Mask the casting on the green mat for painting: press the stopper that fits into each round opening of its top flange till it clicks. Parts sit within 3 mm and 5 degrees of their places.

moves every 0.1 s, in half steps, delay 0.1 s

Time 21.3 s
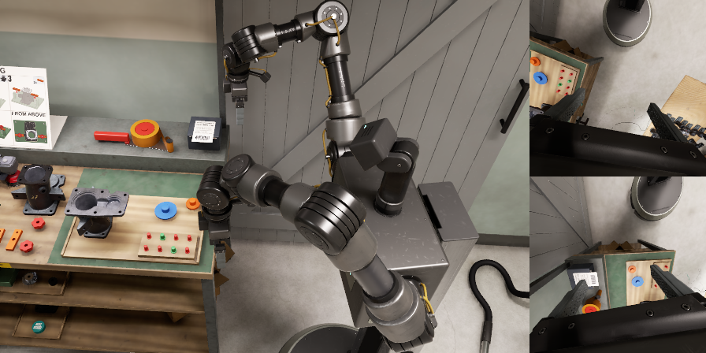C547 R485765574500600500513500401110e548687581 L477761441500600500512500401110e531676398

hold
B504500500
B515500500
B529500500
B541500500
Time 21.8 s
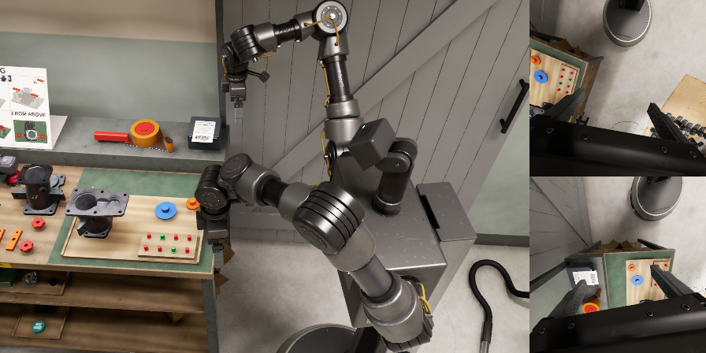C547 R483765573499600500513500401110e546687580 L475760441499600500512500401110e528676398

B551500500
B557500500
B559500500
B556500500
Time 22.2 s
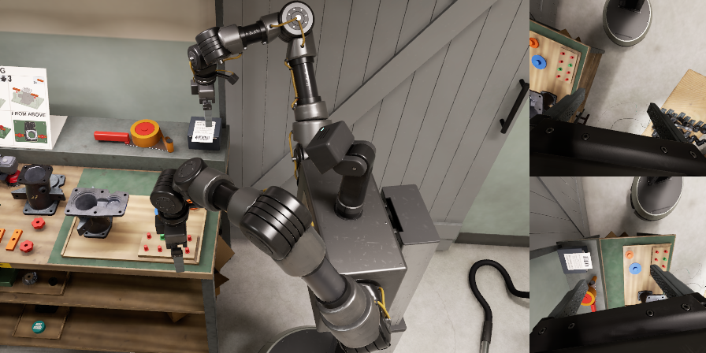C547 R458765570500600500513500401110e524687578 L449761438500600500512500401110e507676395

B551500500
R504498500 B541500500
B529500501
B516500501
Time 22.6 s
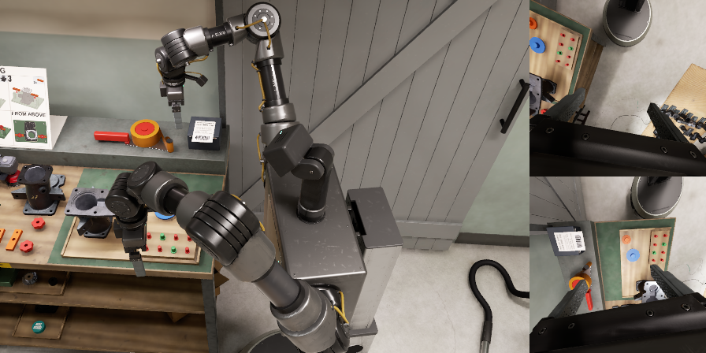C547 R437766568500600500513500401110e502687575 L428761435500600500512500401110e485676392

B504500498
B500500492
B499500485
B499500477
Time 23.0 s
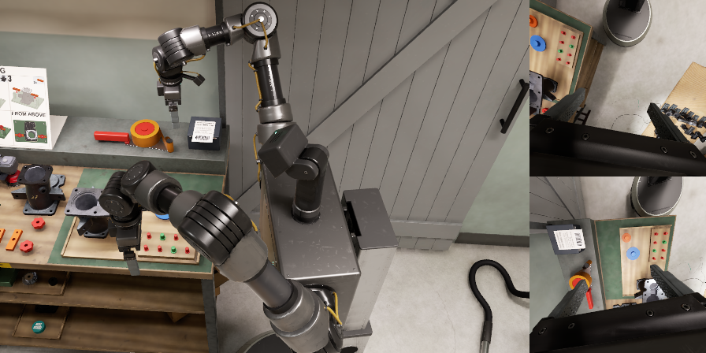C547 R438765569500600500511500401110e499687575 L428761437500600500511500401110e480676392

B500500470
R497502502 B500500463
B500500457
L506498501 B500500451
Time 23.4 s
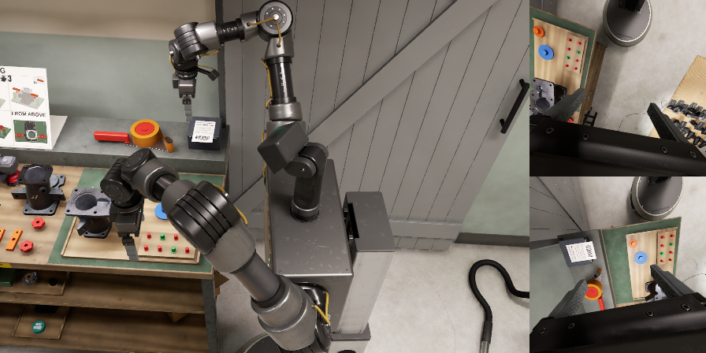C547 R449765578500600500501500400110e511687578 L426761448500600500501500400110e476676398

R506498501 B500500445
R503500500 B500500439
R501500501 L499500501 B500500434
B500500430
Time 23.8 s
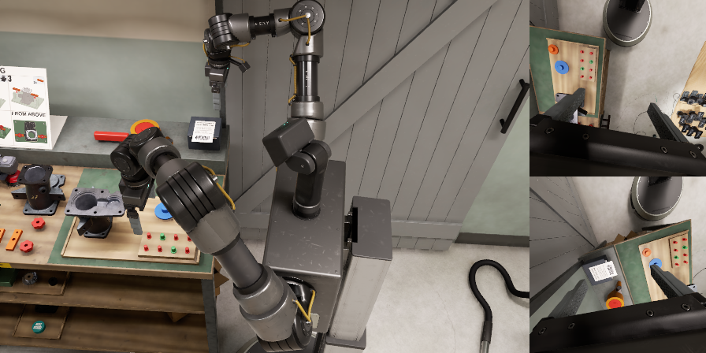C547 R474765592500600500484500401110e533687581 L428761468500600500484500401110e468676409

B500500426
B500500424
B500500420
B500500419
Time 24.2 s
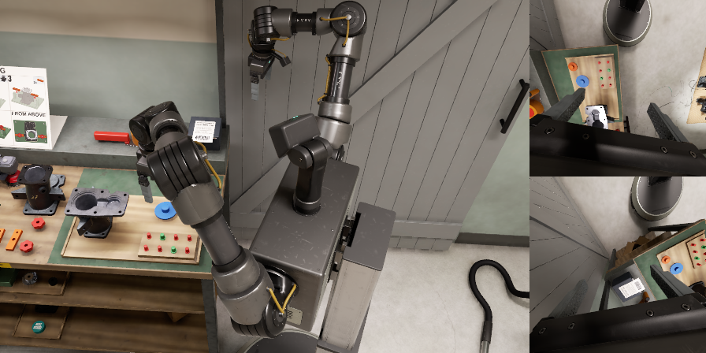C547 R509765604500600500462500408110e563687580 L436761494500600500462500408110e462676427

R501500498 B500500418
B500500417
B500500418
B500500417
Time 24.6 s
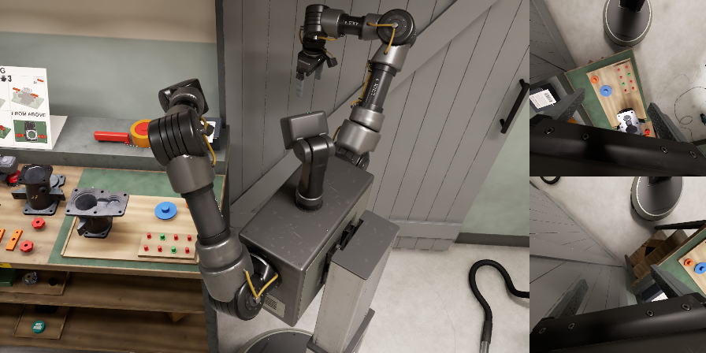C547 R549765607500600500440500420110e595687570 L450761519500600500440500420110e459676447

L502500499 B500500420
B500500422
B500500424
B500500427
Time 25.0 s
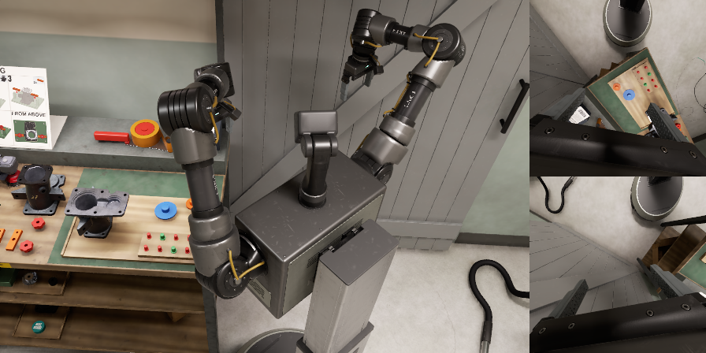C547 R587765600500600500422500437110e623687553 L470761538500600500422500437110e461676467

B500500432
L498498498 B500500438
B500500443
R496498501 B500500448
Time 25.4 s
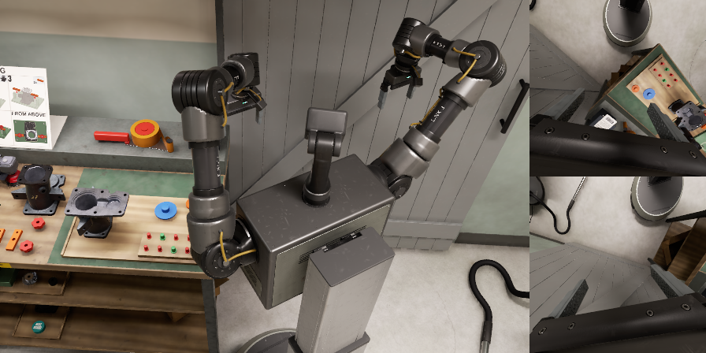C547 R617765588500600500411500454110e644687533 L490761551500600500411500454110e467676484

B500500454
B500500460
B500500467
B500500474
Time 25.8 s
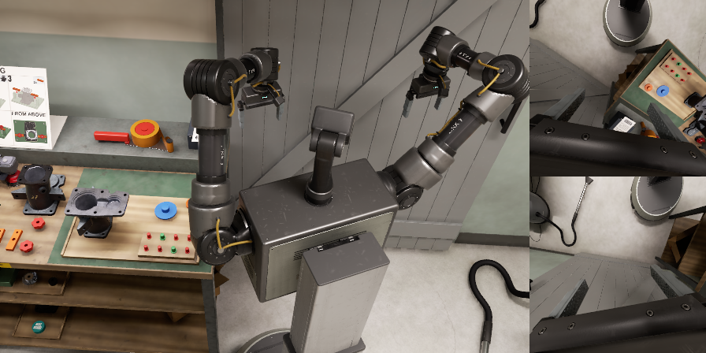C547 R635765576500600500406500467110e654687518 L504761557500600500406500467110e473676494

L497500499 B500500482
R496500501 B500500489
L496500499
hold
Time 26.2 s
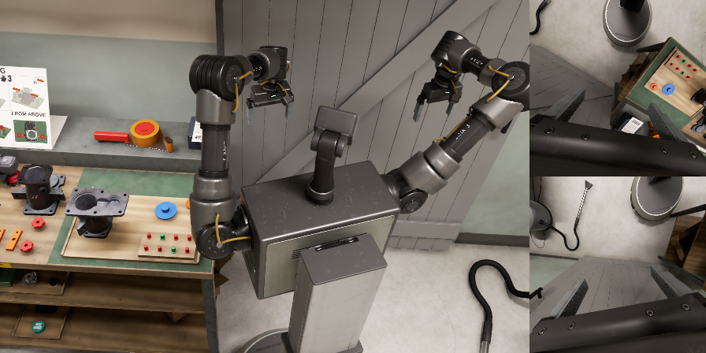C547 R641765572500600500404500471110e658687511 L510761558500600500404500472110e475676498

hold
hold
L500500500
hold
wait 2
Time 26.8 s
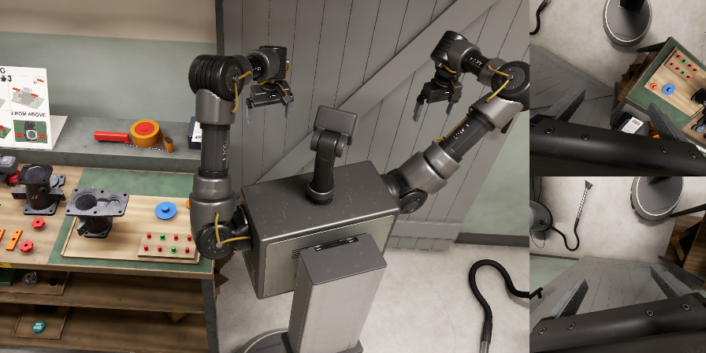C547 R641765572500600500404500471110e658687511 L509761558500600500404500471110e475676498

R500490500e500492500 L500492500e500492500
R500476500e500478500 L500476500e500478500
R499462498e500462500 L499460498e499462498
R499450498e497452499 L499450498e501454497
R499442498e495448498 L499444498e502450495
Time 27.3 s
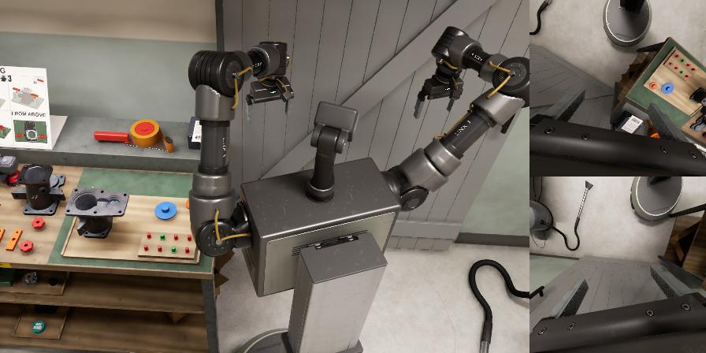C547 R641761572500600500404500471110e658683511 L509757558500600500404500471110e475672498

R499448498e497452499 L499448498e501454497
R500454500e500456500 L500454500e500456500
R500458500e501458502 L500458500e498456501
R501456502e500456500 L500456500e500456500
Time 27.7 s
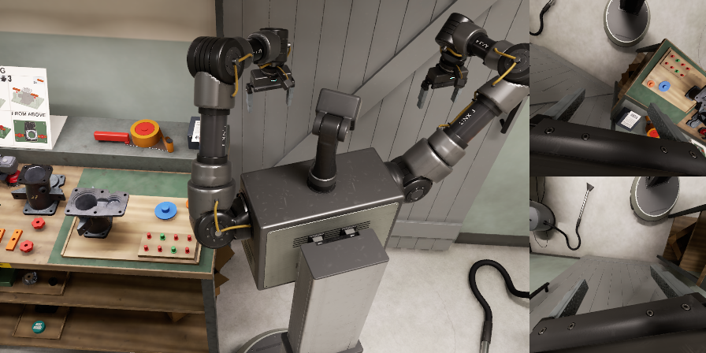C547 R641750572500600500404500471110e658673510 L509746558500600500404500471110e475662497

R500458500e500456500 L500458500e500456500
R498456501e500456500 L500456500e500456500
R497458499e500458500 L497458499e500458500
R499458498e500458500 L497458499e500458500
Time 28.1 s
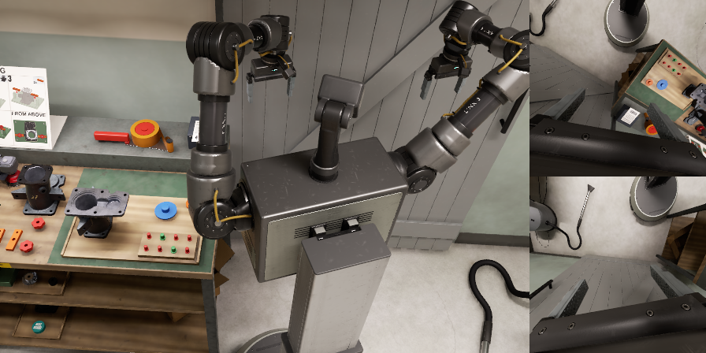C547 R641742572500600500404500471110e658664510 L509737558500600500404500471110e476653497

R500464500e503460501 L500464500e499458503
R500474500e508468504 L500476500e498466507
R500490500 L500490500
hold
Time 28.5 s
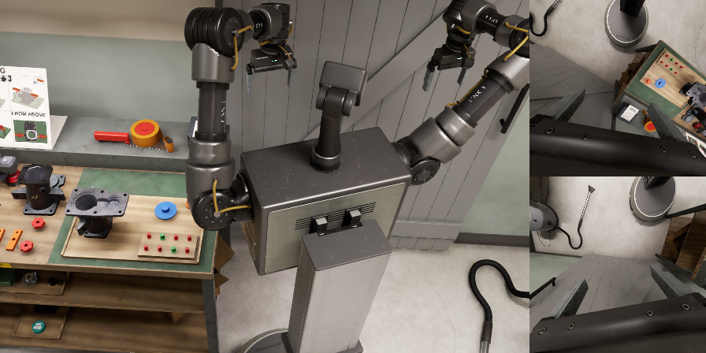C547 R641734572500600500404500471110e658656511 L509730558500600500404500471110e475645498

hold
hold
hold
hold
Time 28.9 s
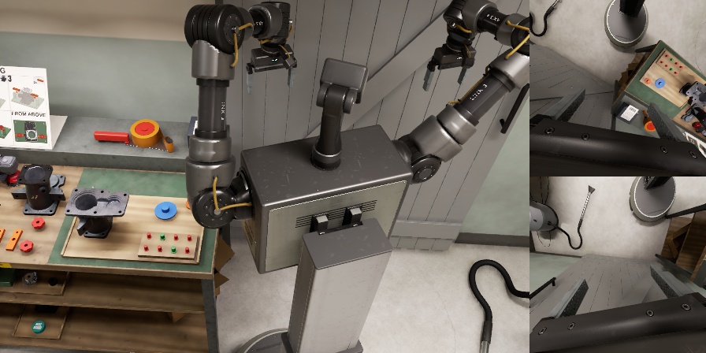C547 R641735572500600500404500471110e659656511 L509730558500600500404500471110e475645498

E511501
E533504
E563508
E594513
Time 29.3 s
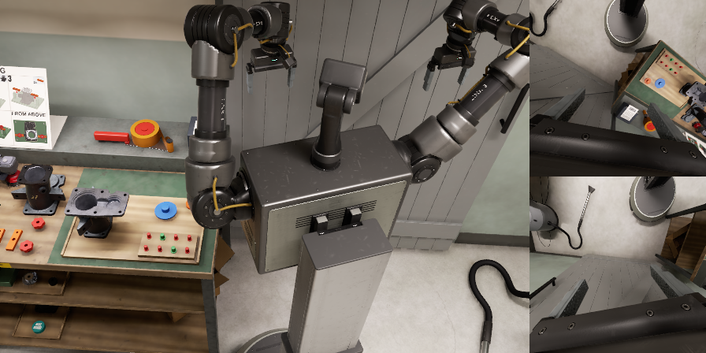C547 R641734572500600500404500471110e658656511 L509730558500600500404500471110e475645498

E621516
E642519
E654520
E657521
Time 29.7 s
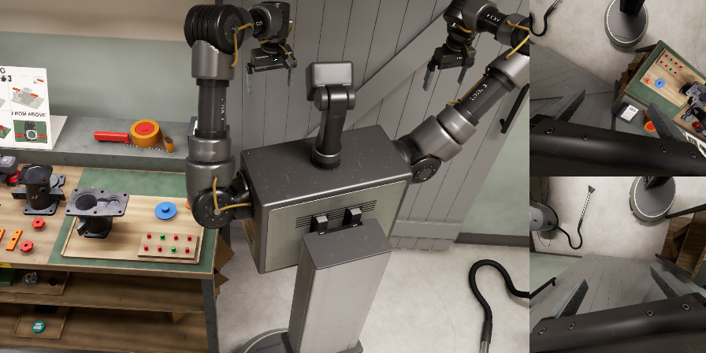C547 R641734572500600500404500471110e658656511 L509730558500600500404500471110e475645498

E650520
E635518
E611514
E581511
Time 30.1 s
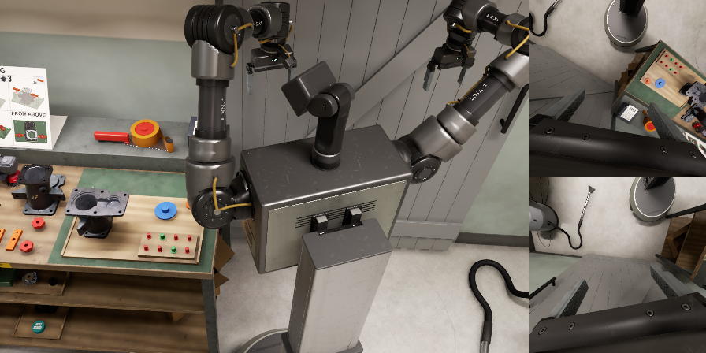C547 R641734572500600500404500471110e658656511 L509730558500600500404500471110e475645498

E547506
hold
hold
hold
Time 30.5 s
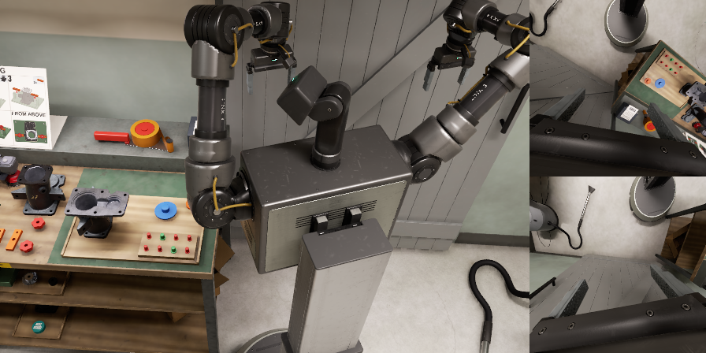C547 R641734572500600500404500471110e658656511 L509730558500600500404500471110e475645498

hold
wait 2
L490512498500496500460
L480526496500490500460
L467544496500484500460
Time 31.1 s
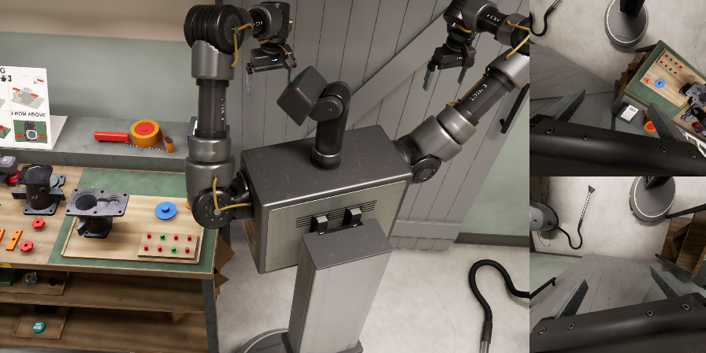C547 R641734572500600500404500471110e658656511 L509731558500600500404500471110e475645498

L455556495500478500460
L441574493500472500460
L432586492500468500473
L429594490500466500500e429540538
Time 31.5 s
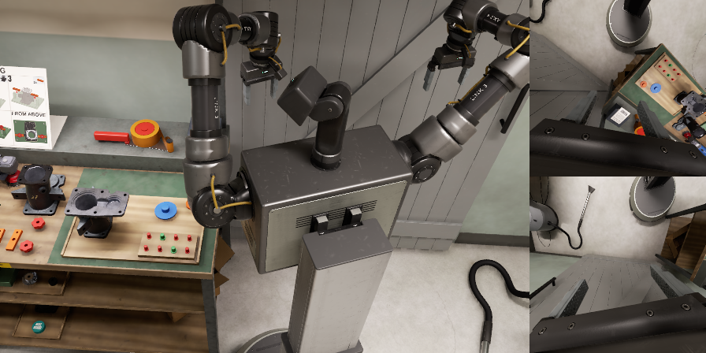C547 R641734572500600500404500471110e658656511 L501742557500600500410500457064e467648502

L431592491500466500500e420552542
L431592491500466500500e411566545
L429594491500466500500e404580546
L427594491500466500500e405586538
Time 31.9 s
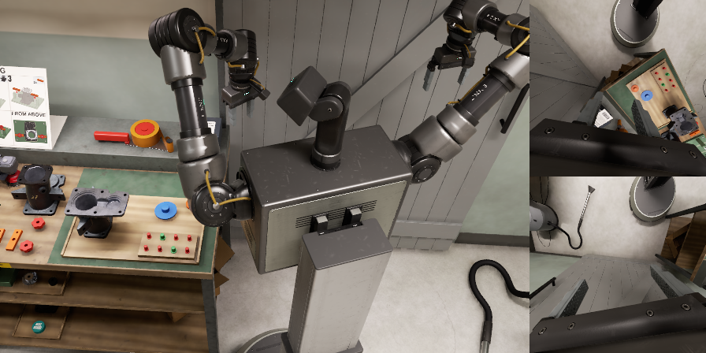C547 R641734572500600500404500471110e658656511 L487761555500600500422500437052e451658511

L429592490500466500500e411588531
L429592490501466502500e415594525
L431592491501466502500e424592516
L431594491501466502500e426596508
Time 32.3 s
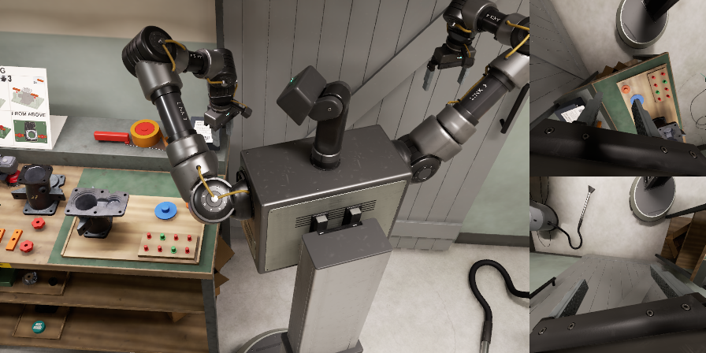C547 R641734572500600500404500471110e659656511 L472780554500600500440500420052e433676518

L431592491500466500500e432592501
L429592491500466500500e436590495
L427594491500466500500e437594488
L429594490501466502500e443584483
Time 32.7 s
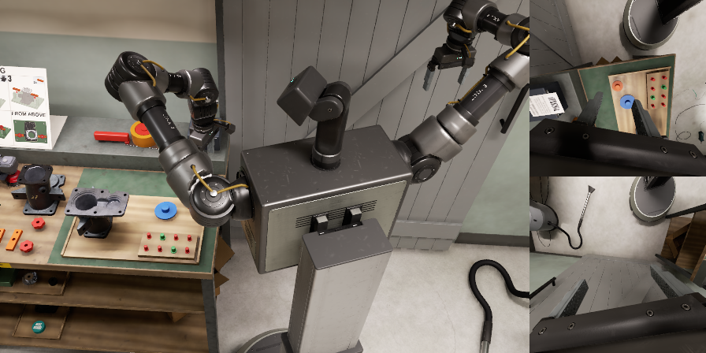C547 R641734572500600500404500471110e658656511 L458799552500600499461500408052e419695518

L430592489501466502500e450584479
L431592491501466502500e453586476
L431592491502466499500e454590469
L431592491502466499500e459590464
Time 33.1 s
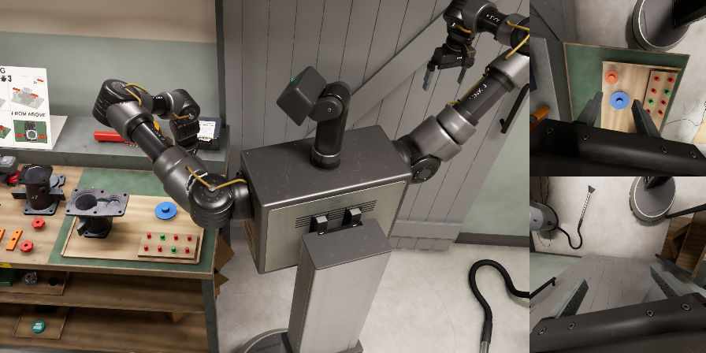C547 R641734572500600500404500471110e659656511 L444818550500600499484499401052e408713514

L429594490500466500500
L434590492501470502500
L444582494501474502500
L457570494502478499500
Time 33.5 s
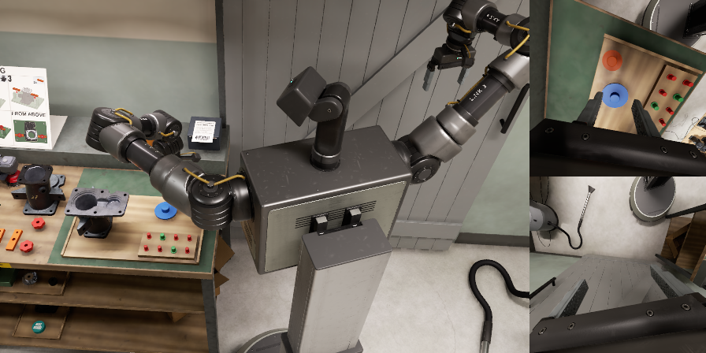C547 R641734572500600500404500471110e658656511 L430836548500600499507499400052e402730509

L467556496502484499500
L479540497503490501500
L488526499501494502500
L496512500
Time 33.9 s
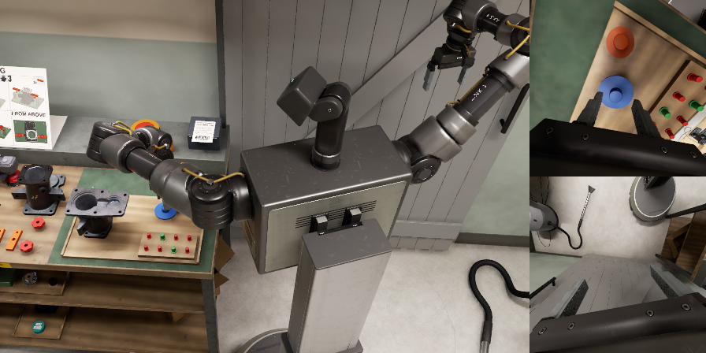C547 R641734572500600500404500471110e658656511 L422849547500600500519500402052e401738506

hold
hold
hold
hold
L498506501
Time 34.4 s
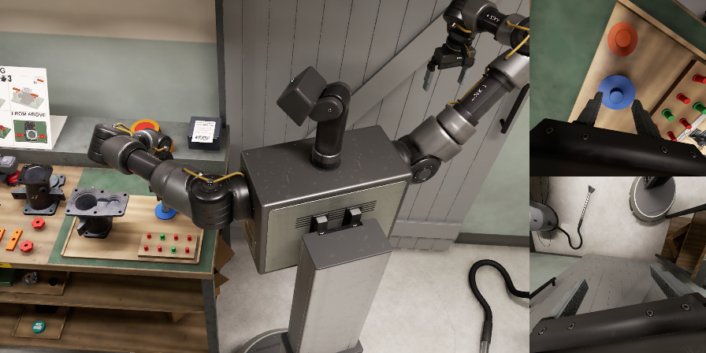C547 R641734572500600500404500471110e658656511 L422850547500600500520500402052e401739506

L498514501
L498522501
L496528502
L496530500
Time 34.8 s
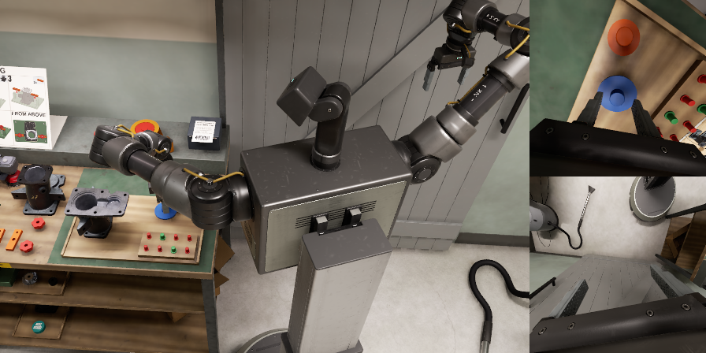C547 R641734572500600500404500471110e658656511 L421853547500600500520500402052e402741507

L497530499
L497524499
L500518500
L500510500
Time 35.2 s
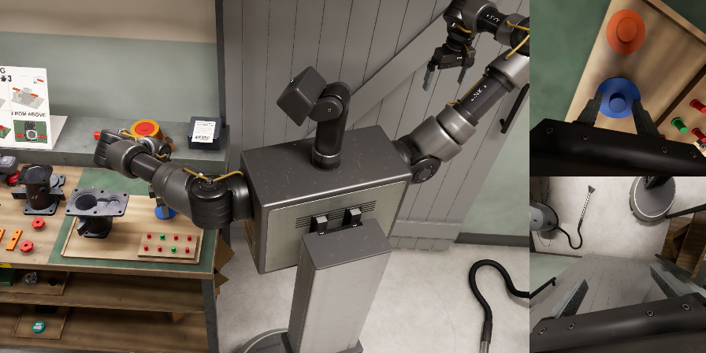C547 R641734572500600500404500471110e658656511 L421859547500600500520500402052e404745507

hold
hold
hold
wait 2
L500506500500500500460
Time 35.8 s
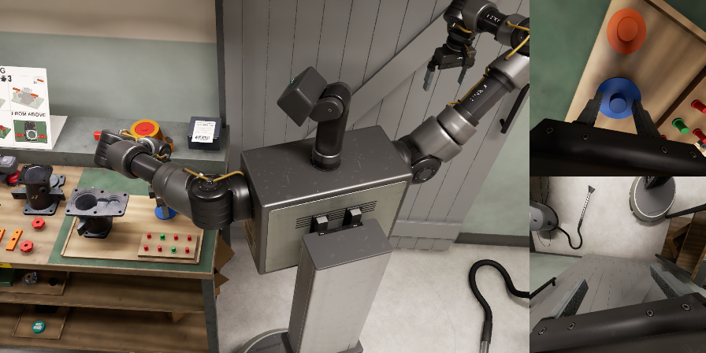C547 R641734572500600500404500471110e658656511 L421859547500600500520500402052e404745507

L500506500500500500460
L500506500500500500460
hold
L499508498499500498462
hold
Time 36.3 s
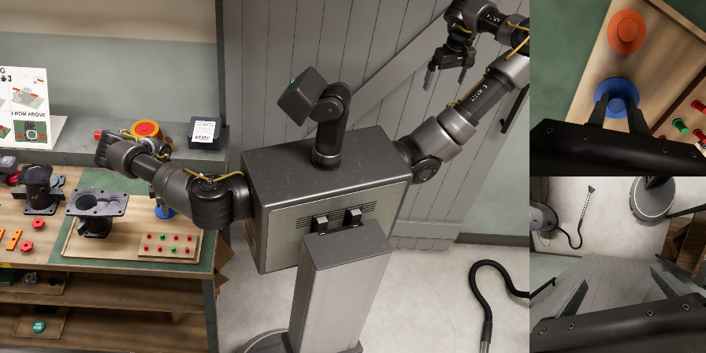C547 R641734572500600500404500471110e658656511 L421859548500600500520500402027e404745508

hold
hold
L496500497
L494486496
L487464495
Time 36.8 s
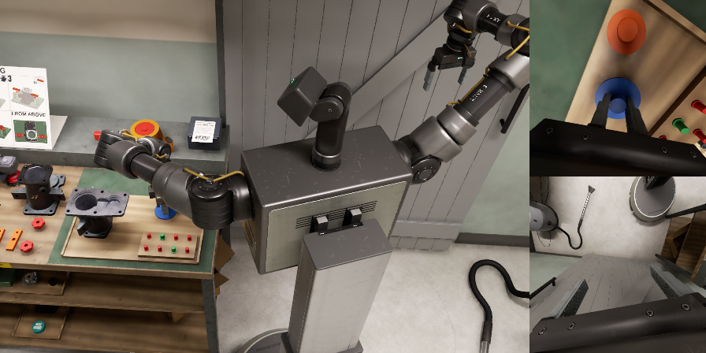C547 R641734572500600500404500471110e658656511 L421859547500600500520500402026e404745507

L482442495500498500500
L477424493
L471408490
L465398488
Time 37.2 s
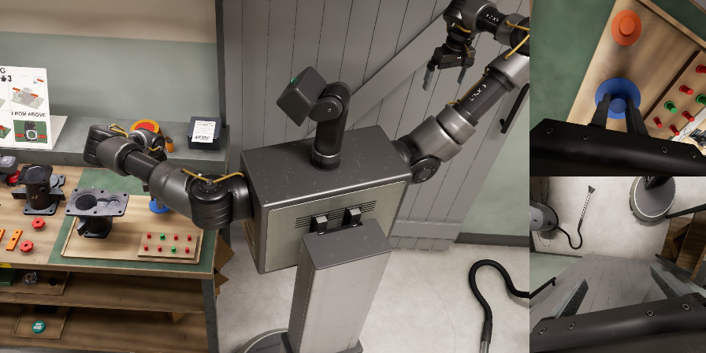C547 R641734572500600500404500471110e658656511 L416847546500600501521501402026e399738504

L461396488498498501500
L456400488e474430464
L453404485e477436460
L448416483499498498500e476446454
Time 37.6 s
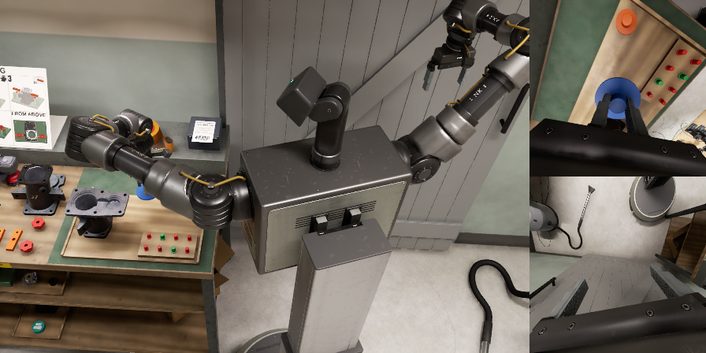C547 R641734572500600500404500471110e658656511 L408826544500600500522500402026e393724496

L440432480499496498500
L426450475
L414468472498496501500
L404486470498496501500
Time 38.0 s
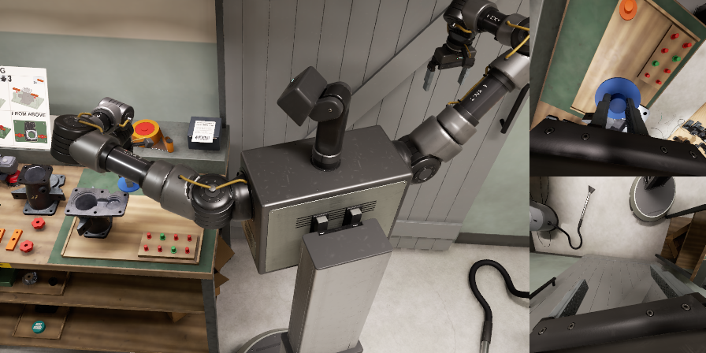C547 R641734572500600500404500471110e658656511 L395813539501600500524500403026e388715487

L399500469501496502500
L398508467501496502500
L403512469501496502500
L415514474500496500500
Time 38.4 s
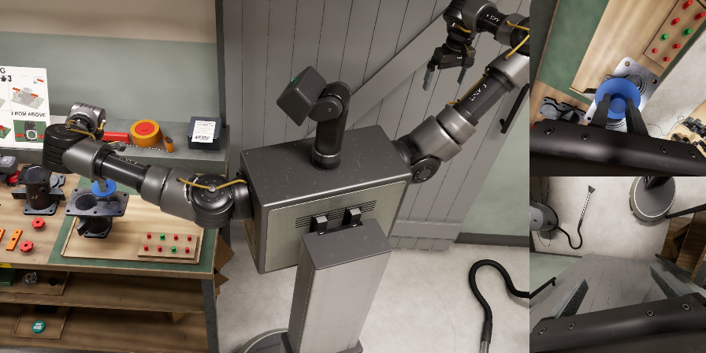C547 R641734572500600500404500471110e658656511 L375813533500600500526500404026e385716479

L432514479500496500500
L451510486
L467510491
L481508493
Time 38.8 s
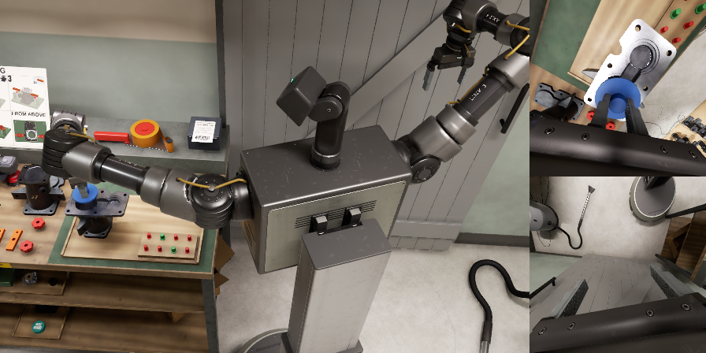C547 R641734572500600500404500471110e658656511 L362816529501600500528500404026e384718478

hold
hold
hold
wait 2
L501504502
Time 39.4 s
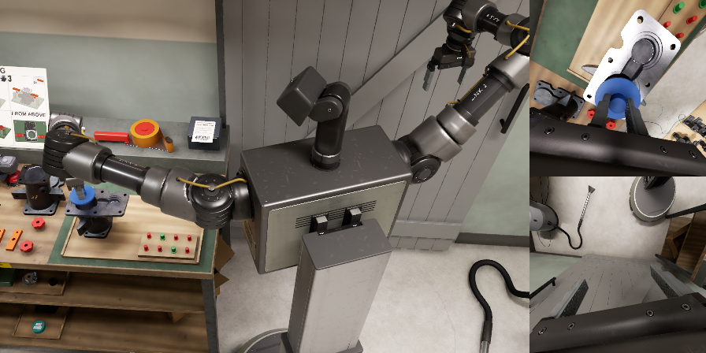C547 R641734572500600500404500471110e658656511 L361817528500600500528500404026e384719478

L503510501
L503516501
L503520501
L503524501
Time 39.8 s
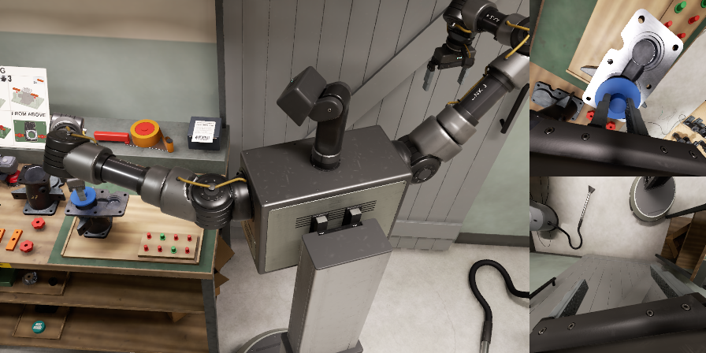C547 R641734572500600500404500471110e658656511 L361819529500600500528500404026e384720479

L503526501
L502524499
L500518500
L500512500
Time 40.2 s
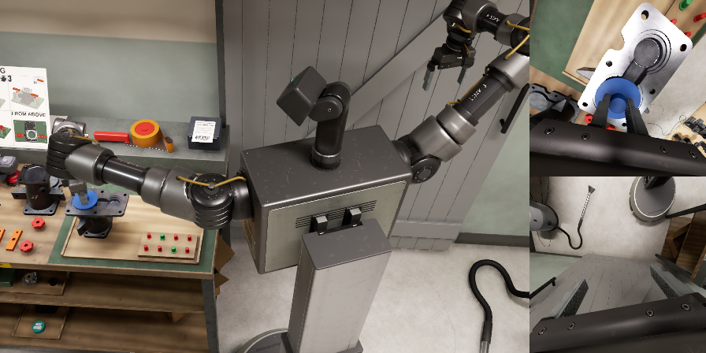C547 R641734572500600500404500471110e658656511 L361824529500600500528500404026e385723480

L500508500
L500504500
hold
hold
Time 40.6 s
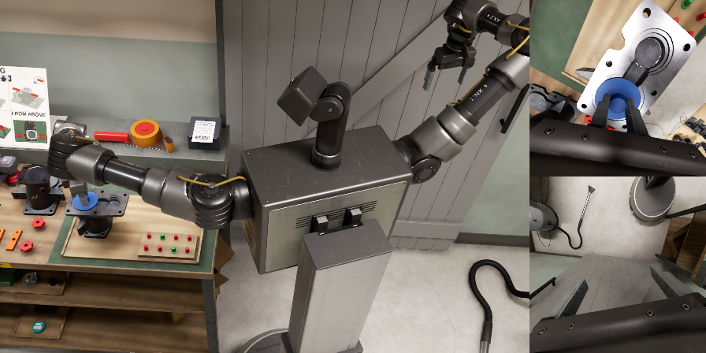C547 R641734572500600500404500471110e658656511 L361825529500600500528500404026e385724481

L500510500
L500516500
L500520500
L500526500
hold
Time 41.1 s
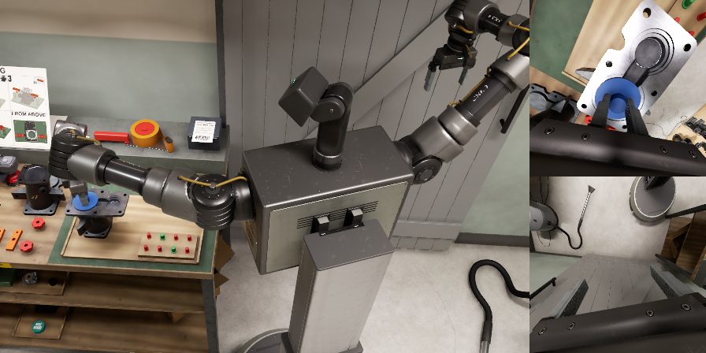C547 R642734571500600500404500471110e658656511 L361825529500600501529501404026e385725481

L500522500
L500508500
L500494500
L500490500
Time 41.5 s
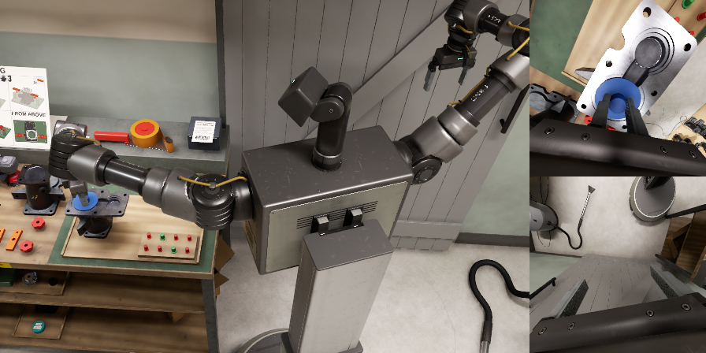C547 R641735572500600500404500471110e658656511 L361825529500600500529500404026e385725481

L500490500500500500500
hold
hold
L501490502
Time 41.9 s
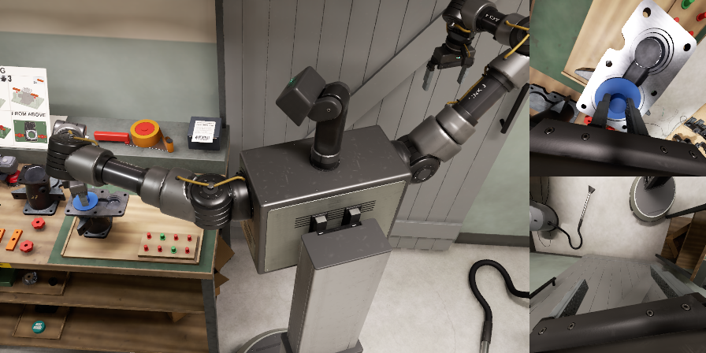C547 R641734572500600500404500471110e658656511 L361825529500600500528500404026e385724480

L501490502500500500520
hold
hold
hold
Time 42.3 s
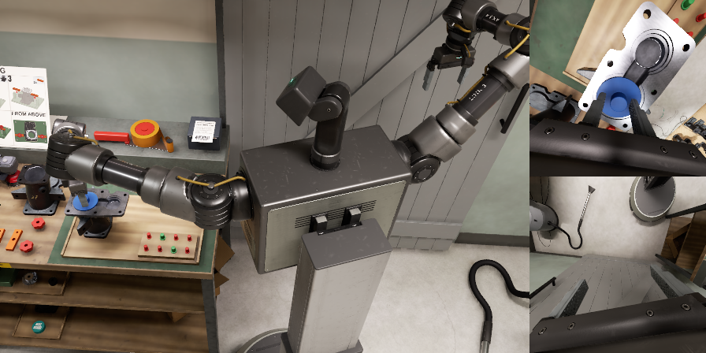C547 R641734572500600500404500471110e658656511 L361824529500600501529500404046e385724480

L504498500
L508490503
L520482506e498482496
L536476510e498474496
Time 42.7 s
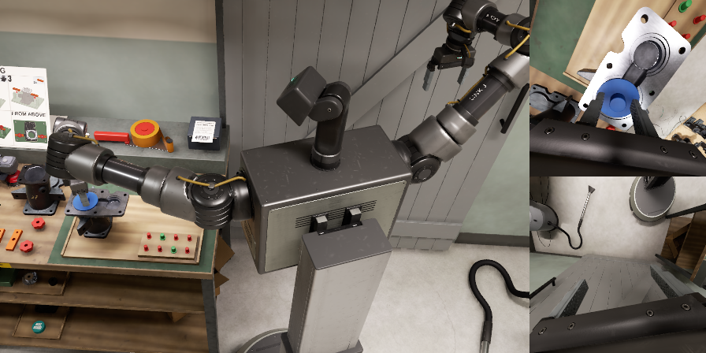C547 R641734572500600500404500471110e658656511 L363823529500600500529500404046e385723480

L554472516e499474498
L572472521
L585480526
L593494529
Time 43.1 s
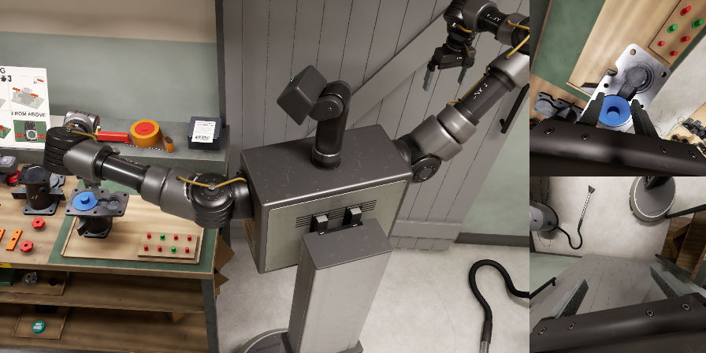C547 R641734572500600500404500471110e659656511 L374817533500600500529500404046e385718480

L597510531
L600522532
L599532531
L596540530
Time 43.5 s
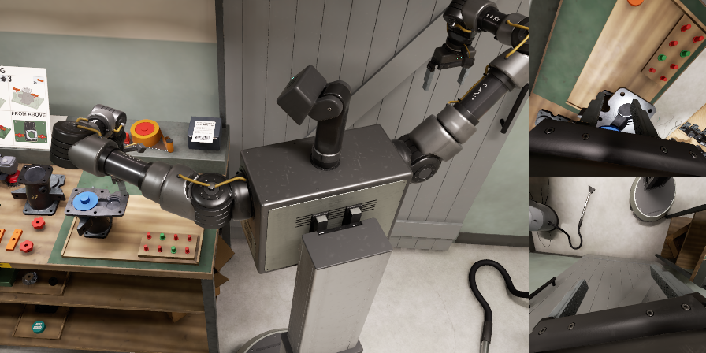C547 R641734572500600500404500471110e659656511 L394820539500600500529500404046e387719485

L593546529
L593548529
L593548529
L596548530e545530567
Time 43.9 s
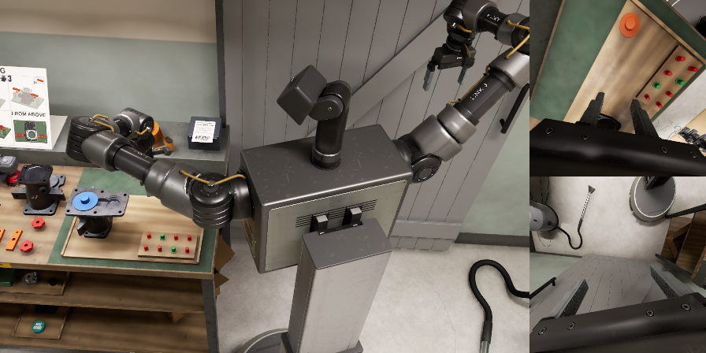C547 R641734572500600500404500471110e659656511 L413829545500600500529500404046e393725496

L596548530
L593546529
L588546527
L577550523
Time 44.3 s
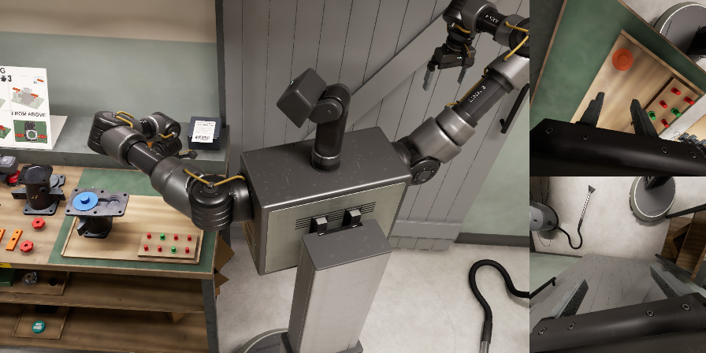C547 R641734572500600500404500471110e658657511 L432839551500600500529500404046e402731509

L562548519
L547540515
L531532510
L518524505
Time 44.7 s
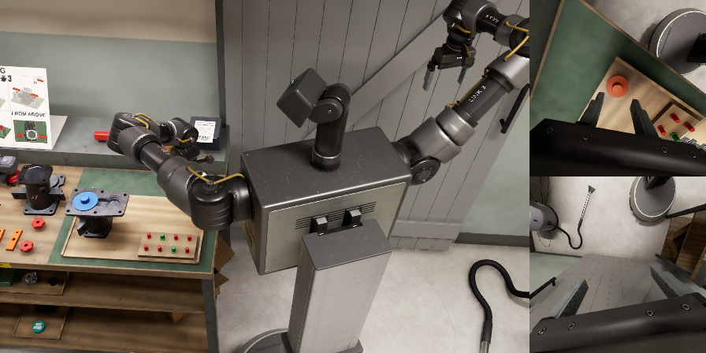C547 R641734572500600500404500471110e658657511 L444848555500600500529500404046e412739517

L507516501
hold
hold
hold
hold
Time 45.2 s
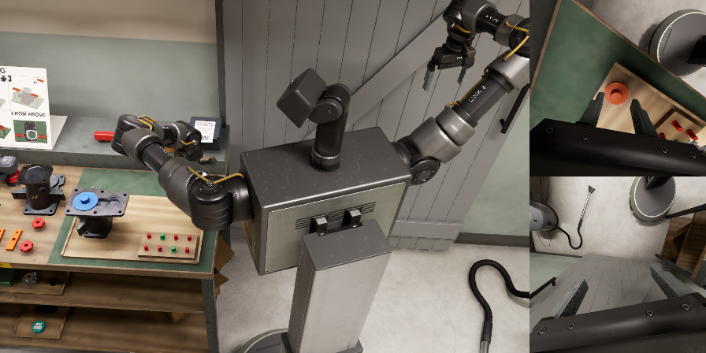C547 R641734572500600500404500471110e658657511 L445850555500600500529500404046e414742519

L500500500
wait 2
L498506501
L496512502
L496518500
L496522500
L496526502
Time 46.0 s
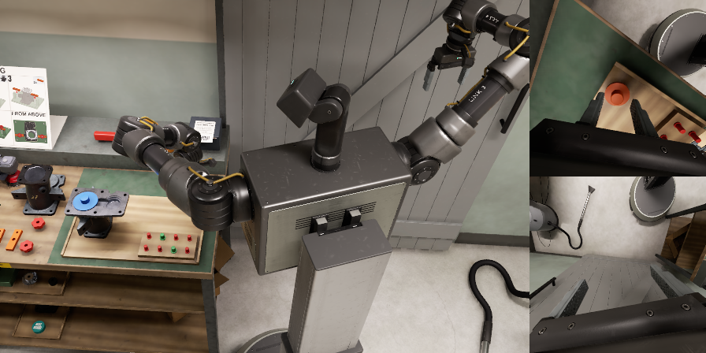C547 R641734572500600500404500471110e658657511 L445852555500600500529500404046e415744519

L497526504
L498522501
L500516500
hold
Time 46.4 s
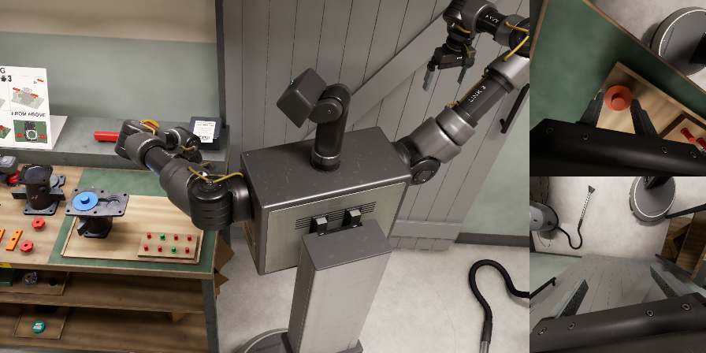C547 R641734572500600500404500471110e658657511 L444858555500600500529500404046e416747519

hold
L500500500
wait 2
L500500500500500500460
L500500500500500500460
L500500500500500500460
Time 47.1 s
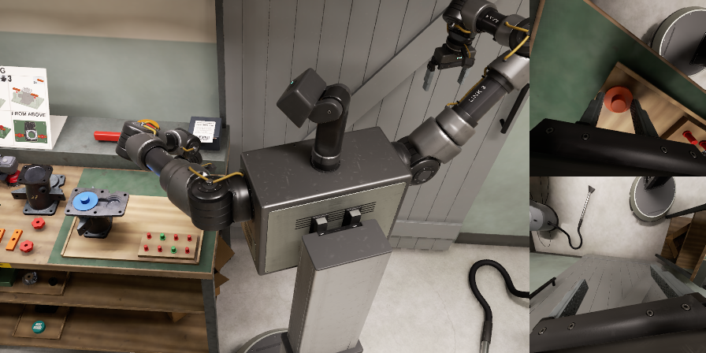C547 R641734572500600500404500471110e658657511 L444858555500600500529500404046e416748519

L500500500500500500460
L500500500500500500472
hold
L496494497
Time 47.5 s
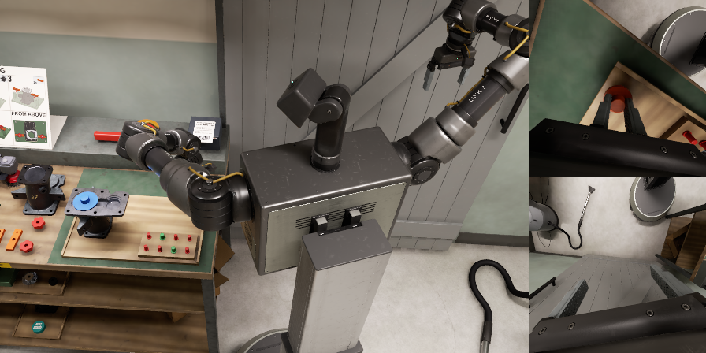C547 R641734572500600500404500471110e658657511 L444858556500600500529500404022e416748519

L490482494
L480466490
L466454485
L452440479
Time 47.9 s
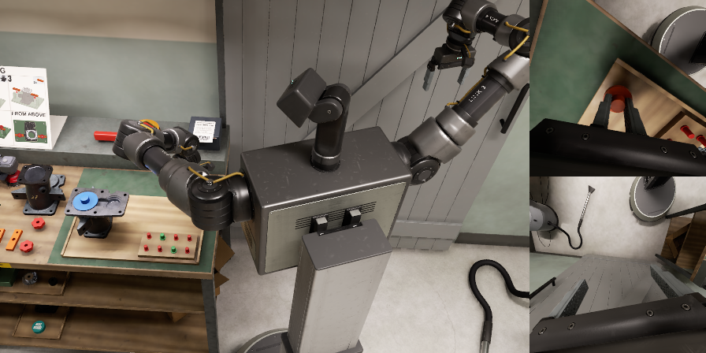C547 R641734572500600500404500471110e658657511 L442855555500600500529500404022e414745518

L442426472
L434418467
L426418465
L424422465
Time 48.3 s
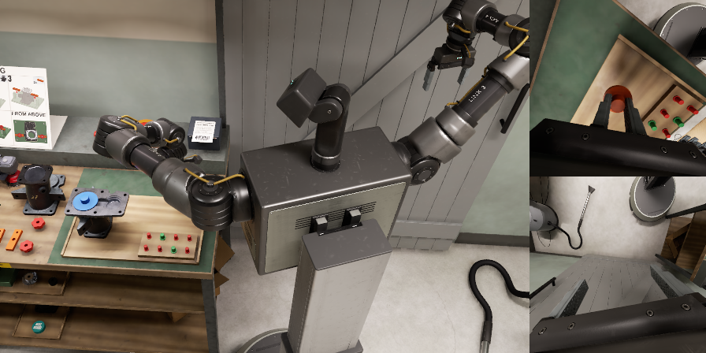C547 R641734572500600500404500471110e658657511 L431841549500600501529501404022e403734509

L424422465
L423422464
L423424464
L420434463e470454437
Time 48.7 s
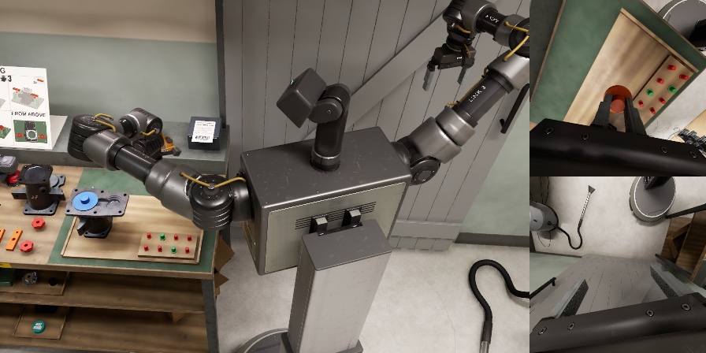C547 R641734572500600500404500471110e658657511 L416825542500600501528500404022e392723496

L416446463
L415464461
L417482460
L423500464
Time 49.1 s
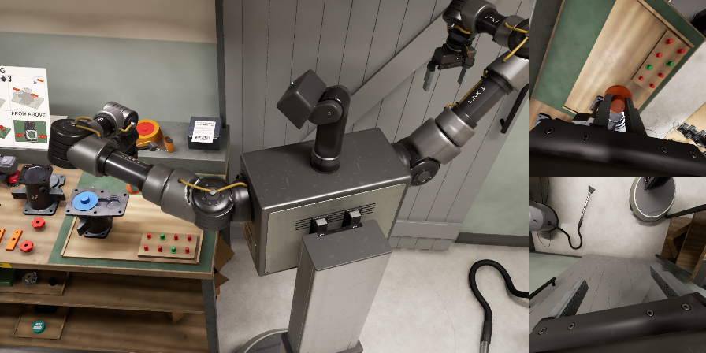C547 R641734572500600500404500471110e657657510 L399814535501600500528500404022e386716482

L434512469
L450516479
L469514486
L483510493
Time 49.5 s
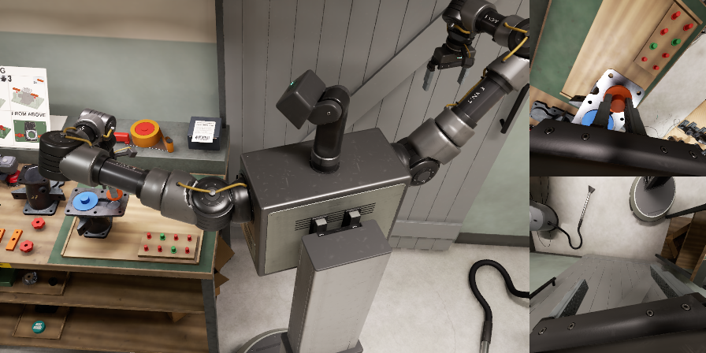C547 R641734572500600500404500471110e657657510 L386815528501600500529500404022e383718474

hold
hold
hold
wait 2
Re508492503 L500504500e501494506
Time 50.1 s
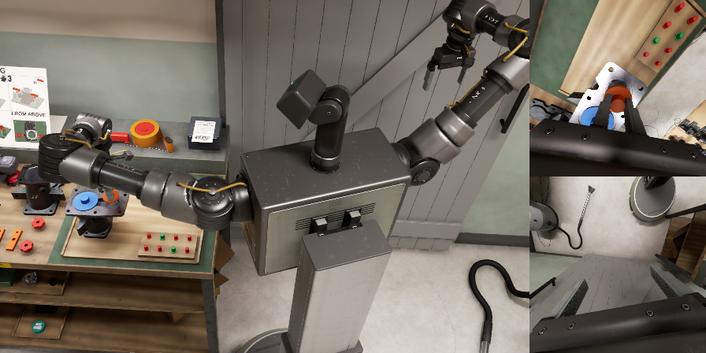C547 R641734572500600500404500471110e657657510 L384817527500600500528500404022e383718473

L500510500
L500516500
L500522500
L500522500
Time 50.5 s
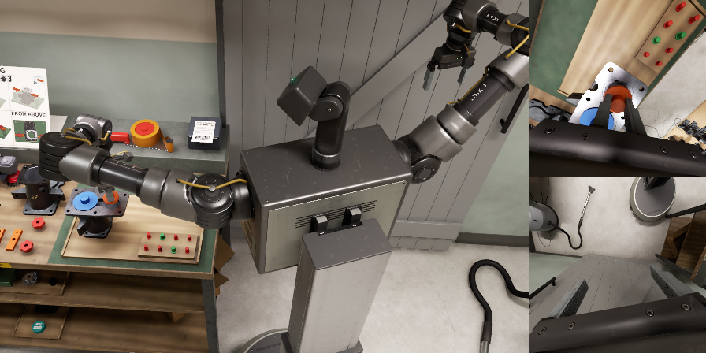C547 R641734572500600500404500471110e658656511 L384818527500600500529500404022e383718474

L500526500
L500524500
L500518500
L502512499
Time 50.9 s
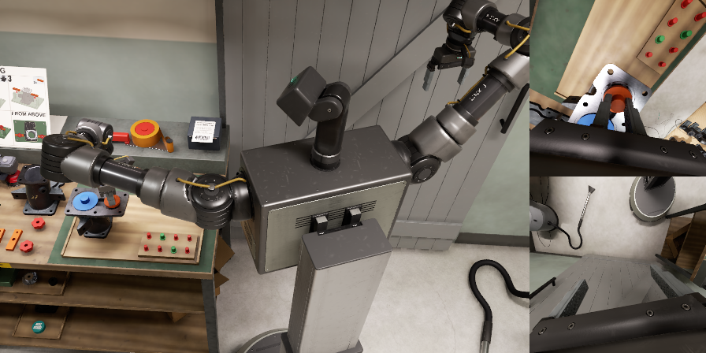C547 R641734572500600500404500471110e658656511 L383823528500600500529500404022e383721476

L502508499
L500504500
hold
hold
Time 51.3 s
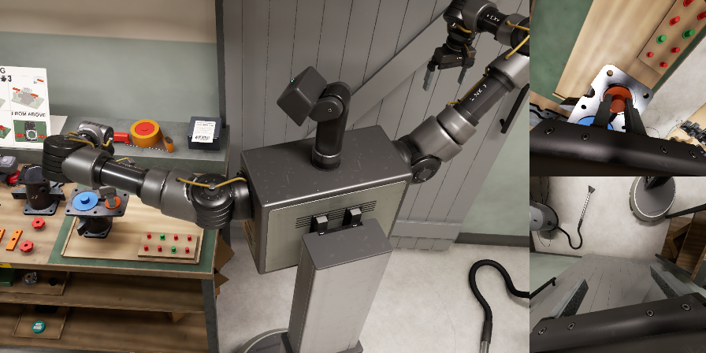C547 R641734572500600500404500471110e658656511 L384825528500600500529500404022e383722476

L500510500
L500516500
L500520500
L497526499
L497526499
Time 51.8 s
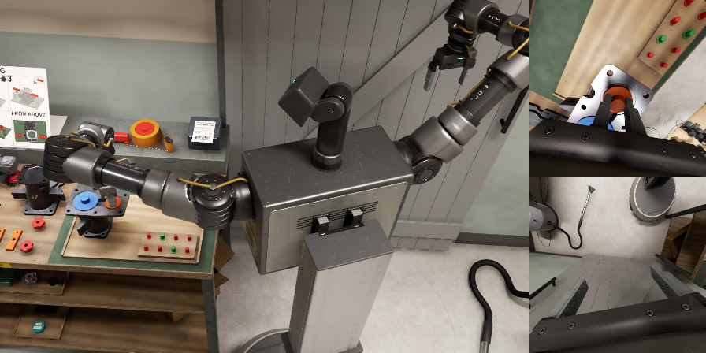C547 R642734571500600500404500471110e658656511 L384825528500600501529501404022e384722477

L498522501
L498508501
L498494501
L500490500
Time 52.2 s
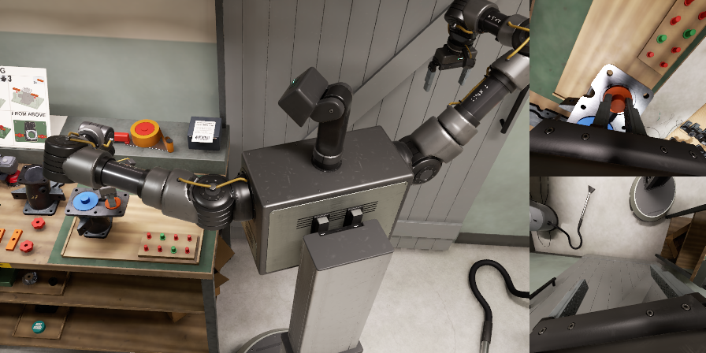C547 R641734572500600500404500471110e658656511 L384825527500600500529500404022e384722477

hold
hold
hold
hold
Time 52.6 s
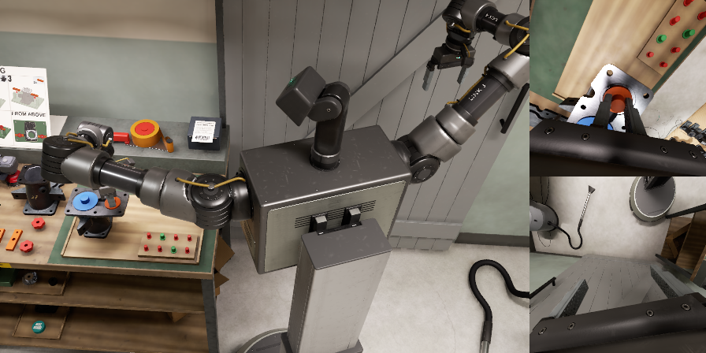C547 R641734572500600500404500471110e658656511 L384825527500600500529500404022e383722476

L501490502500500500510
hold
hold
hold
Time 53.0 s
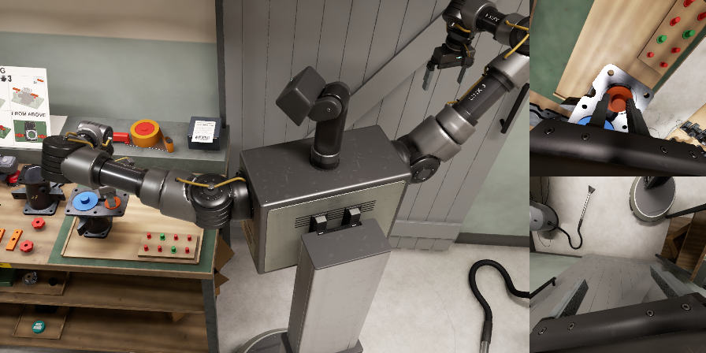C547 R641734572500600500404500471110e658656511 L383824528500600500529500404032e383722476

L501494497
L501482497
L509470496
L523466489
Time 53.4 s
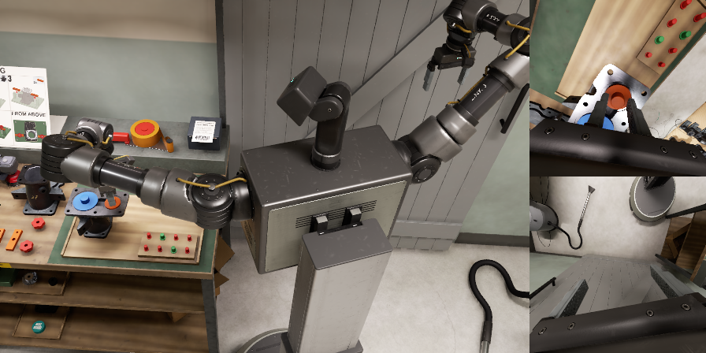C547 R641734572500600500404500471110e658656511 L384821528500600500529500404032e383721475

L541470483
L556478478
L566500475
L569530474e500526500
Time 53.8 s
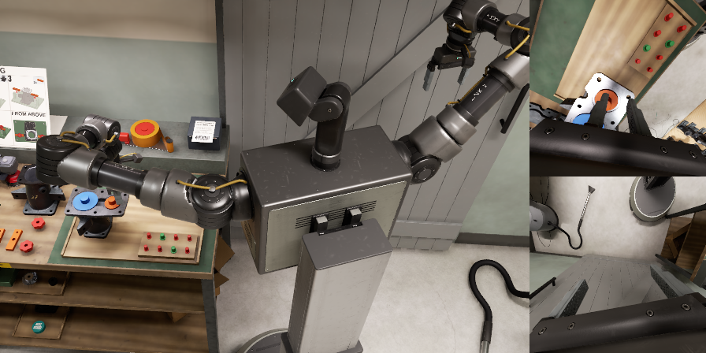C547 R641734572500600500404500471110e658656511 L393816524500600500529500404032e382718472

L565562474
L555582476
L543594484
L532602489
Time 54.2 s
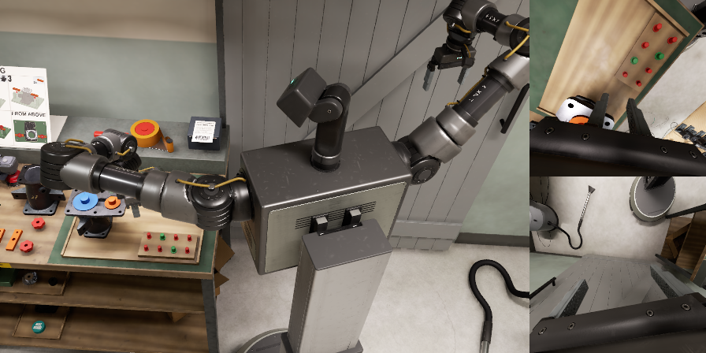C547 R641734572500600500404500471110e658657511 L405829519500600500529500404032e382724473

L524602491
L518594491
L513580494
L507562497
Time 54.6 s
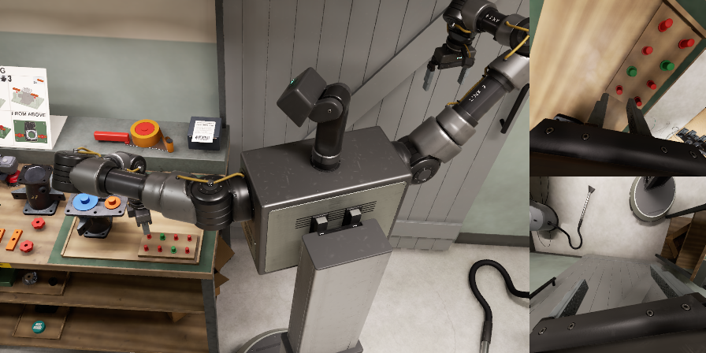C547 R641734572500600500404500471110e658657511 L410849518500600500529500404032e385736479

L504546498
L501530497e508512512
L500516500e505506506
Le502500504
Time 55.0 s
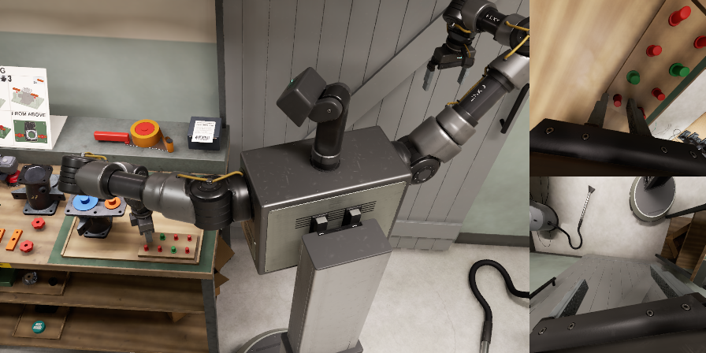C547 R641734572500600500404500471110e658656511 L410857517500600500529500404032e387742482

hold
hold
hold
hold
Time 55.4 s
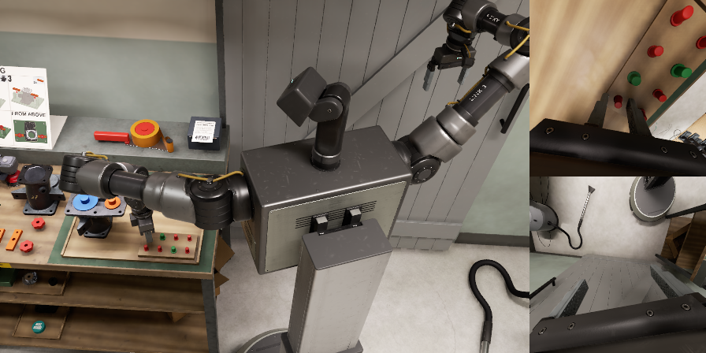C547 R641734572500600500404500471110e658656511 L410858517500600500529500404032e387742482

L500500500500500500468
hold
L502500499
hold
hold
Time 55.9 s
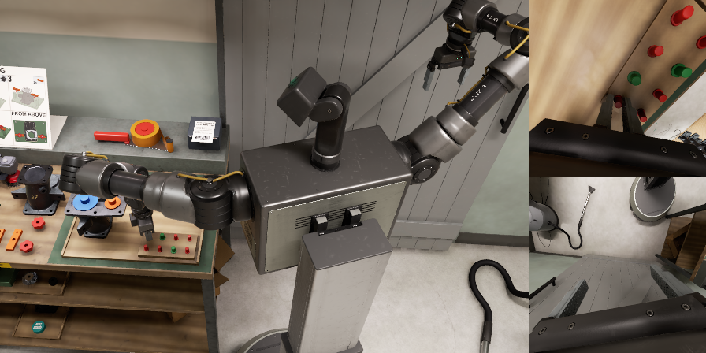C547 R641734572500600500404500471110e658656511 L410858517500600500529500404011e387742482

hold
L500498500
L500486500
L500470500
L498450501
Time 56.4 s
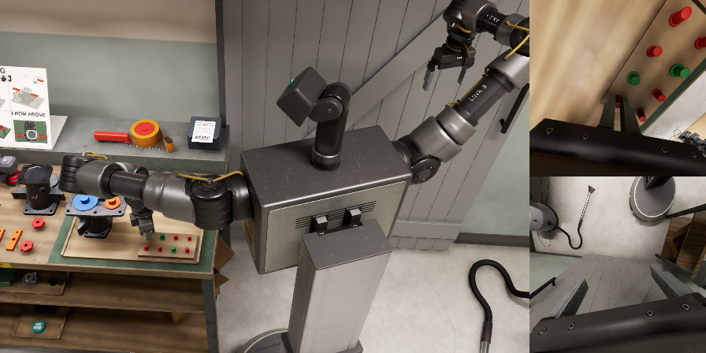C547 R641734572500600500404500471110e658656511 L411857517500600500529500404010e387742482

L498432501
L493412499
L488400499
L479396499498498501500
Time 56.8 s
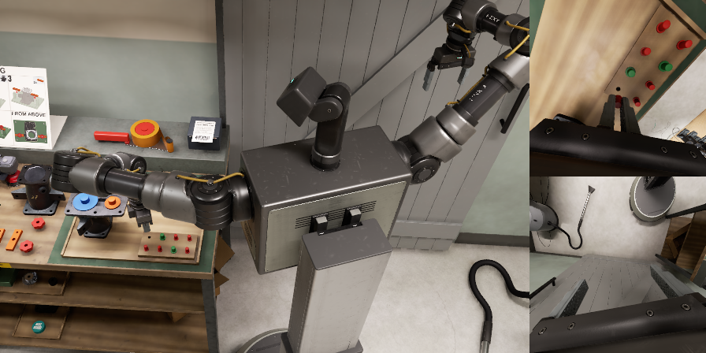C547 R641734572500600500404500471110e658656511 L410844517500600501529501404010e384734478

L469398499498496501500
L453410503498494501500
L438426501499494498500
L423444501499494498500e494470465
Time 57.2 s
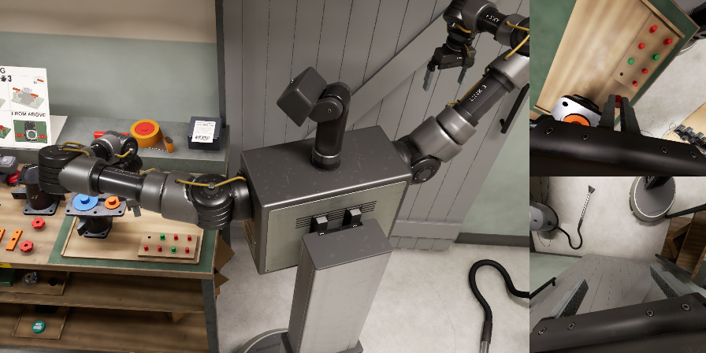C547 R641734572500600500404500471110e658656511 L404824517500600500531501405010e381724470

Re503500501 L410458501500492500500e495476471
L399476502499492503500
L394488502498492501500
L390496501498492501500
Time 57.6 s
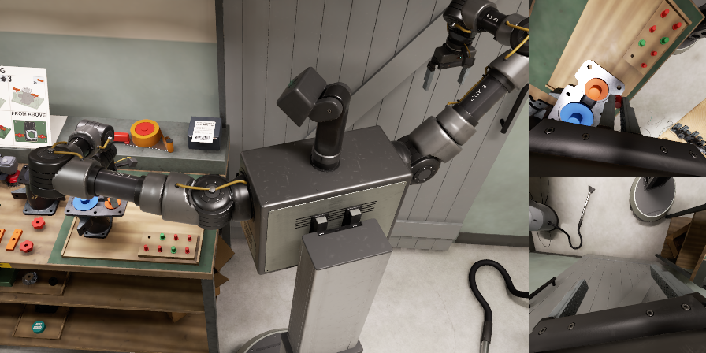C547 R641734572500600500404500471110e658656511 L387815518501600500535500406010e380719463

L391496503501490502500
L395500503501490502500
L403502502501492502500
L419504503501494502500
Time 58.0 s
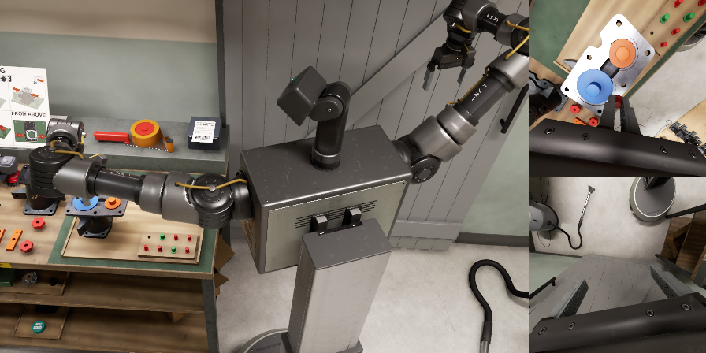C547 R641734572500600500404500471110e659656511 L365814518501600500541500409010e380720465

L436504501501496502500
L459506502
L476506500499498503500
L489504501
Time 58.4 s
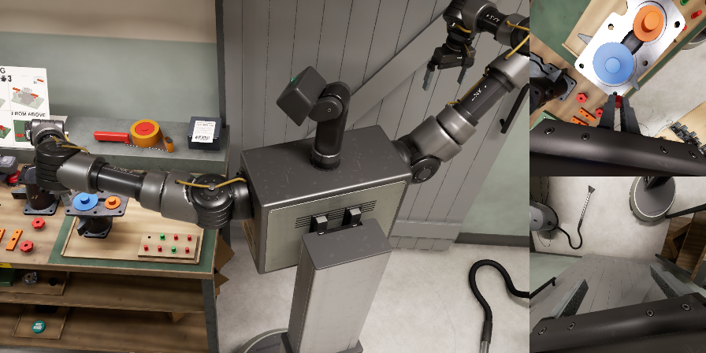C547 R641734572500600500404500471110e659656511 L351815518501600500544500410010e382721470

L496502500500498500500
hold
hold
hold
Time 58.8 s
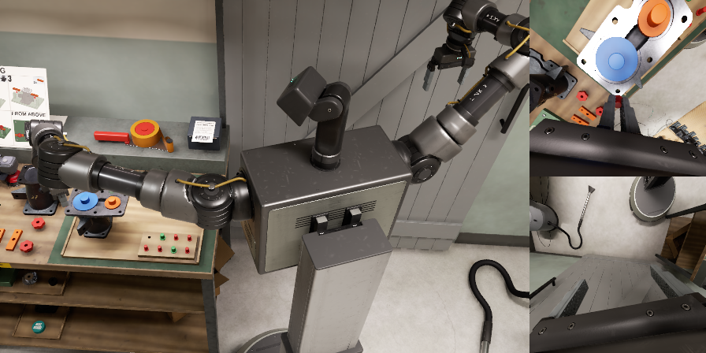C547 R641734572500600500404500471110e658656511 L350816518500600500545500411010e382722472

L500504500
L500510500
L500516500
L500520500
L500524500
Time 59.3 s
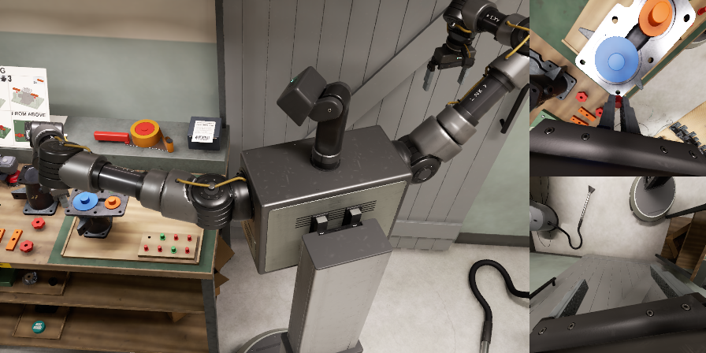C547 R641734572500600500404500471110e658656511 L350818518500600500545500411010e382723472

L500526500
L500522500
L500518500
L500512500
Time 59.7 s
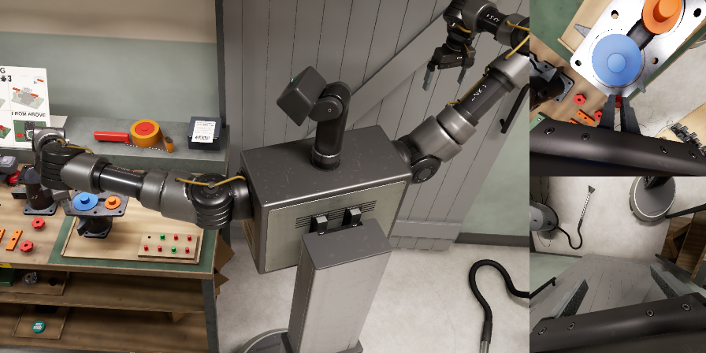C547 R641734572500600500404500471110e658656511 L350822518500600500545500411010e383726474

L500508500
L500504500
hold
hold
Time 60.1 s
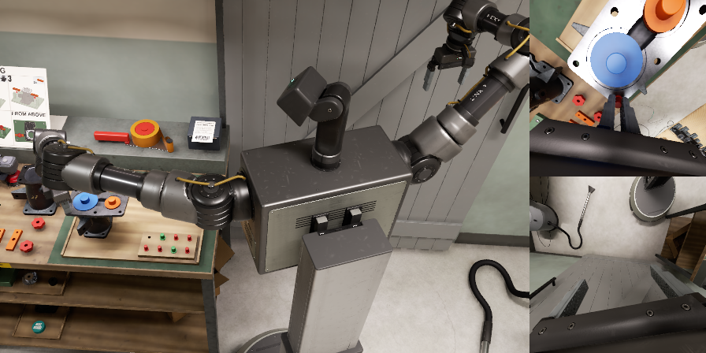C547 R641734572500600500404500471110e658656511 L350824518500600500545500411010e383727474

L500510500
L500516500
L500522500
L500526500
L500526500
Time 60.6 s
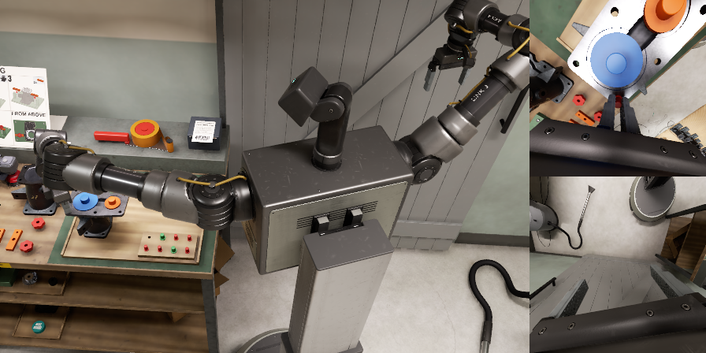C547 R642734571500600500404500471110e659656511 L350824518499600500545501411010e383727474

L500522500
L500508500
L500496500
L500492500
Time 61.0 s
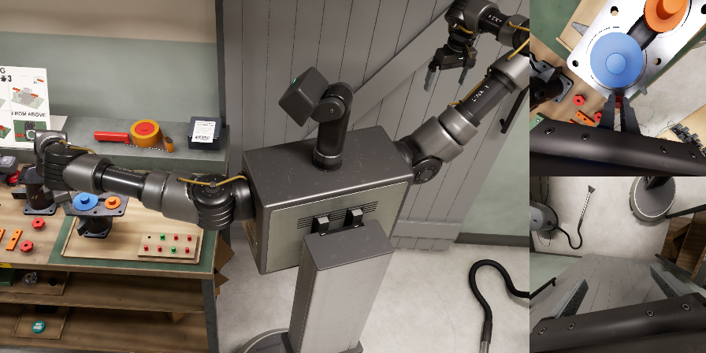C547 R641735572500600500404500471110e659657511 L350824518499600500545500411010e383727474

hold
hold
hold
hold
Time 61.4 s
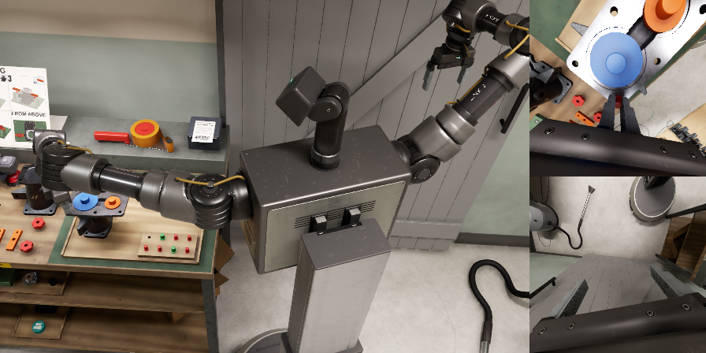C547 R641734572500600500404500471110e658656511 L350824518500600500545500411010e383727474

L501492502500500500522
hold
hold
hold
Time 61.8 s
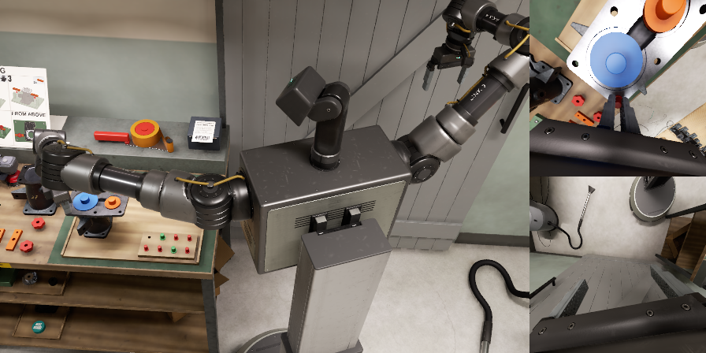C547 R641734572500600500404500471110e658656511 L350824518500600500545500411014e383727474

L501500497
hold
L499494498
L500480500
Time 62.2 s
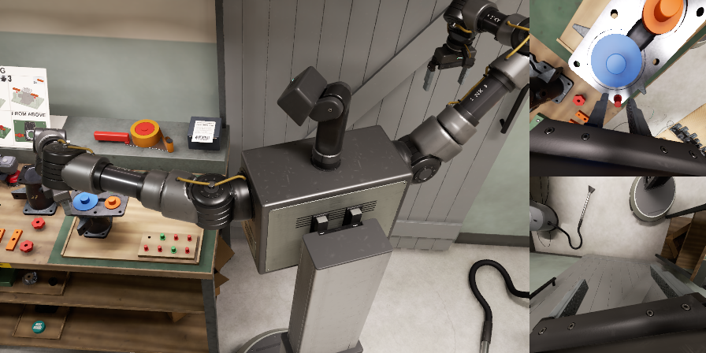C547 R641734572500600500404500471110e659656511 L350823518500600500545500411032e383726474

L510466498
L524462495
L544464490
L561466484e490474452
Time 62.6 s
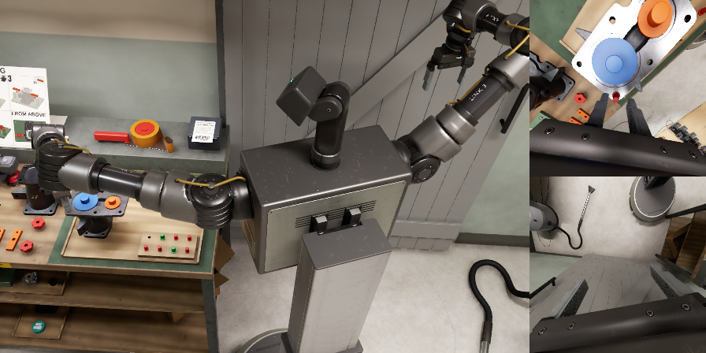C547 R641734572500600500404500471110e658656511 L352818518500600500545500411032e382723470

L580476482e490480447
L598492478e492492451
L608504475e494500461
L612508475
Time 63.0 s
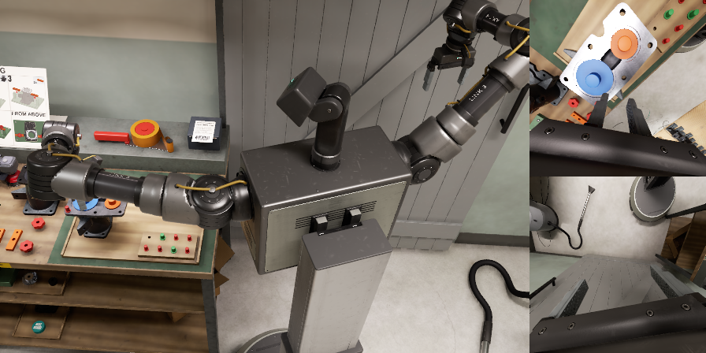C547 R641734572500600500404500471110e658657511 L367813514500600500545500411032e380719460

L610512476
L606518476
L595532477
L584548480
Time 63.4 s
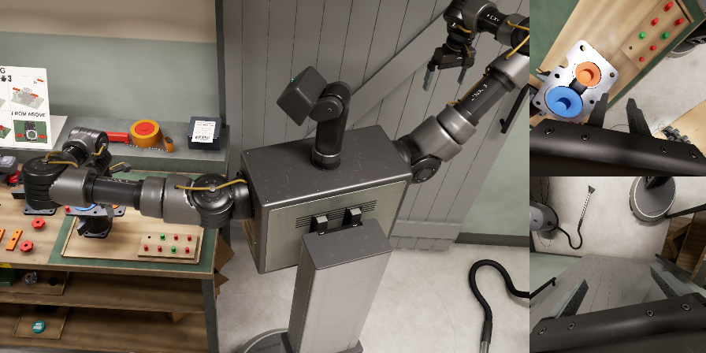C547 R641734572500600500404500471110e659656511 L389815510499600500545500411032e379721456

L570566484
L557582489
L542592491
L531598492
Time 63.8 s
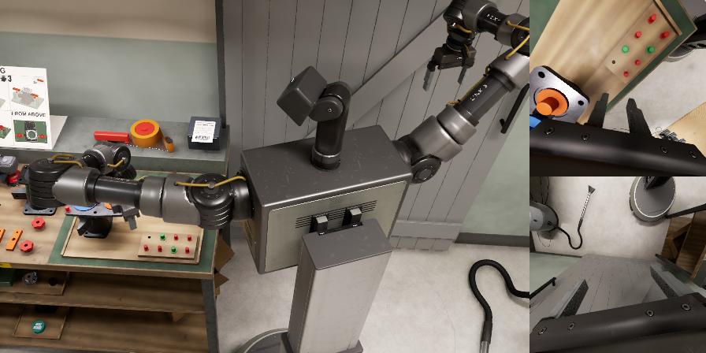C547 R641734572500600500404500471110e659656511 L404828506500600500545500411032e380726461

L523598493
L518590496
L512576497
L505558497
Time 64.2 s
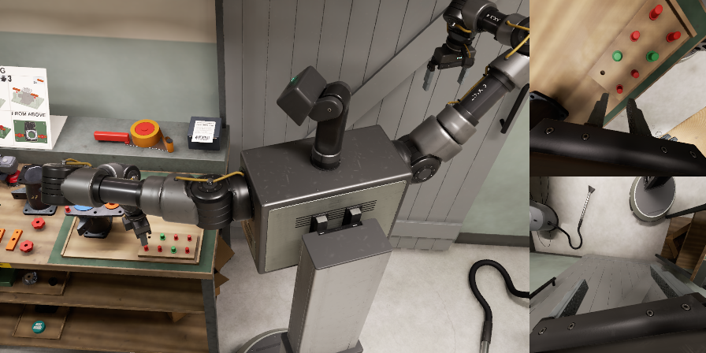C547 R641734572500600500404500471110e659656511 L409847505500600499545499411032e382737468

L502542499
L500528500
L500516500
hold
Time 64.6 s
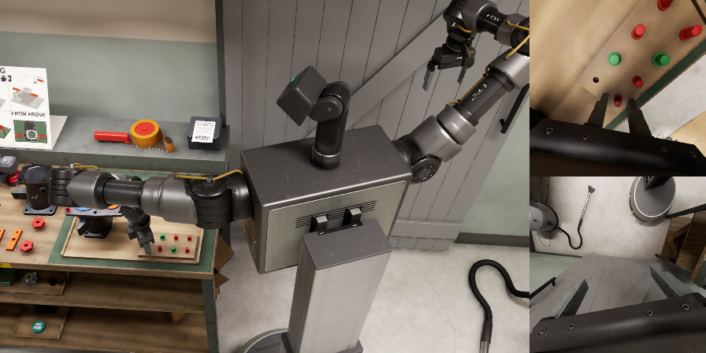C547 R641734572500600500404500471110e659656511 L410857505500600500545500411032e384742471

hold
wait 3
L500500500500500500468
hold
hold
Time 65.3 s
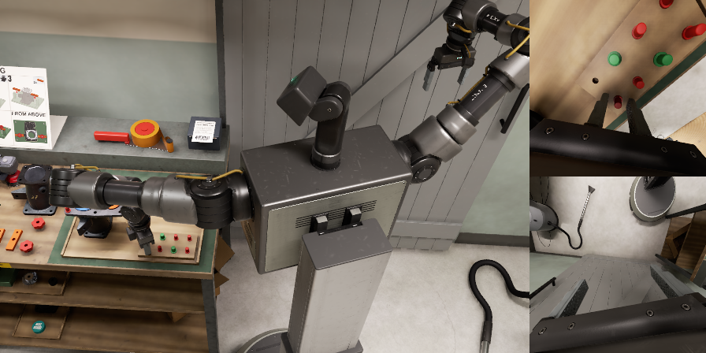C547 R641734572500600500404500471110e659656511 L410858505500600500545500411032e384743471

hold
hold
hold
L500492500
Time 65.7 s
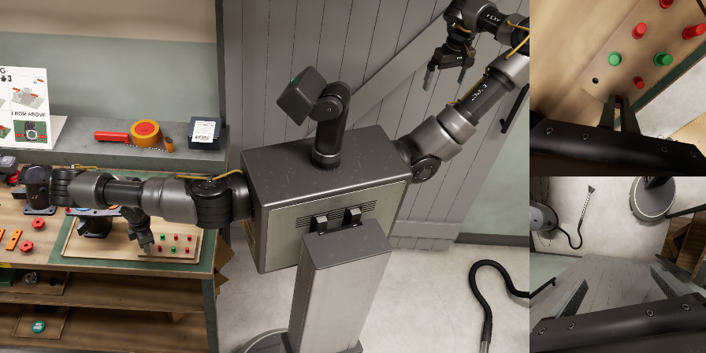C547 R641734572500600500404500471110e659656511 L410858505500600500545500411011e384743471

L500478500
L500460500
L500442500
L496424502
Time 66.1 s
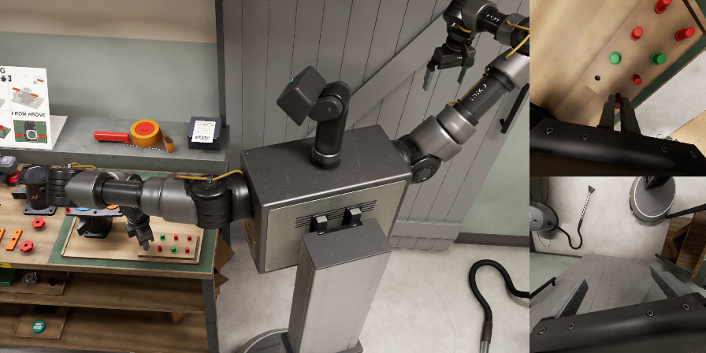C547 R641734572500600500404500471110e659656511 L410852505500600500545500411011e383741470

L489410505
L479404512
L469404519
L457408527
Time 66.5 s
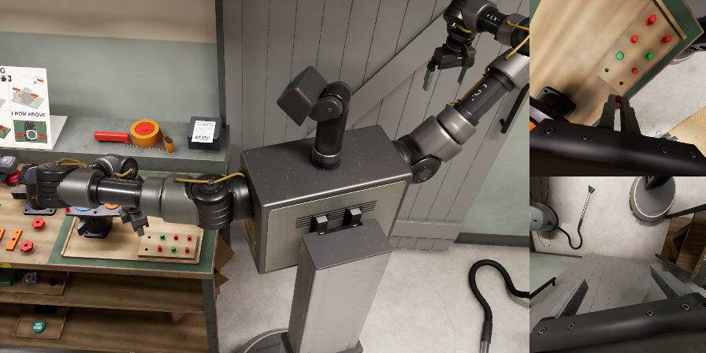C547 R641734572500600500404500471110e659656511 L407834507500600501545500411011e381732464

L448414531
L438422538
L433434541
L426448544e504470518
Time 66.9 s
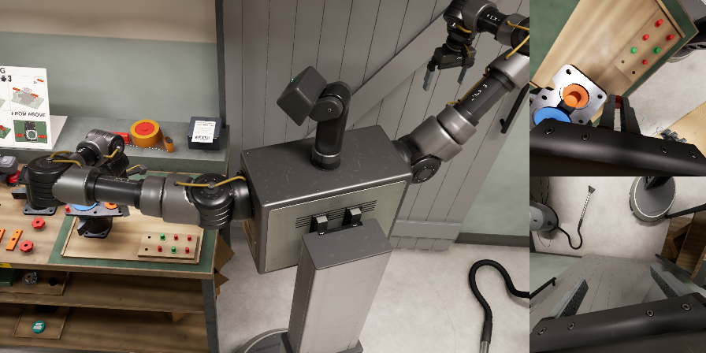C547 R641734572500600500404500471110e659656511 L396818513501600500545500411011e380724460

L420462547
L416476551
L412490553
L409498556
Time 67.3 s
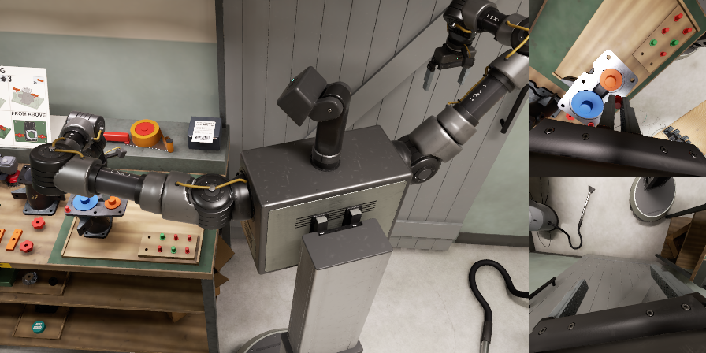C547 R641734572500600500404500471110e659656511 L380810523501600500545499411011e381719465

L406502558
L409504556
L419512548
L433516541
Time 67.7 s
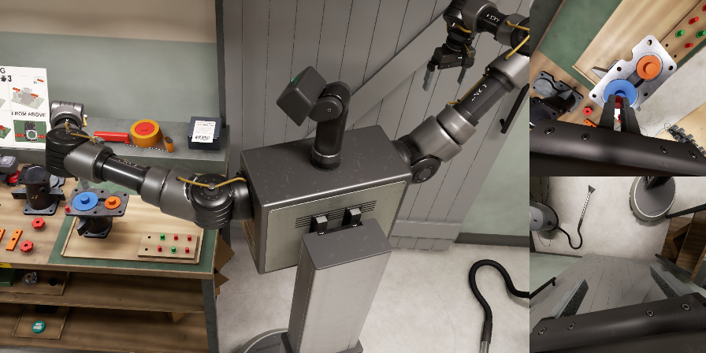C547 R641734572500600500404500471110e659656511 L362811534501600500545499411011e385720480

L447518532
L462518523
L477518513
L489514505
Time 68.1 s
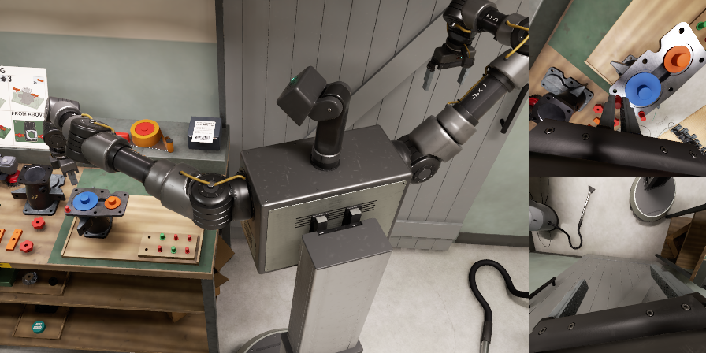C547 R641734572500600500404500471110e659656511 L352814540501600500545500411011e392726496

hold
hold
L500500500
hold
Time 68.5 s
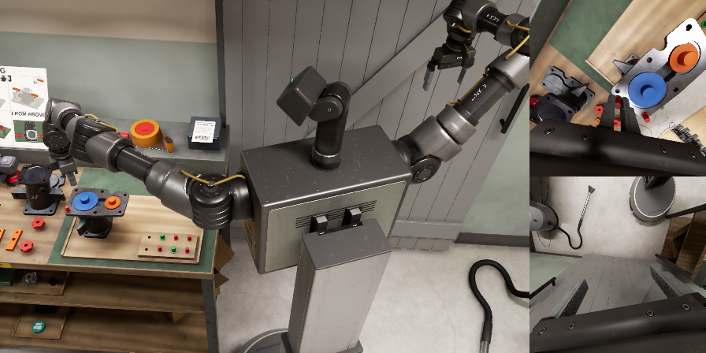C547 R641734572500600500404500471110e659656511 L351816540500600500545500411011e394728498

hold
hold
hold
hold
L502504499
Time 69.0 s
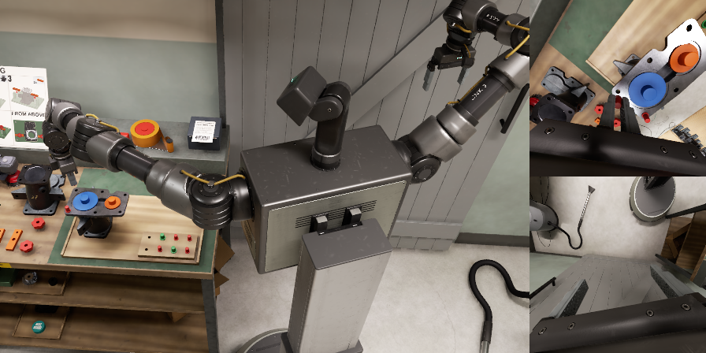C547 R641734572500600500404500471110e659656511 L351816540500600500545500411011e394728499

L500510500
L500518500
L500522500
L500524500
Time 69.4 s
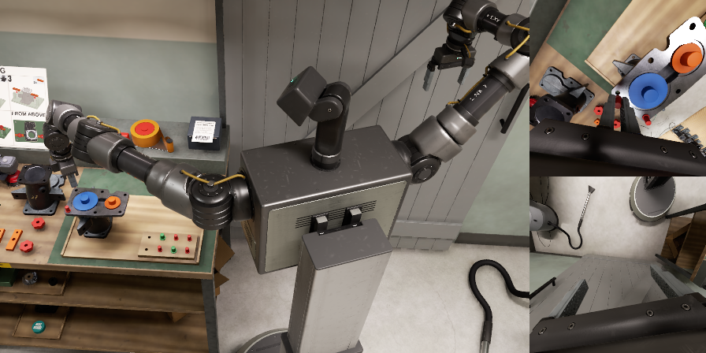C547 R641734572500600500404500471110e659656511 L351818540500600500545500411011e395729499

L500526500
L501524497
L500518500
L500512500
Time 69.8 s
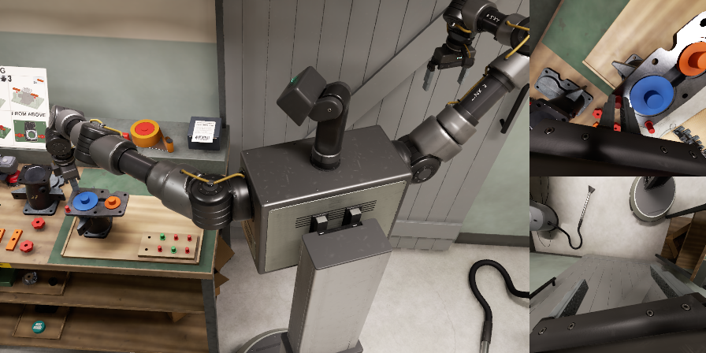C547 R641734572500600500404500471110e659656511 L351823540500600500545500411011e396733500

L500510500
hold
hold
hold
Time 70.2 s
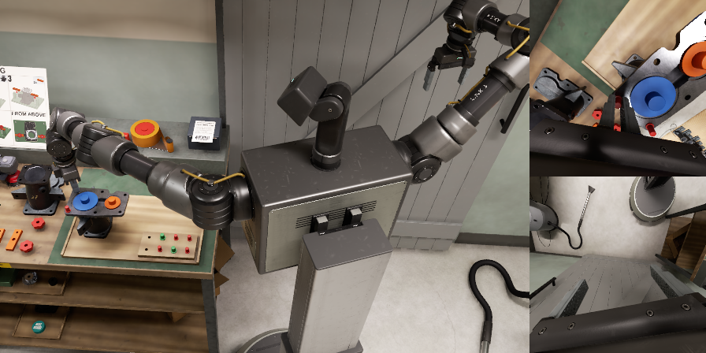C547 R641734572500600500404500471110e659656511 L351824540500600500545500411011e396734501

hold
L500510500
L500516500
L500522500
L500526500
hold
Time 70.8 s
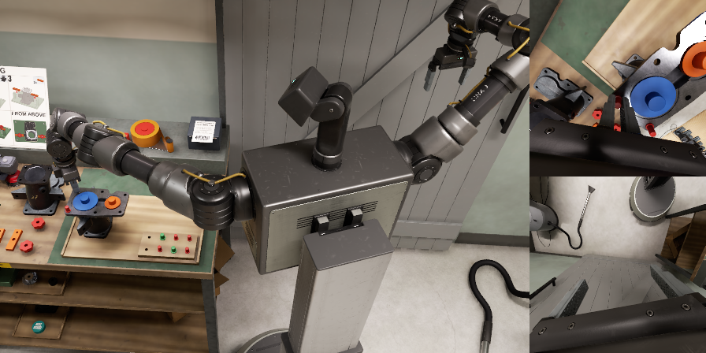C547 R642734571500600500404500471110e659656511 L351824540500600500546501411011e397735501

L502522499
L502510499
L502496499
L502492499
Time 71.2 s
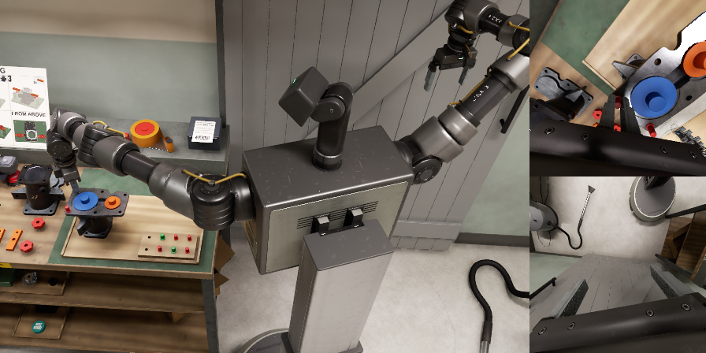C547 R642735572500600500404500471110e659656511 L351824540499600500545501411011e396735501

hold
hold
hold
hold
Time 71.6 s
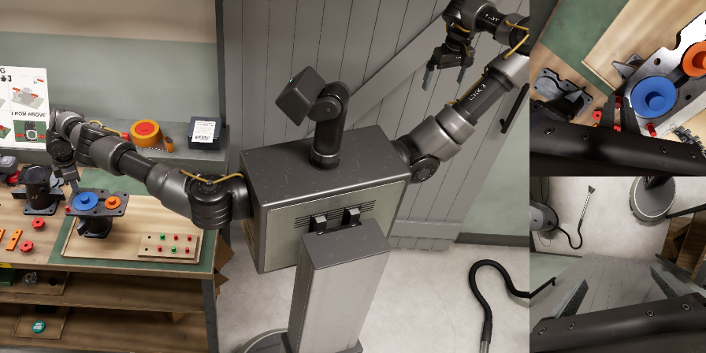C547 R641734572500600500404500471110e658656511 L351824540500600500545500411011e396734500

L502492499500500500521
hold
hold
hold
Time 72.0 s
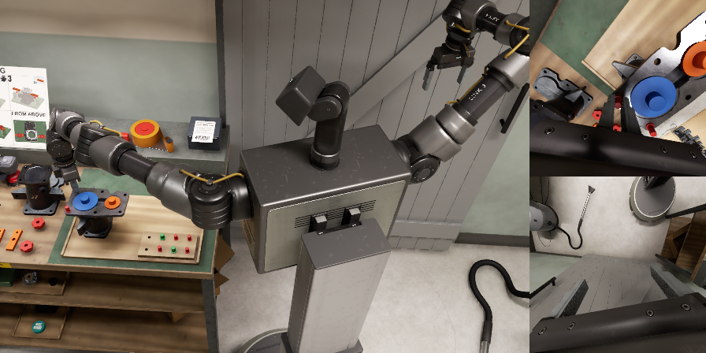C547 R641734572500600500404500471110e658656511 L351824540500600500545500411019e395734500

hold
hold
L497496499
L499480498
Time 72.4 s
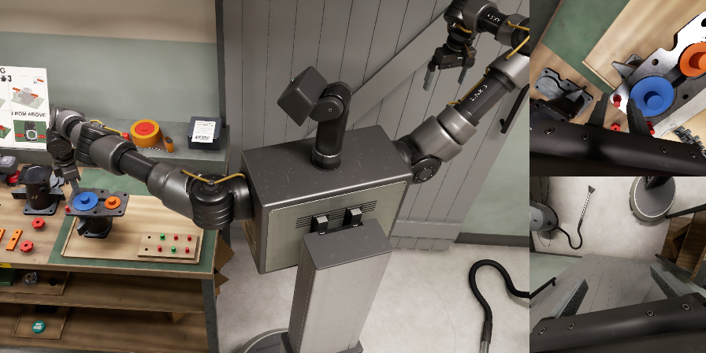C547 R641734572500600500404500471110e659656511 L351823540500600500545500411032e395733500

L508468494
L522462490
L539464479
L553464472
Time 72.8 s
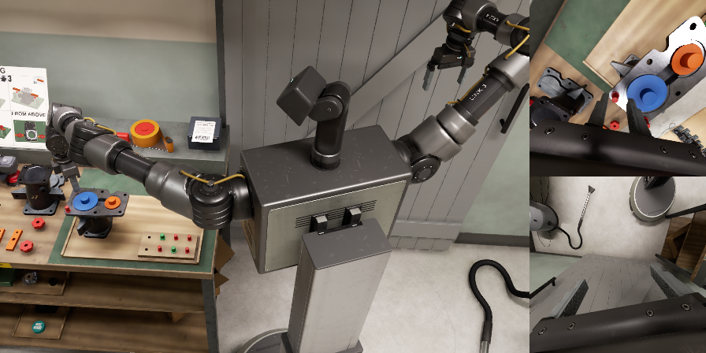C547 R641734572500600500404500471110e658656511 L353818539500600500545500411032e392728495

L571474462
L585490455
L598502449
L602506449
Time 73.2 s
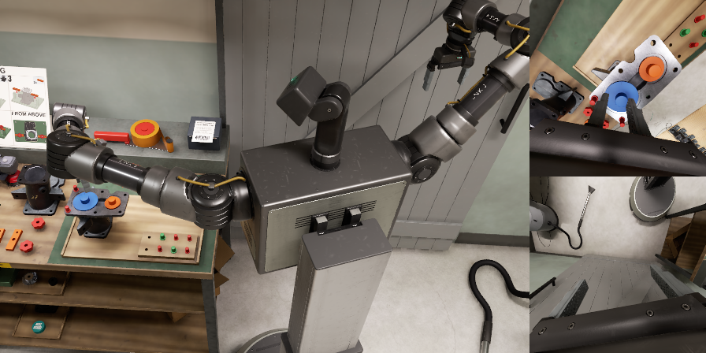C547 R641734572500600500404500471110e658656511 L366813532499600500545500411032e384722478

L602508449
L600512450
L596520450
L592530452
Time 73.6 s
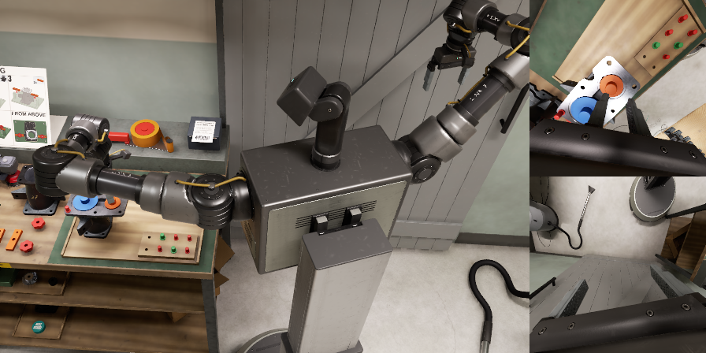C547 R641734572500600500404500471110e658656511 L386815522499600500545501411032e381723466

L583544456
L577558461e502522508
L569572463
L564584467
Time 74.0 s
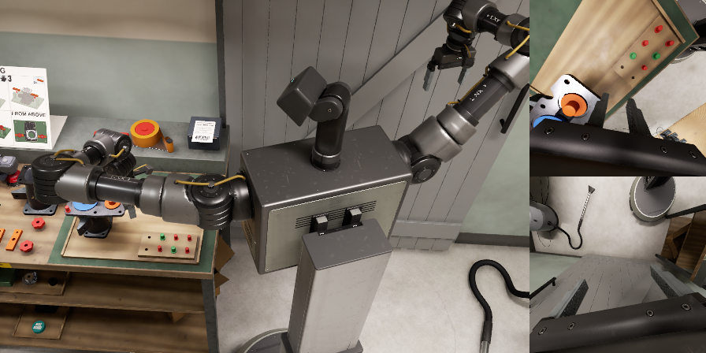C547 R641734572500600500404500471110e658656511 L403823513500600500545500411032e380727464

L557588471
L552590473
L543584475
L535578481
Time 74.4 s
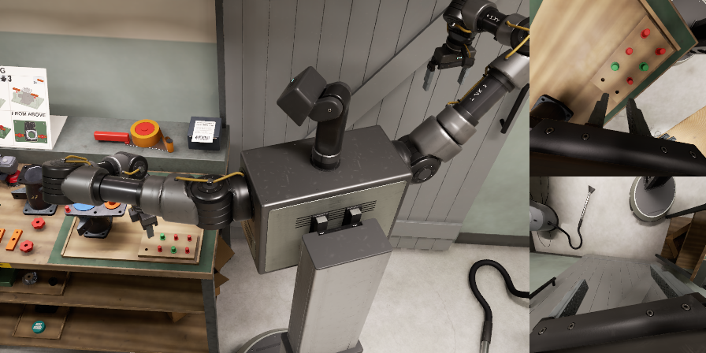C547 R641734572500600500404500471110e658656511 L415840507500600500545500411032e382736470

L526566485
L516552492e510532513
L509538496e508520512
L504526498e506514508
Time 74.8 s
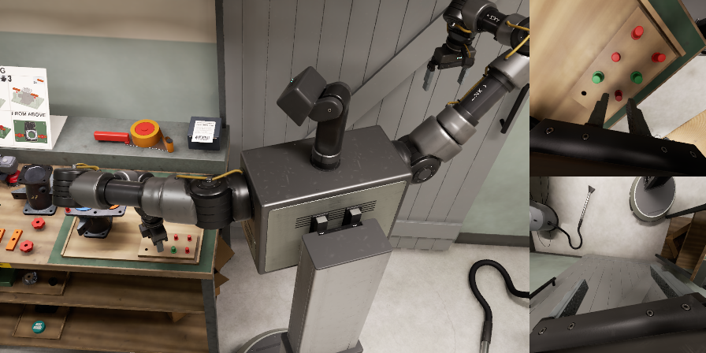C547 R641734572500600500404500471110e658656511 L421854504500600500545500411032e385745473

L500516500e504508503
L500506500e501502502
hold
hold
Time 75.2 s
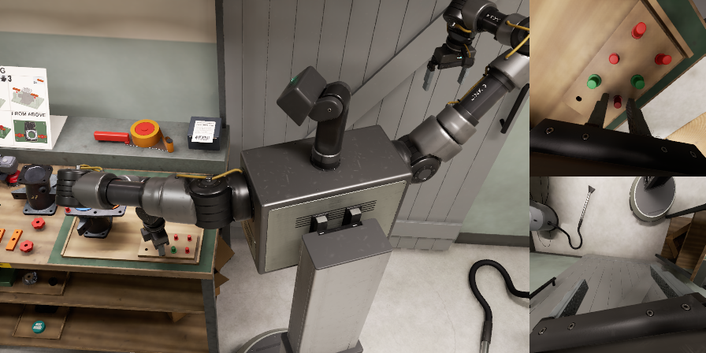C547 R641734572500600500404500471110e659656511 L421858504500600500545500411032e386747475

hold
hold
L500500500500500500468
hold
hold
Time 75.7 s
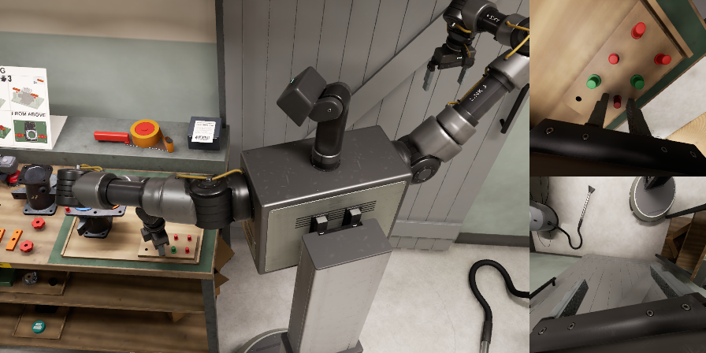C547 R641734572500600500404500471110e658656511 L421858504500600500545500411030e386747475

hold
hold
hold
L500492500
L500478500
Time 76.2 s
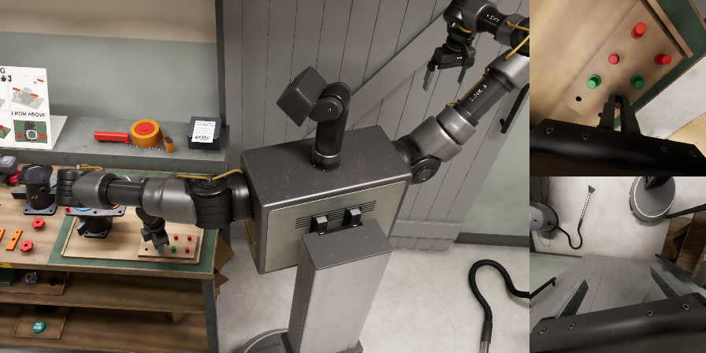C547 R641734572500600500404500471110e658656511 L421858504500600500545500411011e386747475

L494458501
L486442502
L474426506
L463414511
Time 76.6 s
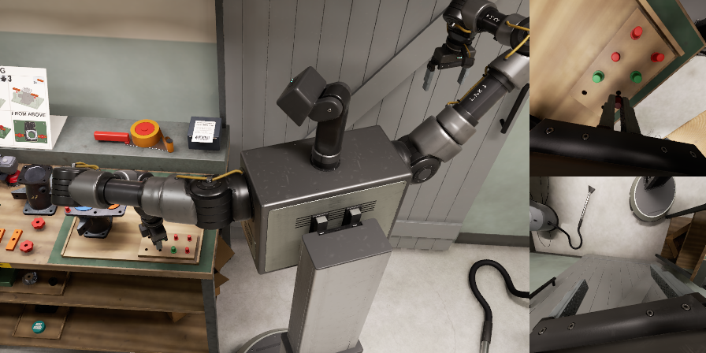C547 R641734572500600500404500471110e658656511 L420850504500600500545500411011e384742472

L449408513
L437408517
L426414517
L421422520
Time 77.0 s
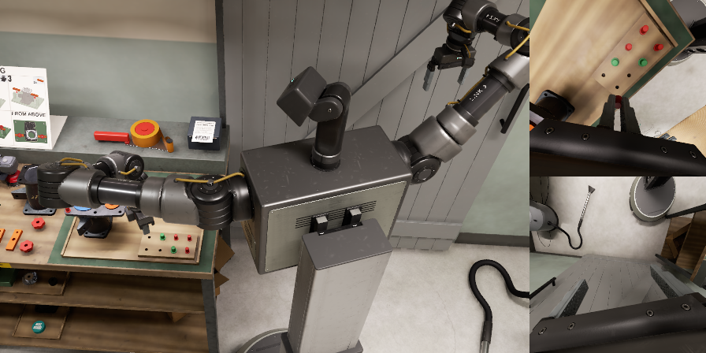C547 R641734572500600500404500471110e658657511 L411832507500600500545500411011e380731464

L415432523
L410442525e499468485
L406458525
L406474525
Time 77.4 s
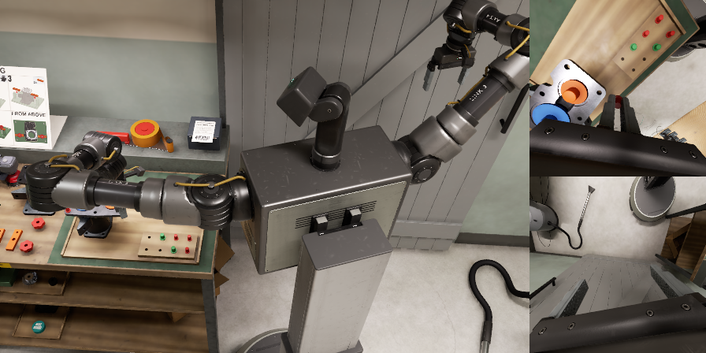C547 R641734572500600500404500471110e658656511 L394818511501600500545500411011e379725458

L414490523
L428498521
L445502515
L464504508
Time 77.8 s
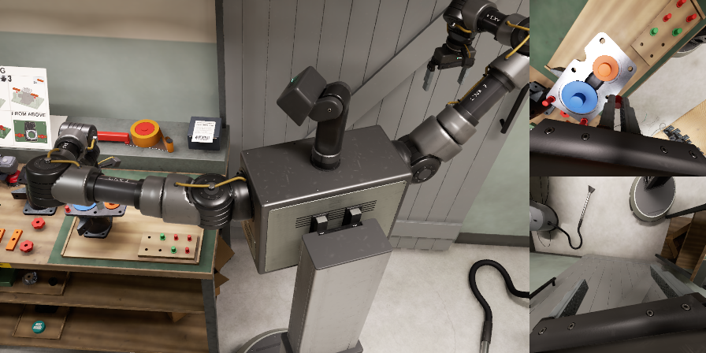C547 R641734572500600500404500471110e659656511 L377815516501600500545499411011e380723460

L480504505
hold
hold
hold
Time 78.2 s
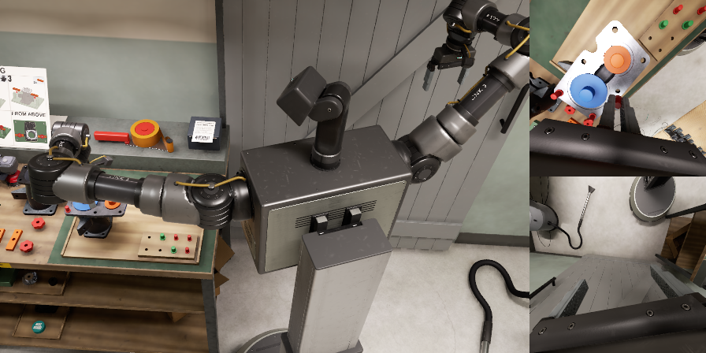C547 R641734572500600500404500471110e659656511 L372816517500600500545500411011e380723462

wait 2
L500506500
L500510500
L502516499
L502520499
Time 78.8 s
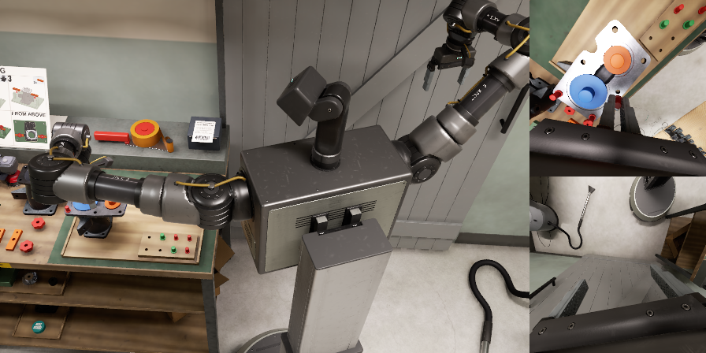C547 R641734572500600500404500471110e659656511 L372817517500600500545500411011e380724462

L500524500
L500526500
L499524498
L500518500
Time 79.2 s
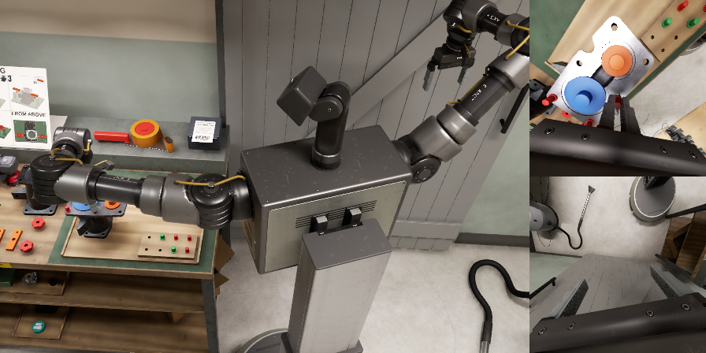C547 R641734572500600500404500471110e659656511 L372821517500600500545500411011e380726463

L500514500
L500508500
L500504500
hold
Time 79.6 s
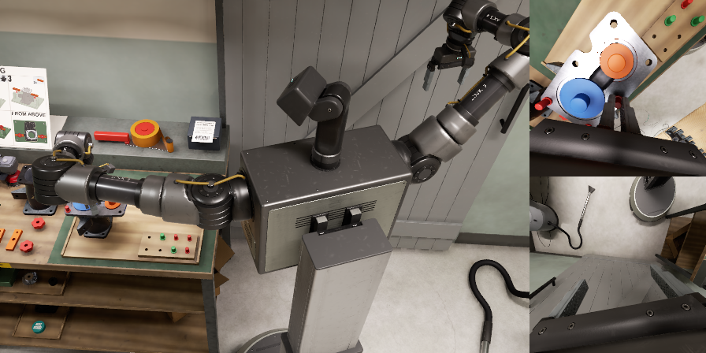C547 R641734572500600500404500471110e659656511 L372824517500600500545500411011e380727464

hold
L500510500
L500516500
L500522500
L499526498
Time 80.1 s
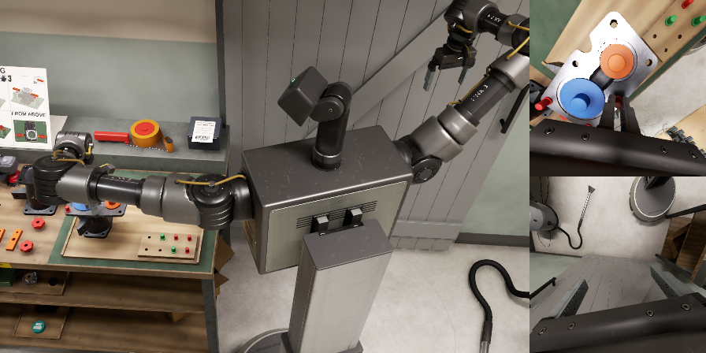C547 R641734571500600500404500471110e659656511 L372824517500600500545500411011e380727464

hold
L501522497
L499508498
L499496498
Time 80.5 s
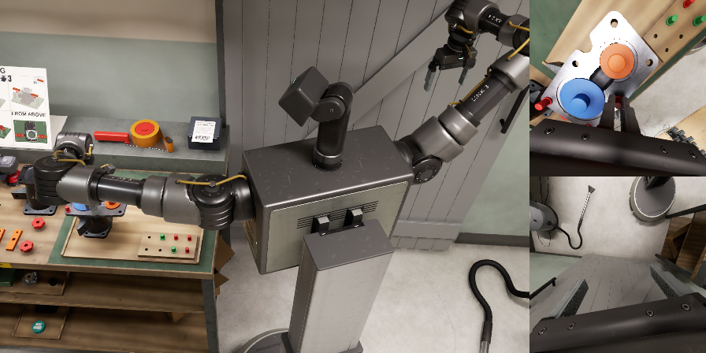C547 R642735571500600500404500471110e659656511 L372824517499600501545501411011e380727464

L501492497
hold
hold
hold
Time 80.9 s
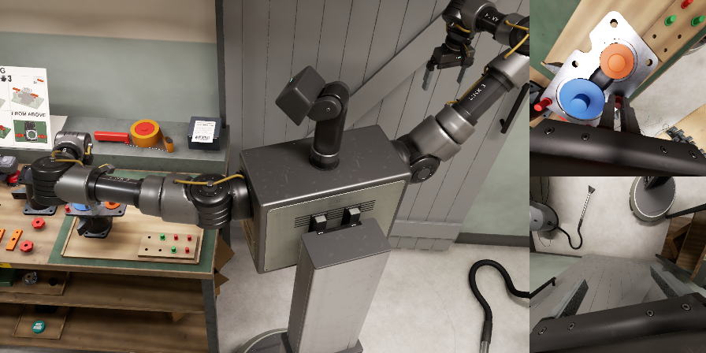C547 R641734572500600500404500471110e658656511 L372824517500600500545500411011e380727463

hold
L500492500500500500521
hold
hold
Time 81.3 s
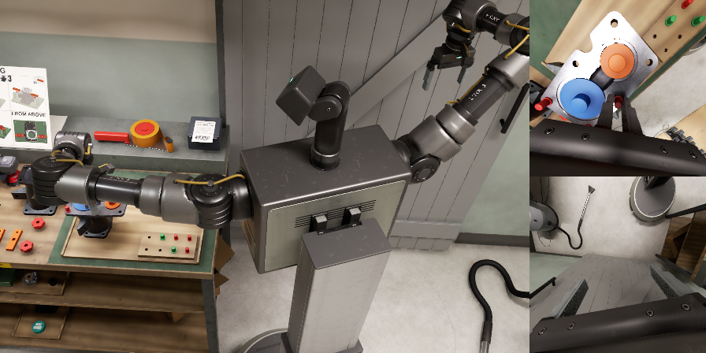C547 R641734572500600500404500471110e659656511 L372824517500600500545500411022e380727463

hold
L502492499
L500480500
L509466500
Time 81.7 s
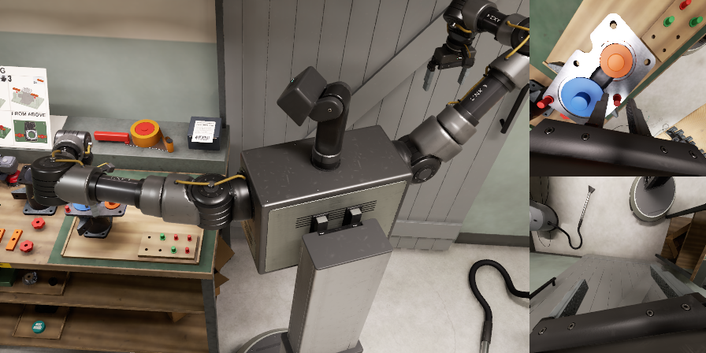C547 R641734572500600500404500471110e659656511 L372822517500600500545500411032e380726463

L524460500
Re498500501 L545462496e498480492
L561466498
L577482499
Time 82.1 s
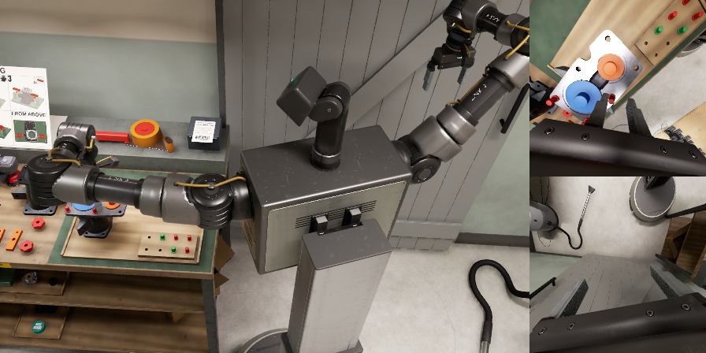C547 R641734572500600500404500471110e658656511 L378815517500600500545500411032e380723461

L590506499
L597532498
L597550498
L592562498
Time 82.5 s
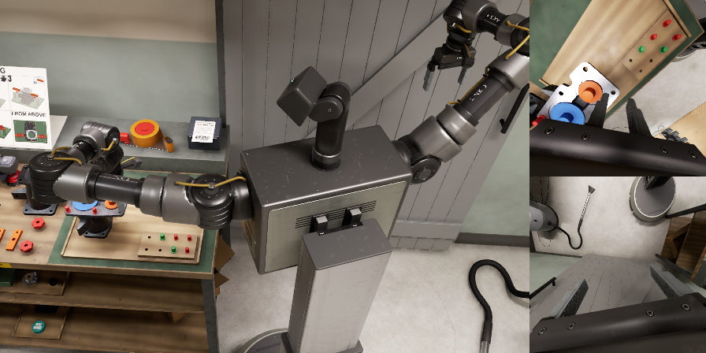C547 R641734572500600500404500471110e658656511 L396817517500600500545500411032e380723462

L588570498
L588576498e517534558
L588578498e520540561
L583576498
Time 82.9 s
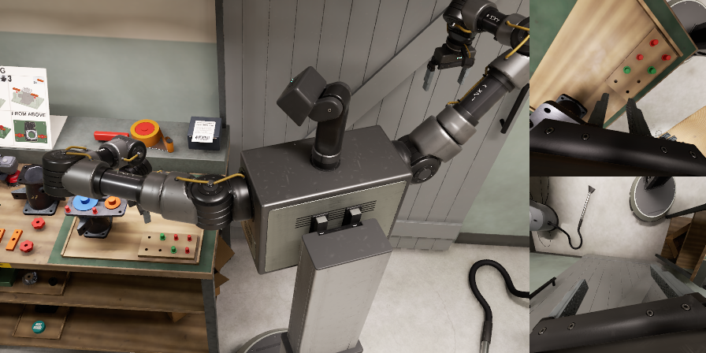C547 R641734572500600500404500471110e658656511 L414832516500600500545500411032e382730473

L579574498
L567572497
L554570497
L539562499
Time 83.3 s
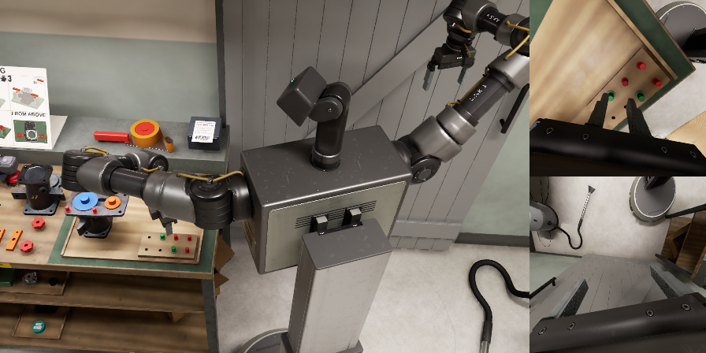C547 R641734572500600500404500471110e658656511 L429847516500600500545500411032e388741484

L526550499
L513536500
L504526500
L500516500
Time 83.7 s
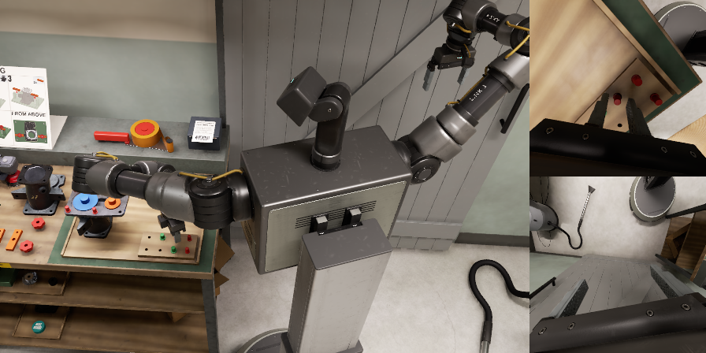C547 R641734572500600500404500471110e658656511 L434856516500600500545500411032e392749489

L500506500
hold
hold
hold
L499500498
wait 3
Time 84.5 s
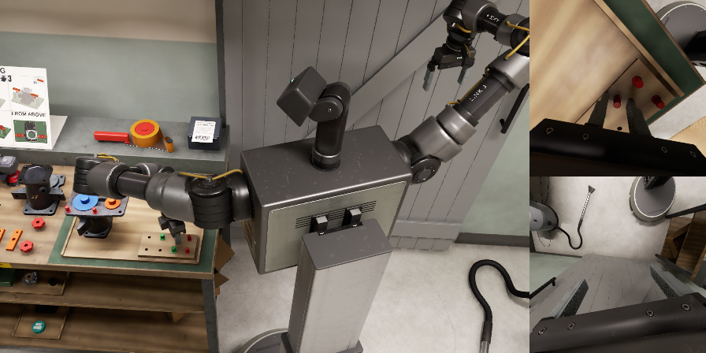C547 R641734572500600500404500471110e658656511 L433858516500600500545500411032e392750489

L500500500500500500468
hold
hold
hold
hold
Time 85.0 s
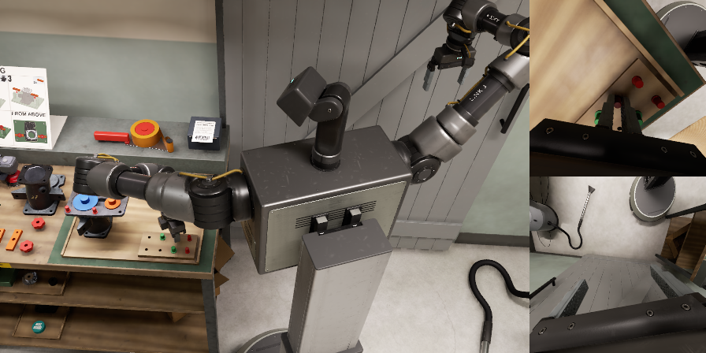C547 R641734572500600500404500471110e658656511 L433858516500600500545500411011e392750489

hold
L500492500
L500476500
L495460503
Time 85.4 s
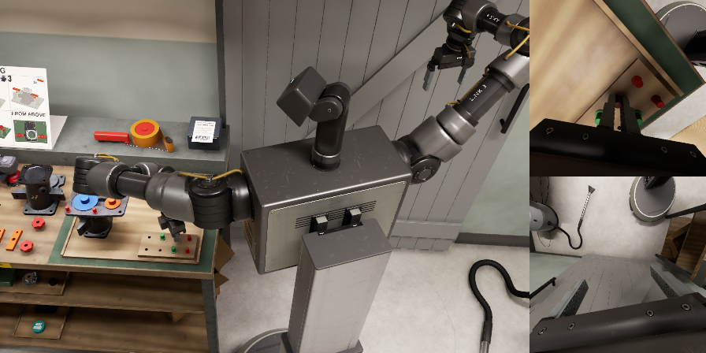C547 R641734572500600500404500471110e658656511 L433857516500600500545500411011e392750489

L483446506
L470434512
L455422517e480440481
L440418524e477432475
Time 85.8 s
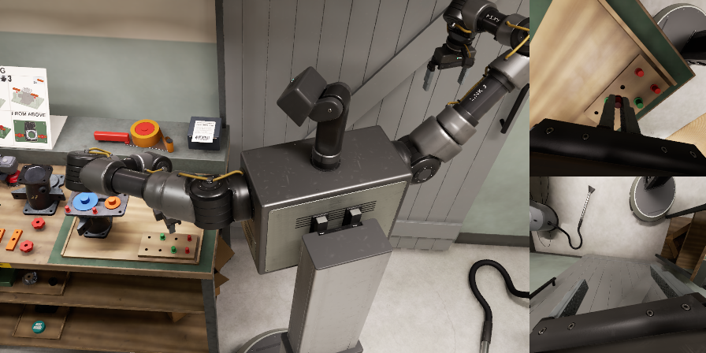C547 R641734572500600500404500471110e658656511 L429845517500600501545500411011e389743486

L427422528e479438470
L419428530
L413428532
L412430533
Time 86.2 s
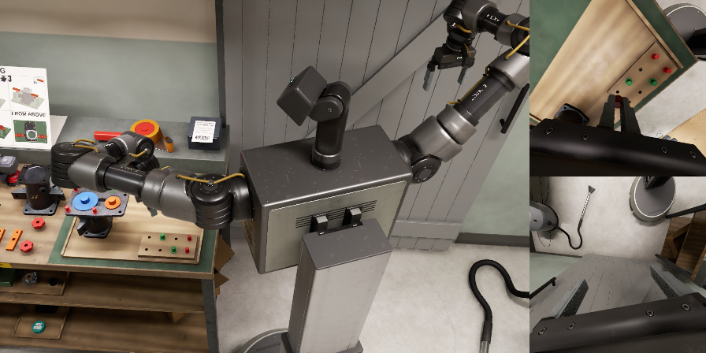C547 R641734572500600500404500471110e658656511 L414830523500600500545500411011e385731480

L413432535
L413440535
L411450536
L408466535
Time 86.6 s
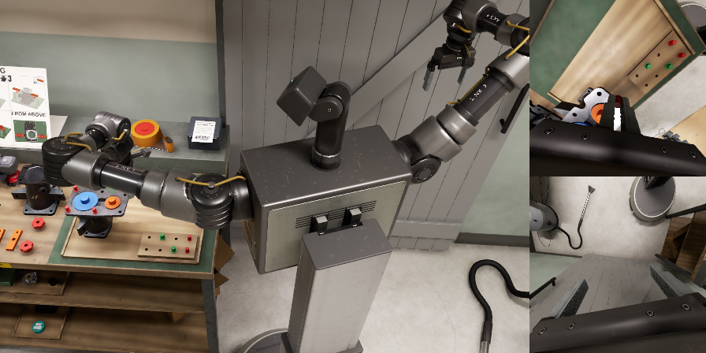C547 R641734572500600500404500471110e659656511 L396816530501600500545500411011e383724476

L410482534
L420498532
L431508526
L448512520
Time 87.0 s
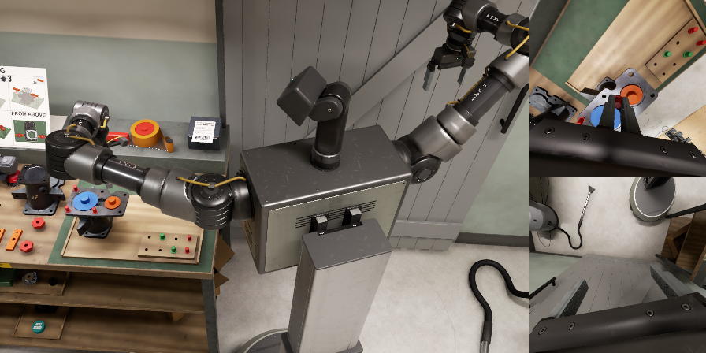C547 R641734572500600500404500471110e659656511 L379813537501600500545500411011e385722480

L466514512
L483510506
L492504502
L498500501
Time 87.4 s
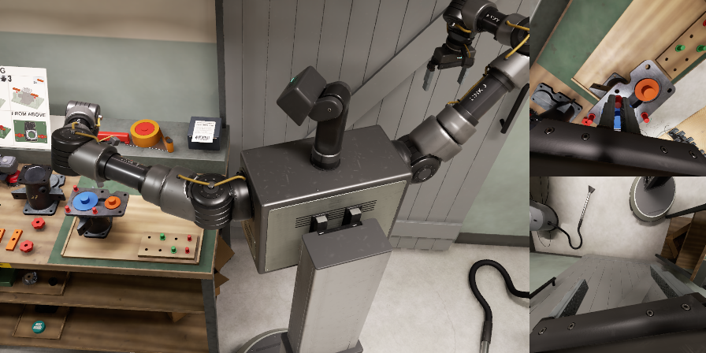C547 R641734572500600500404500471110e659656511 L373816539500600500545500411011e386723484

hold
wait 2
L500506500
L500512500
L500516500
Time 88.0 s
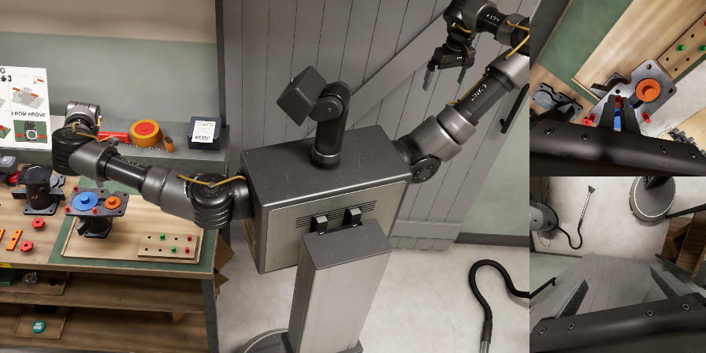C547 R641734572500600500404500471110e658656511 L373816539500600500545500411011e386723484

L500520500
L500524500
L498526501
L499524498
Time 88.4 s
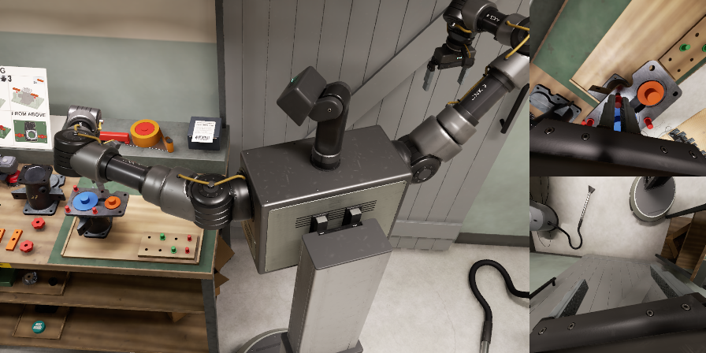C547 R641734572500600500404500471110e658656511 L373821539500600500545500411011e387726485

L499518498
L500512500
L500508500
L500504500
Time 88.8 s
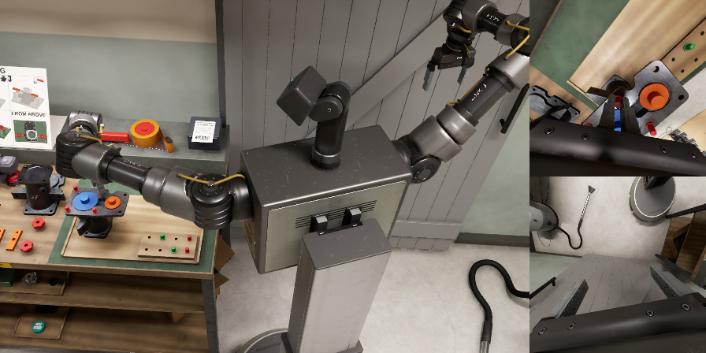C547 R641734572500600500404500471110e658656511 L373824539500600500545500411011e387728486

hold
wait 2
L500510500
L500516500
L500522500
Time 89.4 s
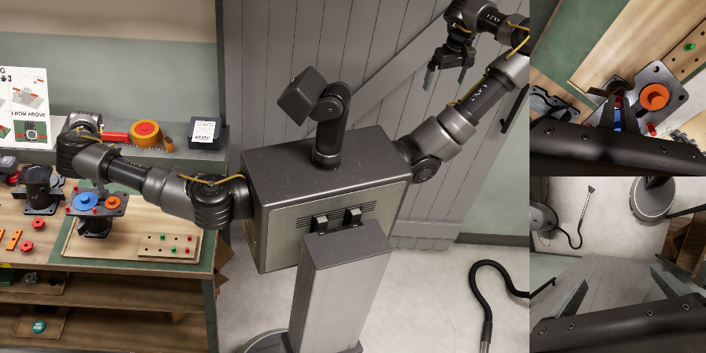C547 R641734572500600500404500471110e659656511 L373824539500600500545500411011e387728486

L500526500
L500526500
L500522500
L500510500
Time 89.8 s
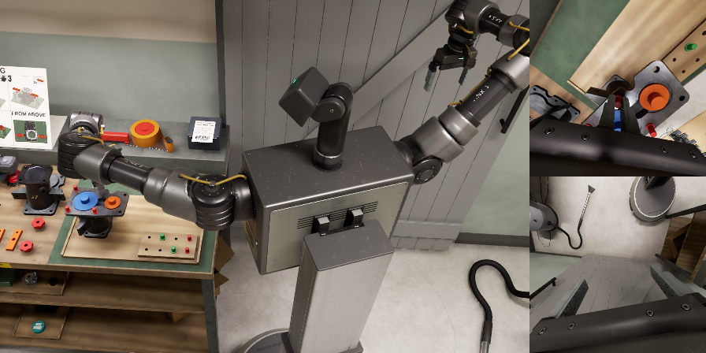C547 R642734571500600500404500471110e659656511 L373824539500600501546501411011e387729486

L500496500
L500494500
L500492500
hold
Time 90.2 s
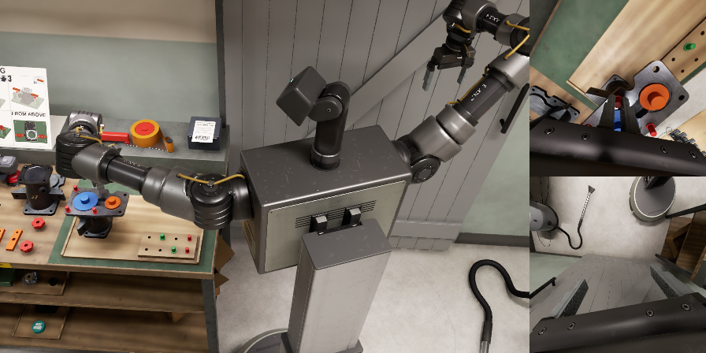C547 R641734572500600500404500471110e658656511 L373824539501600500545500411011e387728486

hold
hold
L501492502500500500521
hold
hold
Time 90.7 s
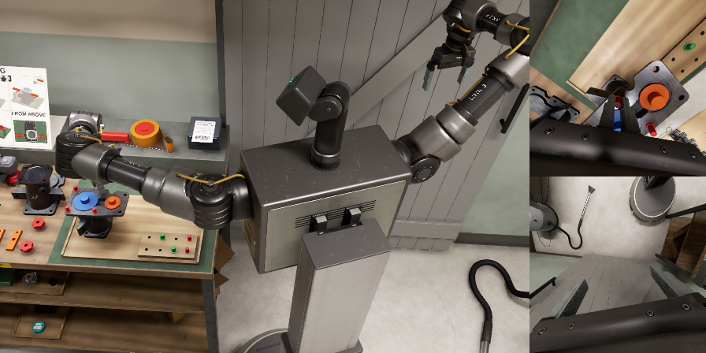C547 R641734572500600500404500471110e658656511 L373824539500600500545500411011e387728486

hold
hold
hold
L499496498
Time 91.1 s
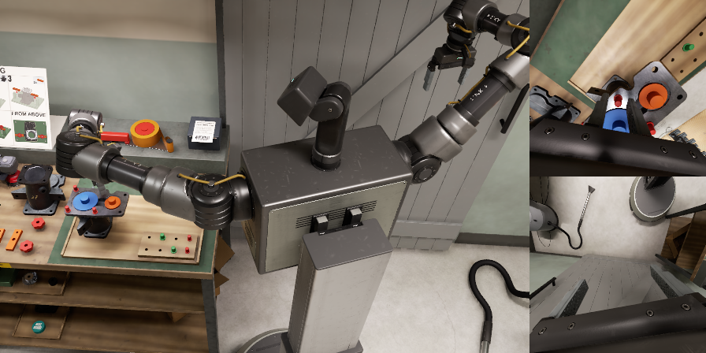C547 R641734572500600500404500471110e659656511 L373823539500600500545500411032e387727486

L499480498
L507468497
L523464491
L542468486
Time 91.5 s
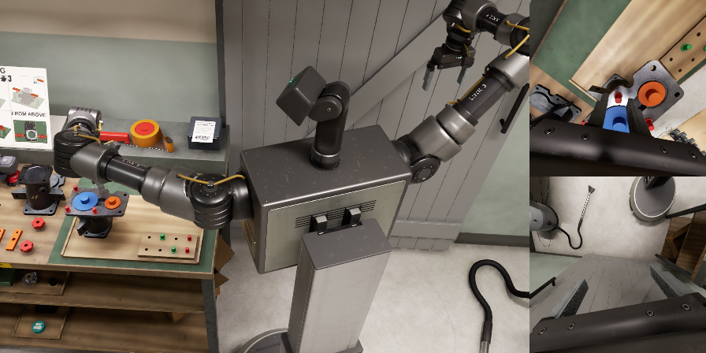C547 R641734572500600500404500471110e658656511 L373820539500600500545500411032e387726485

L558472481e489480472
L575486475e492484475
L590508470
L599528466
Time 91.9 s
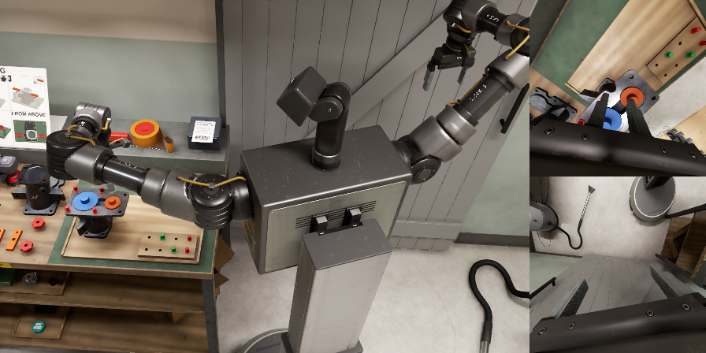C547 R641734572500600500404500471110e658656511 L384815536500600500545500411032e384722479

L599540466
L596548470
L592556470
L592560470
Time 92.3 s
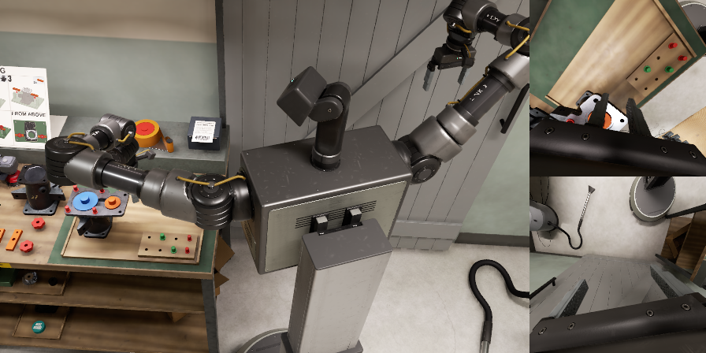C547 R641734572500600500404500471110e658656511 L404822529500600500545500411032e384726478

L592560470
L592560470
L592560470
L590562470e529546546
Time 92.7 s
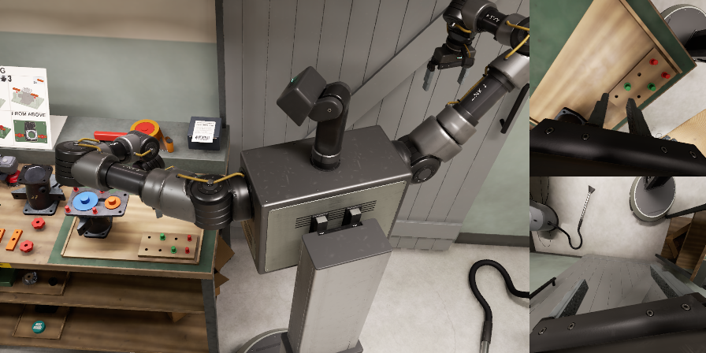C547 R641734572500600500404500471110e658656511 L422834523500600500545500411032e387734484

L582560472
L569558478
L558558481
L540554486
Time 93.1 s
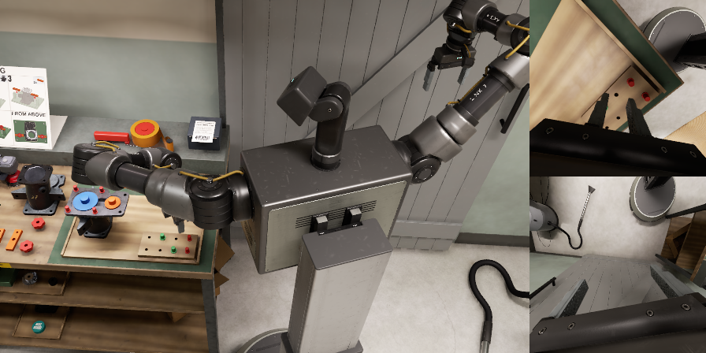C547 R641734572500600500404500471110e658656511 L439846517500600500545500411032e393744493

L524546491
L512534497
L505524497
L502514499
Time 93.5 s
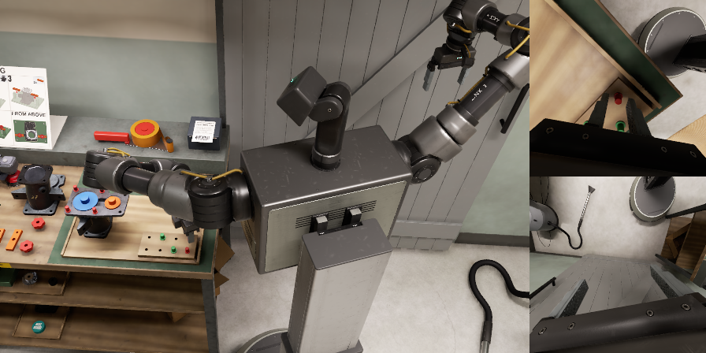C547 R641734572500600500404500471110e658656511 L445856515500600500545500411032e397752496

L500506500
hold
hold
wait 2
L500500500500500500468
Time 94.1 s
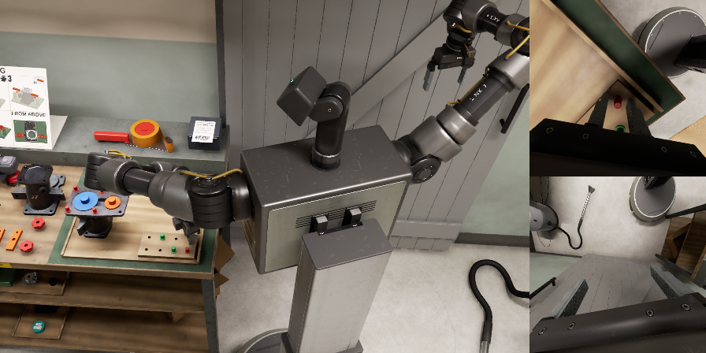C547 R641734572500600500404500471110e658656511 L445858515500600500545500411032e398754495

hold
hold
hold
hold
hold
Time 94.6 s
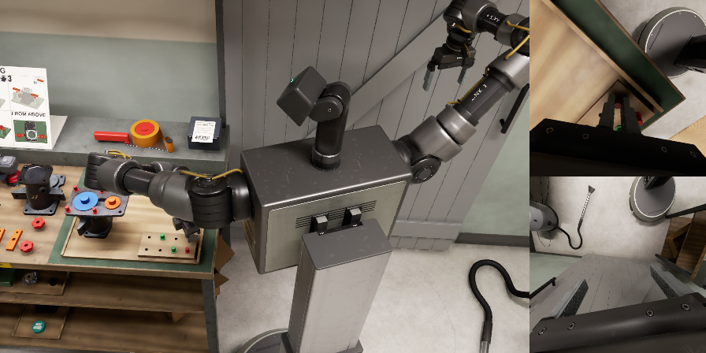C547 R641734572500600500404500471110e658656511 L445858515500600500545500411011e398754495

L499492498
L499478498
L494462501
L483450501
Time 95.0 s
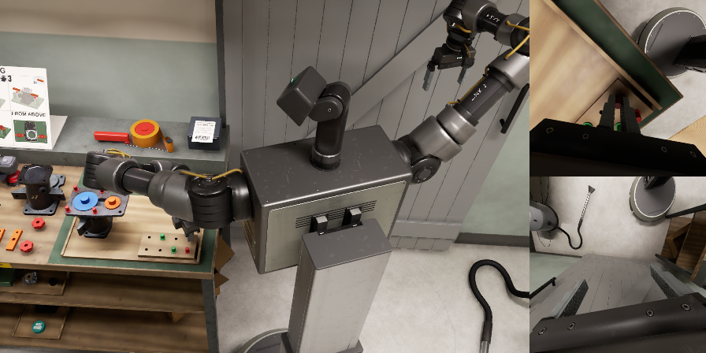C547 R641734572500600500404500471110e658656511 L445855515500600500545500411011e397752495

L468438502
L452430501
L435428502
L418434504e463438445
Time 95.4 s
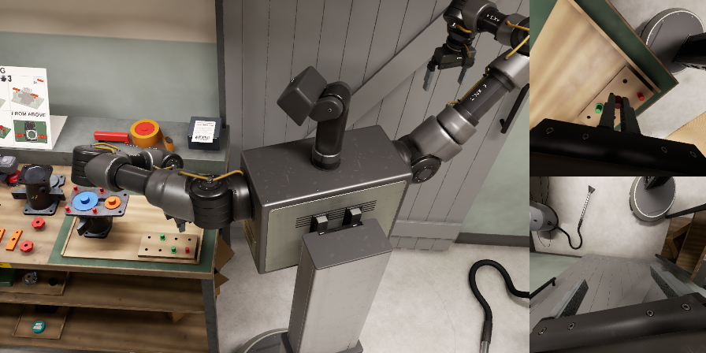C547 R641734572500600500404500471110e658656511 L437842516500600500545500411011e392744491

L407438504
L402440504
L402442504
L403442506
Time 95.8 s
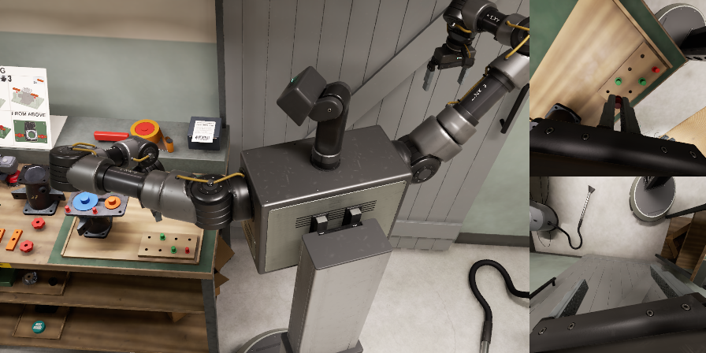C547 R641734572500600500404500471110e659656511 L419830517501600500545500411011e384732478

L407446504
L411452505
L424462503
L438470505
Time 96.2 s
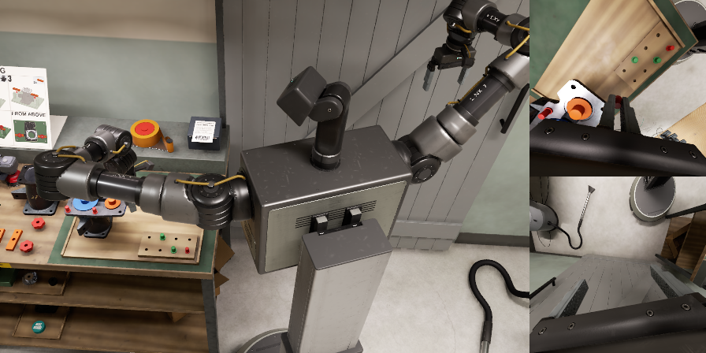C547 R641734572500600500404500471110e659656511 L400819518501600500545500411011e381726467

L454482502
L470490503
L483496501
hold
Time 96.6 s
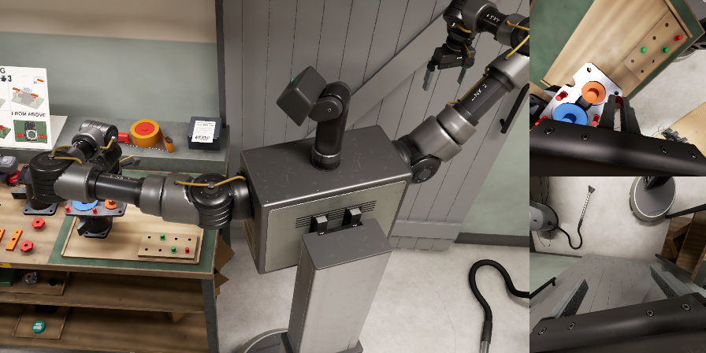C547 R641734572500600500404500471110e659656511 L392816518500600500545500411011e380724463

hold
hold
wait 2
L499506498
L499512498
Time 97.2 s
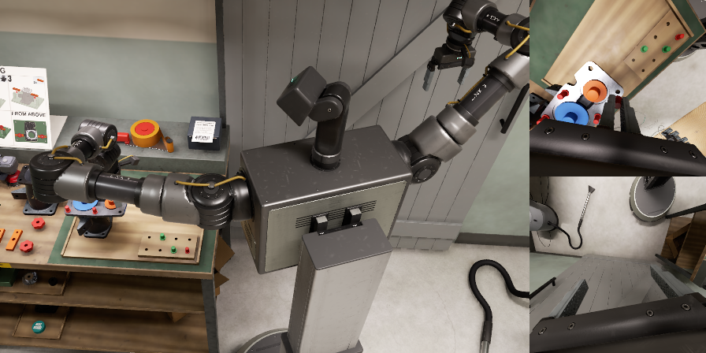C547 R641734572500600500404500471110e658656511 L391816518500600500545500411011e380724463

L499516498
L500520500e501498506
L500524500e503502507
L500526500
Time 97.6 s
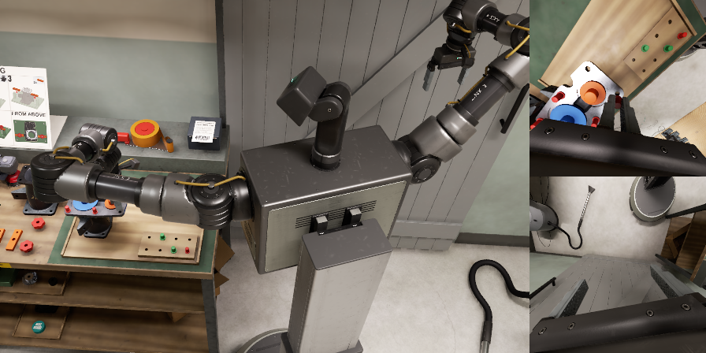C547 R641734572500600500404500471110e658656511 L391819518500600500545500411011e380724464

L500524500
L500518500
L500512500
L500510500
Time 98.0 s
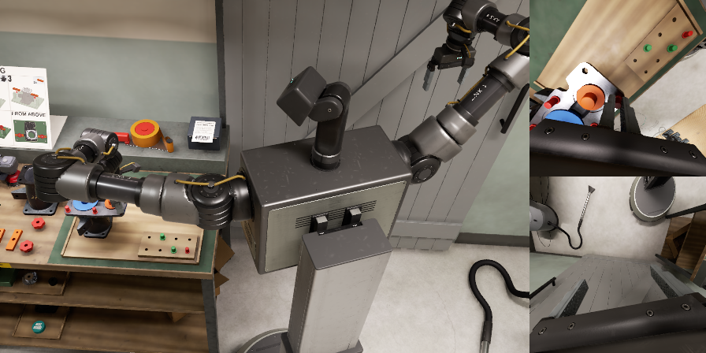C547 R641734572500600500404500471110e658656511 L391824518500600500545500411011e381726465

hold
L500504500
hold
hold
L500510500
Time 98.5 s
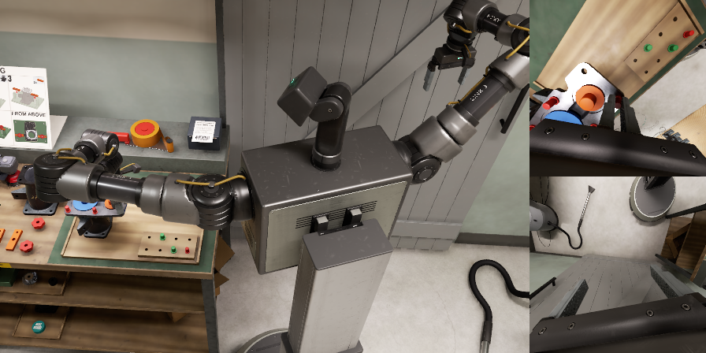C547 R641734572500600500404500471110e658656511 L391824518500600500545500411011e381726466

L498516501
L498522501
L496526500
hold
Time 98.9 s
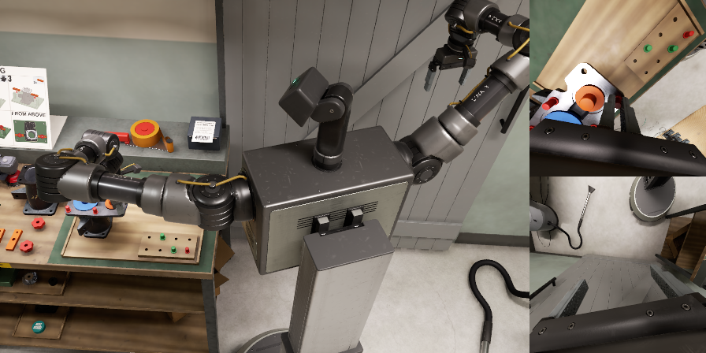C547 R642734571500600500404500471110e658656511 L392825518500600500545500411011e381727466

L494522501
L494508501
L494494501
L497492499
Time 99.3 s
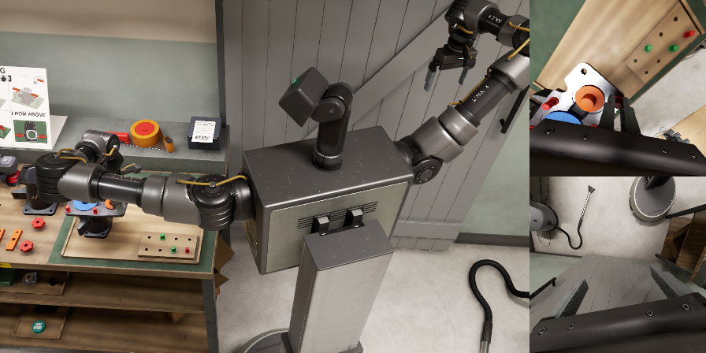C547 R641735572500600500404500471110e659657511 L391824518500600500545500411011e381727466

hold
hold
hold
hold
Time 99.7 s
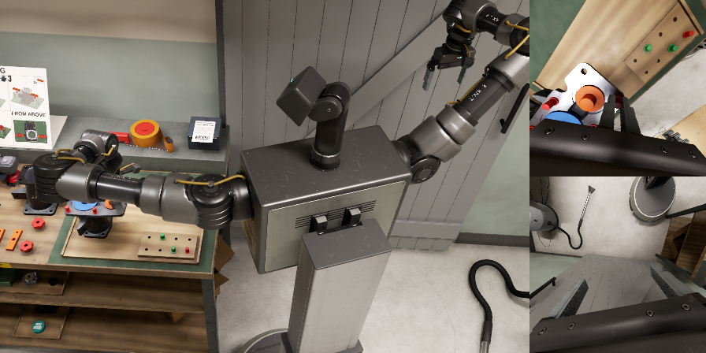C547 R641734572500600500404500471110e658656511 L391824518500600500545500411011e380727465

L500494500500500500521
hold
hold
hold
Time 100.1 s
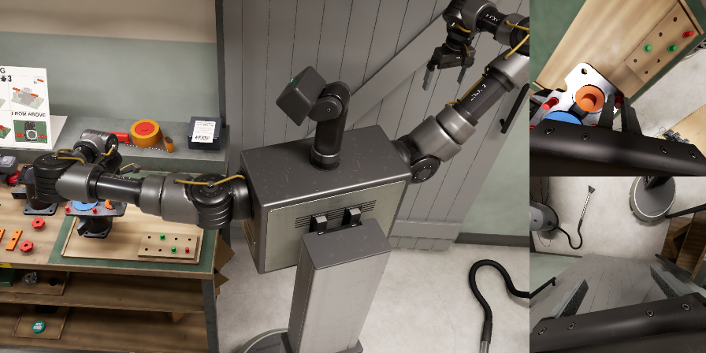C547 R641734572500600500404500471110e658656511 L391824518500600500545500411020e381727465

hold
hold
L500494500
L500480500
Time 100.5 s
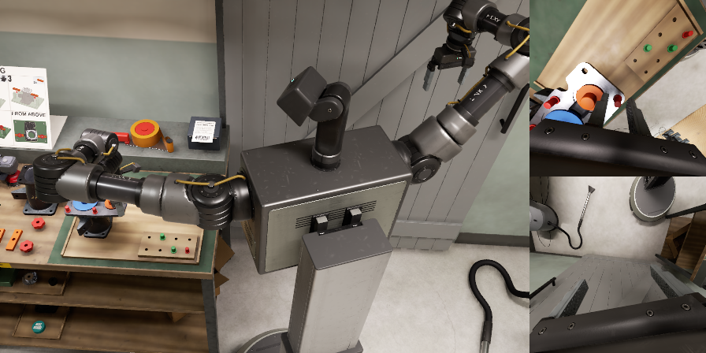C547 R641734572500600500404500471110e658656511 L391824518500600500545500411032e380726465

L507466497
L519462493
L532466489
L547476487
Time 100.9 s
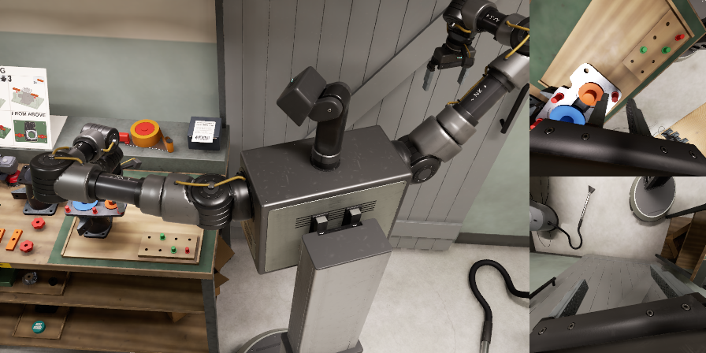C547 R641734572500600500404500471110e658656511 L394817517500600500545500411032e380724464

L561494484
L575520480
L582544477
L581558475e508524536
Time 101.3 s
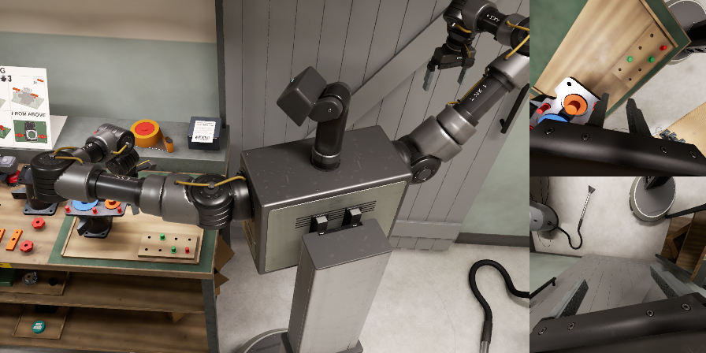C547 R641734572500600500404500471110e658656511 L407818514500600500545500411032e380724464

L582566477
L580568477
L582570477
L581568475
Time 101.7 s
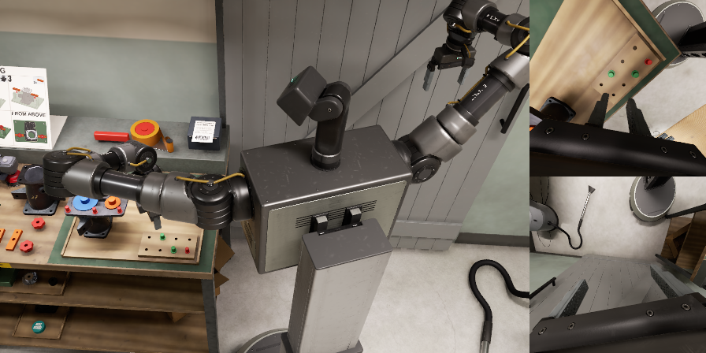C547 R641734572500600500404500471110e659656511 L423831509500600500545500411032e383731473

L577568476
L570566480
L560564482
L547562487
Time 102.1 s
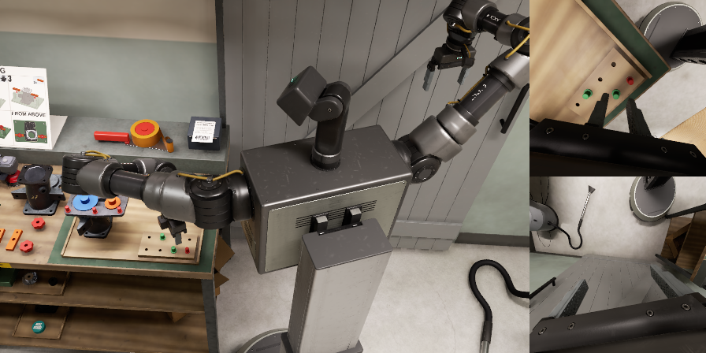C547 R641734572500600500404500471110e659656511 L438845505500600500545500411032e388743483

L532556489e521542521
L521546492
L510534498
L502524499
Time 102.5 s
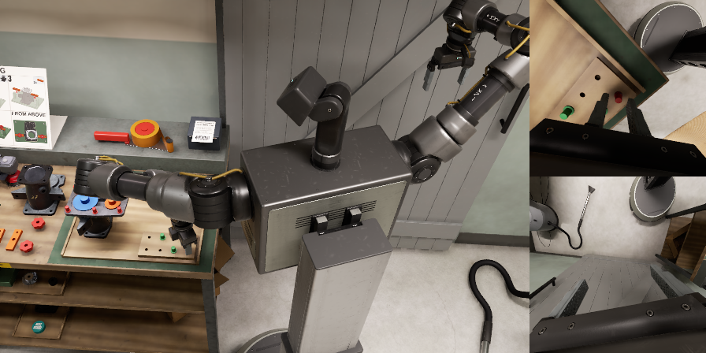C547 R641734572500600500404500471110e658656511 L444855503500600500545500411032e393752488

L500514500
L500506500
hold
hold
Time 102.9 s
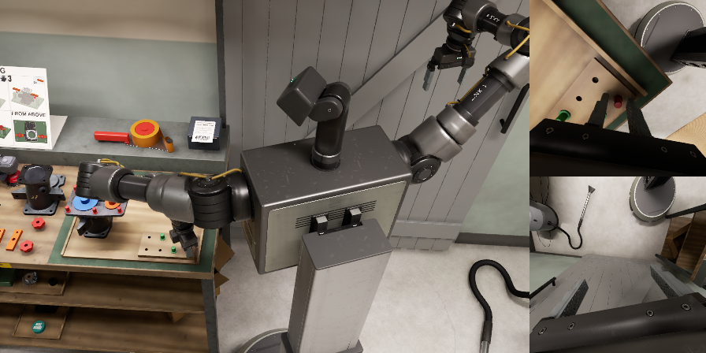C547 R641734572500600500404500471110e658656511 L444858503500600500545500411032e394754488

hold
hold
L500500500500500500468
hold
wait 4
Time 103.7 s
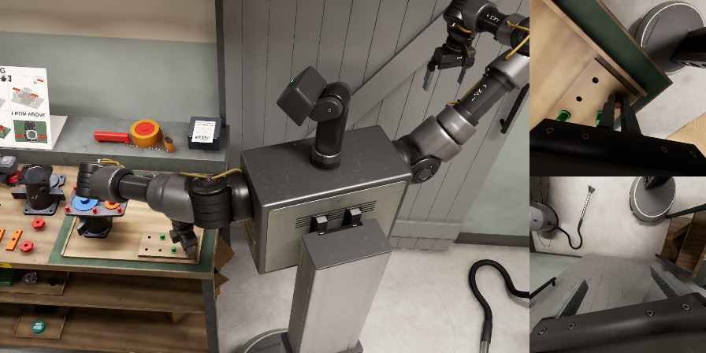C547 R641734572500600500404500471110e658656511 L444858503500600500545500411011e394754488

L500492500
L500478500
L495462503
L486452507
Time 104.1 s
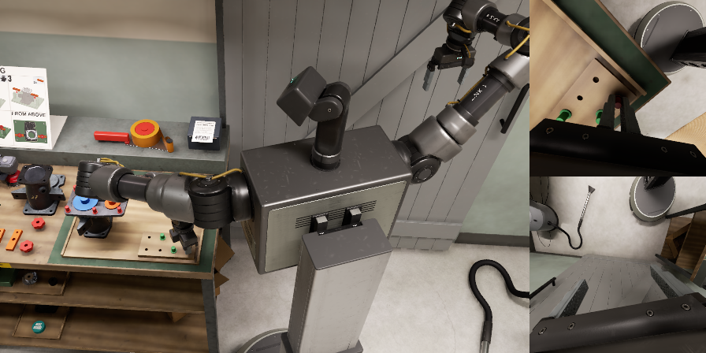C547 R641734572500600500404500471110e658656511 L444856503500600500545500411011e393753488

L474444515
L461436525
L447434534
L434440543
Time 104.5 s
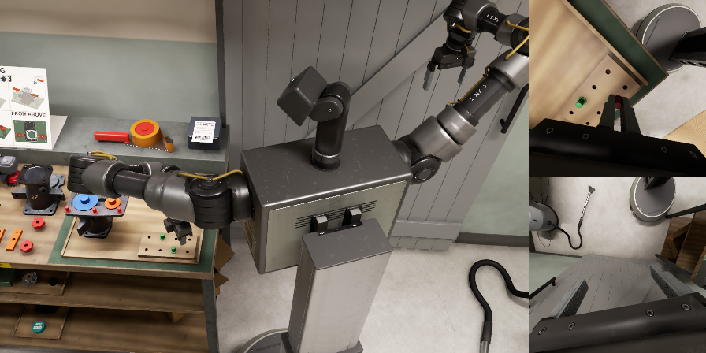C547 R641734572500600500404500471110e658656511 L439845506500600500545500411011e390745486

L423446548
L420448551
L419450549e489454481
L418450552
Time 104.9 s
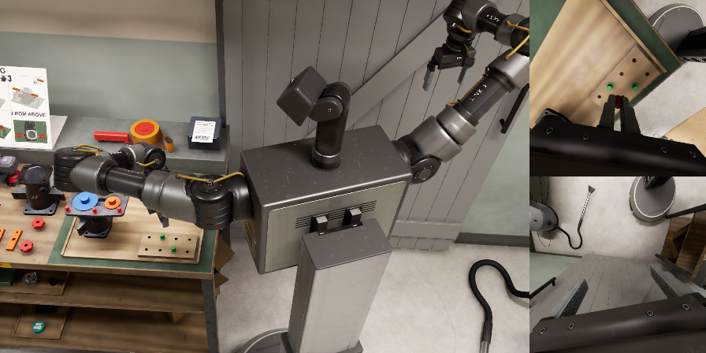C547 R641734572500600500404500471110e658656511 L425834515501600500545500411011e385734480

L418450552
L420452551
L422454550
L427460546
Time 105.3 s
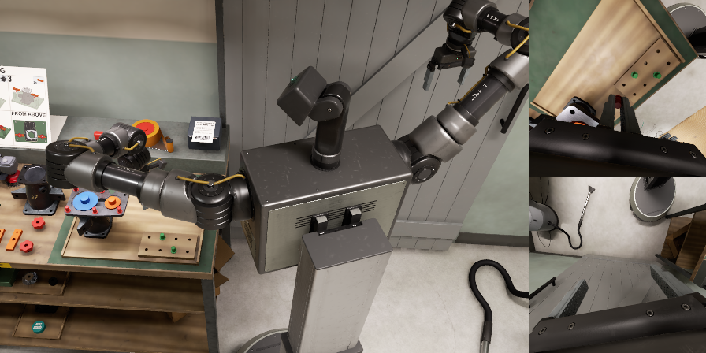C547 R641734572500600500404500471110e659656511 L409824525501600500545500411011e384727477

L437468539
L448476531
L463484524
L476492516
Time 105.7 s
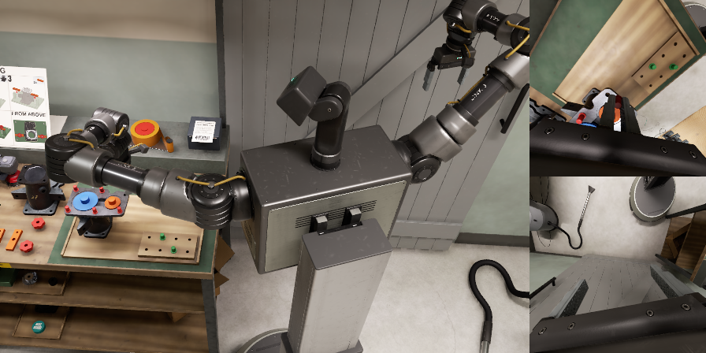C547 R641734572500600500404500471110e659656511 L395817534501600500545500411011e384723479

L486498509
hold
hold
hold
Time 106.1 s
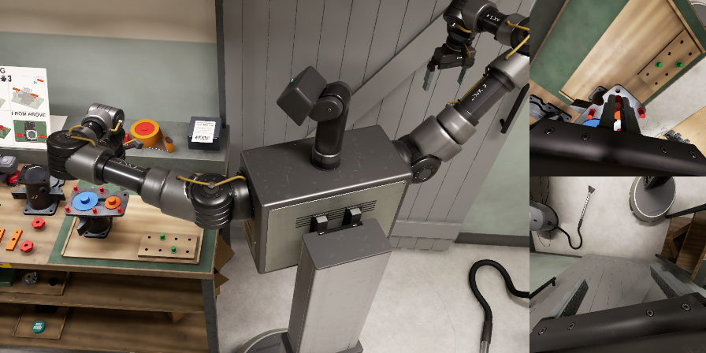C547 R641734572500600500404500471110e659656511 L392816536500600500545500411011e385723481

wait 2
L500506500
L500512500
L500516500
L500520500
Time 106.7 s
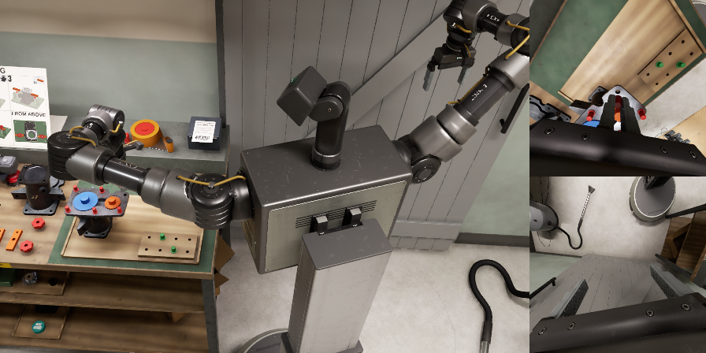C547 R641734572500600500404500471110e659656511 L392817536500600500545500411011e385723481

L500524500
L500526500
L502524499
L503518501
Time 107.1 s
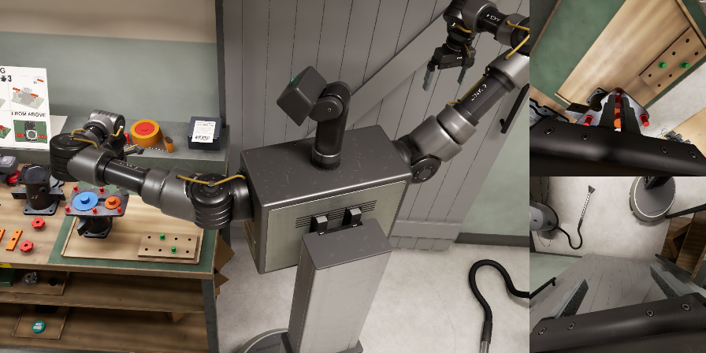C547 R641734572500600500404500471110e659656511 L392822536500600500545500411011e385726482

L500512500
L500510500
hold
L500504500
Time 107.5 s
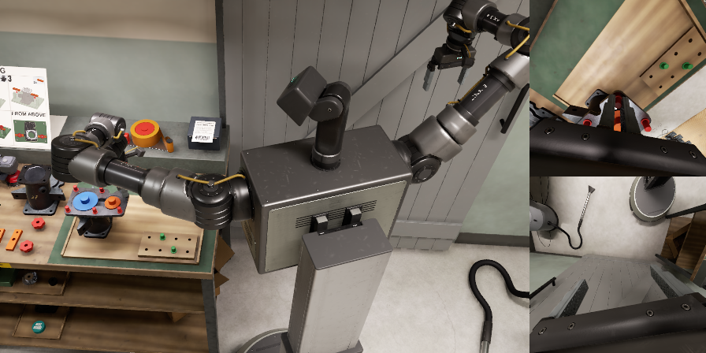C547 R641734572500600500404500471110e659656511 L392824536500600500545500411011e386727482

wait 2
L499510498
L497516499
L497522499
L496526500
hold
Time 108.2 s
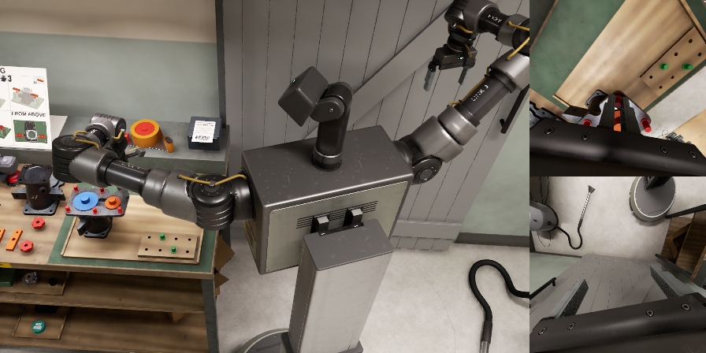C547 R642734571500600500404500471110e659656511 L392825536500600501545500411011e386728482

L495522498
L495508498
L496494500
L497492499
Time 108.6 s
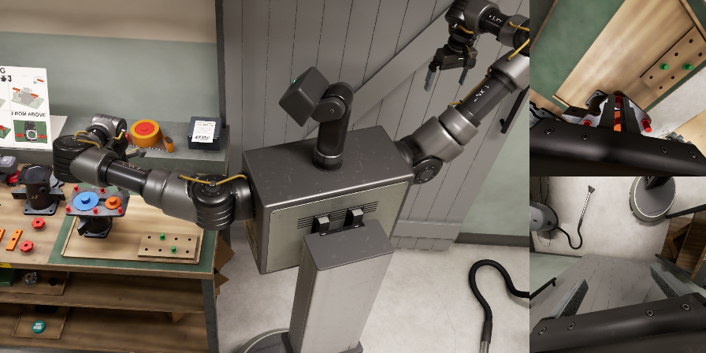C547 R642735571500600500404500471110e659656511 L392825536500600501545501411011e386728482

hold
hold
hold
hold
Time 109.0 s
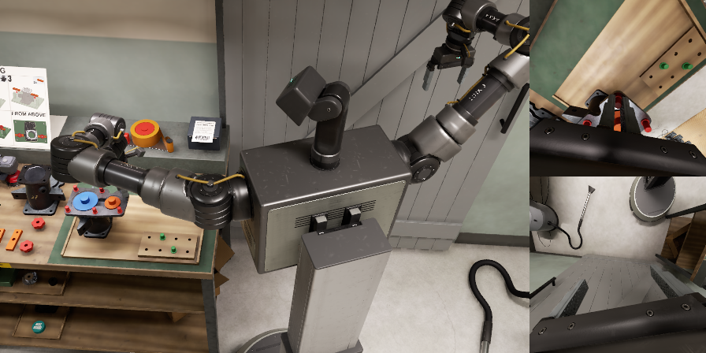C547 R641734572500600500404500471110e658656511 L392825536500600500545500411011e385728482

L500492500500500500521
hold
hold
hold
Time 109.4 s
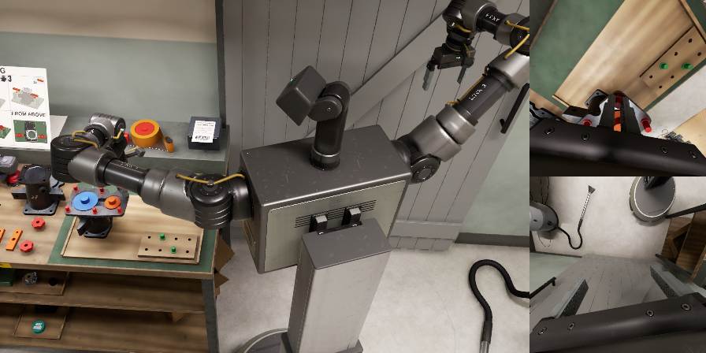C547 R641734572500600500404500471110e658656511 L392825536501600500545500411013e386728482

hold
hold
L500498500
L500486500
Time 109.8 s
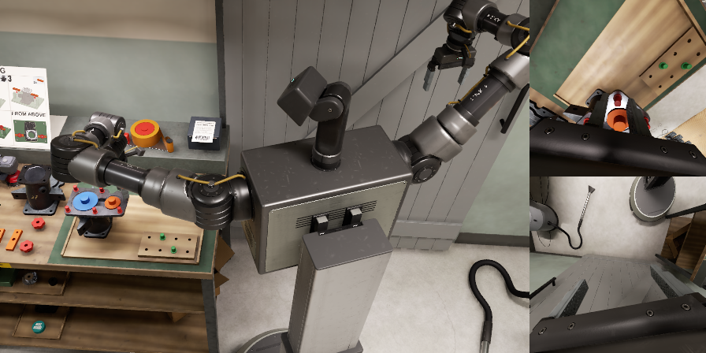C547 R641734572500600500404500471110e659656511 L392823536500600500545500411032e385727482

L499472498e496478497
L499458498
L495446498
L488436497
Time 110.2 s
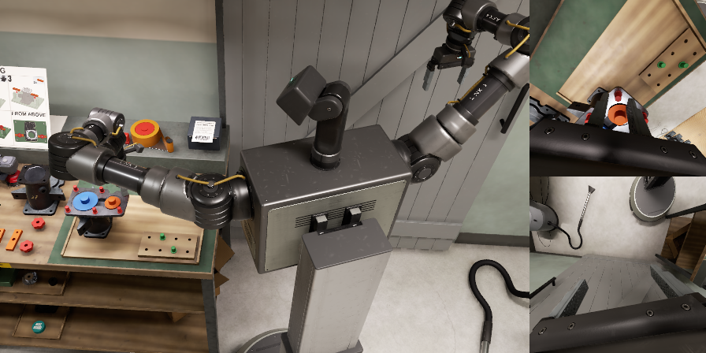C547 R641734572500600500404500471110e659656511 L392819536500600500545500411032e385724481

L478432495e498454486
L470432492e499450483
L465438492e499456483
L467448491e500462487
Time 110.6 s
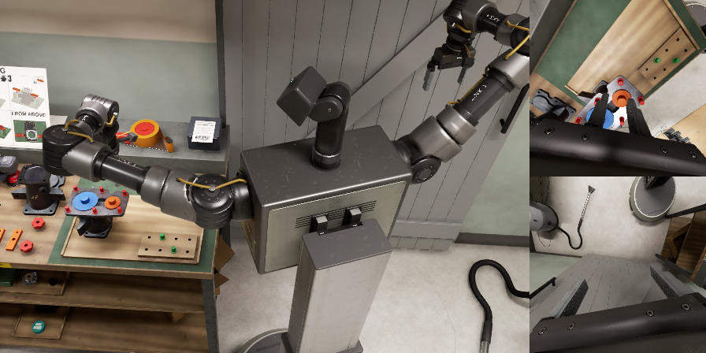C547 R641734572500600500404500471110e658657511 L388805535500600501545500411032e384715478

L472460491e501472493
L478472495e502478495
L486482498e501488497
L493492499
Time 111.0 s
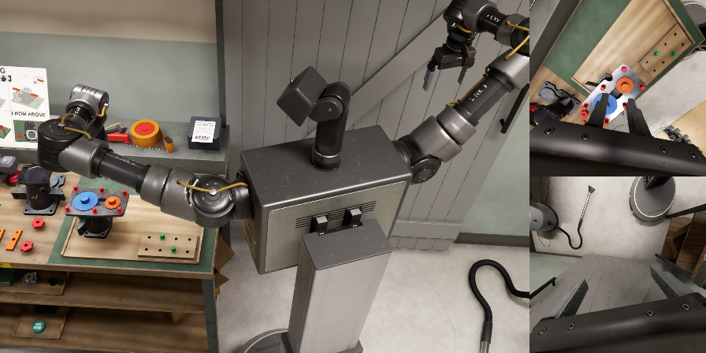C547 R641734572500600500404500471110e658656511 L382797533500600500545500411032e384709475

hold
hold
hold
hold
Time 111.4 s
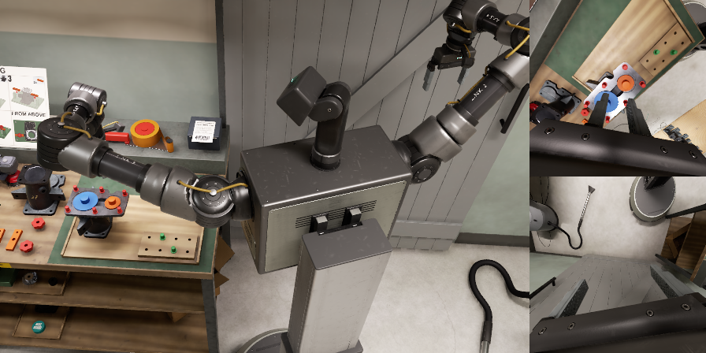C547 R641734572500600500404500471110e658656511 L381796533500600500545500411032e384709475

hold
hold
hold
hold
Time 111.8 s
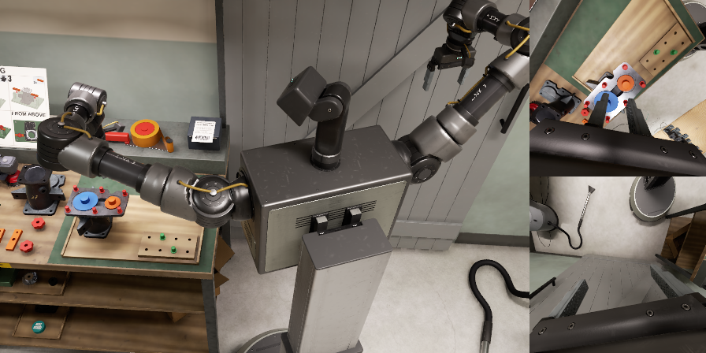C547 R641734572500600500404500471110e658656511 L381796533500600500545500411032e384709475

hold
hold
hold
hold
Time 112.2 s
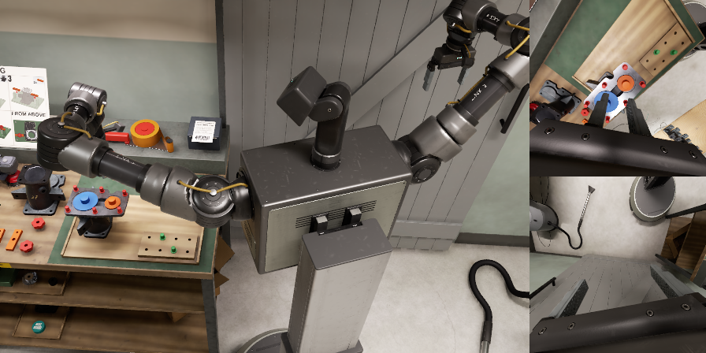C547 R641734572500600500404500471110e658656511 L381796533500600500545500411032e384709475

done
